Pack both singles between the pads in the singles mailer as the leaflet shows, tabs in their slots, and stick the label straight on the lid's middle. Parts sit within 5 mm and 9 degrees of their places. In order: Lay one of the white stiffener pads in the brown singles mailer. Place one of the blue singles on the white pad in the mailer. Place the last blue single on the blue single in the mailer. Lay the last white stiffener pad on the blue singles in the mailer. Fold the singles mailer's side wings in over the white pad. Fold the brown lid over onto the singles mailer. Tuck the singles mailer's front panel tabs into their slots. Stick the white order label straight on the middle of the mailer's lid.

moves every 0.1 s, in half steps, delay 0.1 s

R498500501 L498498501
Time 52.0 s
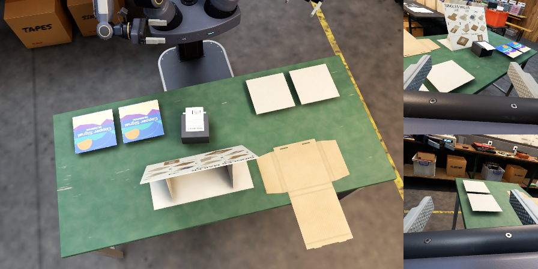C566 R456768482600507500502472404110e401709537 L594778517445507417417489555110e576718588

B504503501
B515510504
B528519507
R507500495 L507504495 B537526508
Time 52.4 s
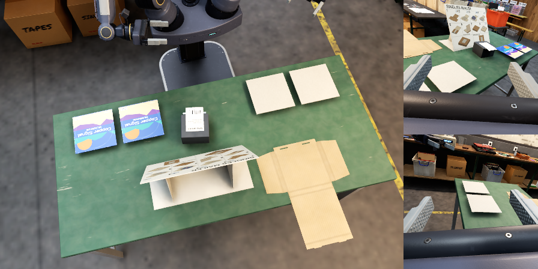C566 R460768480600507501503472404110e403709535 L597777515445507417416489554110e578718586

B540528509
B537526509
B527519507
B513509503
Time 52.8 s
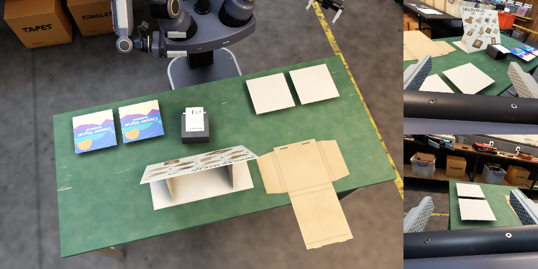C566 R480769464600507504506473404110e422709518 L617778503448507415415488552110e595718575

hold
hold
hold
hold
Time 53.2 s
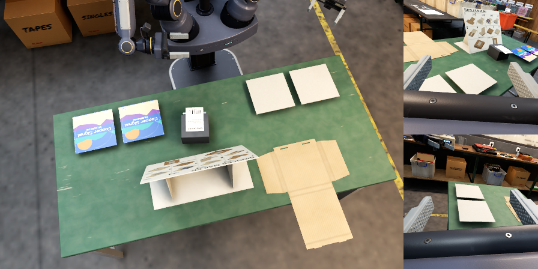C566 R480768465600507504506472404110e423709518 L616777504448507415415489551110e596718574

hold
hold
hold
R480512496487500498500 L481510494495508487500
R461526490476502498500 L461520486489516474500
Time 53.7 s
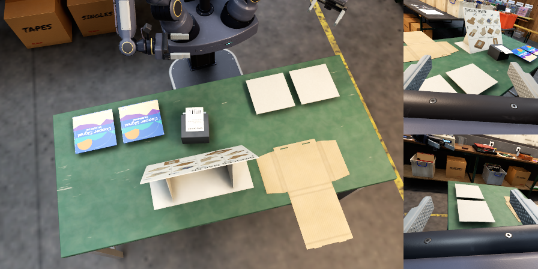C566 R480768464600507504506472404110e423709517 L617778503448507415415489551110e596718574

R450534484471504497500 L451528481486520471500
R448538484470504498500 L450532479486518471500
R446542485470504500500 L450538477485518469500
R443544484470506500500 L447540476483518470500
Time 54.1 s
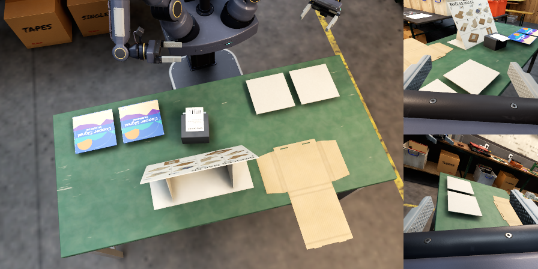C566 R471775461600506500503453412110e420712510 L608784499439510421422510562110e598720573

R441550482470508500500 L445546475481516471500
R441552482473508501500 L445548475481514471500
R438554481473510503500 L442550474479512471500
R438556481474512505500 L442550474479510471500
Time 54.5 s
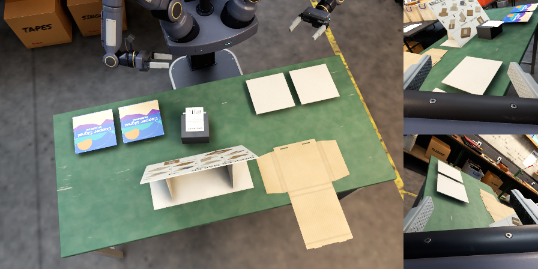C566 R457787457600506493498434425110e412719499 L594795493432515428437539567110e605725572

R441556482474514505500 L444550473479508471500e534534501
R441556482475514507500 L447552474477506470500
R440556481476514510500 L447552474477506470500
R445554481476516510500 L448548473477504470500
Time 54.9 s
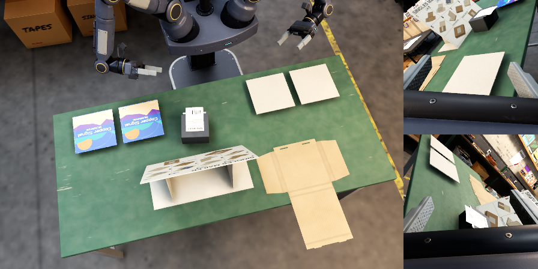C566 R443800453598507482495420440110e405727494 L582806487432517429451562562110e613733572

R447554482477516512500 L449546475475500471500
R448554484479516514500 L450544479475498471500
R450550484479518514500 L453542480477498470500
R452548485479518514500 L455538482477498470500
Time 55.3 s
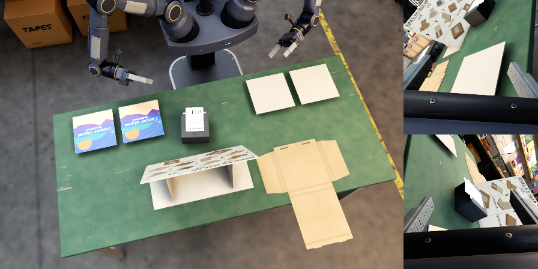C566 R432812448594512469496411454110e399735491 L571816481435518426467581549110e622746572

R455546486480516515500 L458532483477496472500
R457544487480516515500 L462530483477494470500
R457544487481516517500 L464528487479492469500
R464538489483516517500 L467520490479494471500
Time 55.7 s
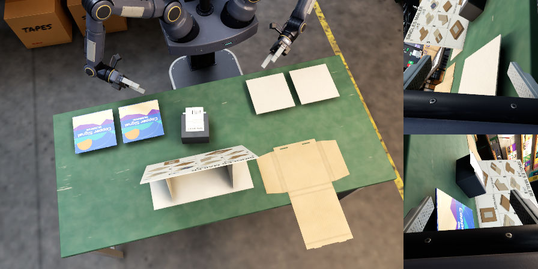C566 R422822445588516455502405469110e394741490 L563824477442519421485593533110e629768577

R479522495489510510500 L482510496487496481500
hold
hold
hold
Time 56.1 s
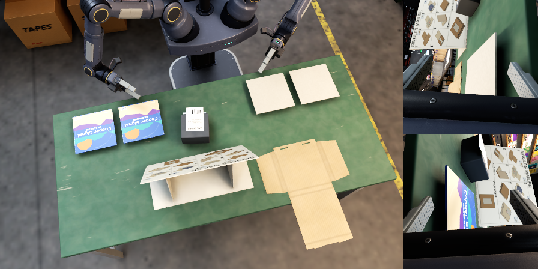C566 R418826444584518449506403475110e392743491 L559826476446518418495597525110e630780582

hold
hold
L501498504
R501496502
hold
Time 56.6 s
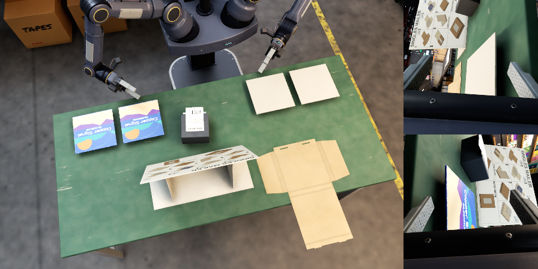C566 R418826444584518449506403475110e392743491 L559826476446519418495597525110e630779582

hold
hold
R505502479 L504502480
R511506458 L510504456
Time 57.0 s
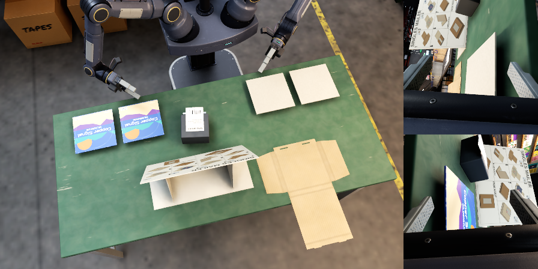C566 R419826442584518449506403475110e393743490 L560826474446519418495597525110e630780580

R514506449 L513504445
R513506451 L513504451500502500500
R507502470 L507502472
hold
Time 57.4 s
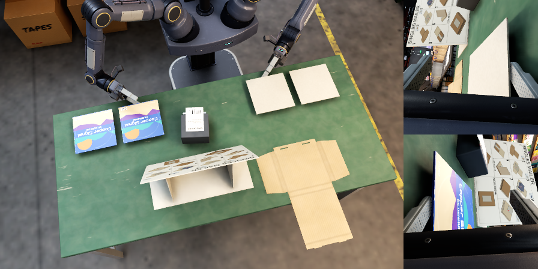C566 R421827433584518450506403475110e394745487 L562827465445519418495597526110e632781572

L501498502
R499498504500502500460 L501498502498498501460
R501500502500502500460 L500500500498500501460
R501500502500500500460 L499500503500500500460
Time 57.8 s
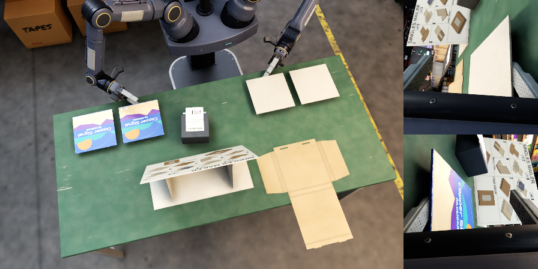C566 R421827433584519449506403475110e394745486 L562827464446518418494597525110e632782571

hold
R501498502499500498460 L501498502500500500460
R501498502499500498460 L501498502500500500460
R499498503500500500460 L501498502500500500460
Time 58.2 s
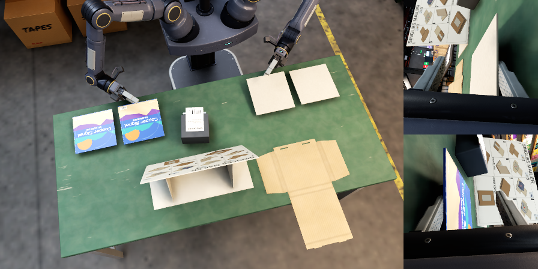C566 R421827432584518449505403475070e394746486 L562827464446518418495597525057e632781571

R499498503500500500460 L499498503500500500460
R501498502500500500460 L499500503500500500460
R501498502500500500460 L501500502500500500472
hold
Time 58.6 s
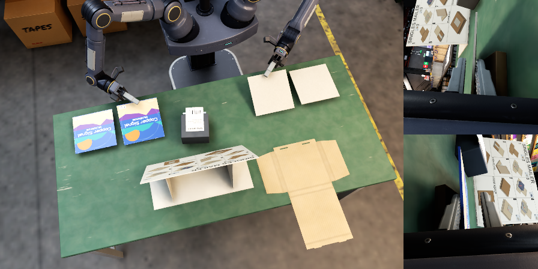C566 R421827433584518449505403475020e394745486 L562827464446518418495597525007e632782571

hold
L499498503
hold
R501492502 L499492503
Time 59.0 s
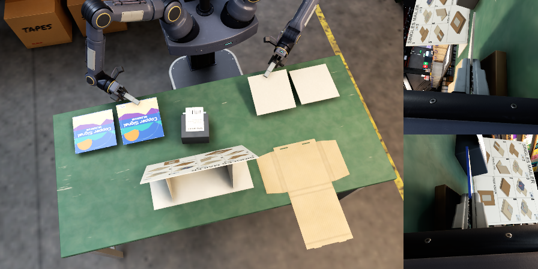C566 R421827433584518449505403474003e394745486 L562827464446519418495597525002e632781571

R499456503 L501456502
R499422503 L501422502
R501438502 L499440504
hold
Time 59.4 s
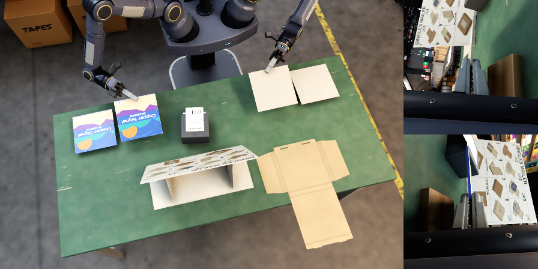C566 R421817433584519449506404474003e396739489 L562817464446519418495597526002e631773572

hold
hold
R499498503498500501500
hold
R520482502500500500500 L509496478501500502500
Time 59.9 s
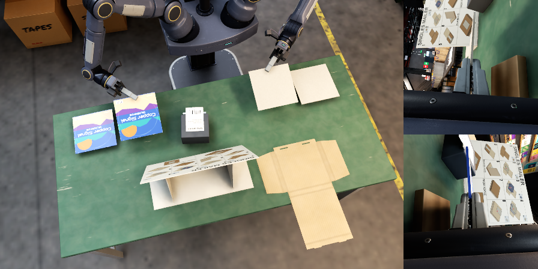C566 R421816433584518449506403475003e397737490 L562816464446519418495597525002e631771572

R552454499502500499500 L522492435503500501500
R582438499503500501500 L532492404504500501500
R594440503503500501500 L536494396506500500500
R597446506503500501500 L537496398507498502500
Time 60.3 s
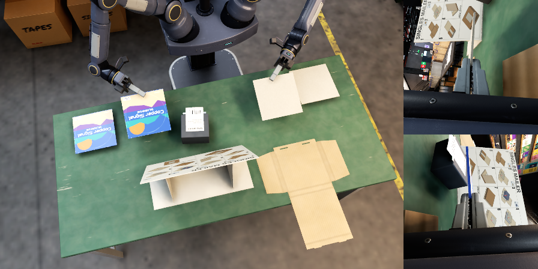C566 R434807432584519449506404473003e403729494 L567815449445520419494596528002e631766560

R596452509503498501500 L537500398505498502500
R601456509502498499500 L537504398504498501500
R603462509502500499500 L536504396506500500500
R604466508503500501500 L536506396506498500500
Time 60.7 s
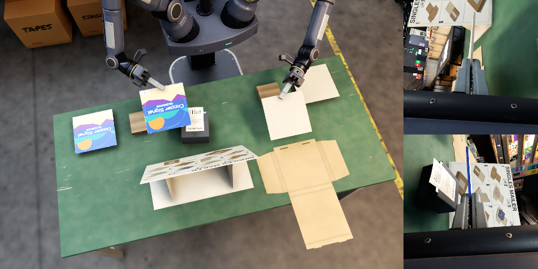C566 R456797433584521450506404471003e413718501 L574815427445523420493594532002e626759539

R606470507503500501500 L535510395504498501500
R604474508502500499500 L535514399504498501500
R608476507502500499500 L535514395504498501500
R604480502 L535516399504498501500
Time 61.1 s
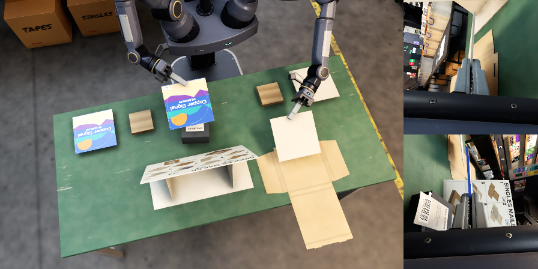C566 R479791434584522450507405469003e419713506 L582818404445526421492593536002e619760519

R606482501503500501500 L535518399504498501500
R608486499 L530520405504498501500
R608488494 L526518417504498501500
R585492494500500500500 L518514441
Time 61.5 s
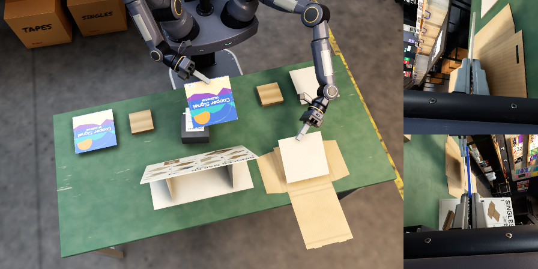C566 R502788434584524451507406467003e422713503 L588822383445528422491591539002e607770500

R540496499 L508508474
hold
L501498504500500500500
hold
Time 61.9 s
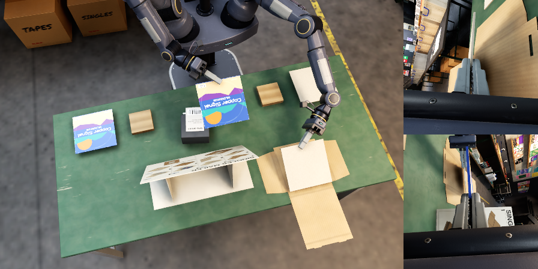C566 R511787433584524451508406467003e425714498 L590823377445529422491591540002e601778493

hold
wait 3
L499496503
hold
hold
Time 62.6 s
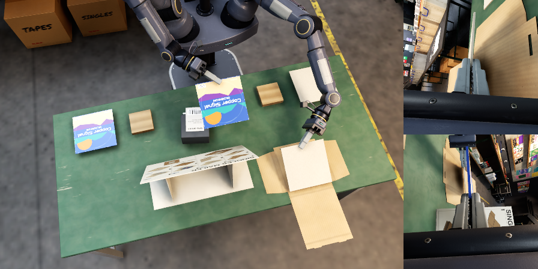C566 R511788433584524451508406467003e425714498 L590823377445529422491591540002e601778493

hold
L498510505
L496520508500498500540
L496516506500498500540
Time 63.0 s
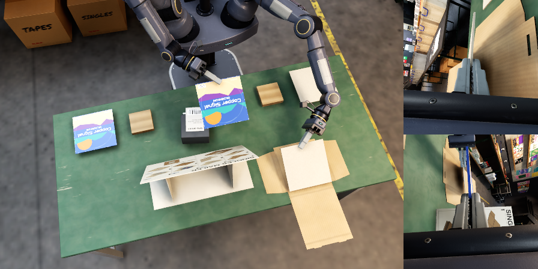C566 R511788433584524451508406467003e425714498 L590826377445529422491591540002e602779493

L497504503500500500540
L499498503500500500540
L499498503500500500540
L501496502500500500540
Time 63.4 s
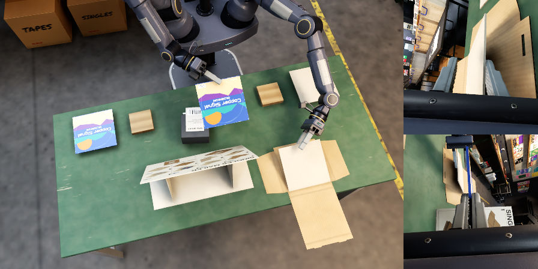C566 R511788433584524451508406467003e425714498 L590826377445529422491591541042e602779493

L501498502500500500540
L499498503500500500540
L499498503500500500535
hold
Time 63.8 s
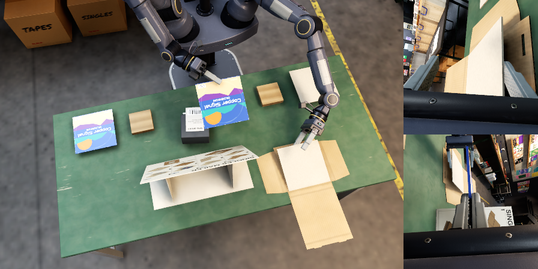C566 R511788433584524451508406467003e425714498 L590826378445530422491591541096e602779493

hold
hold
L498498505
L496502518510500503500
L494506532520500504500
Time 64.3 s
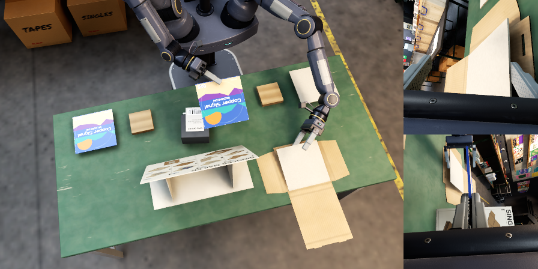C566 R511788433584524451508406467003e425714498 L589826378445530422491591541110e602779494

L493508528525500506500
L494508519527500505500
L498510511527500505500
L497510510525500506500
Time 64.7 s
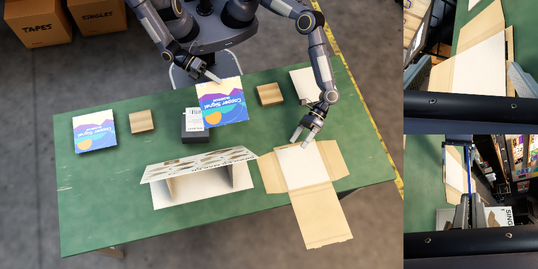C566 R511788433583524451508406467003e425714498 L589828383444540428487582556110e601773494

L498508505516500503500
L497500503
hold
hold
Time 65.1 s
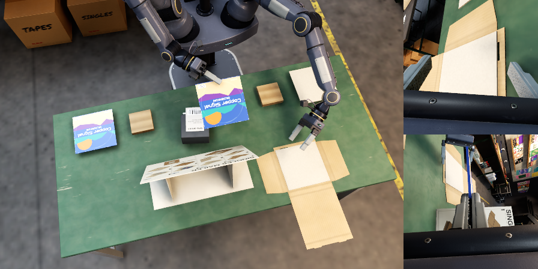C566 R511788433584524451508406467003e425714498 L588830384443548433485574565110e598772492

R538504499502500499500 L501488540496500501500
R580510498 L502476578494500500500
R602514494503500501500 L503468599493500498500
R602514490503500501500 L499466600493502498500
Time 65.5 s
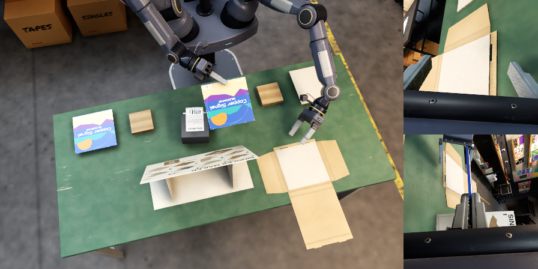C566 R519789432584524451507406466003e428716492 L589828391443546432485576563110e604764499

R602516483503500501500 L502466603490502497500
R600518478503500501500 L504468602490502497500
R598520470e576532446 L504468602491502499500
R593522463502500499500e575538448 L505468600491502499500
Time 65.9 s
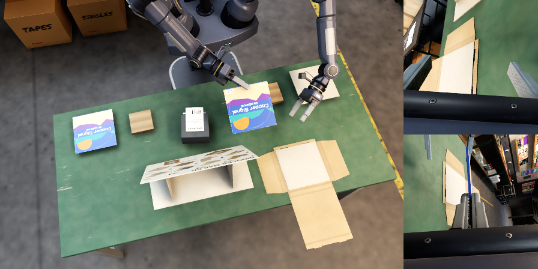C566 R541793428584526452508407464003e443720480 L589821413444543429487580559110e613750518

R590528456e576544450 L508468603491500499500
R587530451503502501500e575550455 L508468603491502499500
R583534446 L510470602490502497500
R576534444 L513474599489502498500
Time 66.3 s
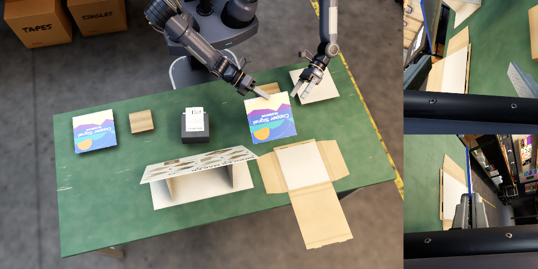C566 R563799418583528452509408462003e462732467 L592814437445538426488584553110e616739541

R571540437500500500500 L517476602489502498500
R570542433 L519478603489502498500
R564542429502500499500e542594456 L520484601489500498500
R560544428e535608456 L524490600487500498500
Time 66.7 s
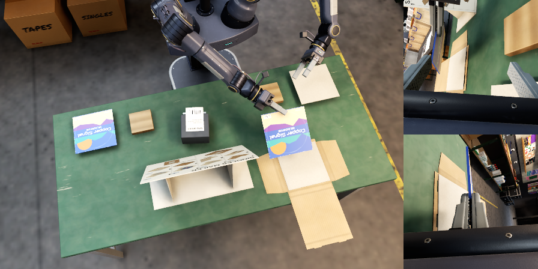C566 R578807406583528452509408461003e472743461 L595810456445534424490588547110e614733553

R557546425e530624458 L529502600484502497500
R553544428e524642464 L534514596484502497500
R541540435 L535532581484502497500
R527532444 L534544562484502497500
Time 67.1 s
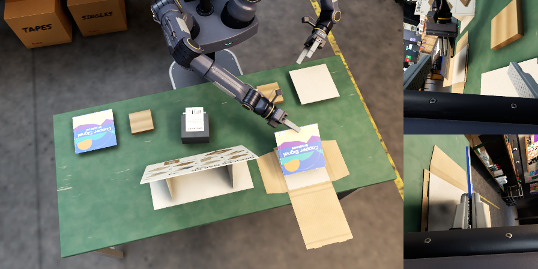C566 R592818389583529453509409460003e479777451 L603811478446526420492593536110e614733566

R512524456500502500500 L531554546486502496500
R500516475 L528560533488500496500
R495504493 L521552518490500497500
L510528509
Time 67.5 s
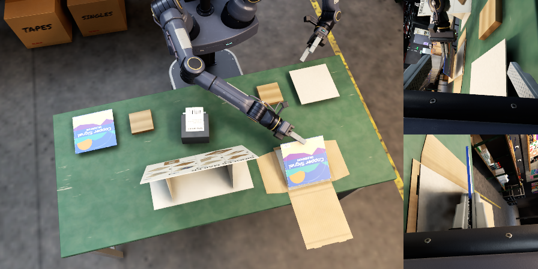C566 R595823382583529453509409460003e482791452 L609822486446520418494596527110e620743569

hold
L498498501500500500500
hold
L498498501
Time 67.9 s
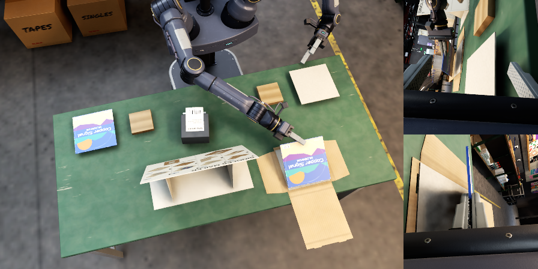C566 R595823382583529452509409460003e481792452 L611826488446518418494597525110e623747570

hold
L496496499
hold
hold
hold
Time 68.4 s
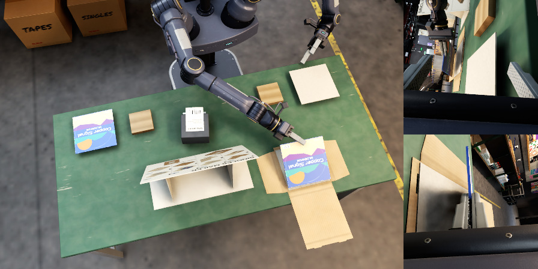C566 R595823382583529452509409460003e482792452 L611826487446518418494597525110e623747570

R496506501
R494516500502500499540
R494512500502500499540
R496500501499500498540
R499498504499500498540 L498498501
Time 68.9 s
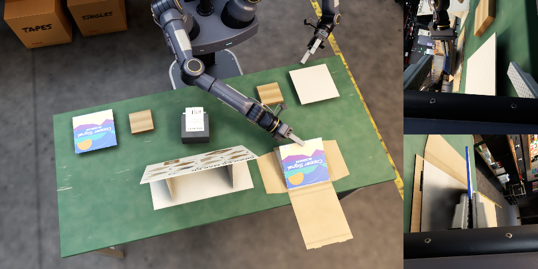C566 R595825381583530453509409459011e481794452 L611826487446518418494597525110e623747570

R499498503500500500540
R497498503500500500540
R497498503500500500540
R497498503500500500540
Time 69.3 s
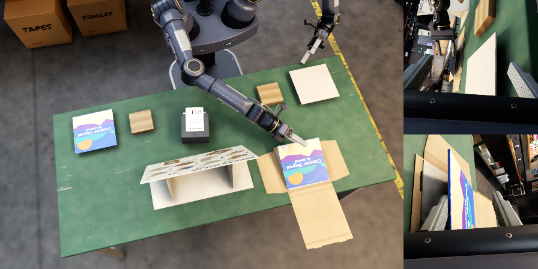C566 R595825381583529453509409459067e481795452 L611826487446518418494597525110e623747570

R499496503500500500529
hold
hold
hold
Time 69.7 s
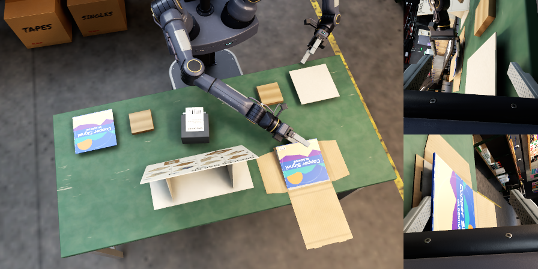C566 R595825381583529453509409459110e481794452 L611826487446518418494597525110e623747570

R497498503
R494502508510500503500
R494506513520500504500
R495506515525500506500
R495508515527500505500
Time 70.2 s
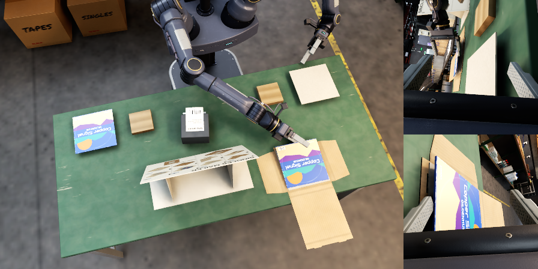C566 R594827383582537457511415448110e482791452 L611826487446518418494597525110e623747570

R496508512527500505500
R496508508525500506500
R497504499507498502500
R496498489486500496500
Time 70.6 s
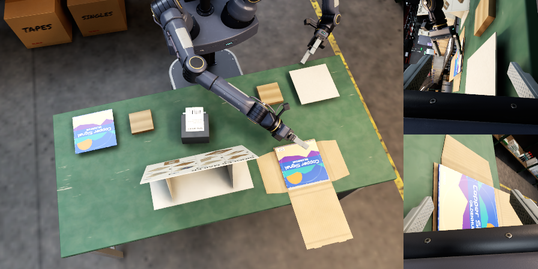C566 R594828384581546463514425436110e484791453 L611826487446518418494597525110e623747570

R494496483477500495500
R497494484479500495500
R499496485486500496500
R500496489
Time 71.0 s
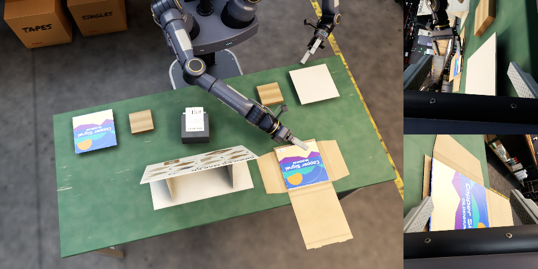C566 R594828381582538458511416447110e483794453 L611826487446518418494597525110e623747570

R499496496
hold
R496498501
hold
hold
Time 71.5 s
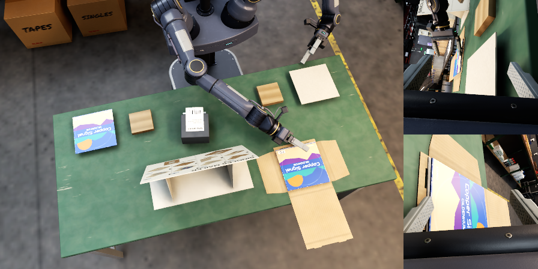C566 R594828380582537457511415448110e485796453 L611826487446518418494597525110e623747570

R496498508
R496500512
R494500508
R497500503
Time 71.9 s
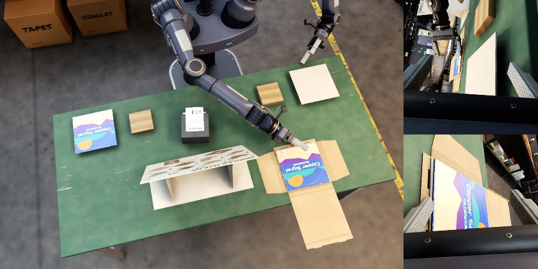C566 R594829381582537457511415448110e483795453 L611826487446518418494597525110e623747570

R499500496
R500498494
hold
hold
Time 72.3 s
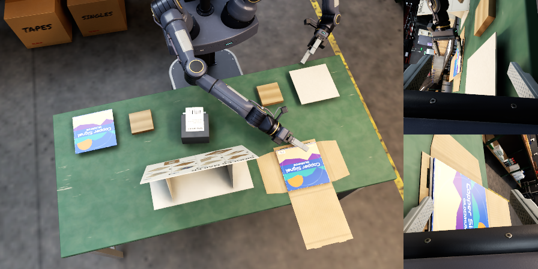C566 R594829380582537457511415448110e484796453 L611826487446518418494597525110e623747570

hold
hold
R470472512497500499500
R443448526
R420440532497500499500
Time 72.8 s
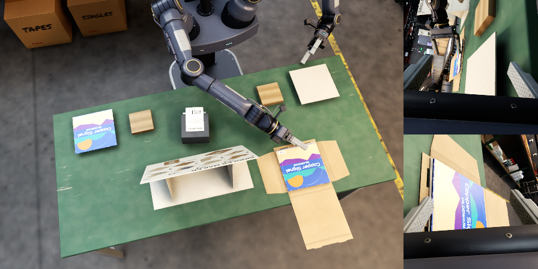C566 R591825381582537457511415449110e481794452 L611826487446518418494597525110e623747570

R414442538496500499500
R408444540
R404446542498500501500
R403454542498500501500e422406525
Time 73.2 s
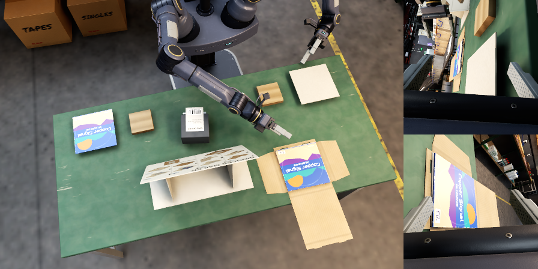C566 R572813389582535456510413451110e462768449 L611826487446518418494597525110e623747570

R403460542497498499500e416430527
R400464541497498499500e413442530
R399466544496500499500e410452533
R397470544496500499500e405464537
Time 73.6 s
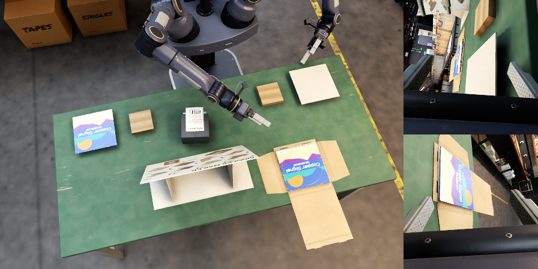C566 R552806397583534455510412453110e445749456 L611826487446518418494597525110e623747570

R396474543e402474541
R396476543497498499500e399486544
R394480543e394498548
R394486541495500498500e389512551
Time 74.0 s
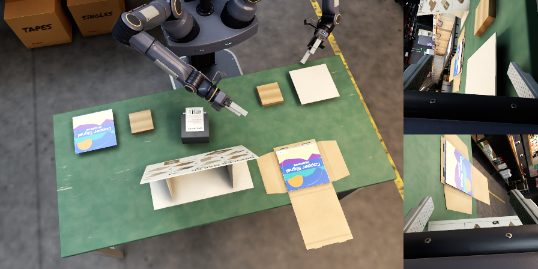C566 R530801406583532454510411455110e425742465 L611826487446518418494597525110e623747570

R396488541e384532555
R399490537496498499500e390536562
R398492536496500499500e417508571
R400496535e455468577
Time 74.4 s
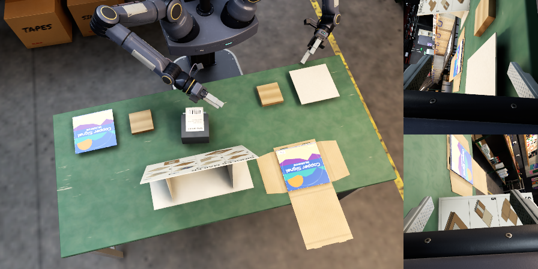C566 R507799414583531453510410458110e402746477 L610826487446518418494597525110e623747570

R399500537497498499500e480446581
R393504539497498499500e490444582
R397506538497498497500e495454572
R395506534e496464563
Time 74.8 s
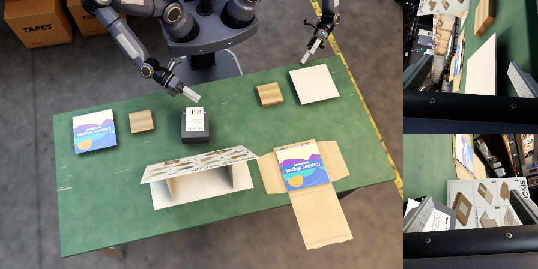C566 R483799423583529452509409460110e395734498 L610826487446518418494597525110e623747570

R393508533496500499500
R392510531496500499500
R390514530496500499500
R389514528
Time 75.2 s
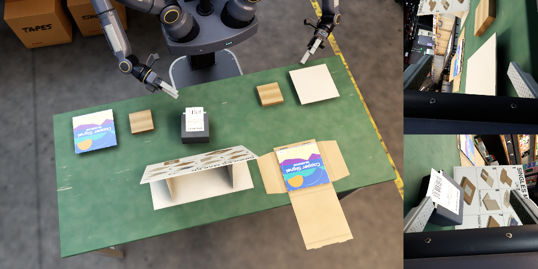C566 R463801428583527452508408462110e394730507 L610826487446518418494597525110e623747569

R391516527496498499500
R390518526
R393520522495500498500
R391522521
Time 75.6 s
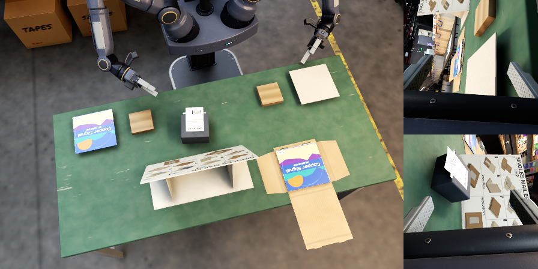C566 R440805434584526452508407464110e392731513 L610826487446518418494597525110e623747569

R390524519496500499500
R391524515496500499500
R392526512e463548511
R391528510497500499500
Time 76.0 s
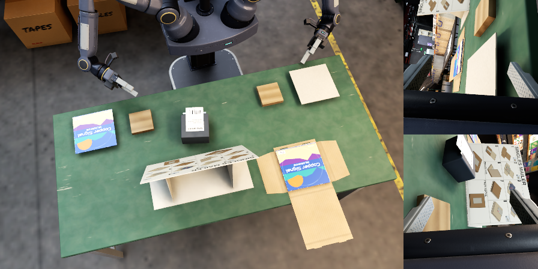C566 R414811438584523451507406467110e383740517 L610826487446518418494597525110e623747569

R396528506496500499500
R392530501496500499500
R392530495495500498500
R397530489495500498500e467588490
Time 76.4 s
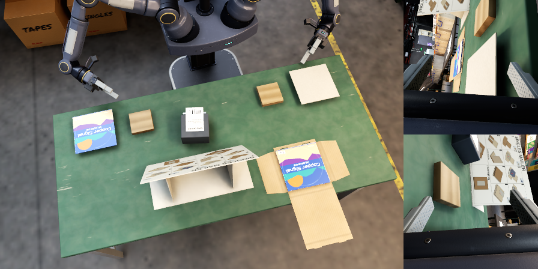C566 R391818438584521450506405470110e376754515 L610826487446518418494597525110e623747569

R399532482494500500500e471598483
R407530477494500500500
R421526474496502499500
R445518477497502499500
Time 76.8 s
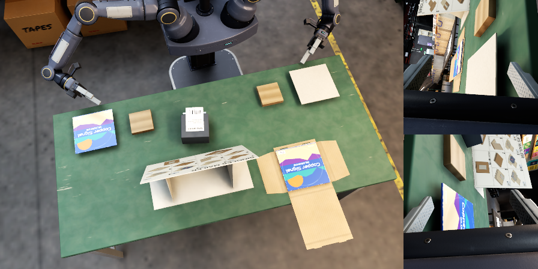C566 R370824434584519450506404473110e371775510 L610825487446518418494597525110e623747569

R475506488
hold
R502496499 L501500502
hold
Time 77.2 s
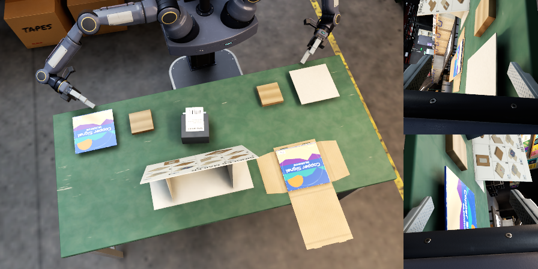C566 R367825432584518449505404474110e371780507 L610826487446518418494597525110e623747569

R500498500
R501498497 L500500500
R506500481498500501500 L505502483
R511504460 L512504462
R515506450 L515506450
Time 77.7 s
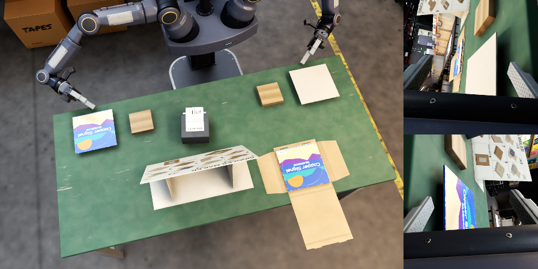C566 R368825431584518449506403474110e372780506 L611826486446518418494597525110e623748569

R513506451498498501500 L513506451
R508502468 L508504470
hold
L501498502
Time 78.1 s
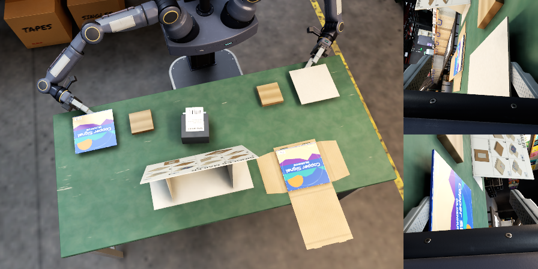C566 R370827421585518450506403475110e374786498 L613827476446518418494597525110e626752564

R499498504500502500460 L501498504500498500460
R501498502500502500460 L501498502500498500460
R501498502500500500460 L501500502498500501460
hold
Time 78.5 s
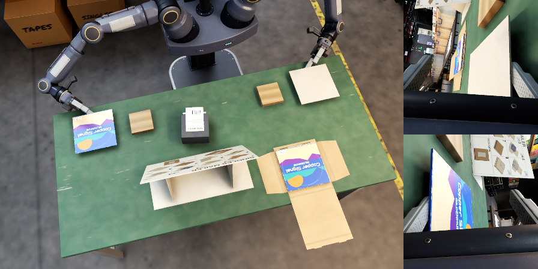C566 R370827421584518449506403475110e374785499 L613827476447519418494597525110e625751564

R501500502500500500460 L501500502500500500460
R501498502500500500460 L499498503500500500460
R501498502500500500460 L499498503500500500460
R501498502500500500460 L501498502500500500460
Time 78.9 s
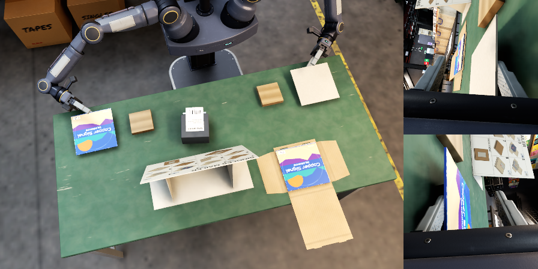C566 R370827421584518449506403475054e374785499 L613827476446518418494597525070e626752564

R501498502500500500460 L501498502500500500460
R501498502500500500467 L501500502500500500460
L501500502500500500464
hold
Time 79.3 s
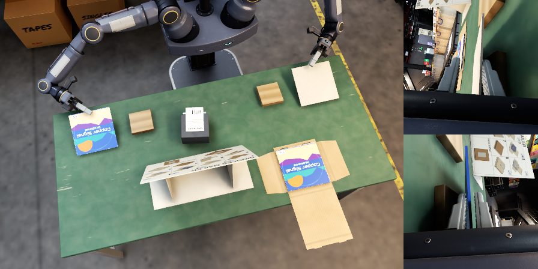C566 R370827421584518449506403475003e374785499 L613827476446518418494597525027e626752564

hold
hold
R499492503 L501494502
R499458503 L501460502
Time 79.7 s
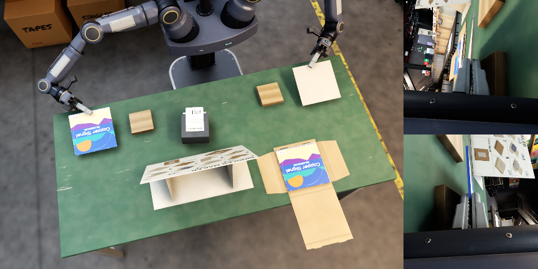C566 R370827421584518449506403475003e374785499 L613827476446518418494597525002e625751564

R501424502 L501424502
R499434503498500501500 L499434503
R499472503 L499472503
hold
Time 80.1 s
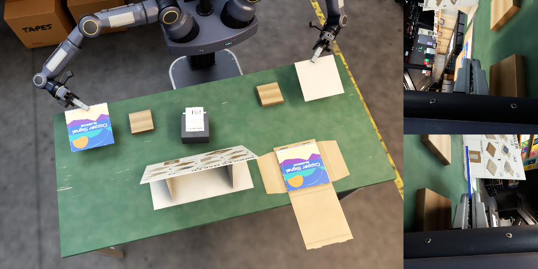C566 R370816421584519449506403475003e374777501 L613816476447519418495596526002e621743565

hold
hold
hold
L503500503
L503502503
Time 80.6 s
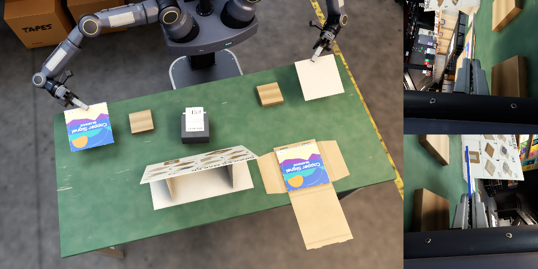C566 R370816421584518449506403475003e374777500 L613816476446518418494597525002e621743565

hold
hold
hold
R544488498
R588478492502500499500
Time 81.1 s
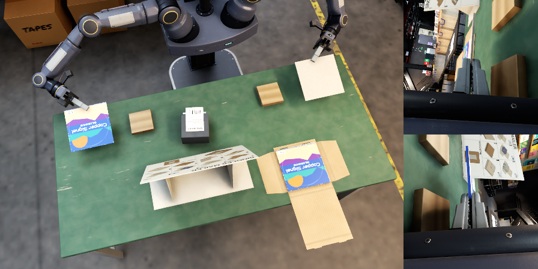C566 R371816421584518449506403475003e374774502 L613816476446518418494597525002e621743565

R609472498
R611476502503500501500
R612478505
R613480509503500501500
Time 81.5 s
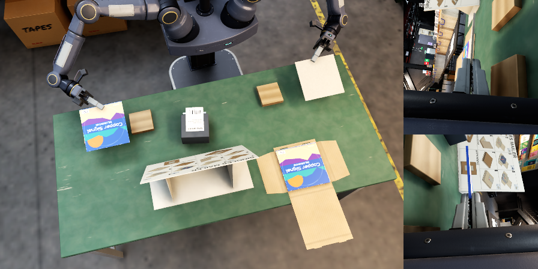C566 R391811419584519449506404474003e376760506 L613816476446518418494597525002e621743565

R610482511
R614480511
R610482512503498501500e520458510
R613484514
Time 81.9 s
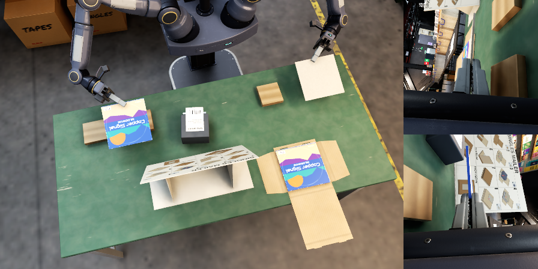C566 R415808421584520449506404472003e381747509 L613816476446518418494597525002e621743565

R609486515
R611486514502500499500
R611486514
R611488514
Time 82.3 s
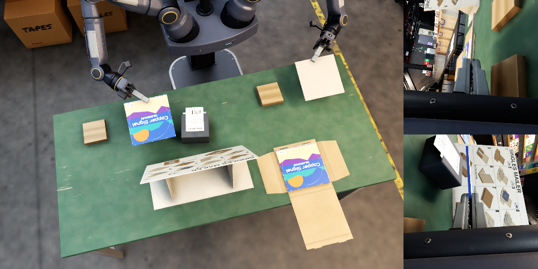C566 R439805423584521450507405471003e386739510 L613816476446518418494597525002e621743565

R609488515500500500500
R611488514503500501500
R610490512
R611490510
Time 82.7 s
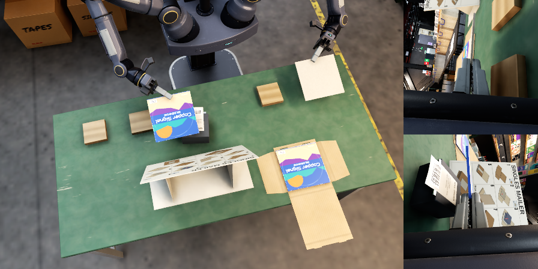C566 R463803426584522450507405469003e388737507 L614816476446518418494597525002e621743565

R609492509e483550457
R609492509500500500500
R599494510502500499500e492564439
R588496510e536502434
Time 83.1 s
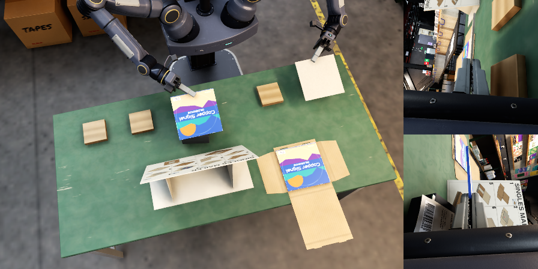C566 R487801427584523450507405469003e386747498 L614816476446518418494597525002e621743565

R585496506502500499500e576454431
R594496501e598442428
R604498500e610454426
R609500496501502502500e613468429
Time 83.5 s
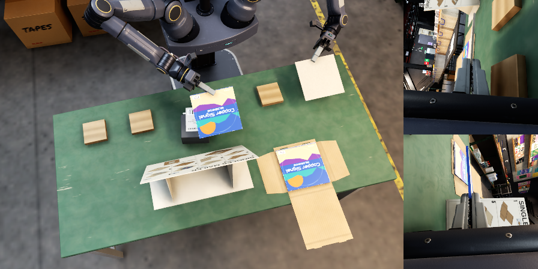C566 R507801429584524451507406467003e399742483 L614816476446518418494597525002e621743565

R611500495503500501500e610482438
R612502493e612490444
R608506488502502499500e621486458 L499498503
R609508483503502501500e631482469
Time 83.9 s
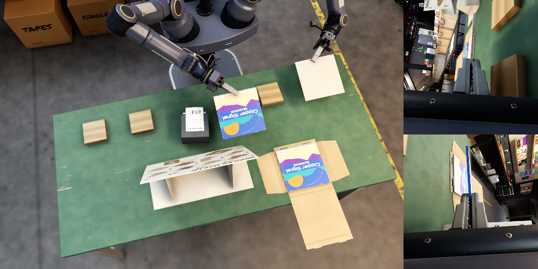C566 R534802427584525452508406466003e430737467 L614816476446518418494597525002e621743565

R607508480e631486482
R605510472502500499500e625496488
R605514466504500499500e619510490
R599516457e607522490
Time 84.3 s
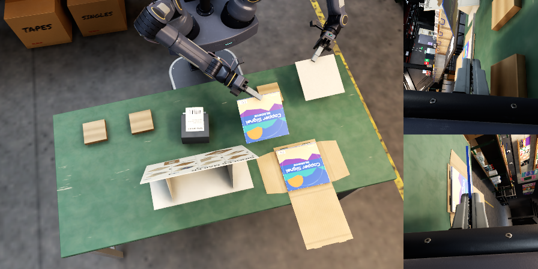C566 R558805422584526452509407464003e456736464 L614816476446518418494597525002e621743565

R597520449e600534490
R588524442502502499500
R581528434
R571530424504500501500
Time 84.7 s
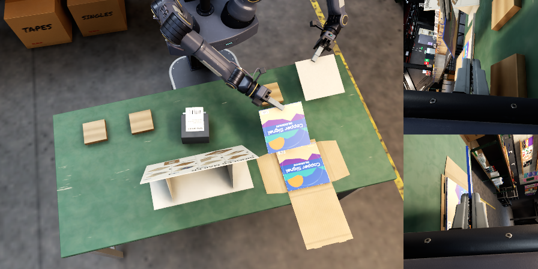C566 R576809412584527452509407463003e471742462 L614816476446518418494597525002e621743565

R561532419
R550534413e517628458
R540534414
R521528421502502499500
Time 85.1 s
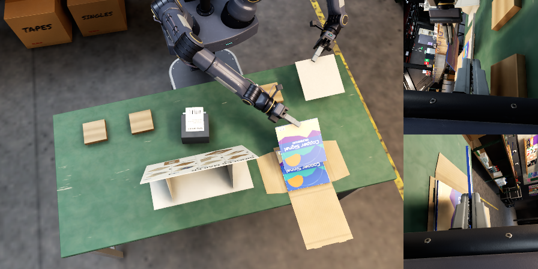C566 R592816396584528453510408462003e480763455 L614816476446518418494597525002e621742565

R508522432
R494520447
R486516473
hold
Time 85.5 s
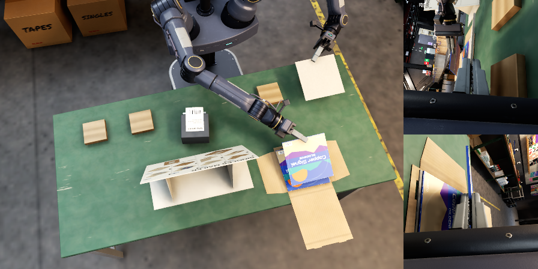C566 R596821382584529453510409461003e482792452 L614816476446518418494597525002e621742565

hold
R496498499502502499500
hold
R496500501
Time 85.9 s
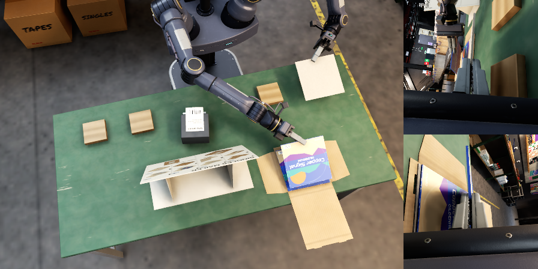C566 R596821381583529453509409460003e482792452 L614816476446518418494597525002e621742565

R494512502
R492518503502502499540
R492512503502502499540
R494502502500500500540
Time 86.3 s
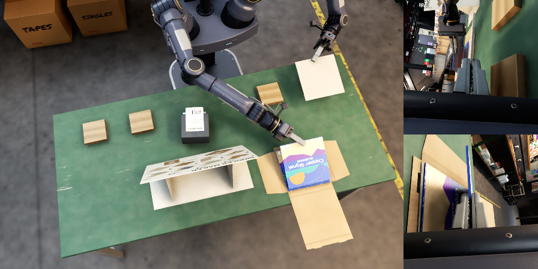C566 R595824381583529453509409459003e482793452 L614816476446518418494597525002e621743565

R496498501500500500540
R498498501500500500540
R499496503499500498540
R497498503500500500540
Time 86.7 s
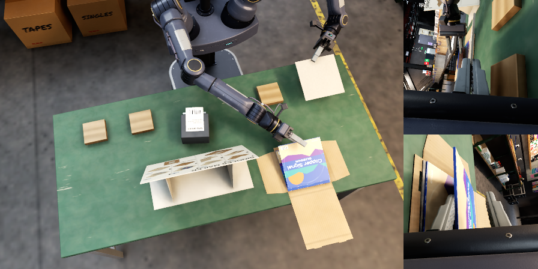C566 R595825381583530452509409459048e482793452 L614816476446518418494597525002e621742565

R497498503500500500540
R497496503500500500533
hold
hold
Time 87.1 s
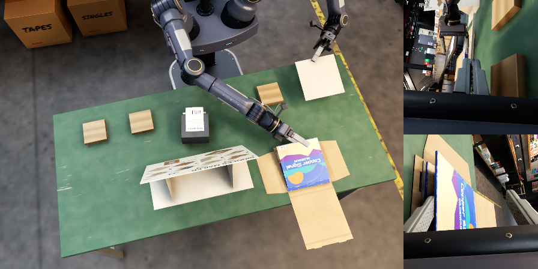C566 R595825381583530452509409459110e482793452 L614816476446518418494597525002e621742565

hold
R497498503502500499500
R496502508511500502500e506488500
R495506515520500504500
R495506517525500506500
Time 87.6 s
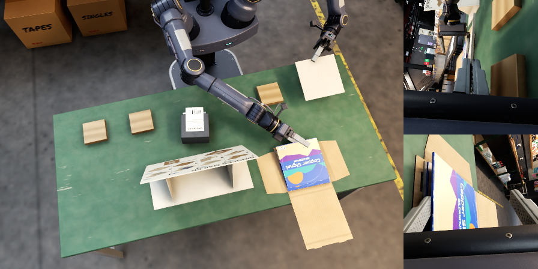C566 R595825382582533454510412454110e482791452 L614816476446518418494597525002e620743565

R496508514527500505500
R498508511527500505500
R494510508523500505500
R495504498504500501500
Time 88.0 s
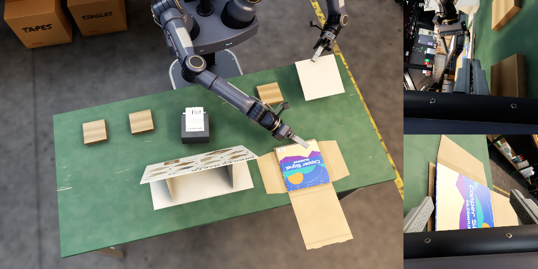C566 R594827384581543461513422439110e483789452 L614816476446518418494597525002e620743565

R495498487487500498500
R496494482477500495500
R497494484477500495500
R498496488
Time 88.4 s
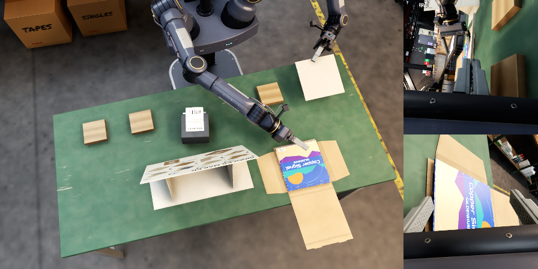C566 R594828382581541459512419443110e484792452 L614816476446518418494597525002e620743565

R498496488496500499500
hold
hold
hold
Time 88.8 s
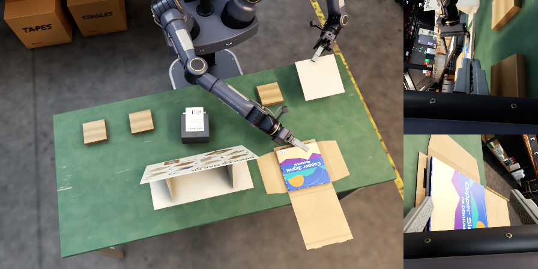C566 R594827379582538457512415448110e485794453 L614816476446518418494597525002e620743565

hold
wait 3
R470474517499500498494e452458479 L489494468502500499500
R442452533499498498500e410418468 L481490433e506500481
R418446539501498497489e398398474 L472488412504500501500e506506449
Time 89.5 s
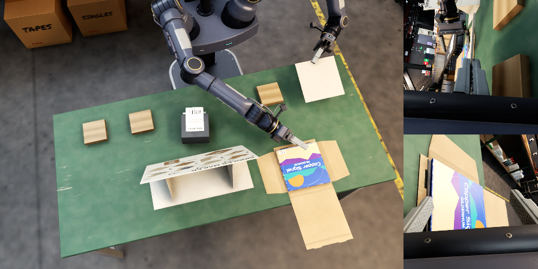C566 R590824381582537457511415448110e481791452 L613816472446519418494596526002e621743564

R420446549502496499500 L474492407505500502500e504508439
R415442553502496499489 L471492400504500501500
R411442554 L469494399504498501500
R411446554502496499495 L470496400506498500500
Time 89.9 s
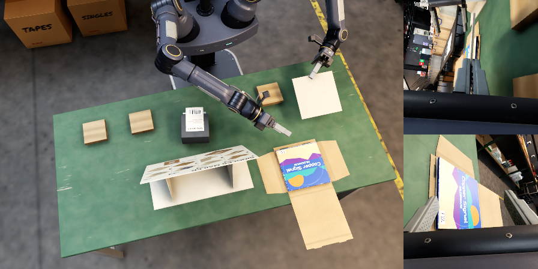C566 R573813391583537459511415448093e460767449 L607814451445521419493595529002e622745552

R409444555 L469498399
R406448554501496497495 L470502396504500501500
R408452553 L473504399504498501500
R403456551501496497497 L471504398504498501500
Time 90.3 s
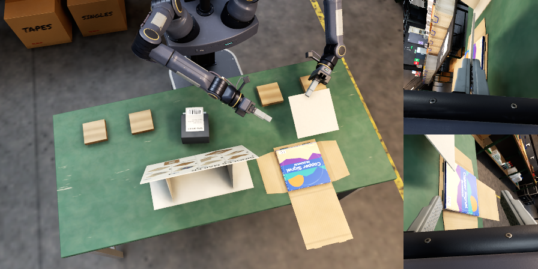C566 R554802402584536460511416447083e441751455 L601815429445524420492594533002e622750538

R402462547501496497500 L471504400504498501500
R402478534501496497500 L475508398504498501500
R408494521501494497500e390564524 L477512398504498501500
R432502511e419564516 L477514398504500501500
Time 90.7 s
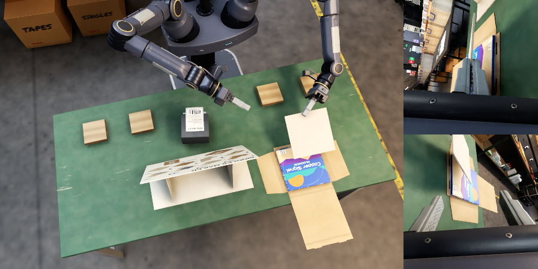C566 R531797410586536463512416446080e412753464 L594817404445526421491593537002e616759516

R468498505 L479516397504500499500
R492498503 L484516406504498499500
L488516417504498501500
L493512443
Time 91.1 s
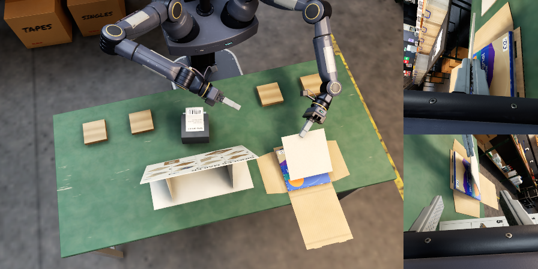C566 R527797411586535464512416446080e407757466 L591820385445529422491591540002e608767502

L496504476
hold
hold
R501498502
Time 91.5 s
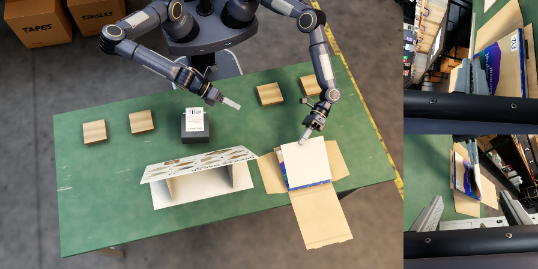C566 R527797411586535464512416446080e407758466 L590821380445529422491591540002e603772496

hold
hold
R503498501
hold
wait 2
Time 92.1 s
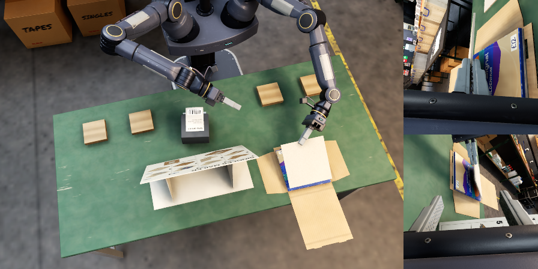C566 R527797411586535464512416446080e408758465 L590821380445529422491591540002e603772496

L498508501
L496516501500500500540
L496514501500500500540
L499502503500500500540
L499498503500500500540
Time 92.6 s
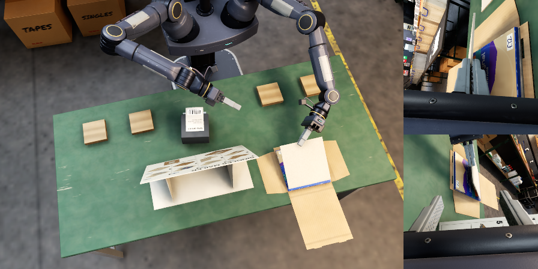C566 R527797411586535464512416446080e408758465 L589824380445529422491591540002e603774495

L499498503500500500540
L499498503500500500540
L501498502500500500540
L501498502500500500540
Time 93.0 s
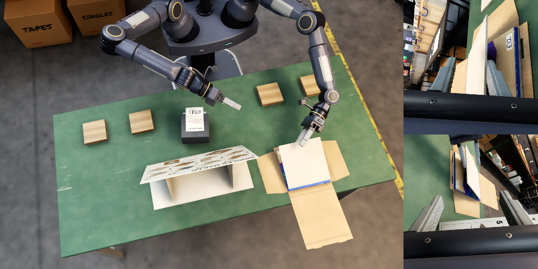C566 R527797411586535464512416446080e408758465 L589824380445529422491591541043e603774495

L499498503500500500540
L499498503500500500538
hold
hold
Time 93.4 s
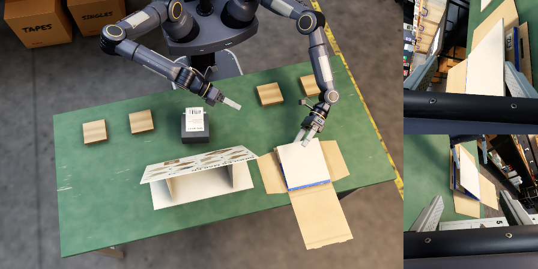C566 R527797411586535464512416446080e408758465 L589824380445530422491591541101e603774495

hold
L498502507510498503500
L496506514520498504500
L497506516525500506500
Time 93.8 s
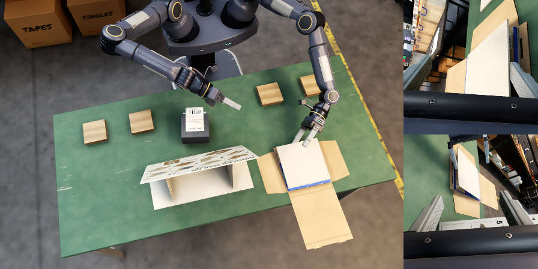C566 R527797411586535464512416446080e408758465 L589824380445531422490590543110e603773495

L496508514527500505500
L495510510527500505500
L498510507523500505500
L503506501507500502500
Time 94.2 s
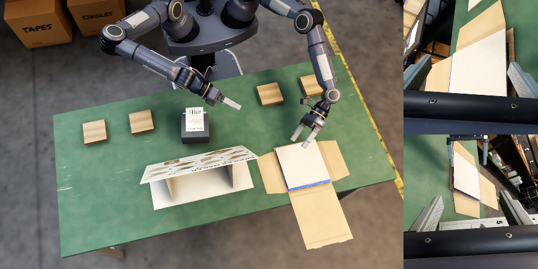C566 R527797411586535464512416446080e408758465 L589826383444543430487579560110e599770493

L507498491489500498500
L511496488479500495500
L510496486477500495500
L507496489
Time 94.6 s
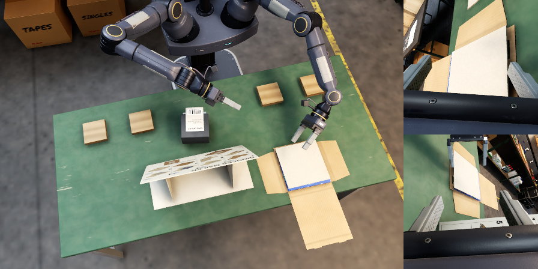C566 R527797411586535464512416446080e408758465 L590827381444542428487581557110e599773492

L503498490496500499500
hold
L499496503
L496486514
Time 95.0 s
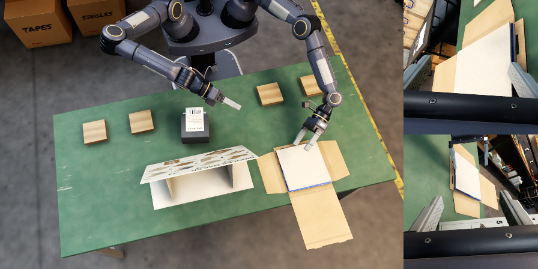C566 R527797411586535464512416446080e408758465 L591827379444538426488585552110e599777491

L494470525
L495438527
L496418520
L497436510
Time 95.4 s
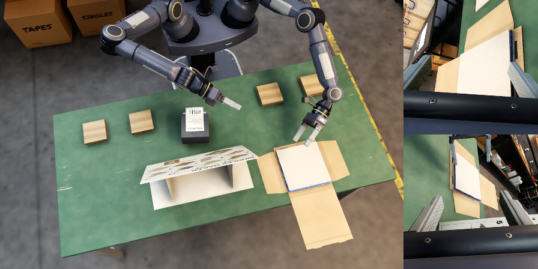C566 R527797411586535464512416447080e408758465 L590820382445538426488585552110e601768496

L498478505
hold
hold
hold
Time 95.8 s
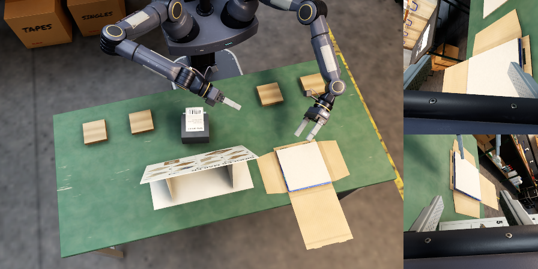C566 R527797411586535464512416446080e408758465 L590813384445538426488585552110e601762497

hold
L499496503
L498496501
hold
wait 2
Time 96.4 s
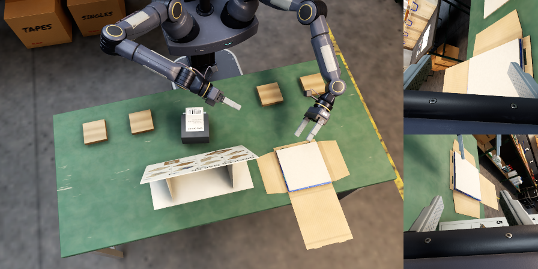C566 R527797411586535464512416446080e408758465 L590812383445538426488585552110e601762497

R499494503 L499494503
R499484503e501488497 L499484503e497488497
R501470502e501472497 L499468503e497474497
R501456504e501462497 L499454503e499462498
R499446503e500456500 L499446504e497456499
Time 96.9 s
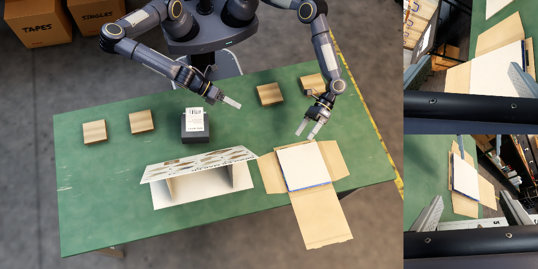C566 R527793411586535464511416446080e408754465 L590809383445538426488585552110e601758497

R499448503e500458500 L499448504e497456499
R501454502e501462497 L499454503e497462497
R501460502e501464497 L500460500e499466496
R499458503e501462497 L501458502e499464496
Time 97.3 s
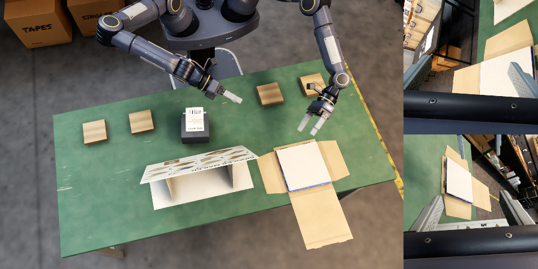C566 R527782411586535464512416447080e408742466 L590797383445538426488585552110e601746497

R499456503e501462497 L499456504e499462498
R499456503e501462497 L499456503e499462498
R501458502e501462497 L499458503e499464496
R501462502e501464497 L499462503e499466496
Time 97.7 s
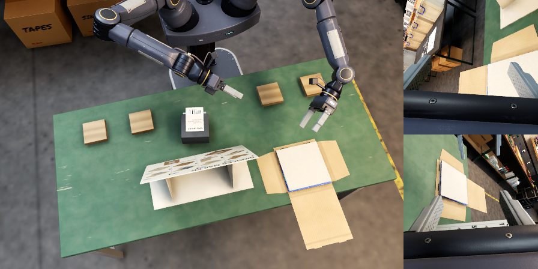C566 R527774411586535464512416447080e407736466 L590789383445538426488585552110e601740498

R499470503e502468495 L499468503e501470496
R499486503e501482496 Le501486496
hold
hold
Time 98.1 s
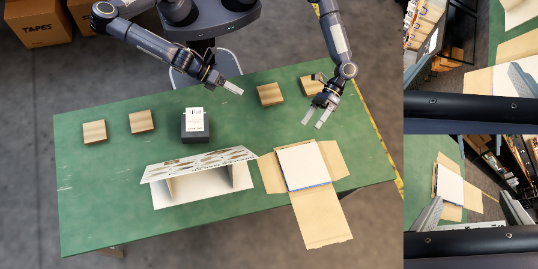C566 R527768411586535464512416447080e408729465 L590784383445538426488585552110e601733497

hold
hold
L499496503
B503503497
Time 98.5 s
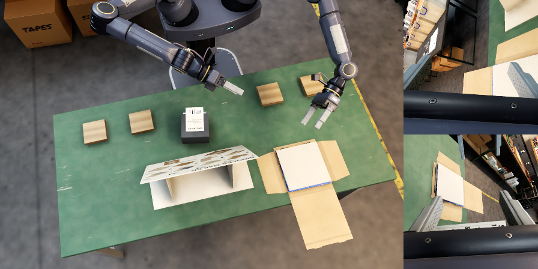C566 R527768411586535464512416447080e408729465 L590784383445538426488585552110e601733497

B509510489
B516518479
B523525471
B530531464
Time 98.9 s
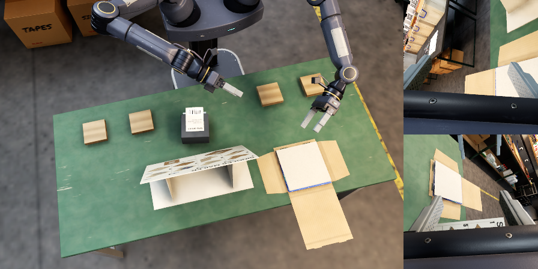C566 R526768408585535461510416446080e410729466 L588783378442538428490585552110e604733491

B535536456
B541542449
B544545446
B547548443
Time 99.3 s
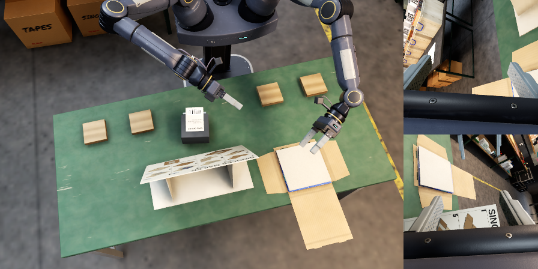C566 R525768392579535449502416445080e419729468 L582783354432538437498585553110e615733460

B548548442
B548548441
B546547444
B543544447
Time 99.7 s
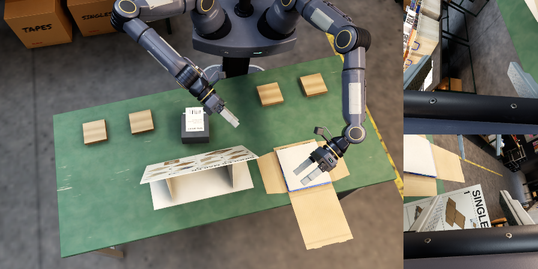C566 R522768377570535438494416446080e427729468 L573784331423538448506585553110e620733435

B539540452
B534535458
B527528466
B521522474
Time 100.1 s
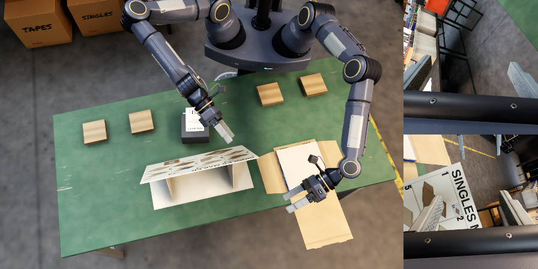C566 R516768362559535428485416447080e437728467 L559784308416538461514584552110e622733402

B513515483
hold
hold
R498496505
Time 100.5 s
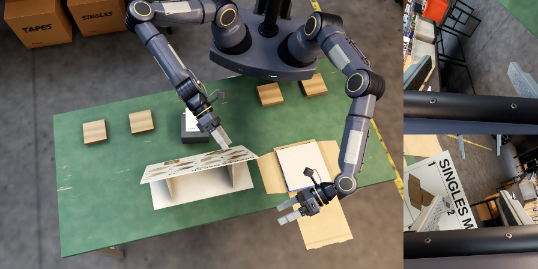C566 R515768358556535425483416448080e439728466 L555784303415538464516585551110e622733396

hold
hold
hold
hold
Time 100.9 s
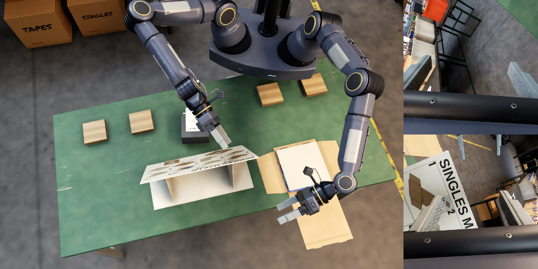C566 R514768359556535425483416448080e439729466 L554784303415538464516585551110e622733396

R513506506502490512503 L504500505506492506495
R522512509504478524500 L508504506513484514491
R527514512506474530500 L513506506515480518500
R527514512504476530500 L513506508515480518493
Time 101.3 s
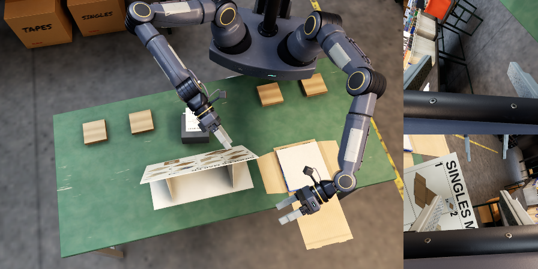C566 R517770360559543432498416445081e439731463 L556784304415535460507582557101e625732397

R529514511504476530495 L514506510517480517500
R527516512504478530494 L515506512516482516496
R525514512503478533500 L517508513516482516500
R525514512501478534500e533470472 L516508516517482517495
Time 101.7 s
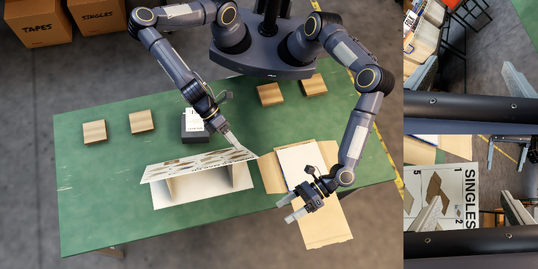C566 R522773361559557442523420444078e443729459 L558786305417530453490575565092e630731399

R527514512501480534500e536468470 L518510515519482517500
R527514512499480534500e538470470 L519510517519482517495
R527514512497482535500e539472472 L522512520519484517500
R528514514497484535503e541472473 L522514522520484516495
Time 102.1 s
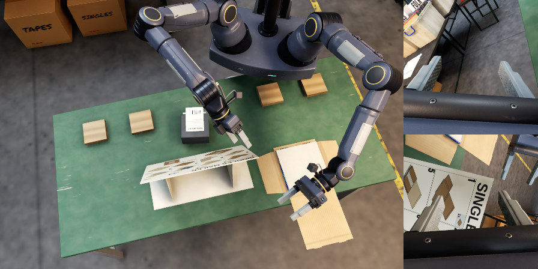C566 R528777363551571452550430450077e450723453 L562788308421527445472564572082e637731401

R530516513495484535500e548468473 L523514524520484516500
R530516513495484535497 L523514524520486514495
R534518513494488536500 L524516526522486514500
R539522514489492536495 L524516528522486516495
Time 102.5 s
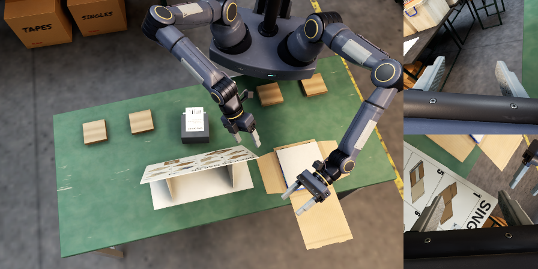C566 R534780366537581455572444459077e459716448 L567792312424526440457548576072e644732404

R545528514485500535500 L528518531522486516500
R550532515483510531500 L530518532522486514495
R549534513484520522500 L531520534524486513500
R542534511485530512497 L529520534524488513494
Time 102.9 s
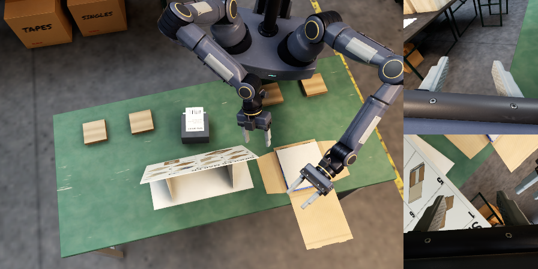C566 R544786368516583447585461464072e476708442 L573796318428528437444530577062e651732407

R530532508488536502507 L530520536524488513500
R526530508490538495500 L533524539525488512494
R519528506493538492500 L533524541527488510500
R515528505496538489500 L536526543526490508494
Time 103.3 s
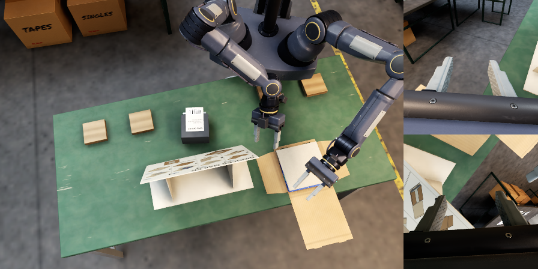C566 R552794369499579438575460448069e492707435 L580801325431533436435510575050e656731412

R510526505498538488500 L536526543526490508500
R508526504498538488503e532528476 L537526544528490507494
R508524504500536487500 L537526546527490505500
R508524504500538487495 L538528548527490505494
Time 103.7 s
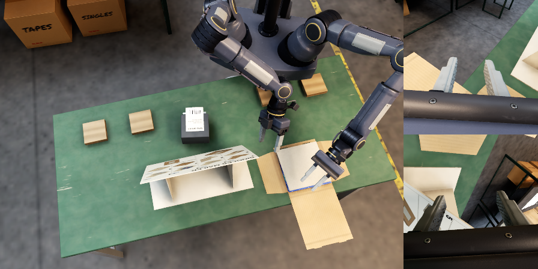C566 R554800370487578439554454430072e500712430 L588807334434542438429490570038e659727416

R506526504500538487500 L541530549529490503500
R503526503501536485500 L542530549529490503493
R501524504503536484505 L541530551530492500500
R501524504504536486500 L541530551529492498494
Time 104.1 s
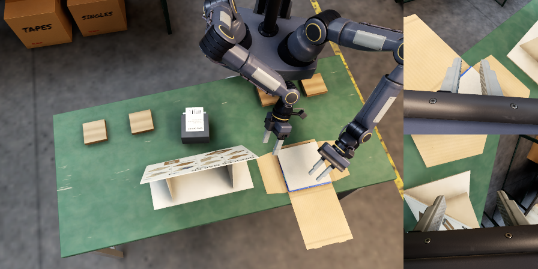C566 R556806370478580445524450417067e507718426 L599814345437554444424473559025e659720420

R503524503504534486500 L543530551528490496500
R503526501504534486500 L543530551528490495493
R501526502504536486500 L542528549527492493500
R501526504505536483500 L542530549529492492496
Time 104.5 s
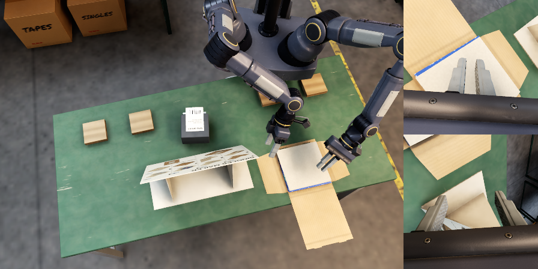C566 R557811370474584452500451413067e509722424 L607820355442565451420464548012e657715421

R501526504505534483500 L542530547528490490500
R499526503505534485500 L541528545526490489494
R498528501507536485500 L541526545525490487500
R500528500507534483500 L540526543525490487500
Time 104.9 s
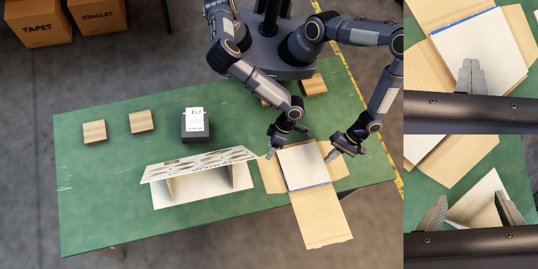C566 R557817370472589463471456415067e511728421 L616827364449577462415461535000e651711421

R498528501507534483500 L537524540524488485500
R499528503507534483500 L537524540524488483500
R500528500509534484500 L536522536524488483500
R500528500509534484500 L535520534522488484500
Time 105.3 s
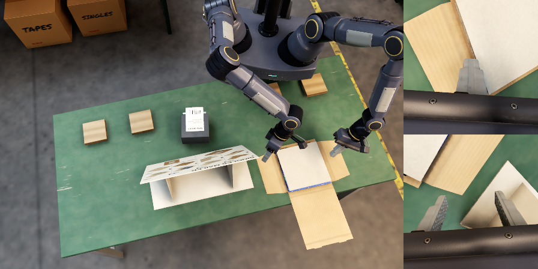C566 R557824370476594475445465424067e510734419 L625833373461588473408466520000e644708418

R497528499509534482500 L534518531521486482500
R497528499509532482500 L531518527521486480500
R498530501511532482500 L530516526518486479500
R499530498509532482500 L529514524517486481500
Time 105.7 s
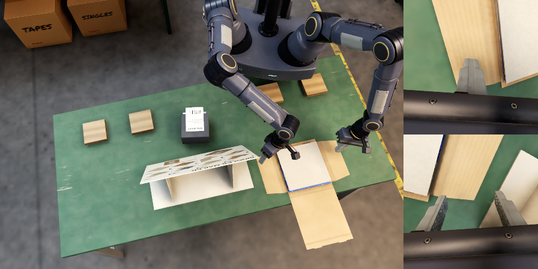C566 R557830369483598487424479439067e508741418 L633837379475596485403476506000e635708413

R499530498509532482500 L529512522519484481500
R497530497511532482500 L526512519518484479500
R497530497512532481500 L522510516516484478500
R497528497511530482500 L522508514512486481500
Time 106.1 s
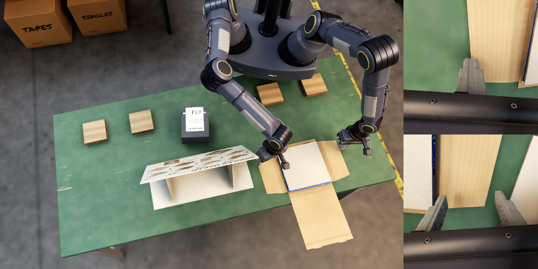C566 R557837368495600498409494458067e505748416 L639840383490599496401490492000e622710408

R498518501506520487500 L513504508509490488500
R501504502501506496500
R501498502
hold
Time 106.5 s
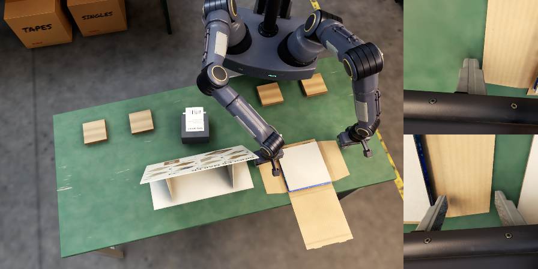C566 R557841368504600503404504472067e502753416 L642842384499600502401500485000e614713405

hold
L499498503
R497498503
R495498504 L497498503
hold
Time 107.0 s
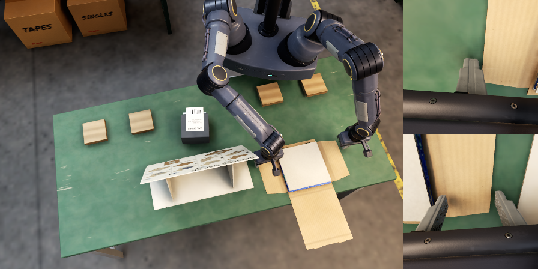C566 R557841368503600503404504471067e502753416 L642842385499600502401500485000e614713405

hold
hold
R501510502 L500510500499500498500
R501520502 L499520498
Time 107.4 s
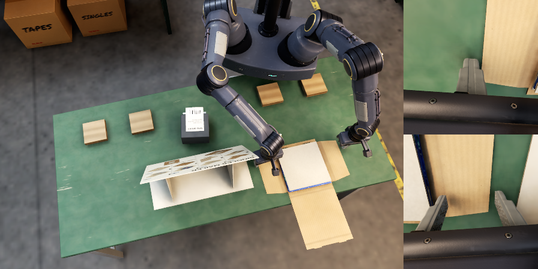C566 R556841368503600503404504471067e502753416 L642842385499600502401500485000e614713405

R502516506499500498500 L493516498
R505504509501500496500 L487506498
R510500511 L482502498
R512502511 L482502498
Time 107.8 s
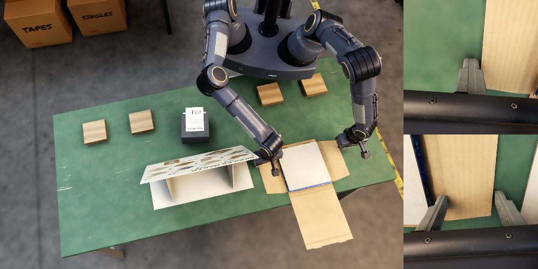C566 R557844368505600503404505471068e502754416 L641845384500600502401501485000e613715403

R509500507499500498500 L487500498498502501500
R506496504497500497500 L492498501496502499500
R504494505494500496500 L492494501492500501500
R503490503487502494500 L492492503485500501500
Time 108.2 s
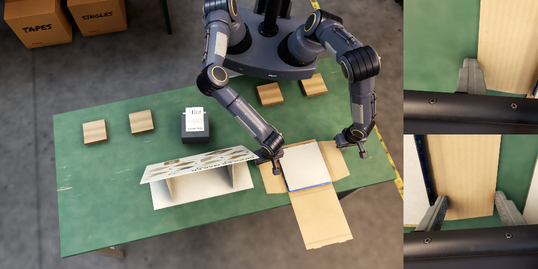C566 R558844369505600500404505472068e501753416 L640844384502600499401502485000e613714404

R503490503478506491500e470480504 L492492503476496504500
R505490502473508490500e467476507 L492494503470492504500
R507490502473512490500 L493492505470488504500
R508490499471516491500 L493490505471484502500e653506569
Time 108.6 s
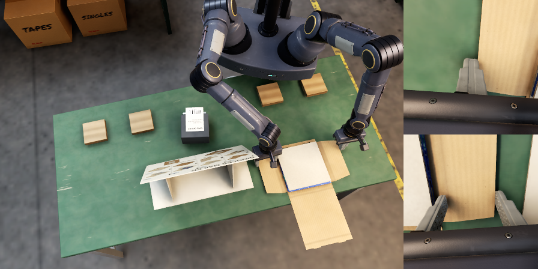C566 R558842368509598482403505477068e495747418 L640844384501598480402497479000e636710413

R509486501471514491500 L494484500472486499500e631518567
R507482502474510492506 L492478496471492497500e603524557
R508474504480504490500 L490470497475496500500e570514550
R510468505488502489513 L488466496482498508500
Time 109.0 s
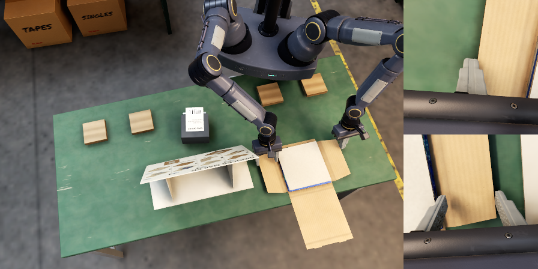C566 R559840368511593465401505484070e495741419 L640841384505593464404495473000e655712422

R515456505492502484500 L484462497483498519500
R525448506494500477506 L478458497481500526500
R533444510495500472500 L471458497481500530500
R538446512496502470500 L467462497482500534500
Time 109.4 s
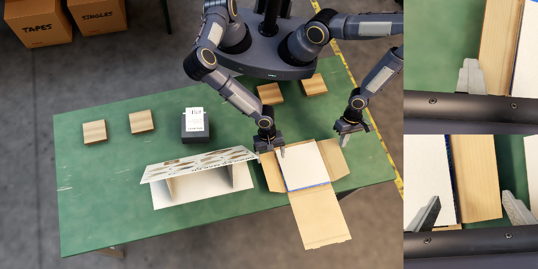C566 R562831368522589459403517484088e492735421 L636833383493588452406478473000e666712434

R543456513500496468500 L462470494483502536500
R550468516501490468500 L456476490485508535500
R548480515498494477500 L452488489492508526500
R547488513 L452496489498506518500
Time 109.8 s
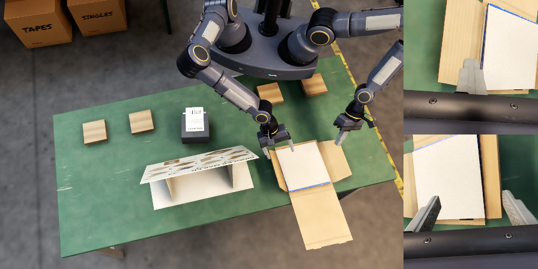C566 R572823371542582460409537480088e486735423 L628827381472578444414454480000e678719449

R546494511497500497500 L450502490503506514500
R546502511 L451508492506506513500
R543510513497502499500 L452516491509508514500
R541516513 L454520490512510515500
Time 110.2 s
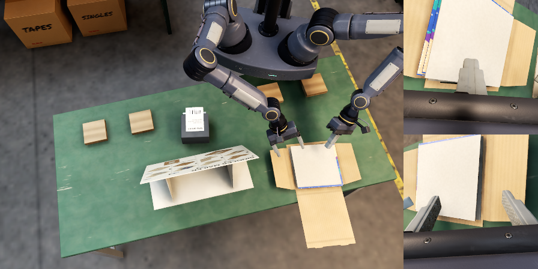C566 R582822373544580458410539480088e491736421 L618828379461576448418446482000e680725445

R536522511497500499500 L462524494512510517500
R529526509 L469524496512512517500
R522528507495502504500 L480522498512512517500
R515530507493502511500 L489518500512514517500
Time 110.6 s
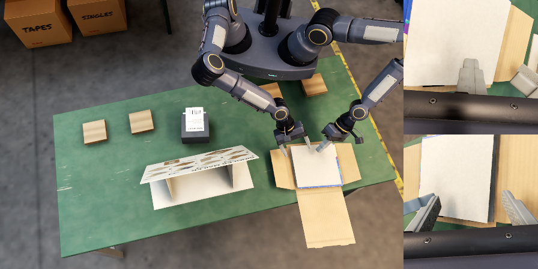C566 R590829375543579456410538480088e500742418 L610834377446574460425436483000e678731436

R508530506493500517500 L496514501512514517500
R503526503493500523500 L499510503510512516500
R501516504495500517500 L499506503506508511500
hold
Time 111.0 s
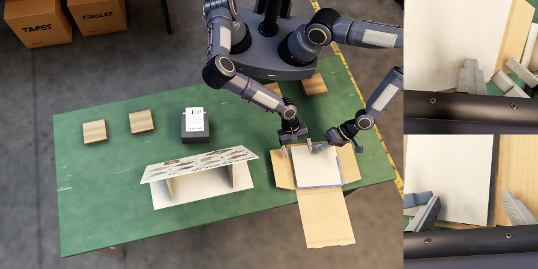C566 R592834375532582453405525479088e509743417 L610837376435570471431430484000e677735433

hold
hold
R503500490508502504506 L523496494503502484500e478470484
R507500478515504507512 L549496487504506469500
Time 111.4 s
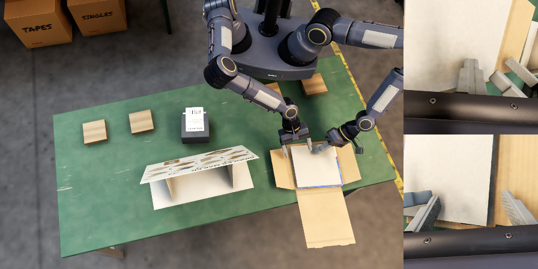C566 R591834374531583454405524480088e510743417 L612837376438573472428433484000e676732432

R510500473520504508500 L558494484504506463500
R510498475520504508517 L559494486505506465500
R511498477520504508500 L561492485504506463500
R509500478518504509505 L559494486504506463500e428448464
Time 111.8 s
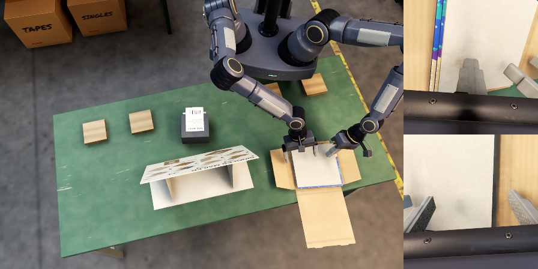C566 R594835368524591466403520486105e515746417 L625836372458588477412454486000e663718425

R511502477517504507500 L557500482504506463500e422460457
R511506477515504505500 L553508482503506465500e420476454
R509514482510502503500 L542518481503506467500e423492450
R507516489 L532522482503504471500e430504452
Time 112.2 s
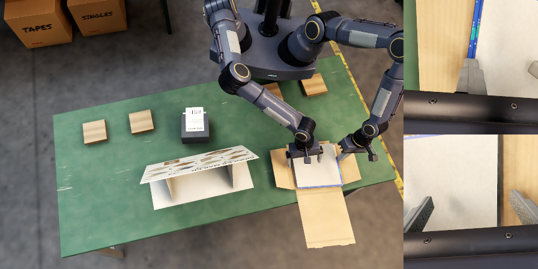C566 R596836364519595476402517491110e521752417 L635838369478596480403476489000e651712419

R502510495 L518514490502502482500
hold
hold
hold
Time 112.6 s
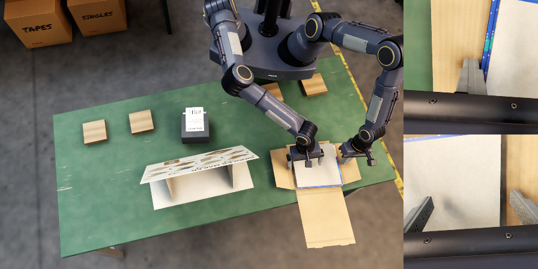C566 R597838363519595476402517491110e524755417 L638840366488598482401487491000e641713413

R503504503 L495506504500500489500
R508510504498502501500 L493512505501500478500e422500466
R506510504 L491510503500500477500e409502464
R503508503 L492506501502500480500
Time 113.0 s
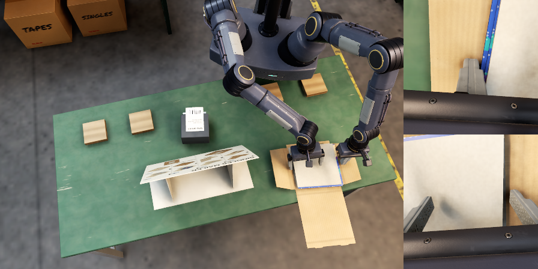C566 R598840363519595476402517491110e525756417 L637842366500598482400498491000e629712408

L492502501502500489500
R501504502 L490500501501500496500
L488500502
L487500505e482502496
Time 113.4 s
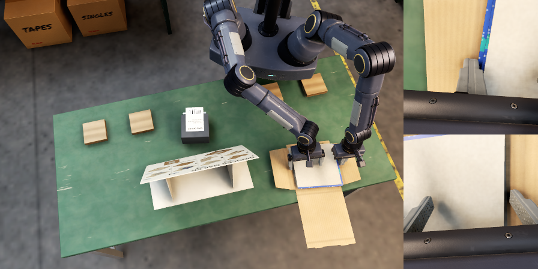C566 R598840363518595475402516492110e526756417 L636843366505598483401503491000e622713406

L485500505e479502495
L485500505e482502496
L487498505
L486498503
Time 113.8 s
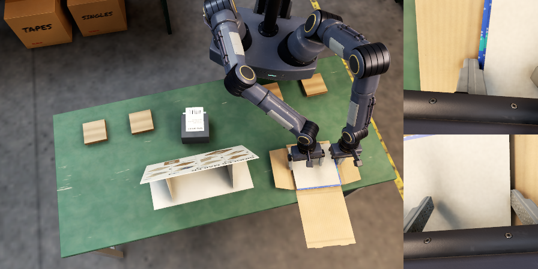C566 R598840363518595475402516492110e526756417 L633843367505598483400503491000e619713405

L491498503
hold
hold
hold
R501500502 L501502502499500504500
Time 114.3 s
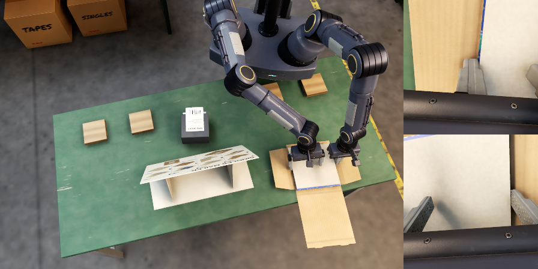C566 R598840363517595475402516492110e526756417 L632843367505598483400503491000e617712405

L499506503498500507500
R496500506501494497500 L494504508499496504500
R490500508501490497500 L489502517501490502500
R482500508499488498500 L479502526500488500500e476498498
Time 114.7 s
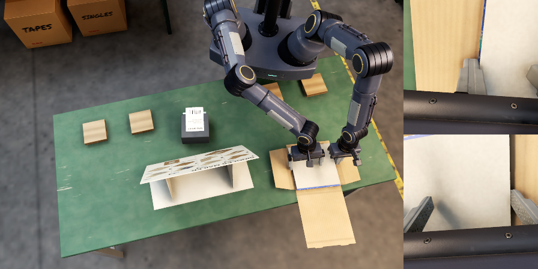C566 R598840363518595476402516490109e526756417 L632843367502598482401500490000e621713405

R482500508499486498500 L478502527500486500500e470498498
R482500508501486497500 L479502524500488500500e473500497
R486500507501490497500 L482502521500490500500
R489500506499494498500 L489502517500492500500
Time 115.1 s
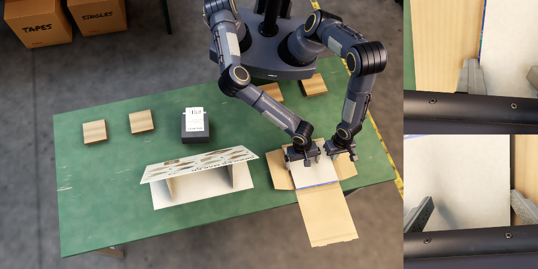C566 R595840364521595478403517481109e520756416 L628843372503598482402500480000e616711406

L494502508
hold
hold
R496490501 L500490506
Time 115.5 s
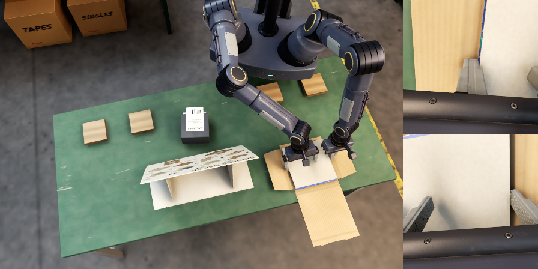C566 R594840365522595478404517478109e519756416 L627843373504598482403500477000e614711406

R490476501500502500488 L505480509501500502500
R468466505497504497500 L524470515492498507500
R446464508492506496479 L540468524483496512500
R434466510490508495500 L550470529481496513500
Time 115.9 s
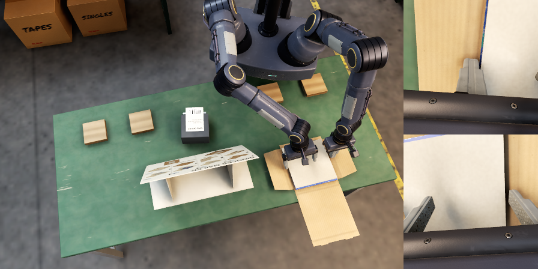C566 R591836365522595477404517479100e515752416 L629840375502598481403497477000e619708409

R437472513492506494500 L550474529482496508500
R432482513492506496500 L549482532485496505500
R436490516492506496500 L547490532486496503500
R436494518492504496500 L546496535487496500500
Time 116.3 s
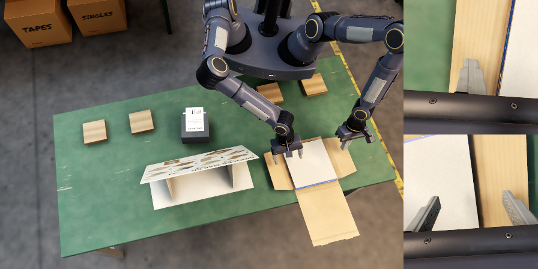C566 R577831367524592469403519482089e500743418 L640835381496595468404488475000e647705423

R441500519492502496500e446484515 L543500534489496500500
R458514514493502498500e467500507 L530512526493498498500
R480530509 L515528514496500499500
R498538505 L502536506
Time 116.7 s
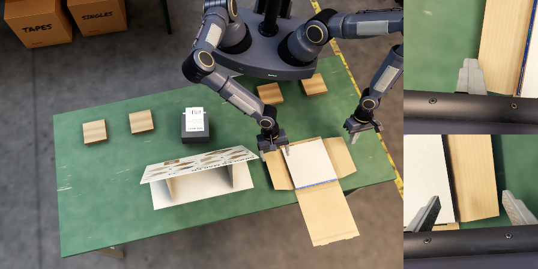C566 R566831370525590463404521484089e490739420 L648836387498592461405486473000e663708435

R503538503 L497534503
R501522504 L494518502
L497506503
hold
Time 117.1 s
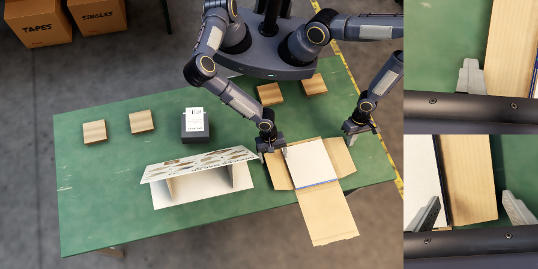C566 R566839371525590463403520484089e491743419 L648842387497592460405486474000e668716434

L499498503
R501498502 L498498501499498498500
R508500497 L492502496502498493500
R513502495499500503500 L489504493502500489500
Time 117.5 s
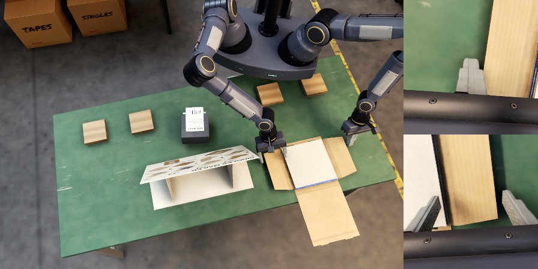C566 R566839371525590463403520484089e492743419 L648843387499592460405487473000e666716432

R514502497 L488502491503500490500
R509498501 L490498497502500493500
R506494504 L492490501
R504488505499500498500 L491484503500500500500
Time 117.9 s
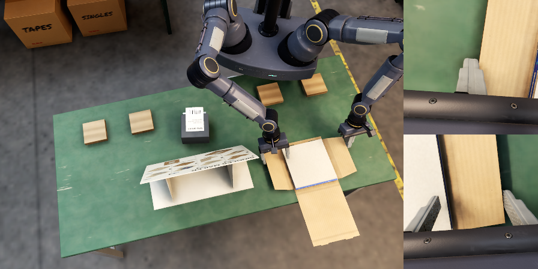C566 R568839370524590463403519484089e494744418 L647843385504592462404493473000e662715427

R505482507 L491476503495500504500e498484513
R505476509501500496500 L489470504490500508500e515488531
R512464509497502492500 L482464504487498517500
R518456509494502489500 L477458500483498525500
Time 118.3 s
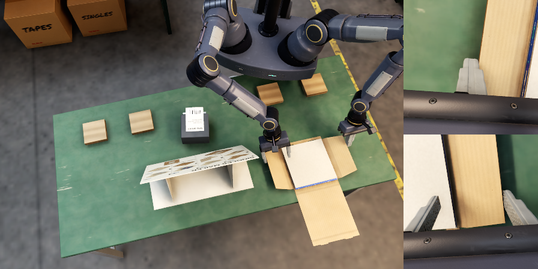C566 R569836370525589463403520484089e494742419 L645839386503591459404490473000e662712430

R524450509493502486500 L471458497481498530500
R524454509493502486500 L473462495481498530500
R515472505497502491500 L482474496488500521500
R505490502499500496500
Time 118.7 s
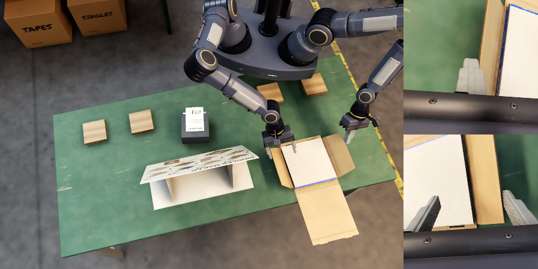C566 R574826372532585458405528484089e492737421 L640831385486584448409468473000e674714447

hold
R499500503
hold
R502496506501500497500 L494498502499500503500
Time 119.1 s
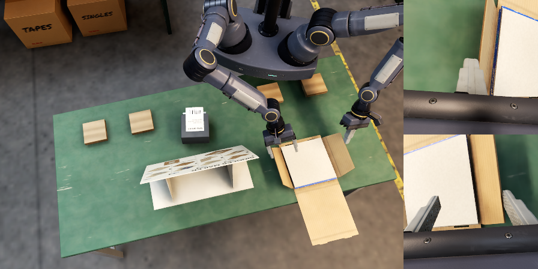C566 R574825372533584458406529484089e491737421 L639830385483583447410464474000e676715449

R513484512500494487500 L475492502494504513500
R524476521499490479500 L458484502490508525500
R533480520499494484500 L453482499493508523500
R541486515 L453488493498504518500
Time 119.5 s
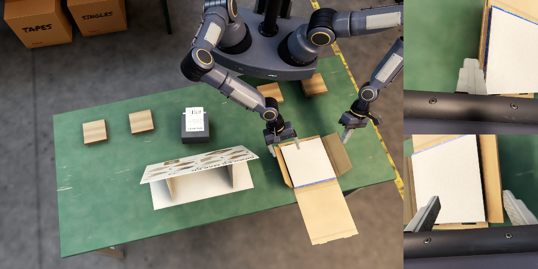C566 R578822374543581459410538480089e488737421 L634828385471578444414453479000e682721456

R547496513499500498500 L448500491503504514500
R550506515 L448510491506508513500
R547512513497502499500 L452516491511510513500
R543518513 L454520490512510517500
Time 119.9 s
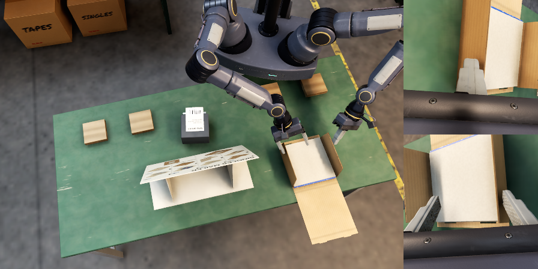C566 R587822376544580459410539480089e494738420 L625828383463576447418446481000e682724452

R536524511497500499500 L463526492512510517500
R529528509497500499500 L470528493512512517500
R522530507497502503500 L482526496512512517500
R515534505495502510500 L491522499512512517500
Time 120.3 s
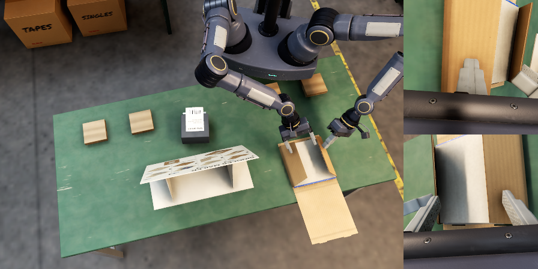C566 R595827378544579456410539480088e503744417 L616833380447574459425437483000e681731443

R508534506494500519500e545518495 L498518501512514515500
R503530503495500523500e544512498 L503516501509512514500
R499520503497500516500e532504500 L505512502506506506500
hold
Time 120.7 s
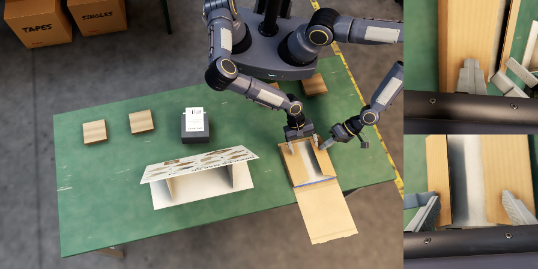C566 R598833379534582453406527478088e510746417 L615836380435570470431429484000e681735440

L505504502
hold
R496502501501502502500
R496508501496502512500
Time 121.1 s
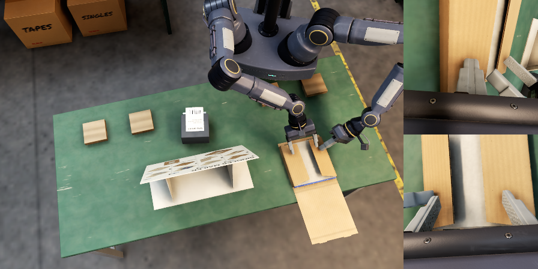C566 R598834379532582453406524478088e512746417 L615836380435570471431429484000e681736440

R498516501491500524500
R499520503492500530500
R498518501492502530500 L506500498499500498500
R496518501495502521500 L515484476496506495500
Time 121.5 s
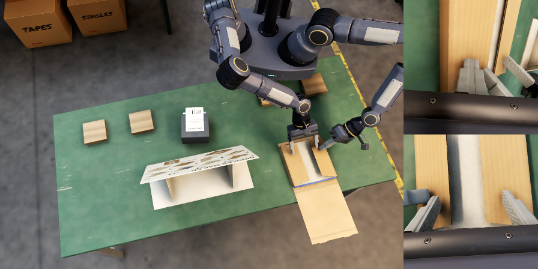C566 R598836379520583449403510478088e521745417 L615836380435570471431429484000e681736440

R496518501498500507500 L518466455491512493500e487480486
R492514501 L511472454488520489500
R490508501500500500504 L499486462483528489500
L491498469483530487500
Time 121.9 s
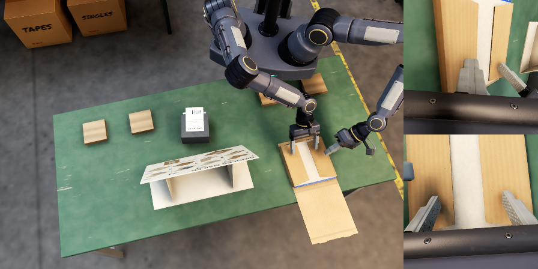C566 R598838379513583446402501478088e526745418 L618832373435571473427432494000e679733437

R492508501503500501509 L489500470482530485500
L488500470480532486500
R492510501502500499506 L488500470480532486500
L488500472482532485500
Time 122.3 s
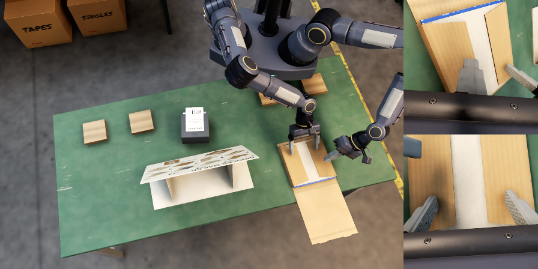C566 R598838379513583446403500478101e526745418 L616832365437575478422442524000e674734429

R492510501502502499505 L489500470482532485500
L490502472483530487500e488516477
L490502472480530486500
L488500472480532486500
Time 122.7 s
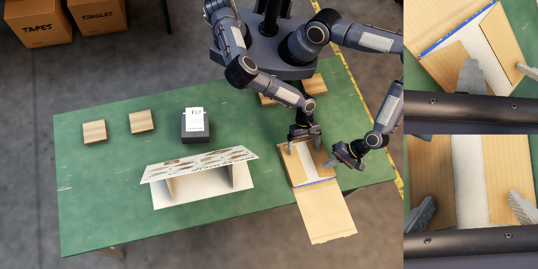C566 R598838379513583446402501478106e526745418 L614833359440578482425453546000e671735424

L488498470482532485500
L489500470483530487500
L489500470483530487500
L489500470480532486500
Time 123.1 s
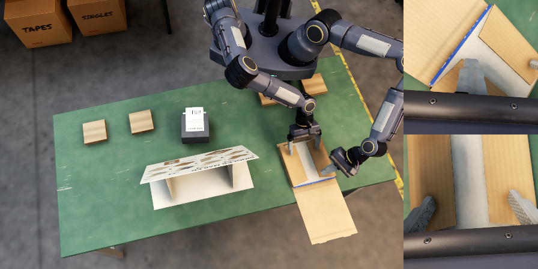C566 R598838379513583446402500478106e526745418 L612833352445582485436470571000e666738418

L488500472482530485500
L489500470482530485500
L489502468480532486500
L490508472481532488500
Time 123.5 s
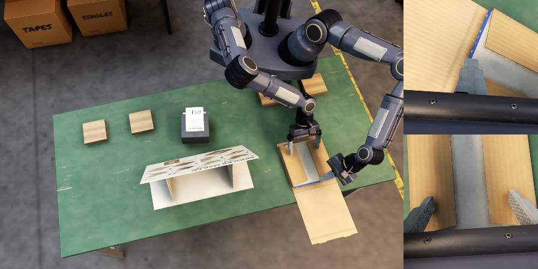C566 R598838379513583446402500478106e526745418 L610834345450586486450485585000e662738414

R492508501 L489514474483528487500e485526480
R492506501 L491528486488518491500
R492504501 L495542498494510496500
R492502501 L497530510
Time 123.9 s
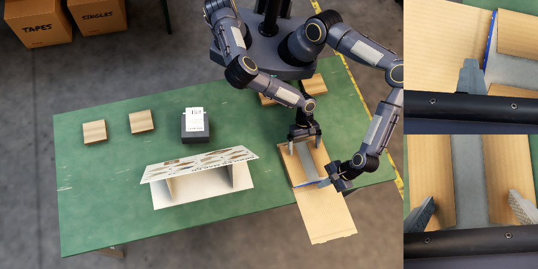C566 R598838379513583446402501478106e526745418 L608839340455588486468499595000e659745409

L495510517
L495498521
R492504501501500502500 L496498518
L498498511
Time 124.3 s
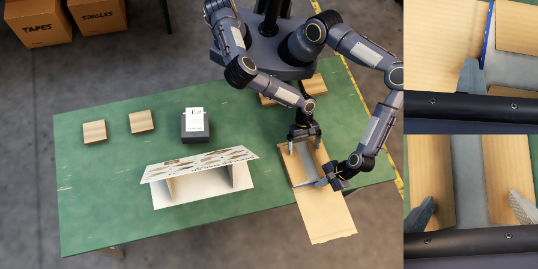C566 R598838379513583447402501478106e526745418 L607842343455588485469500595000e660744410

hold
hold
L498498505
L496498508
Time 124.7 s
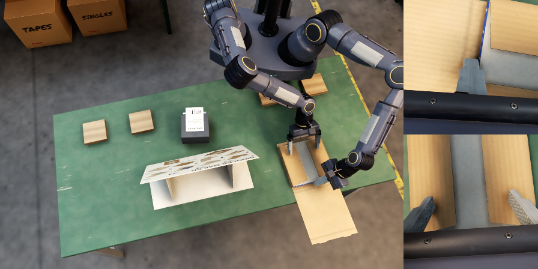C566 R598838379513584447403501478106e526745418 L607842344455588485469500595000e660744410

hold
hold
hold
R494506500 L511474483
R494510502500498500500 L527452463498498501500
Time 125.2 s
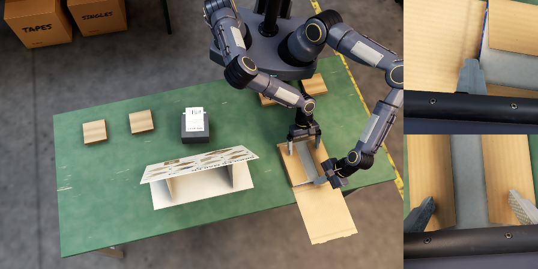C566 R598838379513584447403501478106e526745418 L607842344455588486469499595000e660743411

L547458452497490503500
R494510500501500502504 L564482452494480508500
L571498454493472511500e530536519
R494510500502500499500 L575508459491470512500
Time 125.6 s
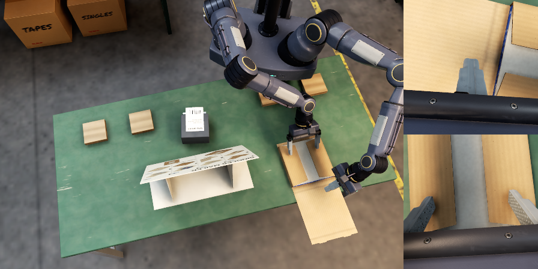C566 R598838379513583446403500477106e526745418 L619835334453586478459501591000e664746413

L577512458491468512500
R494510500 L577514458491468512500
L573512462491468512500
L573514462491468512500
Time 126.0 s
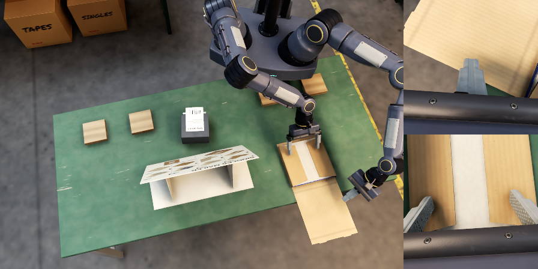C566 R598838379513583446403500477109e526745418 L633837326453580464441501581000e667753415

L560530464493474509500
L538546470494480508500
L504552480495488504500
L475550488498494501500
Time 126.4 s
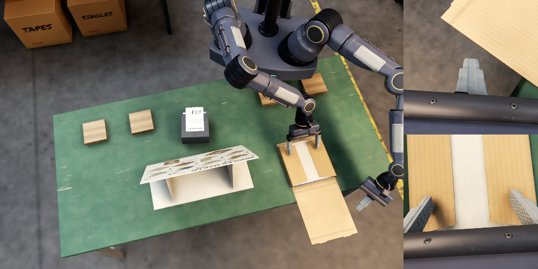C566 R598838379513583446403500477109e526745418 L646846317455574451426499567000e667767415

L452530489
L444510490498500501500e486514490
L459486493486502509500e508520510
L482470496477502519500e525536529
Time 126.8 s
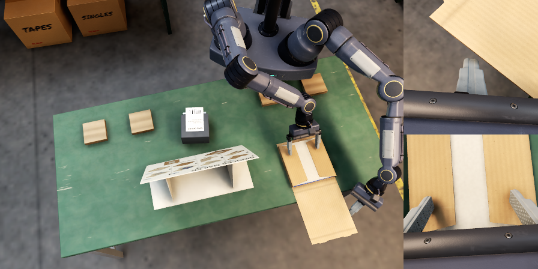C566 R598838379513583446403500477109e526745418 L638851315455574450425500566000e664769413

L491464499474504524500
L491464499473504526500
L489464500473506526500
L490466501472506524500
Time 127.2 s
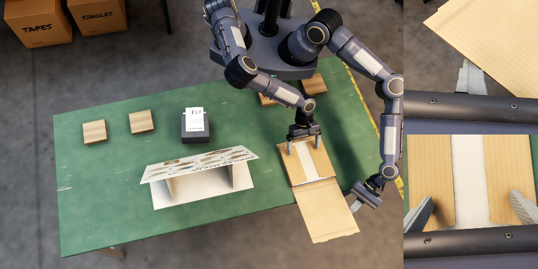C566 R598838379513583446403500477109e526745418 L635845314443556439427500568000e669778420

L489466504474510524500
L490468508477516525500
L487464511482522521500
L485458518488528515500
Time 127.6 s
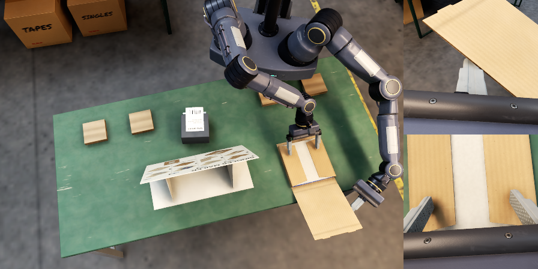C566 R598838379513583446403500477109e526745418 L634838314430533436432500574000e668788424

L484452527494532506500
L483448538499534498500
L483446548504536492500
L481448555506532487500
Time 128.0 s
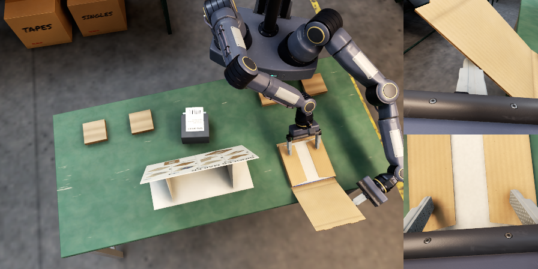C566 R598838379512583446403500478109e526745418 L631829319416526452451500587000e665786419

L481452562505526485500
L483456565505520485514e544450535
L483466567505512485507
L482472570505506485525
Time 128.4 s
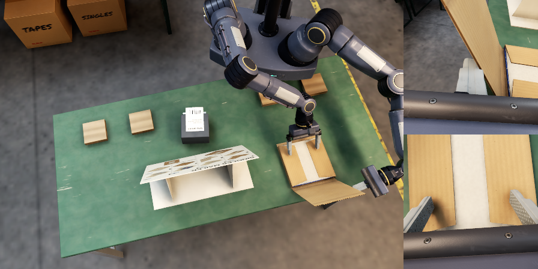C566 R598838379512583446403500478110e526745418 L628819332411536471469500595000e673774423

L483482572505504485500
L483488567504504486536
L484492557504504486500
R494510502500498500500 L481496543506506487540
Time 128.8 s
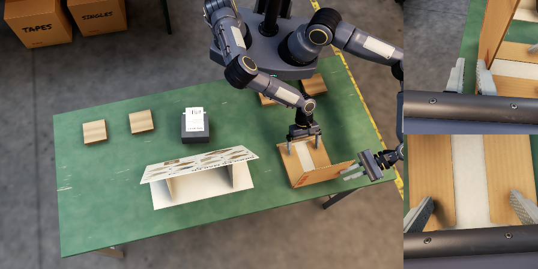C566 R598838379513583446403500477109e526745418 L624815346415547475472501596023e682763435

R494510502489500498500 L476500534507506483529
R494510500479500495500 L472506529506506481535e497462497
R494510502475500494500 L469512526506506481500e495470493
R494510502472500493500 L469522526506506481512
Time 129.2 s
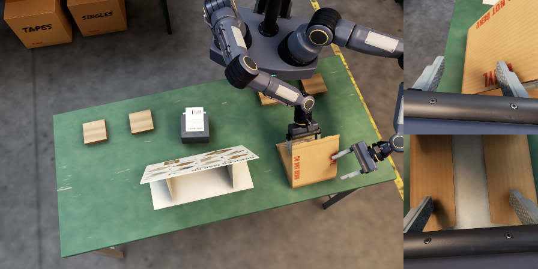C566 R598838379514578439403500477110e527745418 L620816353421557480475500597080e683754437

R494510502472500493500 L470530523505504479500
R494508502477498493500 L472536518504504480504
R495494504486498496500 L482528510502504487500
R493478511497500499500 L491516505501502491506
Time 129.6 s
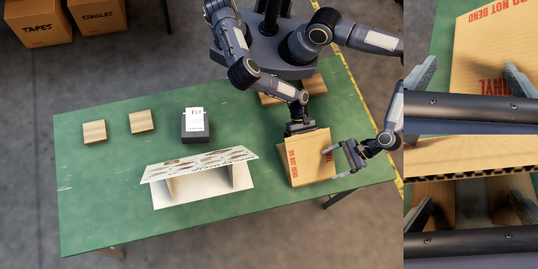C566 R598838379518562424403500477110e529749418 L614822358429569485479500598096e680748433

R487476547509500501500 L497512503
R476486584516500503491 L497510503501500496505
R478494582523502505500 L498512501500500494500
R484498558528502507482 L498514501500500494503
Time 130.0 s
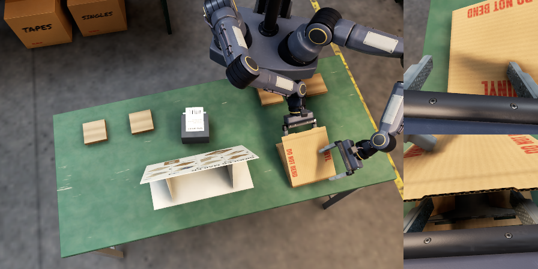C566 R595834391518567428403501476110e526743418 L613825359433573487480499598107e679746430

R491500541530500508500 L497516499500500494500
R493500530530500508484 L497516499
R495500521532500508500 L498516501498502494500
R496500514532500508492 L499520503499502492500
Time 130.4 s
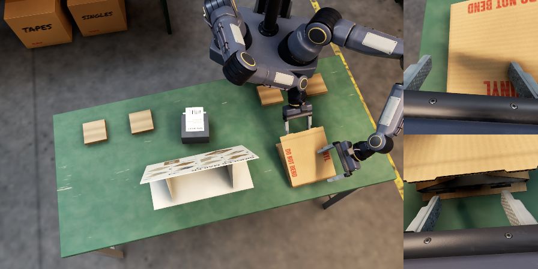C566 R593834399513582445403500477084e523739419 L613829358435576488481499598110e677747428

R498498511530500507500 L497524503501502491500
R497498510530500507492 L497526503499502490500
R497498510530500508500 L497528503499502490500
R497498510530500507500 L497526503499502492500e492508488
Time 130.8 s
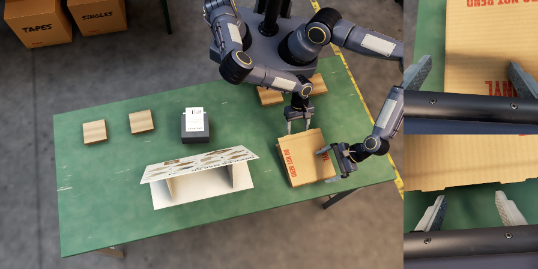C566 R593834401509592463403500477068e521738418 L612833359440579490483499598110e676746426

R498498507518500504500 L499516503500500494500e495510493
Le500504500
R501498502500500500500
L499498503
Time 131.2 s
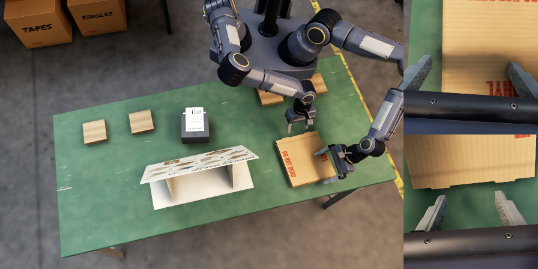C566 R592834402505597476403500477068e520740418 L612837359443582491483500599110e675747425

hold
hold
R496504495514500504500 L499502503505500502500
R496508489525498506500 L499506503511500502500
R497510484532498508500 L498508501514500504500
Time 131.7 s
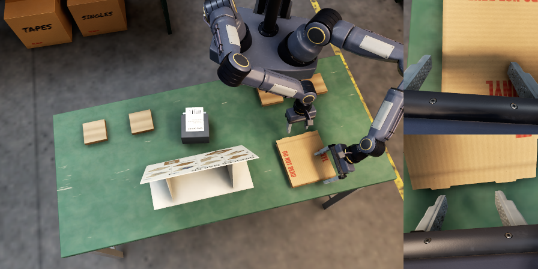C566 R592835401504598483403500477068e520744417 L612837359442581493483497598110e674748423

R497512486530498507500 L496504501514500504500
R498516488518498504500 L496500501509500501500
R500520489 L499498503504500501500
R502522489 L499498503
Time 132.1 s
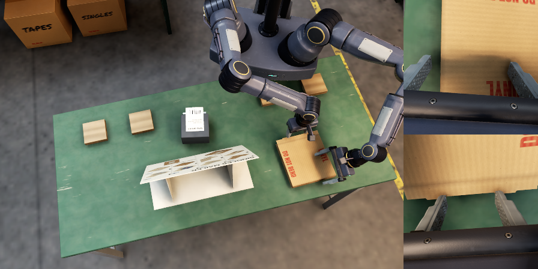C566 R592838398500600500403500476068e521750417 L612838359441581500483488598110e672750421

R502524487 L499498503503500501500
R500528489 L498496501
R499532492 L497496499504500501500
R499530496 L500496500504500501500
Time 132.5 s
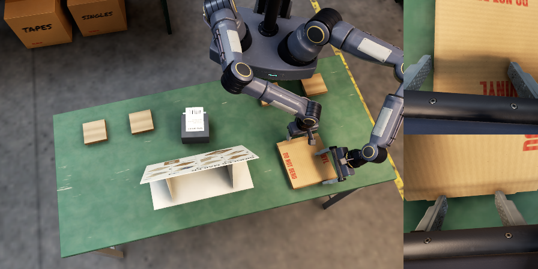C566 R593841396500600500403500476068e524753417 L612838359440580502483486598110e672751420

R497524499 L501498502504500501500
R497506499
R497492499500500500517 L499498504503500501500
R502486487 L498498505
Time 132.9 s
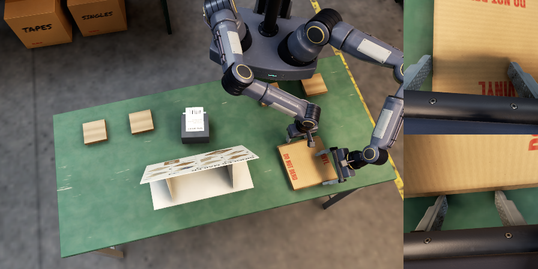C566 R593843395500600501403500475068e524754417 L612838359440580503483483597110e671751420

R503492478497502499530 L496500508497502499500
R504498480496502499500 L493506511493502498500
R502500482496502499531 L494510513490502497500
R504498486 L492510513
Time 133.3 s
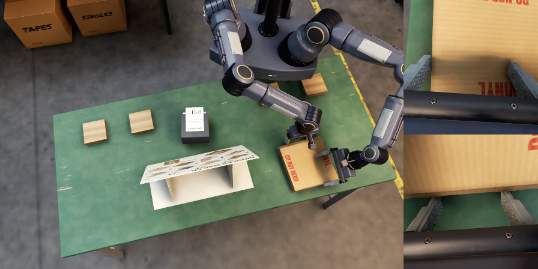C566 R593843394500600502403500474098e525755417 L613838358441581499482488598110e672750421

R504496486495502498503 L492508513500504500500
R501502485 L492506513
R502502480 L492504513503504501500
R501504478
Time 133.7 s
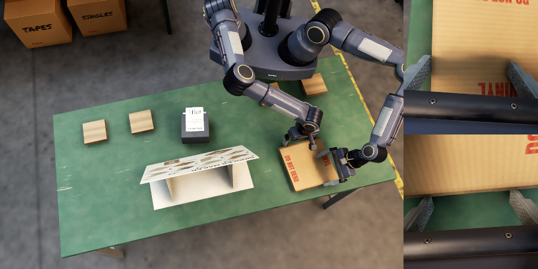C566 R594842392500600503403501474110e526755417 L613839358441581497482491598110e672750421

R501508478 L492508513500504500500
R499510484 L491512516497504499500
R497510486 L491514516496504499500
R494508496 L491516516496504499500
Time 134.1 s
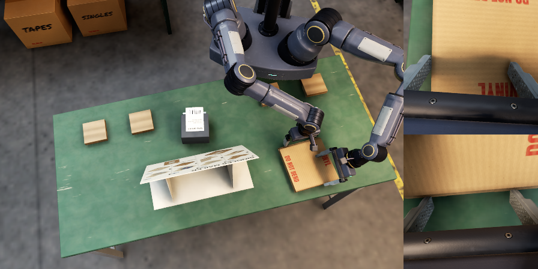C566 R594842392500600503403501474110e526756417 L613838357442581496482492598110e673750422

R493502509491502499500 L493516515
R488482532480502496500 L493510515502504499500
R485462548468502494500 L493504515504502499500
R490468537477502495500 L494500508
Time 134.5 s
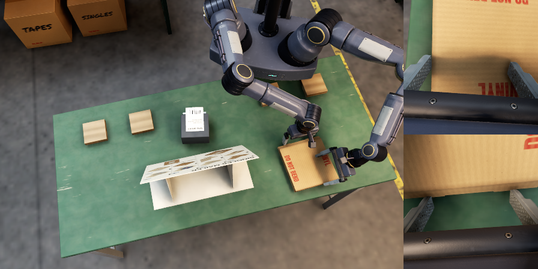C566 R593841395501600497403500475110e523752417 L613839358441581497483491598110e673750422

R495486517 L495500504497502499500
hold
hold
R501510502507500502464 L499500503500500500500
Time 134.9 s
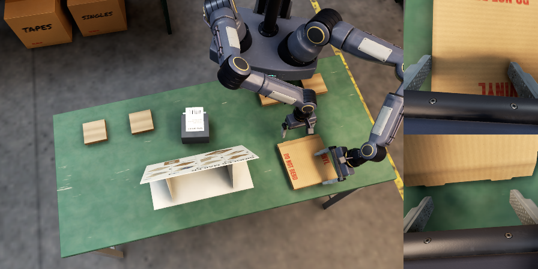C566 R592837399503599487403500476110e520744417 L612839359441581498483490598110e672749421

R503522501514500504500
R503528501518500504500 L499498503503500501500
R502524499518500502500 L499496503504500501500
R502516493511500500500 L498496501504500501500
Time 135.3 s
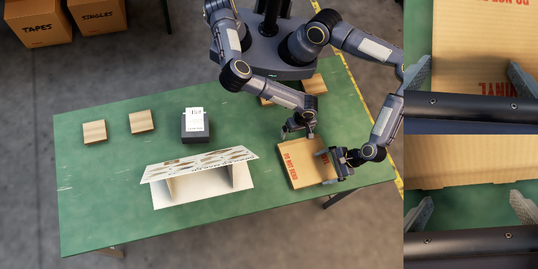C566 R592841399501600495403500475110e522749417 L612839359441581499483488598110e672750421

R504506486 L498496501504500501500
R505498483 L499496503505500502500
R503498484 L499496503507500502500
R504496482 L498496505
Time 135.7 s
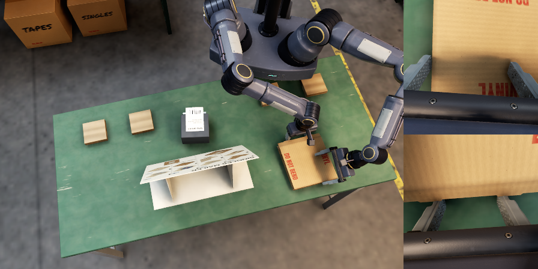C566 R593843397501600500403501475074e524753417 L612838359440580503483484597110e671750420

R504496480 L496496506504500501500
R503496484
hold
R501494491 L492500513503504501500
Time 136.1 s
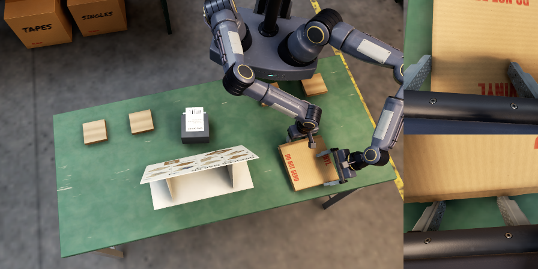C566 R594843394500600501403501475074e525754417 L613837358440580503482482597110e671750419

hold
hold
R501492491
R501488491
R502488487
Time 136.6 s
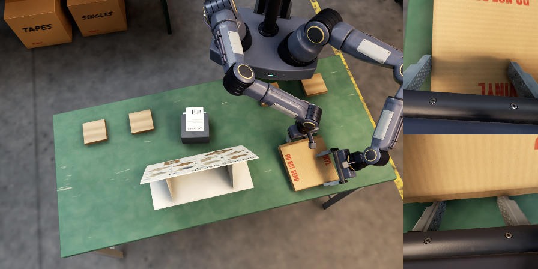C566 R594843394500600502403501475074e525754417 L613837358440580504482482597110e671750419

R502490482 L492502513500504500500
R502492482 L492502513
hold
R502492487
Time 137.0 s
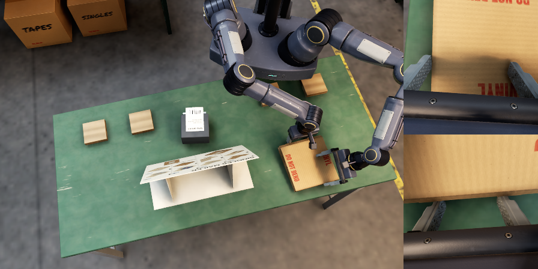C566 R594842394500600502403501474074e525754417 L613837357440580503482483597110e671750419

hold
hold
R502494482 L493502515505504502500
R505496477 L491500516510504503500
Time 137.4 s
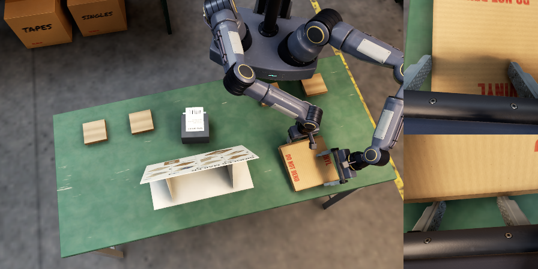C566 R594842393500600502403501474074e525754417 L613837357440580503482483597110e671750419

R505496477 L491500516510504503500
R504496480
L494500513505502502500
Le503514501
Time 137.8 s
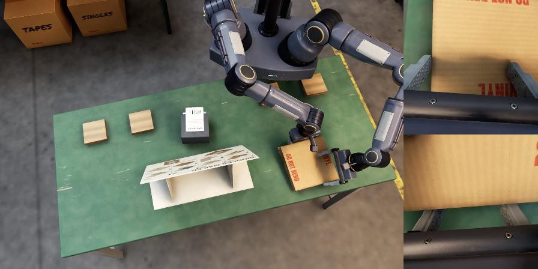C566 R595843391500600501403501474074e526755417 L613837358439579506483479596110e670751419

hold
L493502515
R500496494497502499508 L493502515502504499500
R496496506 L492504513497504499500
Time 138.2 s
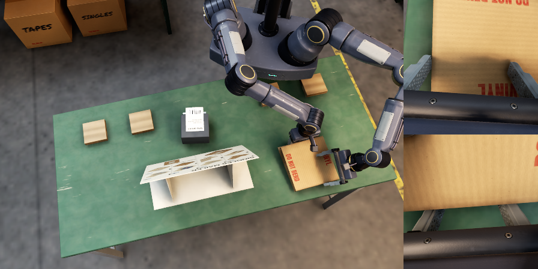C566 R595843391500600501403501474074e527755417 L613837358439579506482478596110e671752419

R493496517497504499517 L492506513490504497500
R495496517 L495512510486502496500
R498494505498502501520 L496514508484502497500
R501494497 L496514506486502496500
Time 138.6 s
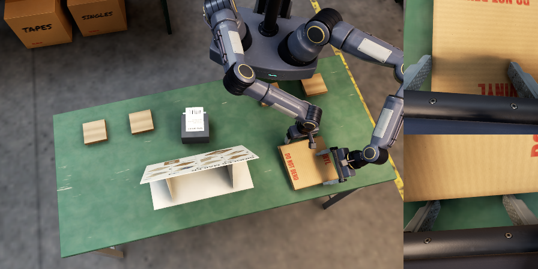C566 R594843394500600501403500475096e525754417 L612838359440580501483486597110e672750420

R502494493 L496512506490502497500
R501494491
R499498492
L498510507497500499500
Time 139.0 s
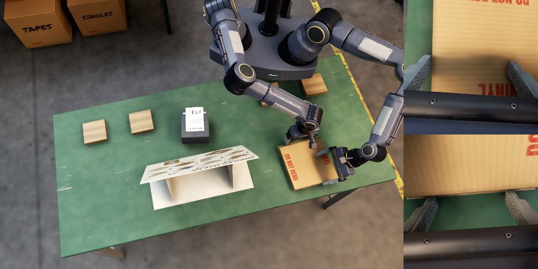C566 R594843393500600501403500475097e526754417 L612838359441581498483491598110e673750422

hold
hold
R501502485497500499512 L496506506500502500500
R504502475 L496504506503502501500
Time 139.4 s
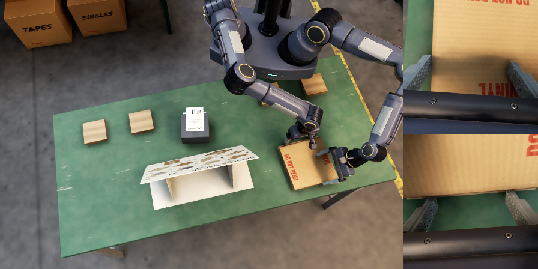C566 R594843393500600502403500474097e526754417 L613838358441581498483490598110e673750422

R505502473 L494506508502502499500
R503504473 L494510513499502498500
L494514513495502498500
L492514513493502498500
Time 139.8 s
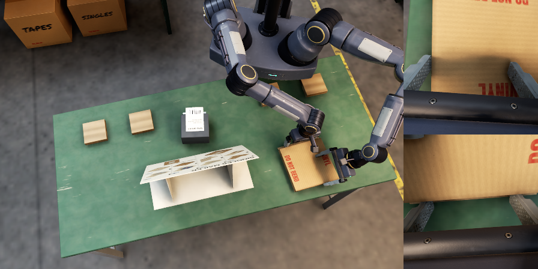C566 R595843391500600503404500473109e528756417 L613839358441581497482490598110e672750421

hold
hold
R497500492 L492516513497504499500
R495500498
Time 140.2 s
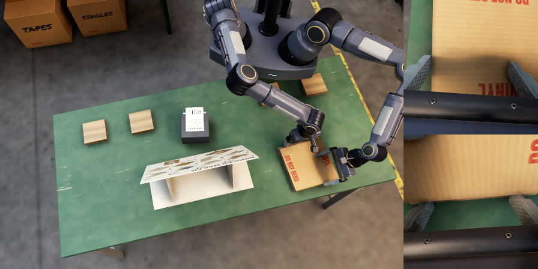C566 R595843391500600502404501474109e527756417 L613839358441581496482492598110e673750422

R494498508 L492516513495502498500
R490492520493504498500 L494514513
R489472540482502496500 L495508510497502499500
R486458551472502493500e462436501 L496502508500502500500
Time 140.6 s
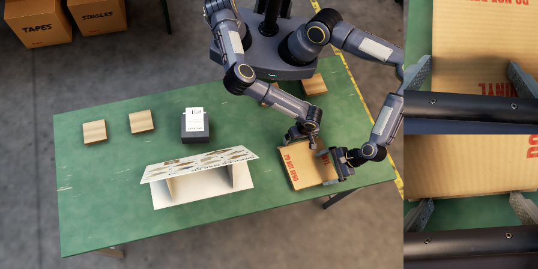C566 R594842393501600498403501475109e525754417 L612839358441581497483491598110e673750422

R490466539479500495500e475454502
Re494486502
hold
R498500501
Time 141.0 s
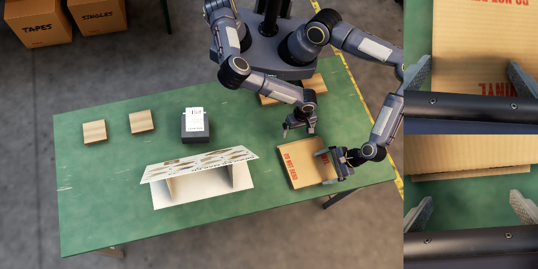C566 R592837399504599486403500475109e520745417 L612839359441580498483490598110e673750422

R498492505 L501496502
R495466517 L500468500
R491434529 L499434498499500498500
R489418536 L499416496e500452511
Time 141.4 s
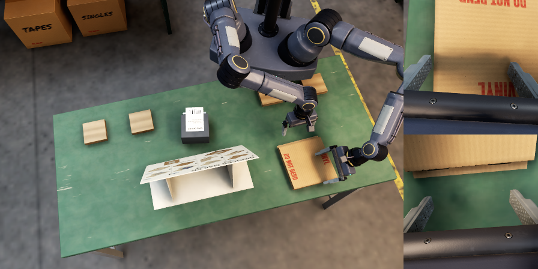C566 R592830402504599486403501475109e518739418 L612832359441581498483491598110e673745423

R489422536 L501420496
R495452523 L500450500
hold
R499498503 L498498501
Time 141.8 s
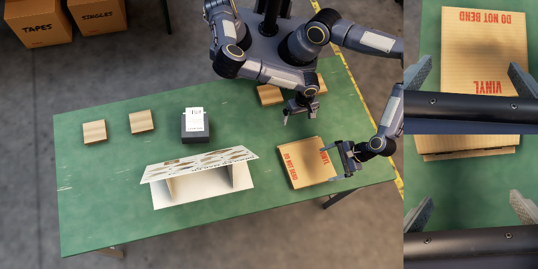C566 R590820407504599486403500475109e516732420 L612821358442581498483491598110e673739425

hold
R497498503500498500496 L499498503498498501486
R492498501493486498500 L500496506496494506500
R484496501488472496491 L501492510495490510472
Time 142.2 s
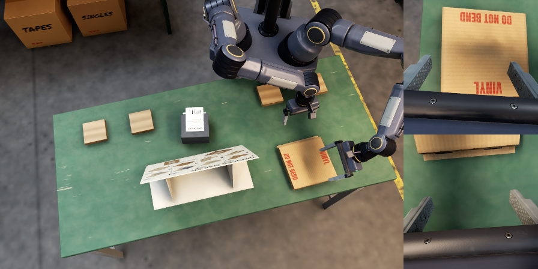C566 R590819407504599486404500473109e515732420 L612821358441581497482491598110e673739425

R475496502485466495500 L502490512493488511500
R472496505483464495486 L503492514493486511470
R467496507483466493500 L503494514493486511500
R463494511483466493495e441492508 L503494516495488510485
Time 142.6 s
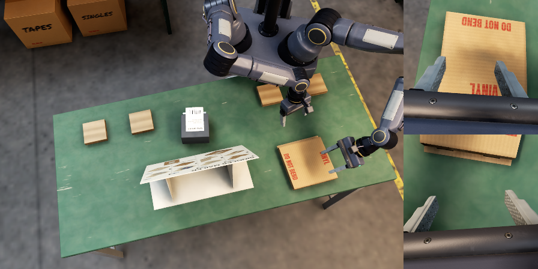C566 R585819407512597477413499450095e508729421 L613820360435575487474494596069e677739431

R458494513482466491500 L503496516495490510500
R457494515482468491495 L503498516494490508486
R449494518482468491500 L506500517494490508500
R446496521482468489494 L505500520496490506486
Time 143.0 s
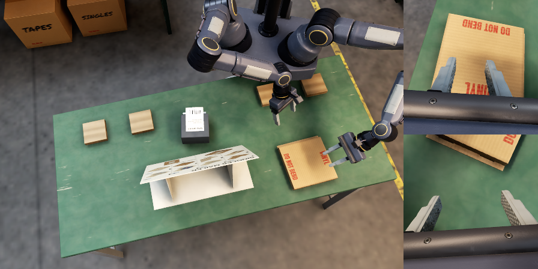C566 R576818409525592469428496431085e495726423 L614820363432570479466496594041e682741438

R440496523480468490500 L505502520496492506500
R436494524480470490495e408506534 L504504518496494506486
R433494526477472489500 L506506517497494503500
R430496529477472489494 L506508517498496501493
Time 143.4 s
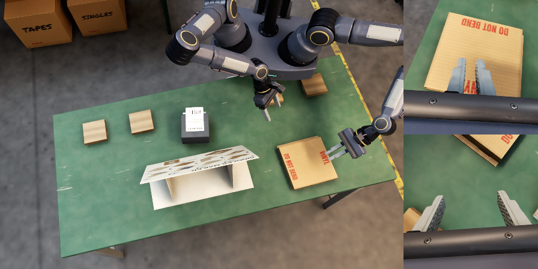C566 R561816415541583462448487416074e471726433 L616821367430566472461497592013e685743445

R428496529477472489500 L508512518498496501500
R421496530475472488494 L513520519497496499495
R416496533473474488500 L513526519497498497500
R414496534471478489494 L512528517497498497500
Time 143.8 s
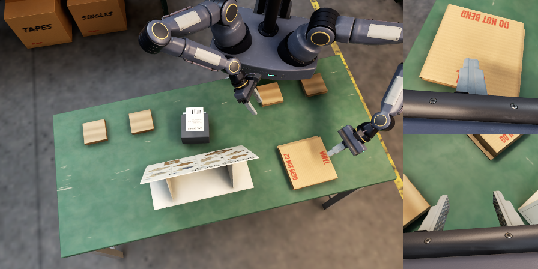C566 R547816420554573458462477410062e453730445 L618824370431566470459499591000e687744448

R412496533469478490500 L508518512
R409498532467480490493 L502504506
R409500530468482492500
R406502528466484493493
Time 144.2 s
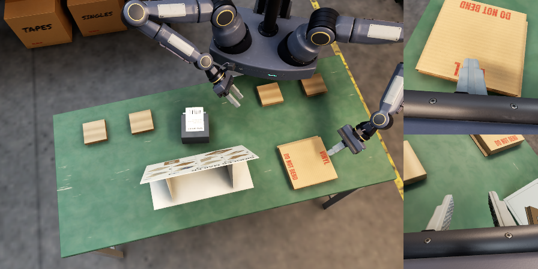C566 R529815427566558452474459413049e431738478 L619828372432566469458500591000e688746450

R408504528466484495500
R410504527465486495494
R413506524463488498500
R416508521463490498500
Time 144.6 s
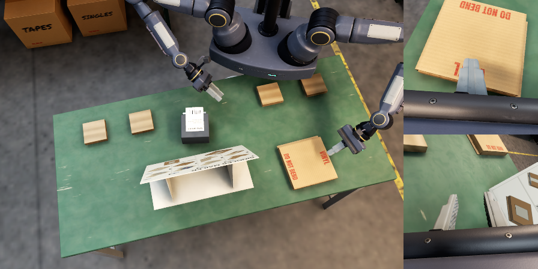C566 R509816433573543447482437424036e428749515 L619828372432566469458500591000e688746450

R425508516464490500500
R426512513463490502500
R435514508463492504500
R441514501464494506500
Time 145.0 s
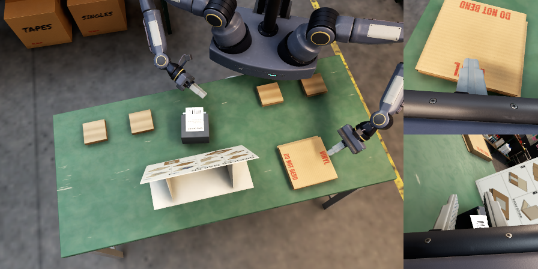C566 R491819436577527442488417446036e435766538 L619827372432567469458500591000e688746450

R447516495463494509500
R457520492463494511500
R463524485464494512500
R471522483468494511500
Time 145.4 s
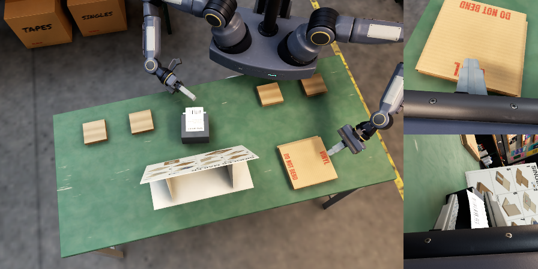C566 R481823434578517440497405470036e439779540 L619827372432567469458500591000e688746450

R483514489479496507500
hold
hold
hold
hold
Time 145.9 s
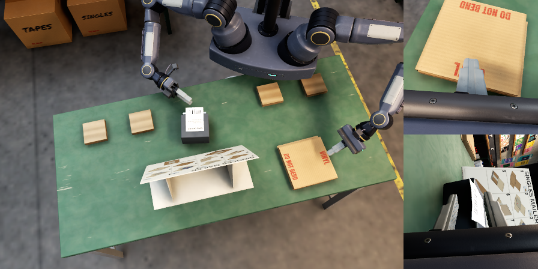C566 R479825433579514440501402479036e439784538 L619827372432567469458500591000e688746450

R500498500
R502498499 L503500501
hold
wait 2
R510500486
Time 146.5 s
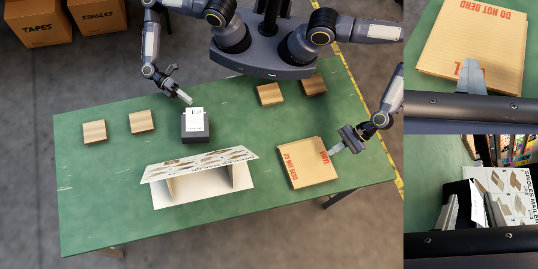C566 R479825432579514440501402479036e439783538 L620828372432567469458500591000e688746450

R519500468
R524500460
R524500464497500499500
R514500480
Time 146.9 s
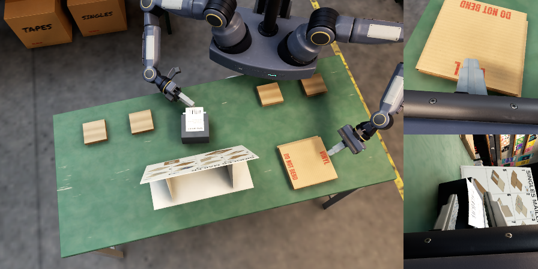C566 R483825426579514440501402479036e437786532 L620828372432567469458500591000e688746450

hold
hold
R499498503501500502463
hold
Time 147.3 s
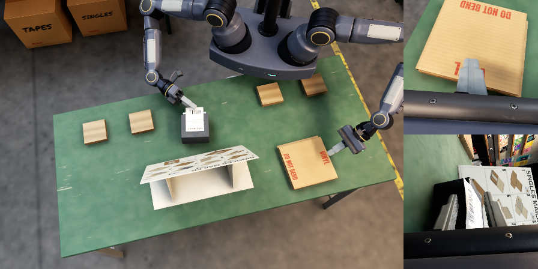C566 R484825424579513440500402480036e437787531 L620828372432567469458500591000e688746450

hold
hold
hold
hold
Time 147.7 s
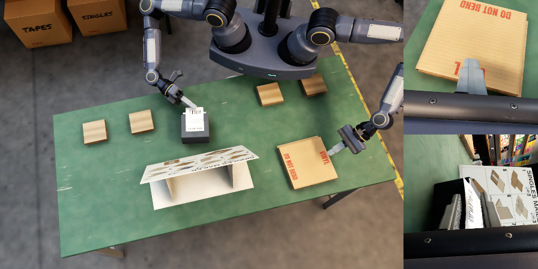C566 R484825424579514440501402479019e437786531 L620828372432567469458500591000e688746450

hold
hold
hold
R500490500504500499500e498496501
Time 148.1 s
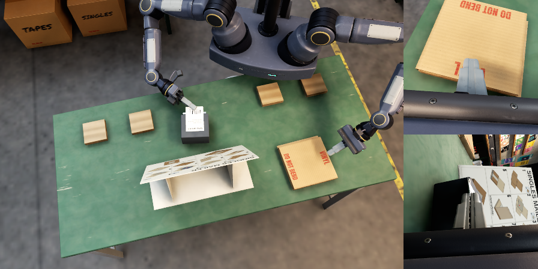C566 R484825424579514440501402479000e437786531 L620828372432567469458500591000e688746450

R502480499508500499500
R501470496511500500500
R502462493513500500500
R502450487515500501500
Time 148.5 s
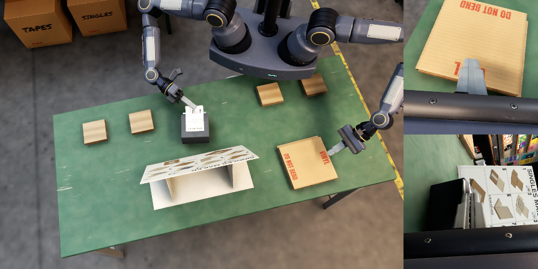C566 R484821423579517441501403474000e435782531 L620828372432567469458500591000e688746450

R502438480517498500500
R500426475519498500500
R500422475517500500500
R503448484
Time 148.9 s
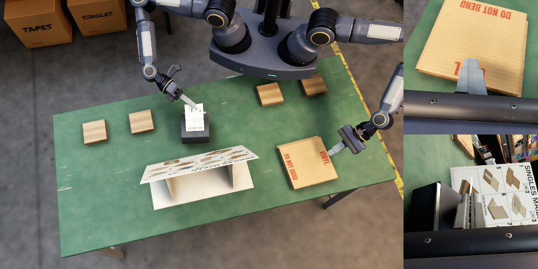C566 R484807418579526444502408460000e429762523 L620828372432567469458500591000e688746450

R502480495502500499500
hold
hold
hold
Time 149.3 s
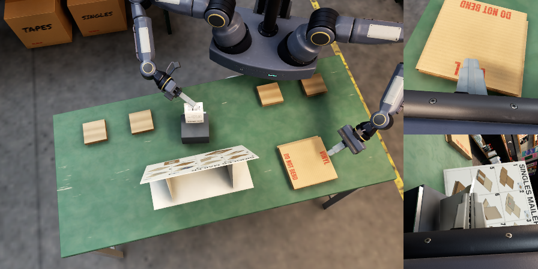C566 R484802417579527445502409458000e429760522 L620828372432567469458500591000e688746450

hold
R542484498500498500500e497498492
R582470493502494499500e492488471
R604468487503494501500e489484449
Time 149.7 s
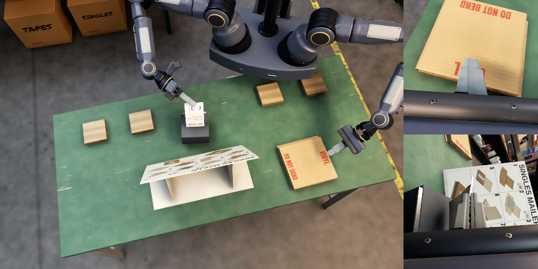C566 R487802416579527445502409458000e429760521 L620828372432567469458500591000e688746450

R603478481503494501500e489486432
R600484476500494500500
R601488473500494500500
R600492471500496500500
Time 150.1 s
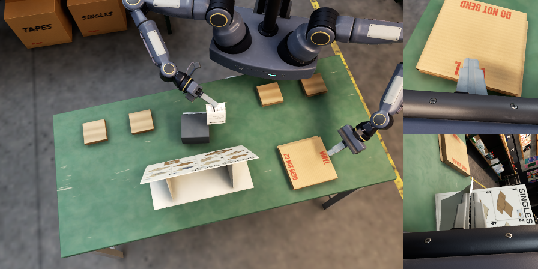C566 R509796412582528450504410457000e426757508 L620828372432567469458500591000e688746450

R597496468502496499500
R596498466502496499500
R596500465501496502500
R595504463501496502500
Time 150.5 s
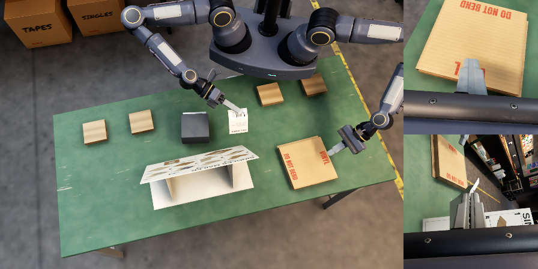C566 R531796404584528453505410456000e427757484 L620828372432567469458500591000e688746450

R598508459500496500500
R596510458500496500500
R592512460502496499500
R591514458502496499500
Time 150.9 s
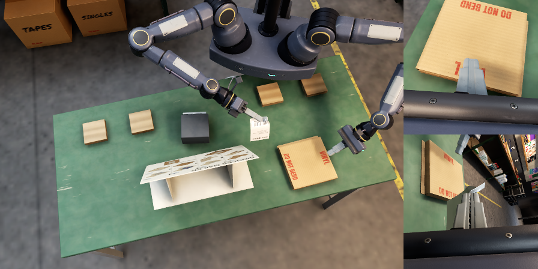C566 R551797395585529456507410456000e437758459 L620828371432567469458500591000e688746450

R590516456500496500500
R592518453501496502500
R590520454
R585524453500496500500
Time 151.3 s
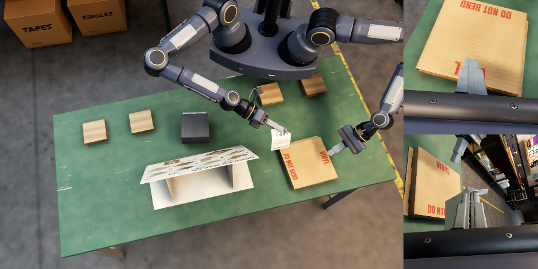C566 R572801385586529459509411455000e452761439 L620828372432567469458500591000e688746450

R583526452500496500500
R582530450502496499500 L498498501
R583532452502496499500
R568528457500496500500
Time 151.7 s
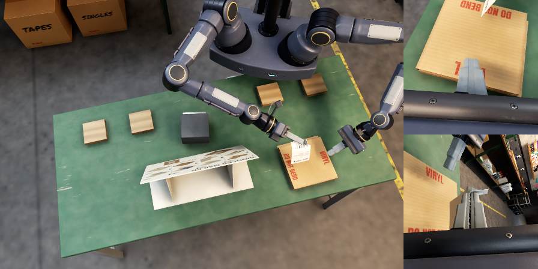C566 R591807375588530462511411455000e470766426 L620828371432567469458500591000e688746450

R554528466
R527530486
R505534509500500500500
R492534520
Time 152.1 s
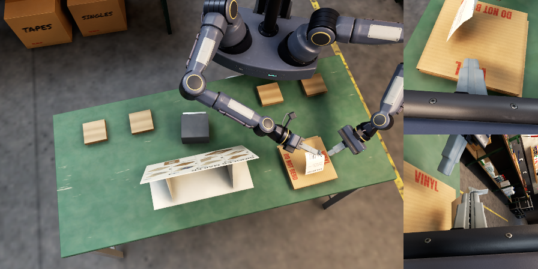C566 R603814368588530464512412455000e483773421 L620828371432567469458500591000e688746450

R491536524
R493536523
R492532520
R495520515
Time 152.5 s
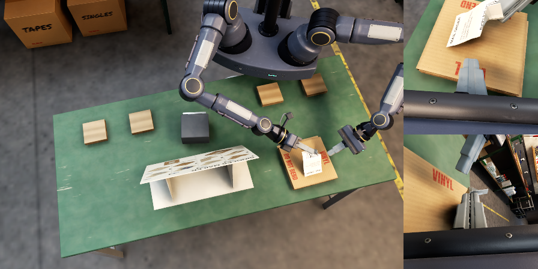C566 R602821372588530464512412455000e481780424 L620828371432567469458500591000e688746450

L499498503
hold
hold
hold
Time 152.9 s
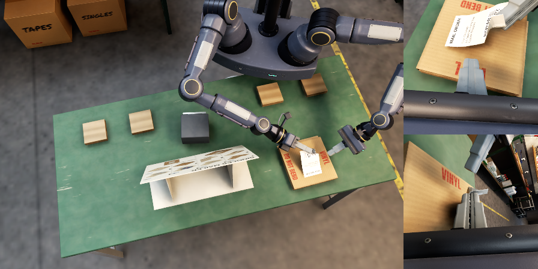C566 R601824374588530464512412455000e481783425 L620828371432566469458500591000e688746450

hold
hold
R497498503
hold
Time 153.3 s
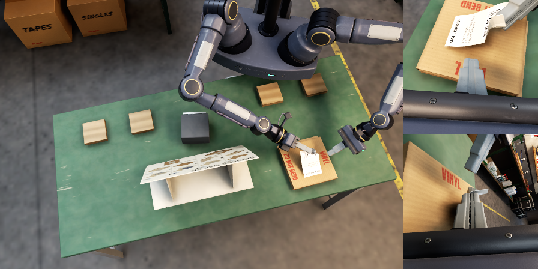C566 R601824374588530464512412455000e481783425 L620828371432566469458500591000e688746450

hold
hold
L468516494499502498500e493518475
R498498505500500500540 L443532488
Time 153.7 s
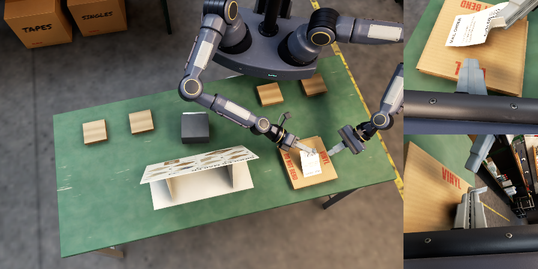C566 R601824374588530464512412455000e480783425 L620828371432566469458500591000e688746450

R498498505500500500540 L454526490
R499496503500500500540
R499498503500500500540
R499498503500500500540
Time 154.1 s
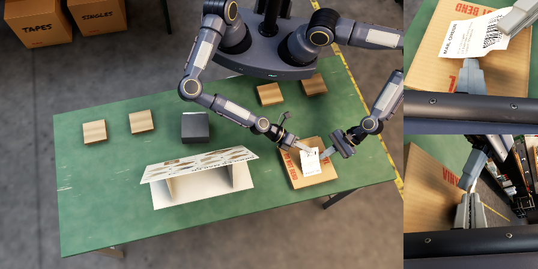C566 R601824374588530464512412455007e480783425 L612833369432567469459500591000e686750443

R498498501500500500540
R498498501500500500540
R499498503500500500540
hold
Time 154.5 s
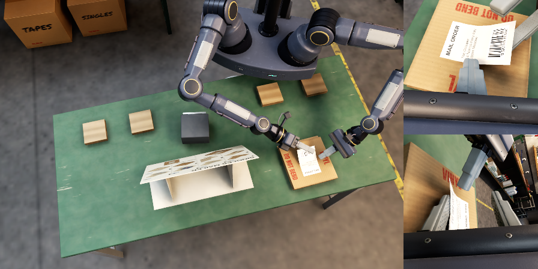C566 R601824374588530464512412454072e480782425 L612833369432567469459500591000e686750443

hold
L492498501
L461502492
L431508486
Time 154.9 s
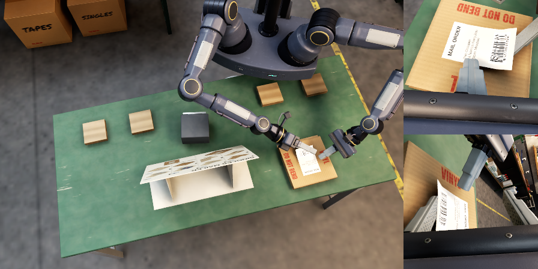C566 R601824374588530464512412454090e480782425 L612833369432567469459500591000e686750443

L434520487
L459528493500500500538
L482520498
hold
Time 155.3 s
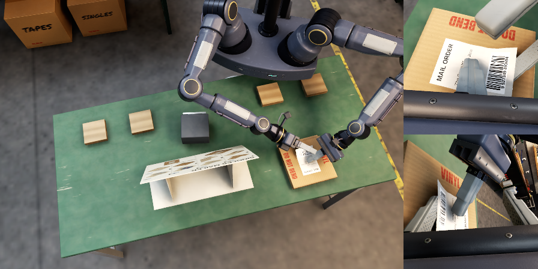C566 R601824374588530464512412454090e480782425 L600837366432567469459500591000e681752433

hold
hold
hold
hold
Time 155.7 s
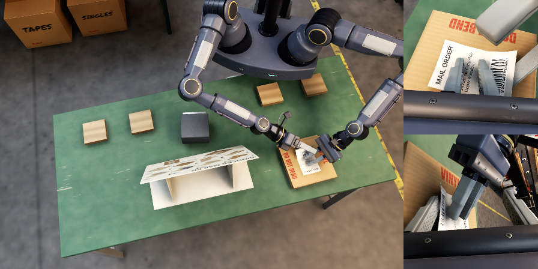C566 R601824374588530464512412454090e480782425 L599837366432566469459500591028e681752433

hold
R499498503
R496498514
R491498529 L501508504
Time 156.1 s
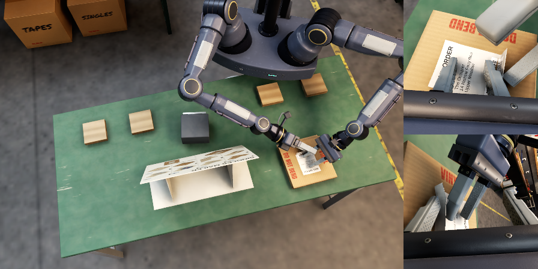C566 R601824374588530464512412454090e480782425 L599837366432566469459500591038e681752433

R487498543
R484496552 L501508504501500497540
R480486552 L501508504501500497540
R474474547 L501508504501500497540
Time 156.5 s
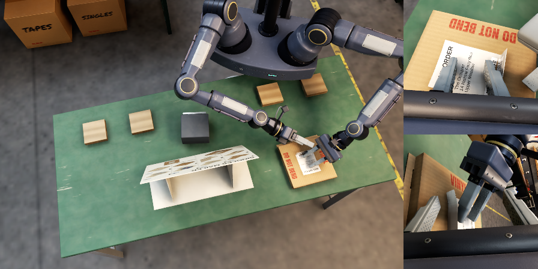C566 R599824382588530464512412454090e476783427 L599837366432566469459500591038e681752433

R471468544 L501508504501500497540
R473468543 L501508504501500497540
R473468543 L498510507501502497538
R476470540
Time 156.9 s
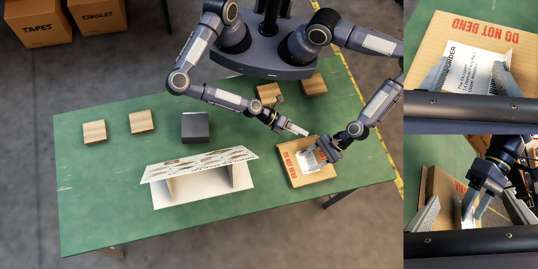C566 R593818392588530464512412454090e468778430 L599837366432566469458500591070e681752433

R483482525
R495492510 L500508506
L498498505
L492490503
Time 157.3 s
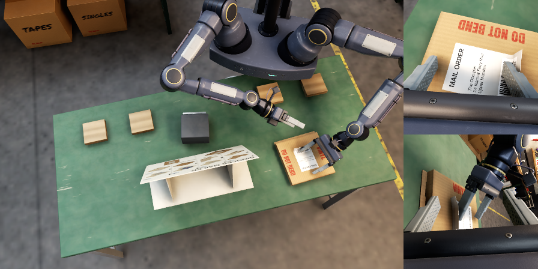C566 R590814397588530464512412454090e464774431 L599837366432566470459499591093e681752433

L473488497
L459494493499500498460
L466506495499500498460
L482514498500500500460
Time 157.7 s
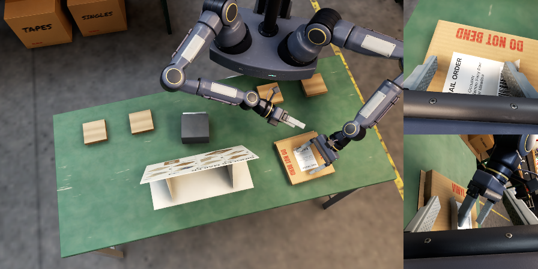C566 R590814397588530464512412454090e464774431 L593835365432567470459500591094e677749427

hold
L498506501498500501460
L501506502499498498460
L499506504499500498460
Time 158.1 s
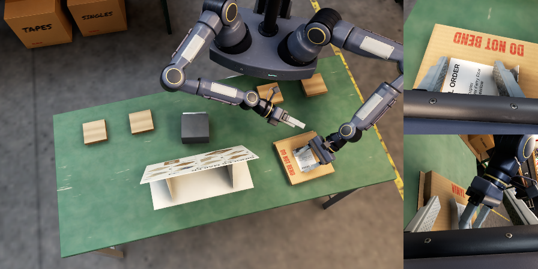C566 R590814397588530464512412454090e464774431 L592837364432567470459500591054e677751427

L499506504499500498460
L502504506
L506498506
L517490507
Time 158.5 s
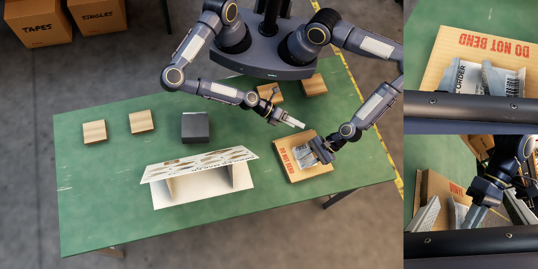C566 R590814397588530464512412454090e464774431 L592837364432567469459500591022e677751427

L550488515e528504543
L579494521500500500540e543510568
L566506519500500500540e530514551
L531514510500500500540e515518524
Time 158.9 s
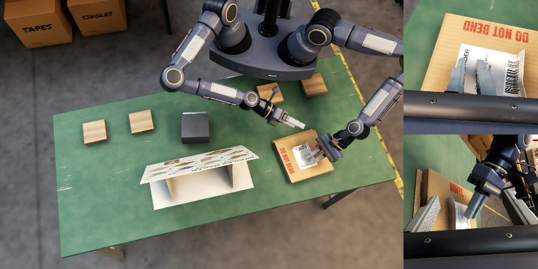C566 R590814397588530464512412454090e464774431 L602835367433567469459500591014e682751435

L506512504500500500540e505516507
L503506501500500500540e499502498
L501506502499500498540e499500498
L501506502499500498540e499504498
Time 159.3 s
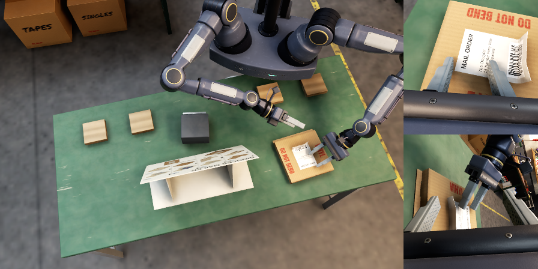C566 R590814397588530464512412454090e464774431 L606837368432566469459500591054e684753439

hold
L500502500
L501482504
L506456506
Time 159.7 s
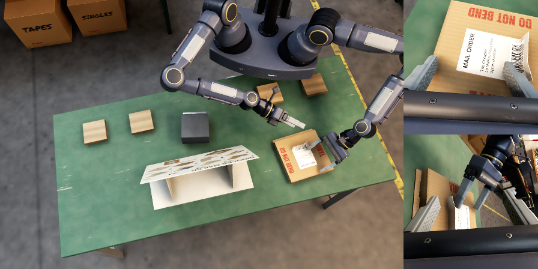C566 R590814397588530464512412454090e464774431 L607837368432566469459500591094e684753439

L519438517
L529436530
L535434534
L531438534
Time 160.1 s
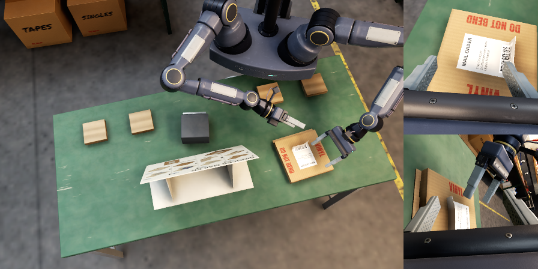C566 R590814397588530464512412454090e464774431 L611826371433567469459500591094e685743445

L518460521e506476534
Le501496510
hold
hold
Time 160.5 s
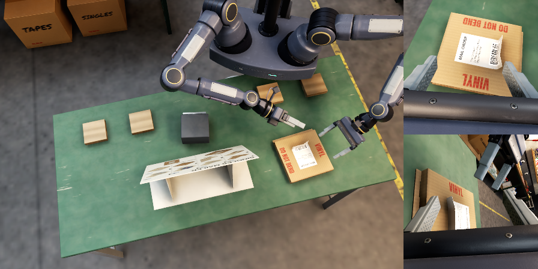C566 R590814397588530464512412454090e464774431 L615818375432567469459500591094e686737452

R486490507 L482510502500500500480
R472484512 L463522502500498500461
R466484512 L454528501
R466484512 L454530501500496500460
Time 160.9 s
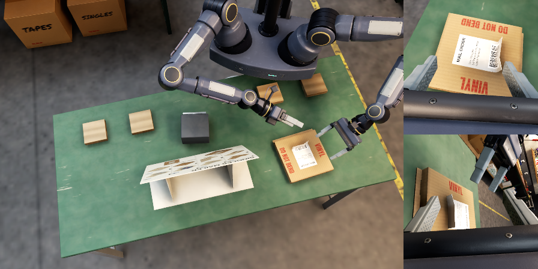C566 R586812398588530464512412454090e460772434 L610821375432567469458500591090e685739447

R467484514 L456528501500496500460
R469484513 L456528501500496500460
R482490508 L458528500499498498462
L456530502499498498467
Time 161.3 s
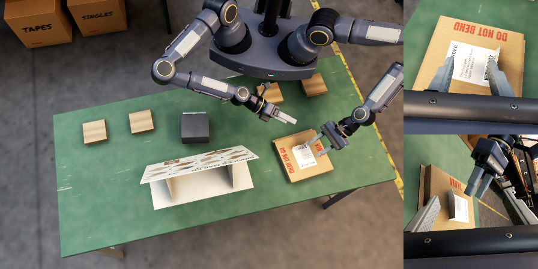C566 R580809400588530464512412454090e454769438 L601828375433567467456500590033e682741439

R499498503 L458532508500498500500
L461534516500498500500
L473526526
L480516534
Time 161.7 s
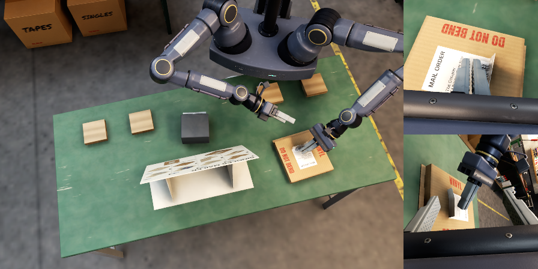C566 R579809400588530464512412454090e454769438 L593834376434567467455500589003e680744433

L487504536
L487504536
L491510524
L498514511
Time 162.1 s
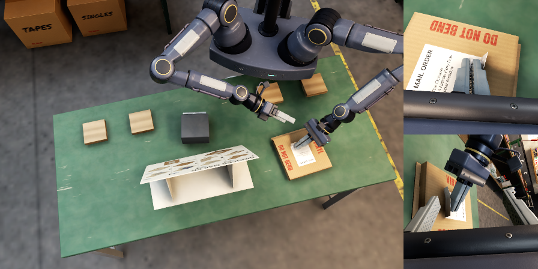C566 R579809400588530464512412454090e454769438 L590836383434567466455500589003e679744432

L500514506
L498512507502500499500
L498502505
L494492502
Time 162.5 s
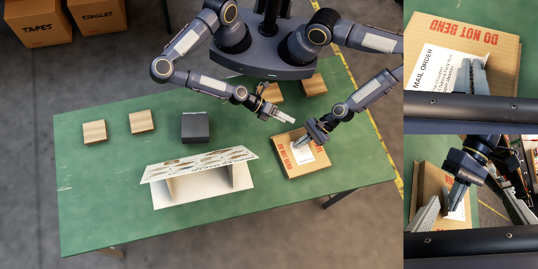C566 R579809400588530464512412454090e454769438 L590836383434567466454500589003e679745432

L480492496
L467498490
L477508493
L491516503
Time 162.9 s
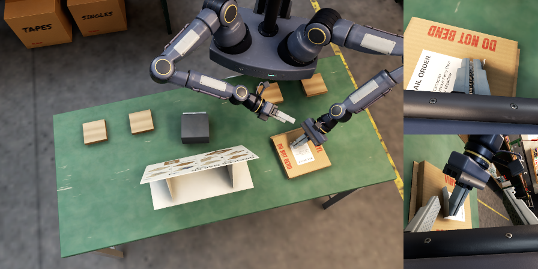C566 R579809400588530464512412454090e454769438 L585836382434567467455500589003e676744427

L498514507
hold
L502502506
L513492506
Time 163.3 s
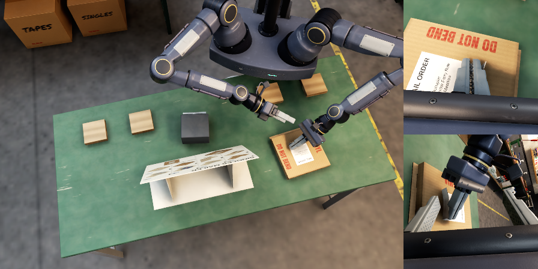C566 R579809400588530464512412454090e454769438 L585836382434567466455500589003e676744427

L543490515
L569496521
L551508518
L517516511
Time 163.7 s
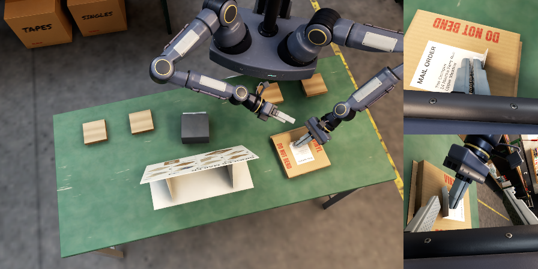C566 R579809401588530464512412454090e454769438 L595836385434567466454500589003e683745438

L499512504
hold
L501498504
L505490502
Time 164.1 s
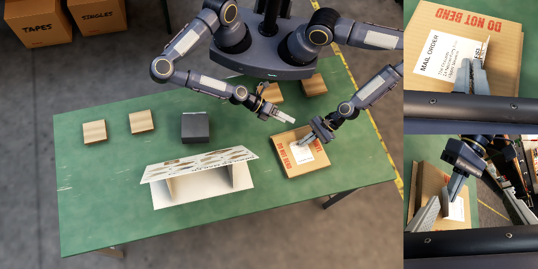C566 R579809400588530464512412454090e454769438 L595837386434567466455500589003e683746439

L518488504e510498524
L530496508e516506535
L523508511e513514525
L505514509
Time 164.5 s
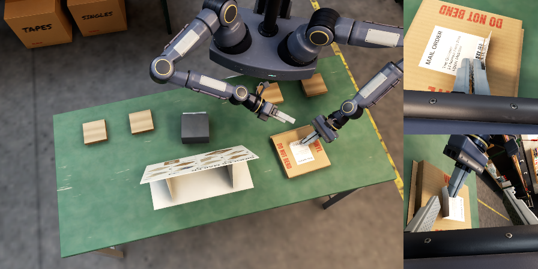C566 R579809400588530464512412454090e454769438 L599836386434567466455500589003e685746443

L498512505
L499504504500500500517
L501482504
L505458502502500499535
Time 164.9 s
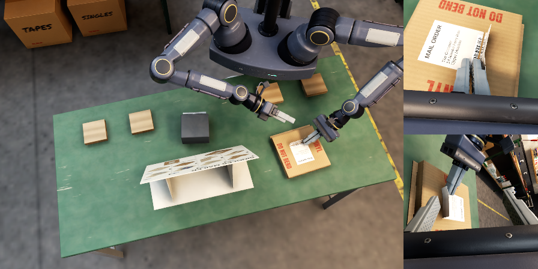C566 R579809400588530464512412454090e454769438 L600837387434567466455500589003e686748445

L515448501
L527454499499500498540
L531460498500500500526
L530462496500500500530
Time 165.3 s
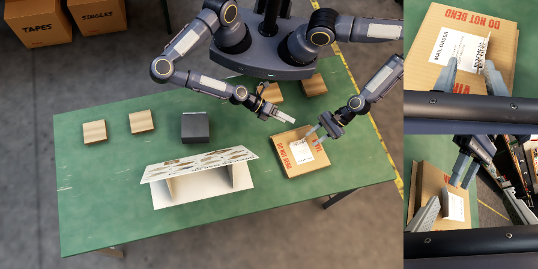C566 R579809400588530464512412454090e454769438 L605827387434567466455500589052e687738452

L530462496
L530462496498500501523
L530460496
L528462496500500500500
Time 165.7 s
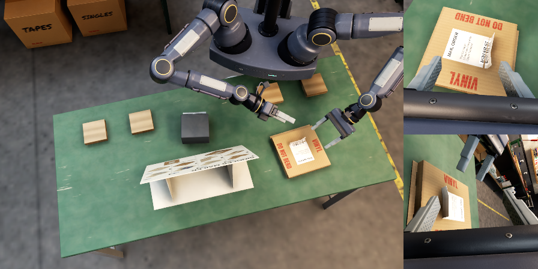C566 R579809400588530464512412454090e454769438 L612819386434567466454500589094e687734459

L516478499
L504492501
hold
hold
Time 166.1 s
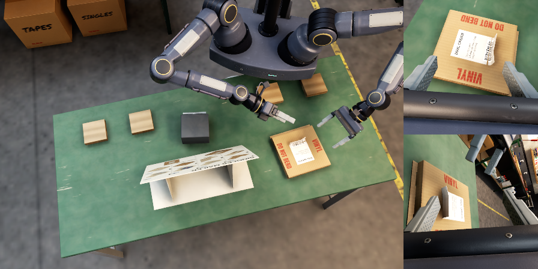C566 R579809400588530464512412454090e454769438 L615815385434567467455500589094e687732461

hold
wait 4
R525532506503502503513 L482512496500500500482
R552566509507504508520 L466524488500500500464
R554578504507504508500e564534459 L462530482
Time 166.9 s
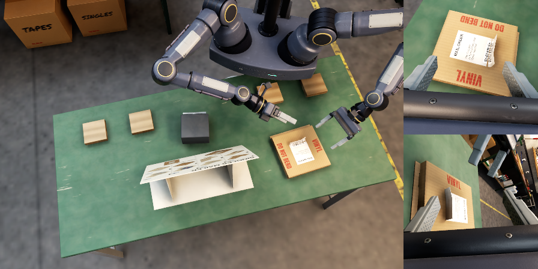C566 R583814401588532464513413453092e456770436 L612817384434567467455500589094e687733459

R537568498505504507500e548534475 L464528481500500500460
R521548488e531530487 L461528484498500501460
R512528479 L461526484497500499460
R509512471 L462528483500500500465
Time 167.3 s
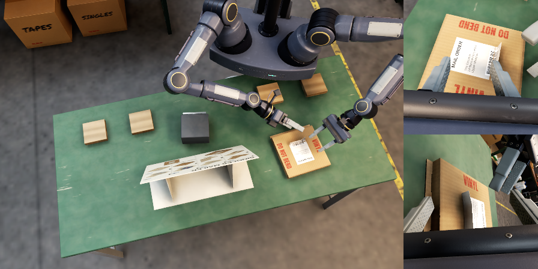C566 R591827399585537463515415450110e467778430 L604824380434567466455500589049e685737448

R508502470 L462528483500500500465
R508498470 L462528483
R507496472 L466524487
R505496483 L478514493
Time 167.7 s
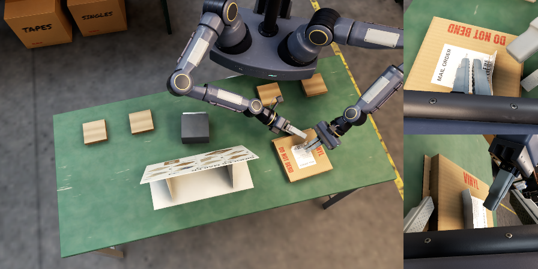C566 R593828392585537463516415450110e471778428 L596830376433567466455500589004e682742438

hold
hold
L499498503
L497500503
L487504511500498500500
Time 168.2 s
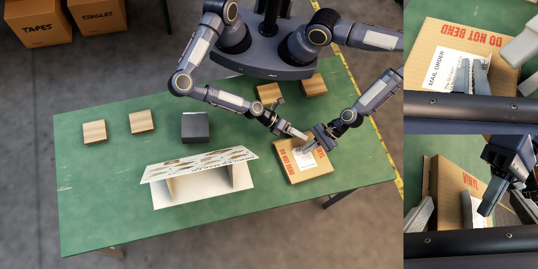C566 R593827391585537463515415450110e472778428 L595831375434567466455500589004e680743434

L476508521
L478506527500498500500
L488504525
L491506524
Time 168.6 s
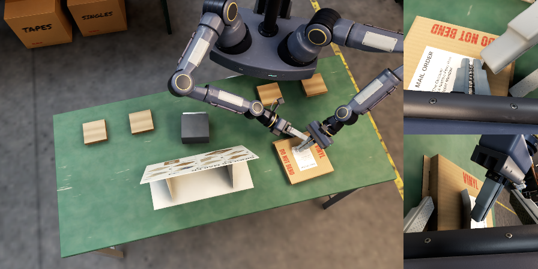C566 R593827391585537463515415450110e472778428 L591833379434567465453500588004e679742433

L493512522
L495514515
L495514510
L498516507
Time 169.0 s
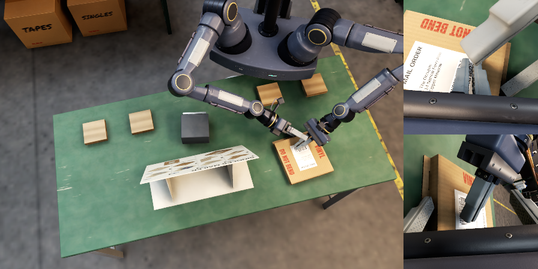C566 R593827391585537463515415450110e472778428 L590836382434567465453500589004e679745432

L499514504
L501510502
R498500501
L501510502
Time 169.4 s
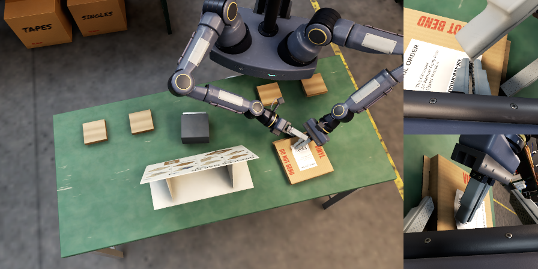C566 R593827391585537463515415450110e472778428 L590837383434566465454500589004e680746432

hold
R498496505 L499508503
R481482524 L498496501
R462466543 L493486498501500497500
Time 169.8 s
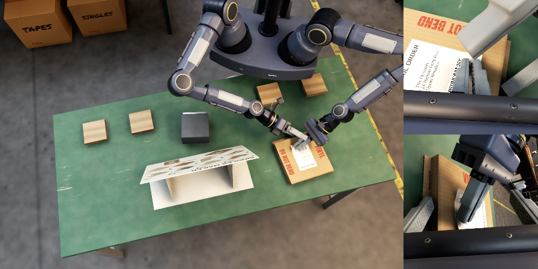C566 R593827391585537463515415450110e471778428 L590837383434566465454500589004e680746432

R452450540 L475486496
R452440525 L466494493
R450436513 L475510494
R453440510 L489520500
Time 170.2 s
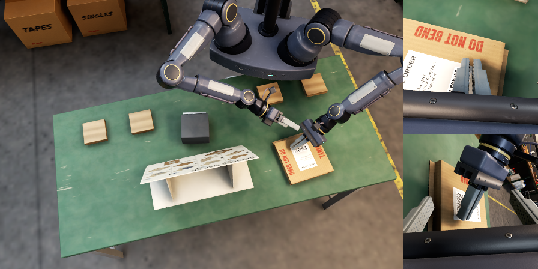C566 R583816398585537463515415450110e462769432 L585835381434567466454500589004e676743428

R471464508 L498514505
R489486504 L502508506
L508496504
L518486504
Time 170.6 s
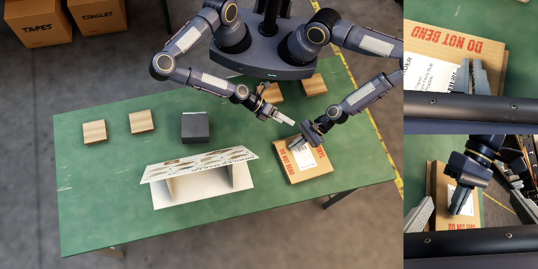C566 R578810399585537463515415450110e456760435 L584837381434566465454500589004e676745426

R501498502 L543486513
L565496522
L549510519
L518520511
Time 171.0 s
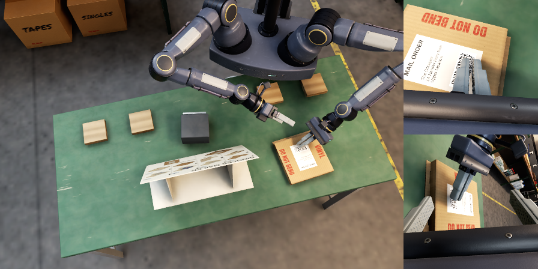C566 R578810399585537463515415450110e456760435 L594836384434567465453500589004e681744435

L499514503
L499508503
L503496501
L507486502
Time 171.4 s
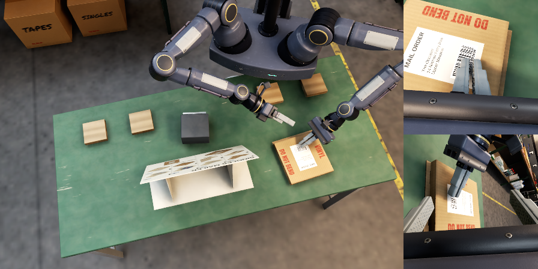C566 R578810399585537463515415450110e456760435 L595837385434566465454500589004e683747438

L517486507e510490522
L527496512e519506538
L523510511
L506518506
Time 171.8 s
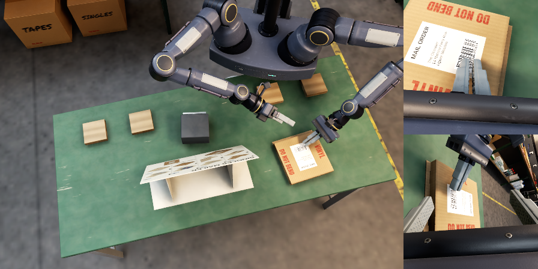C566 R578810399585537463515415450110e456760435 L600836386434567465454500589004e685746443

L499514503
L501506502502502499516
L503484503
L507458502501500497534
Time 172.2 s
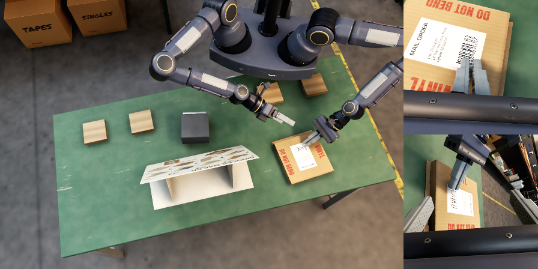C566 R578810399585537463515415450110e456760435 L600837386434567466455500589004e686748445

L516448499
L526454495500500500540
L531460491500500500537
L534460488498500501540
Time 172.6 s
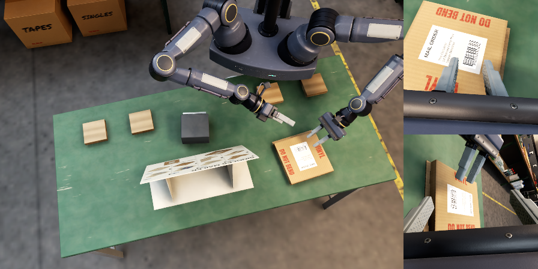C566 R578810399585537463515415450110e456760435 L604827385434567466454500589042e686741449

L532460489498500501527
L533460491500500500531
L531462491
L530464489
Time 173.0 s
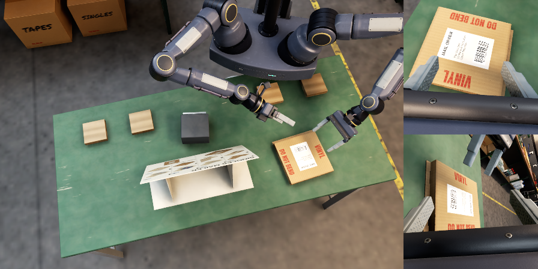C566 R578810399585537463515415450110e456760435 L612819382434567466454500589094e687736455

L517476494
hold
hold
hold
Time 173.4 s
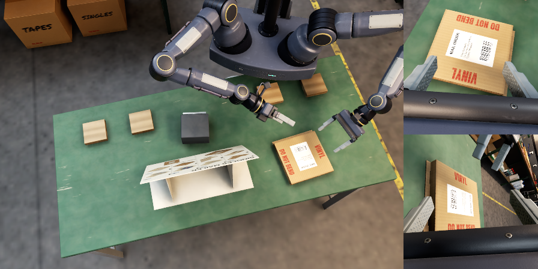C566 R578810399585537463515415450110e456760435 L615815381434567466454500589094e687733458

hold
hold
hold
hold
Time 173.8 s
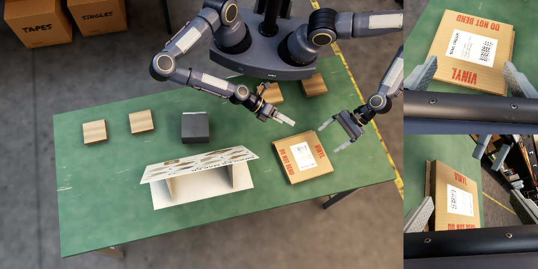C566 R578810399585537463515415450110e456760435 L615815381434567466454500589094e687734458

hold
hold
hold
hold
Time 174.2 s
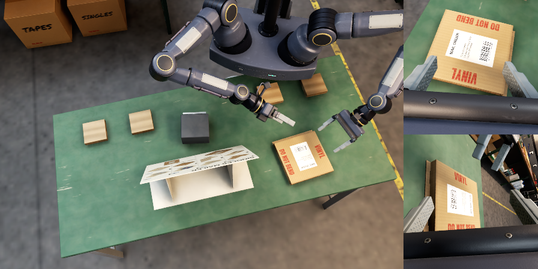C566 R578810399585537463515415450110e456760435 L615815381434567466454500589094e687734458

done
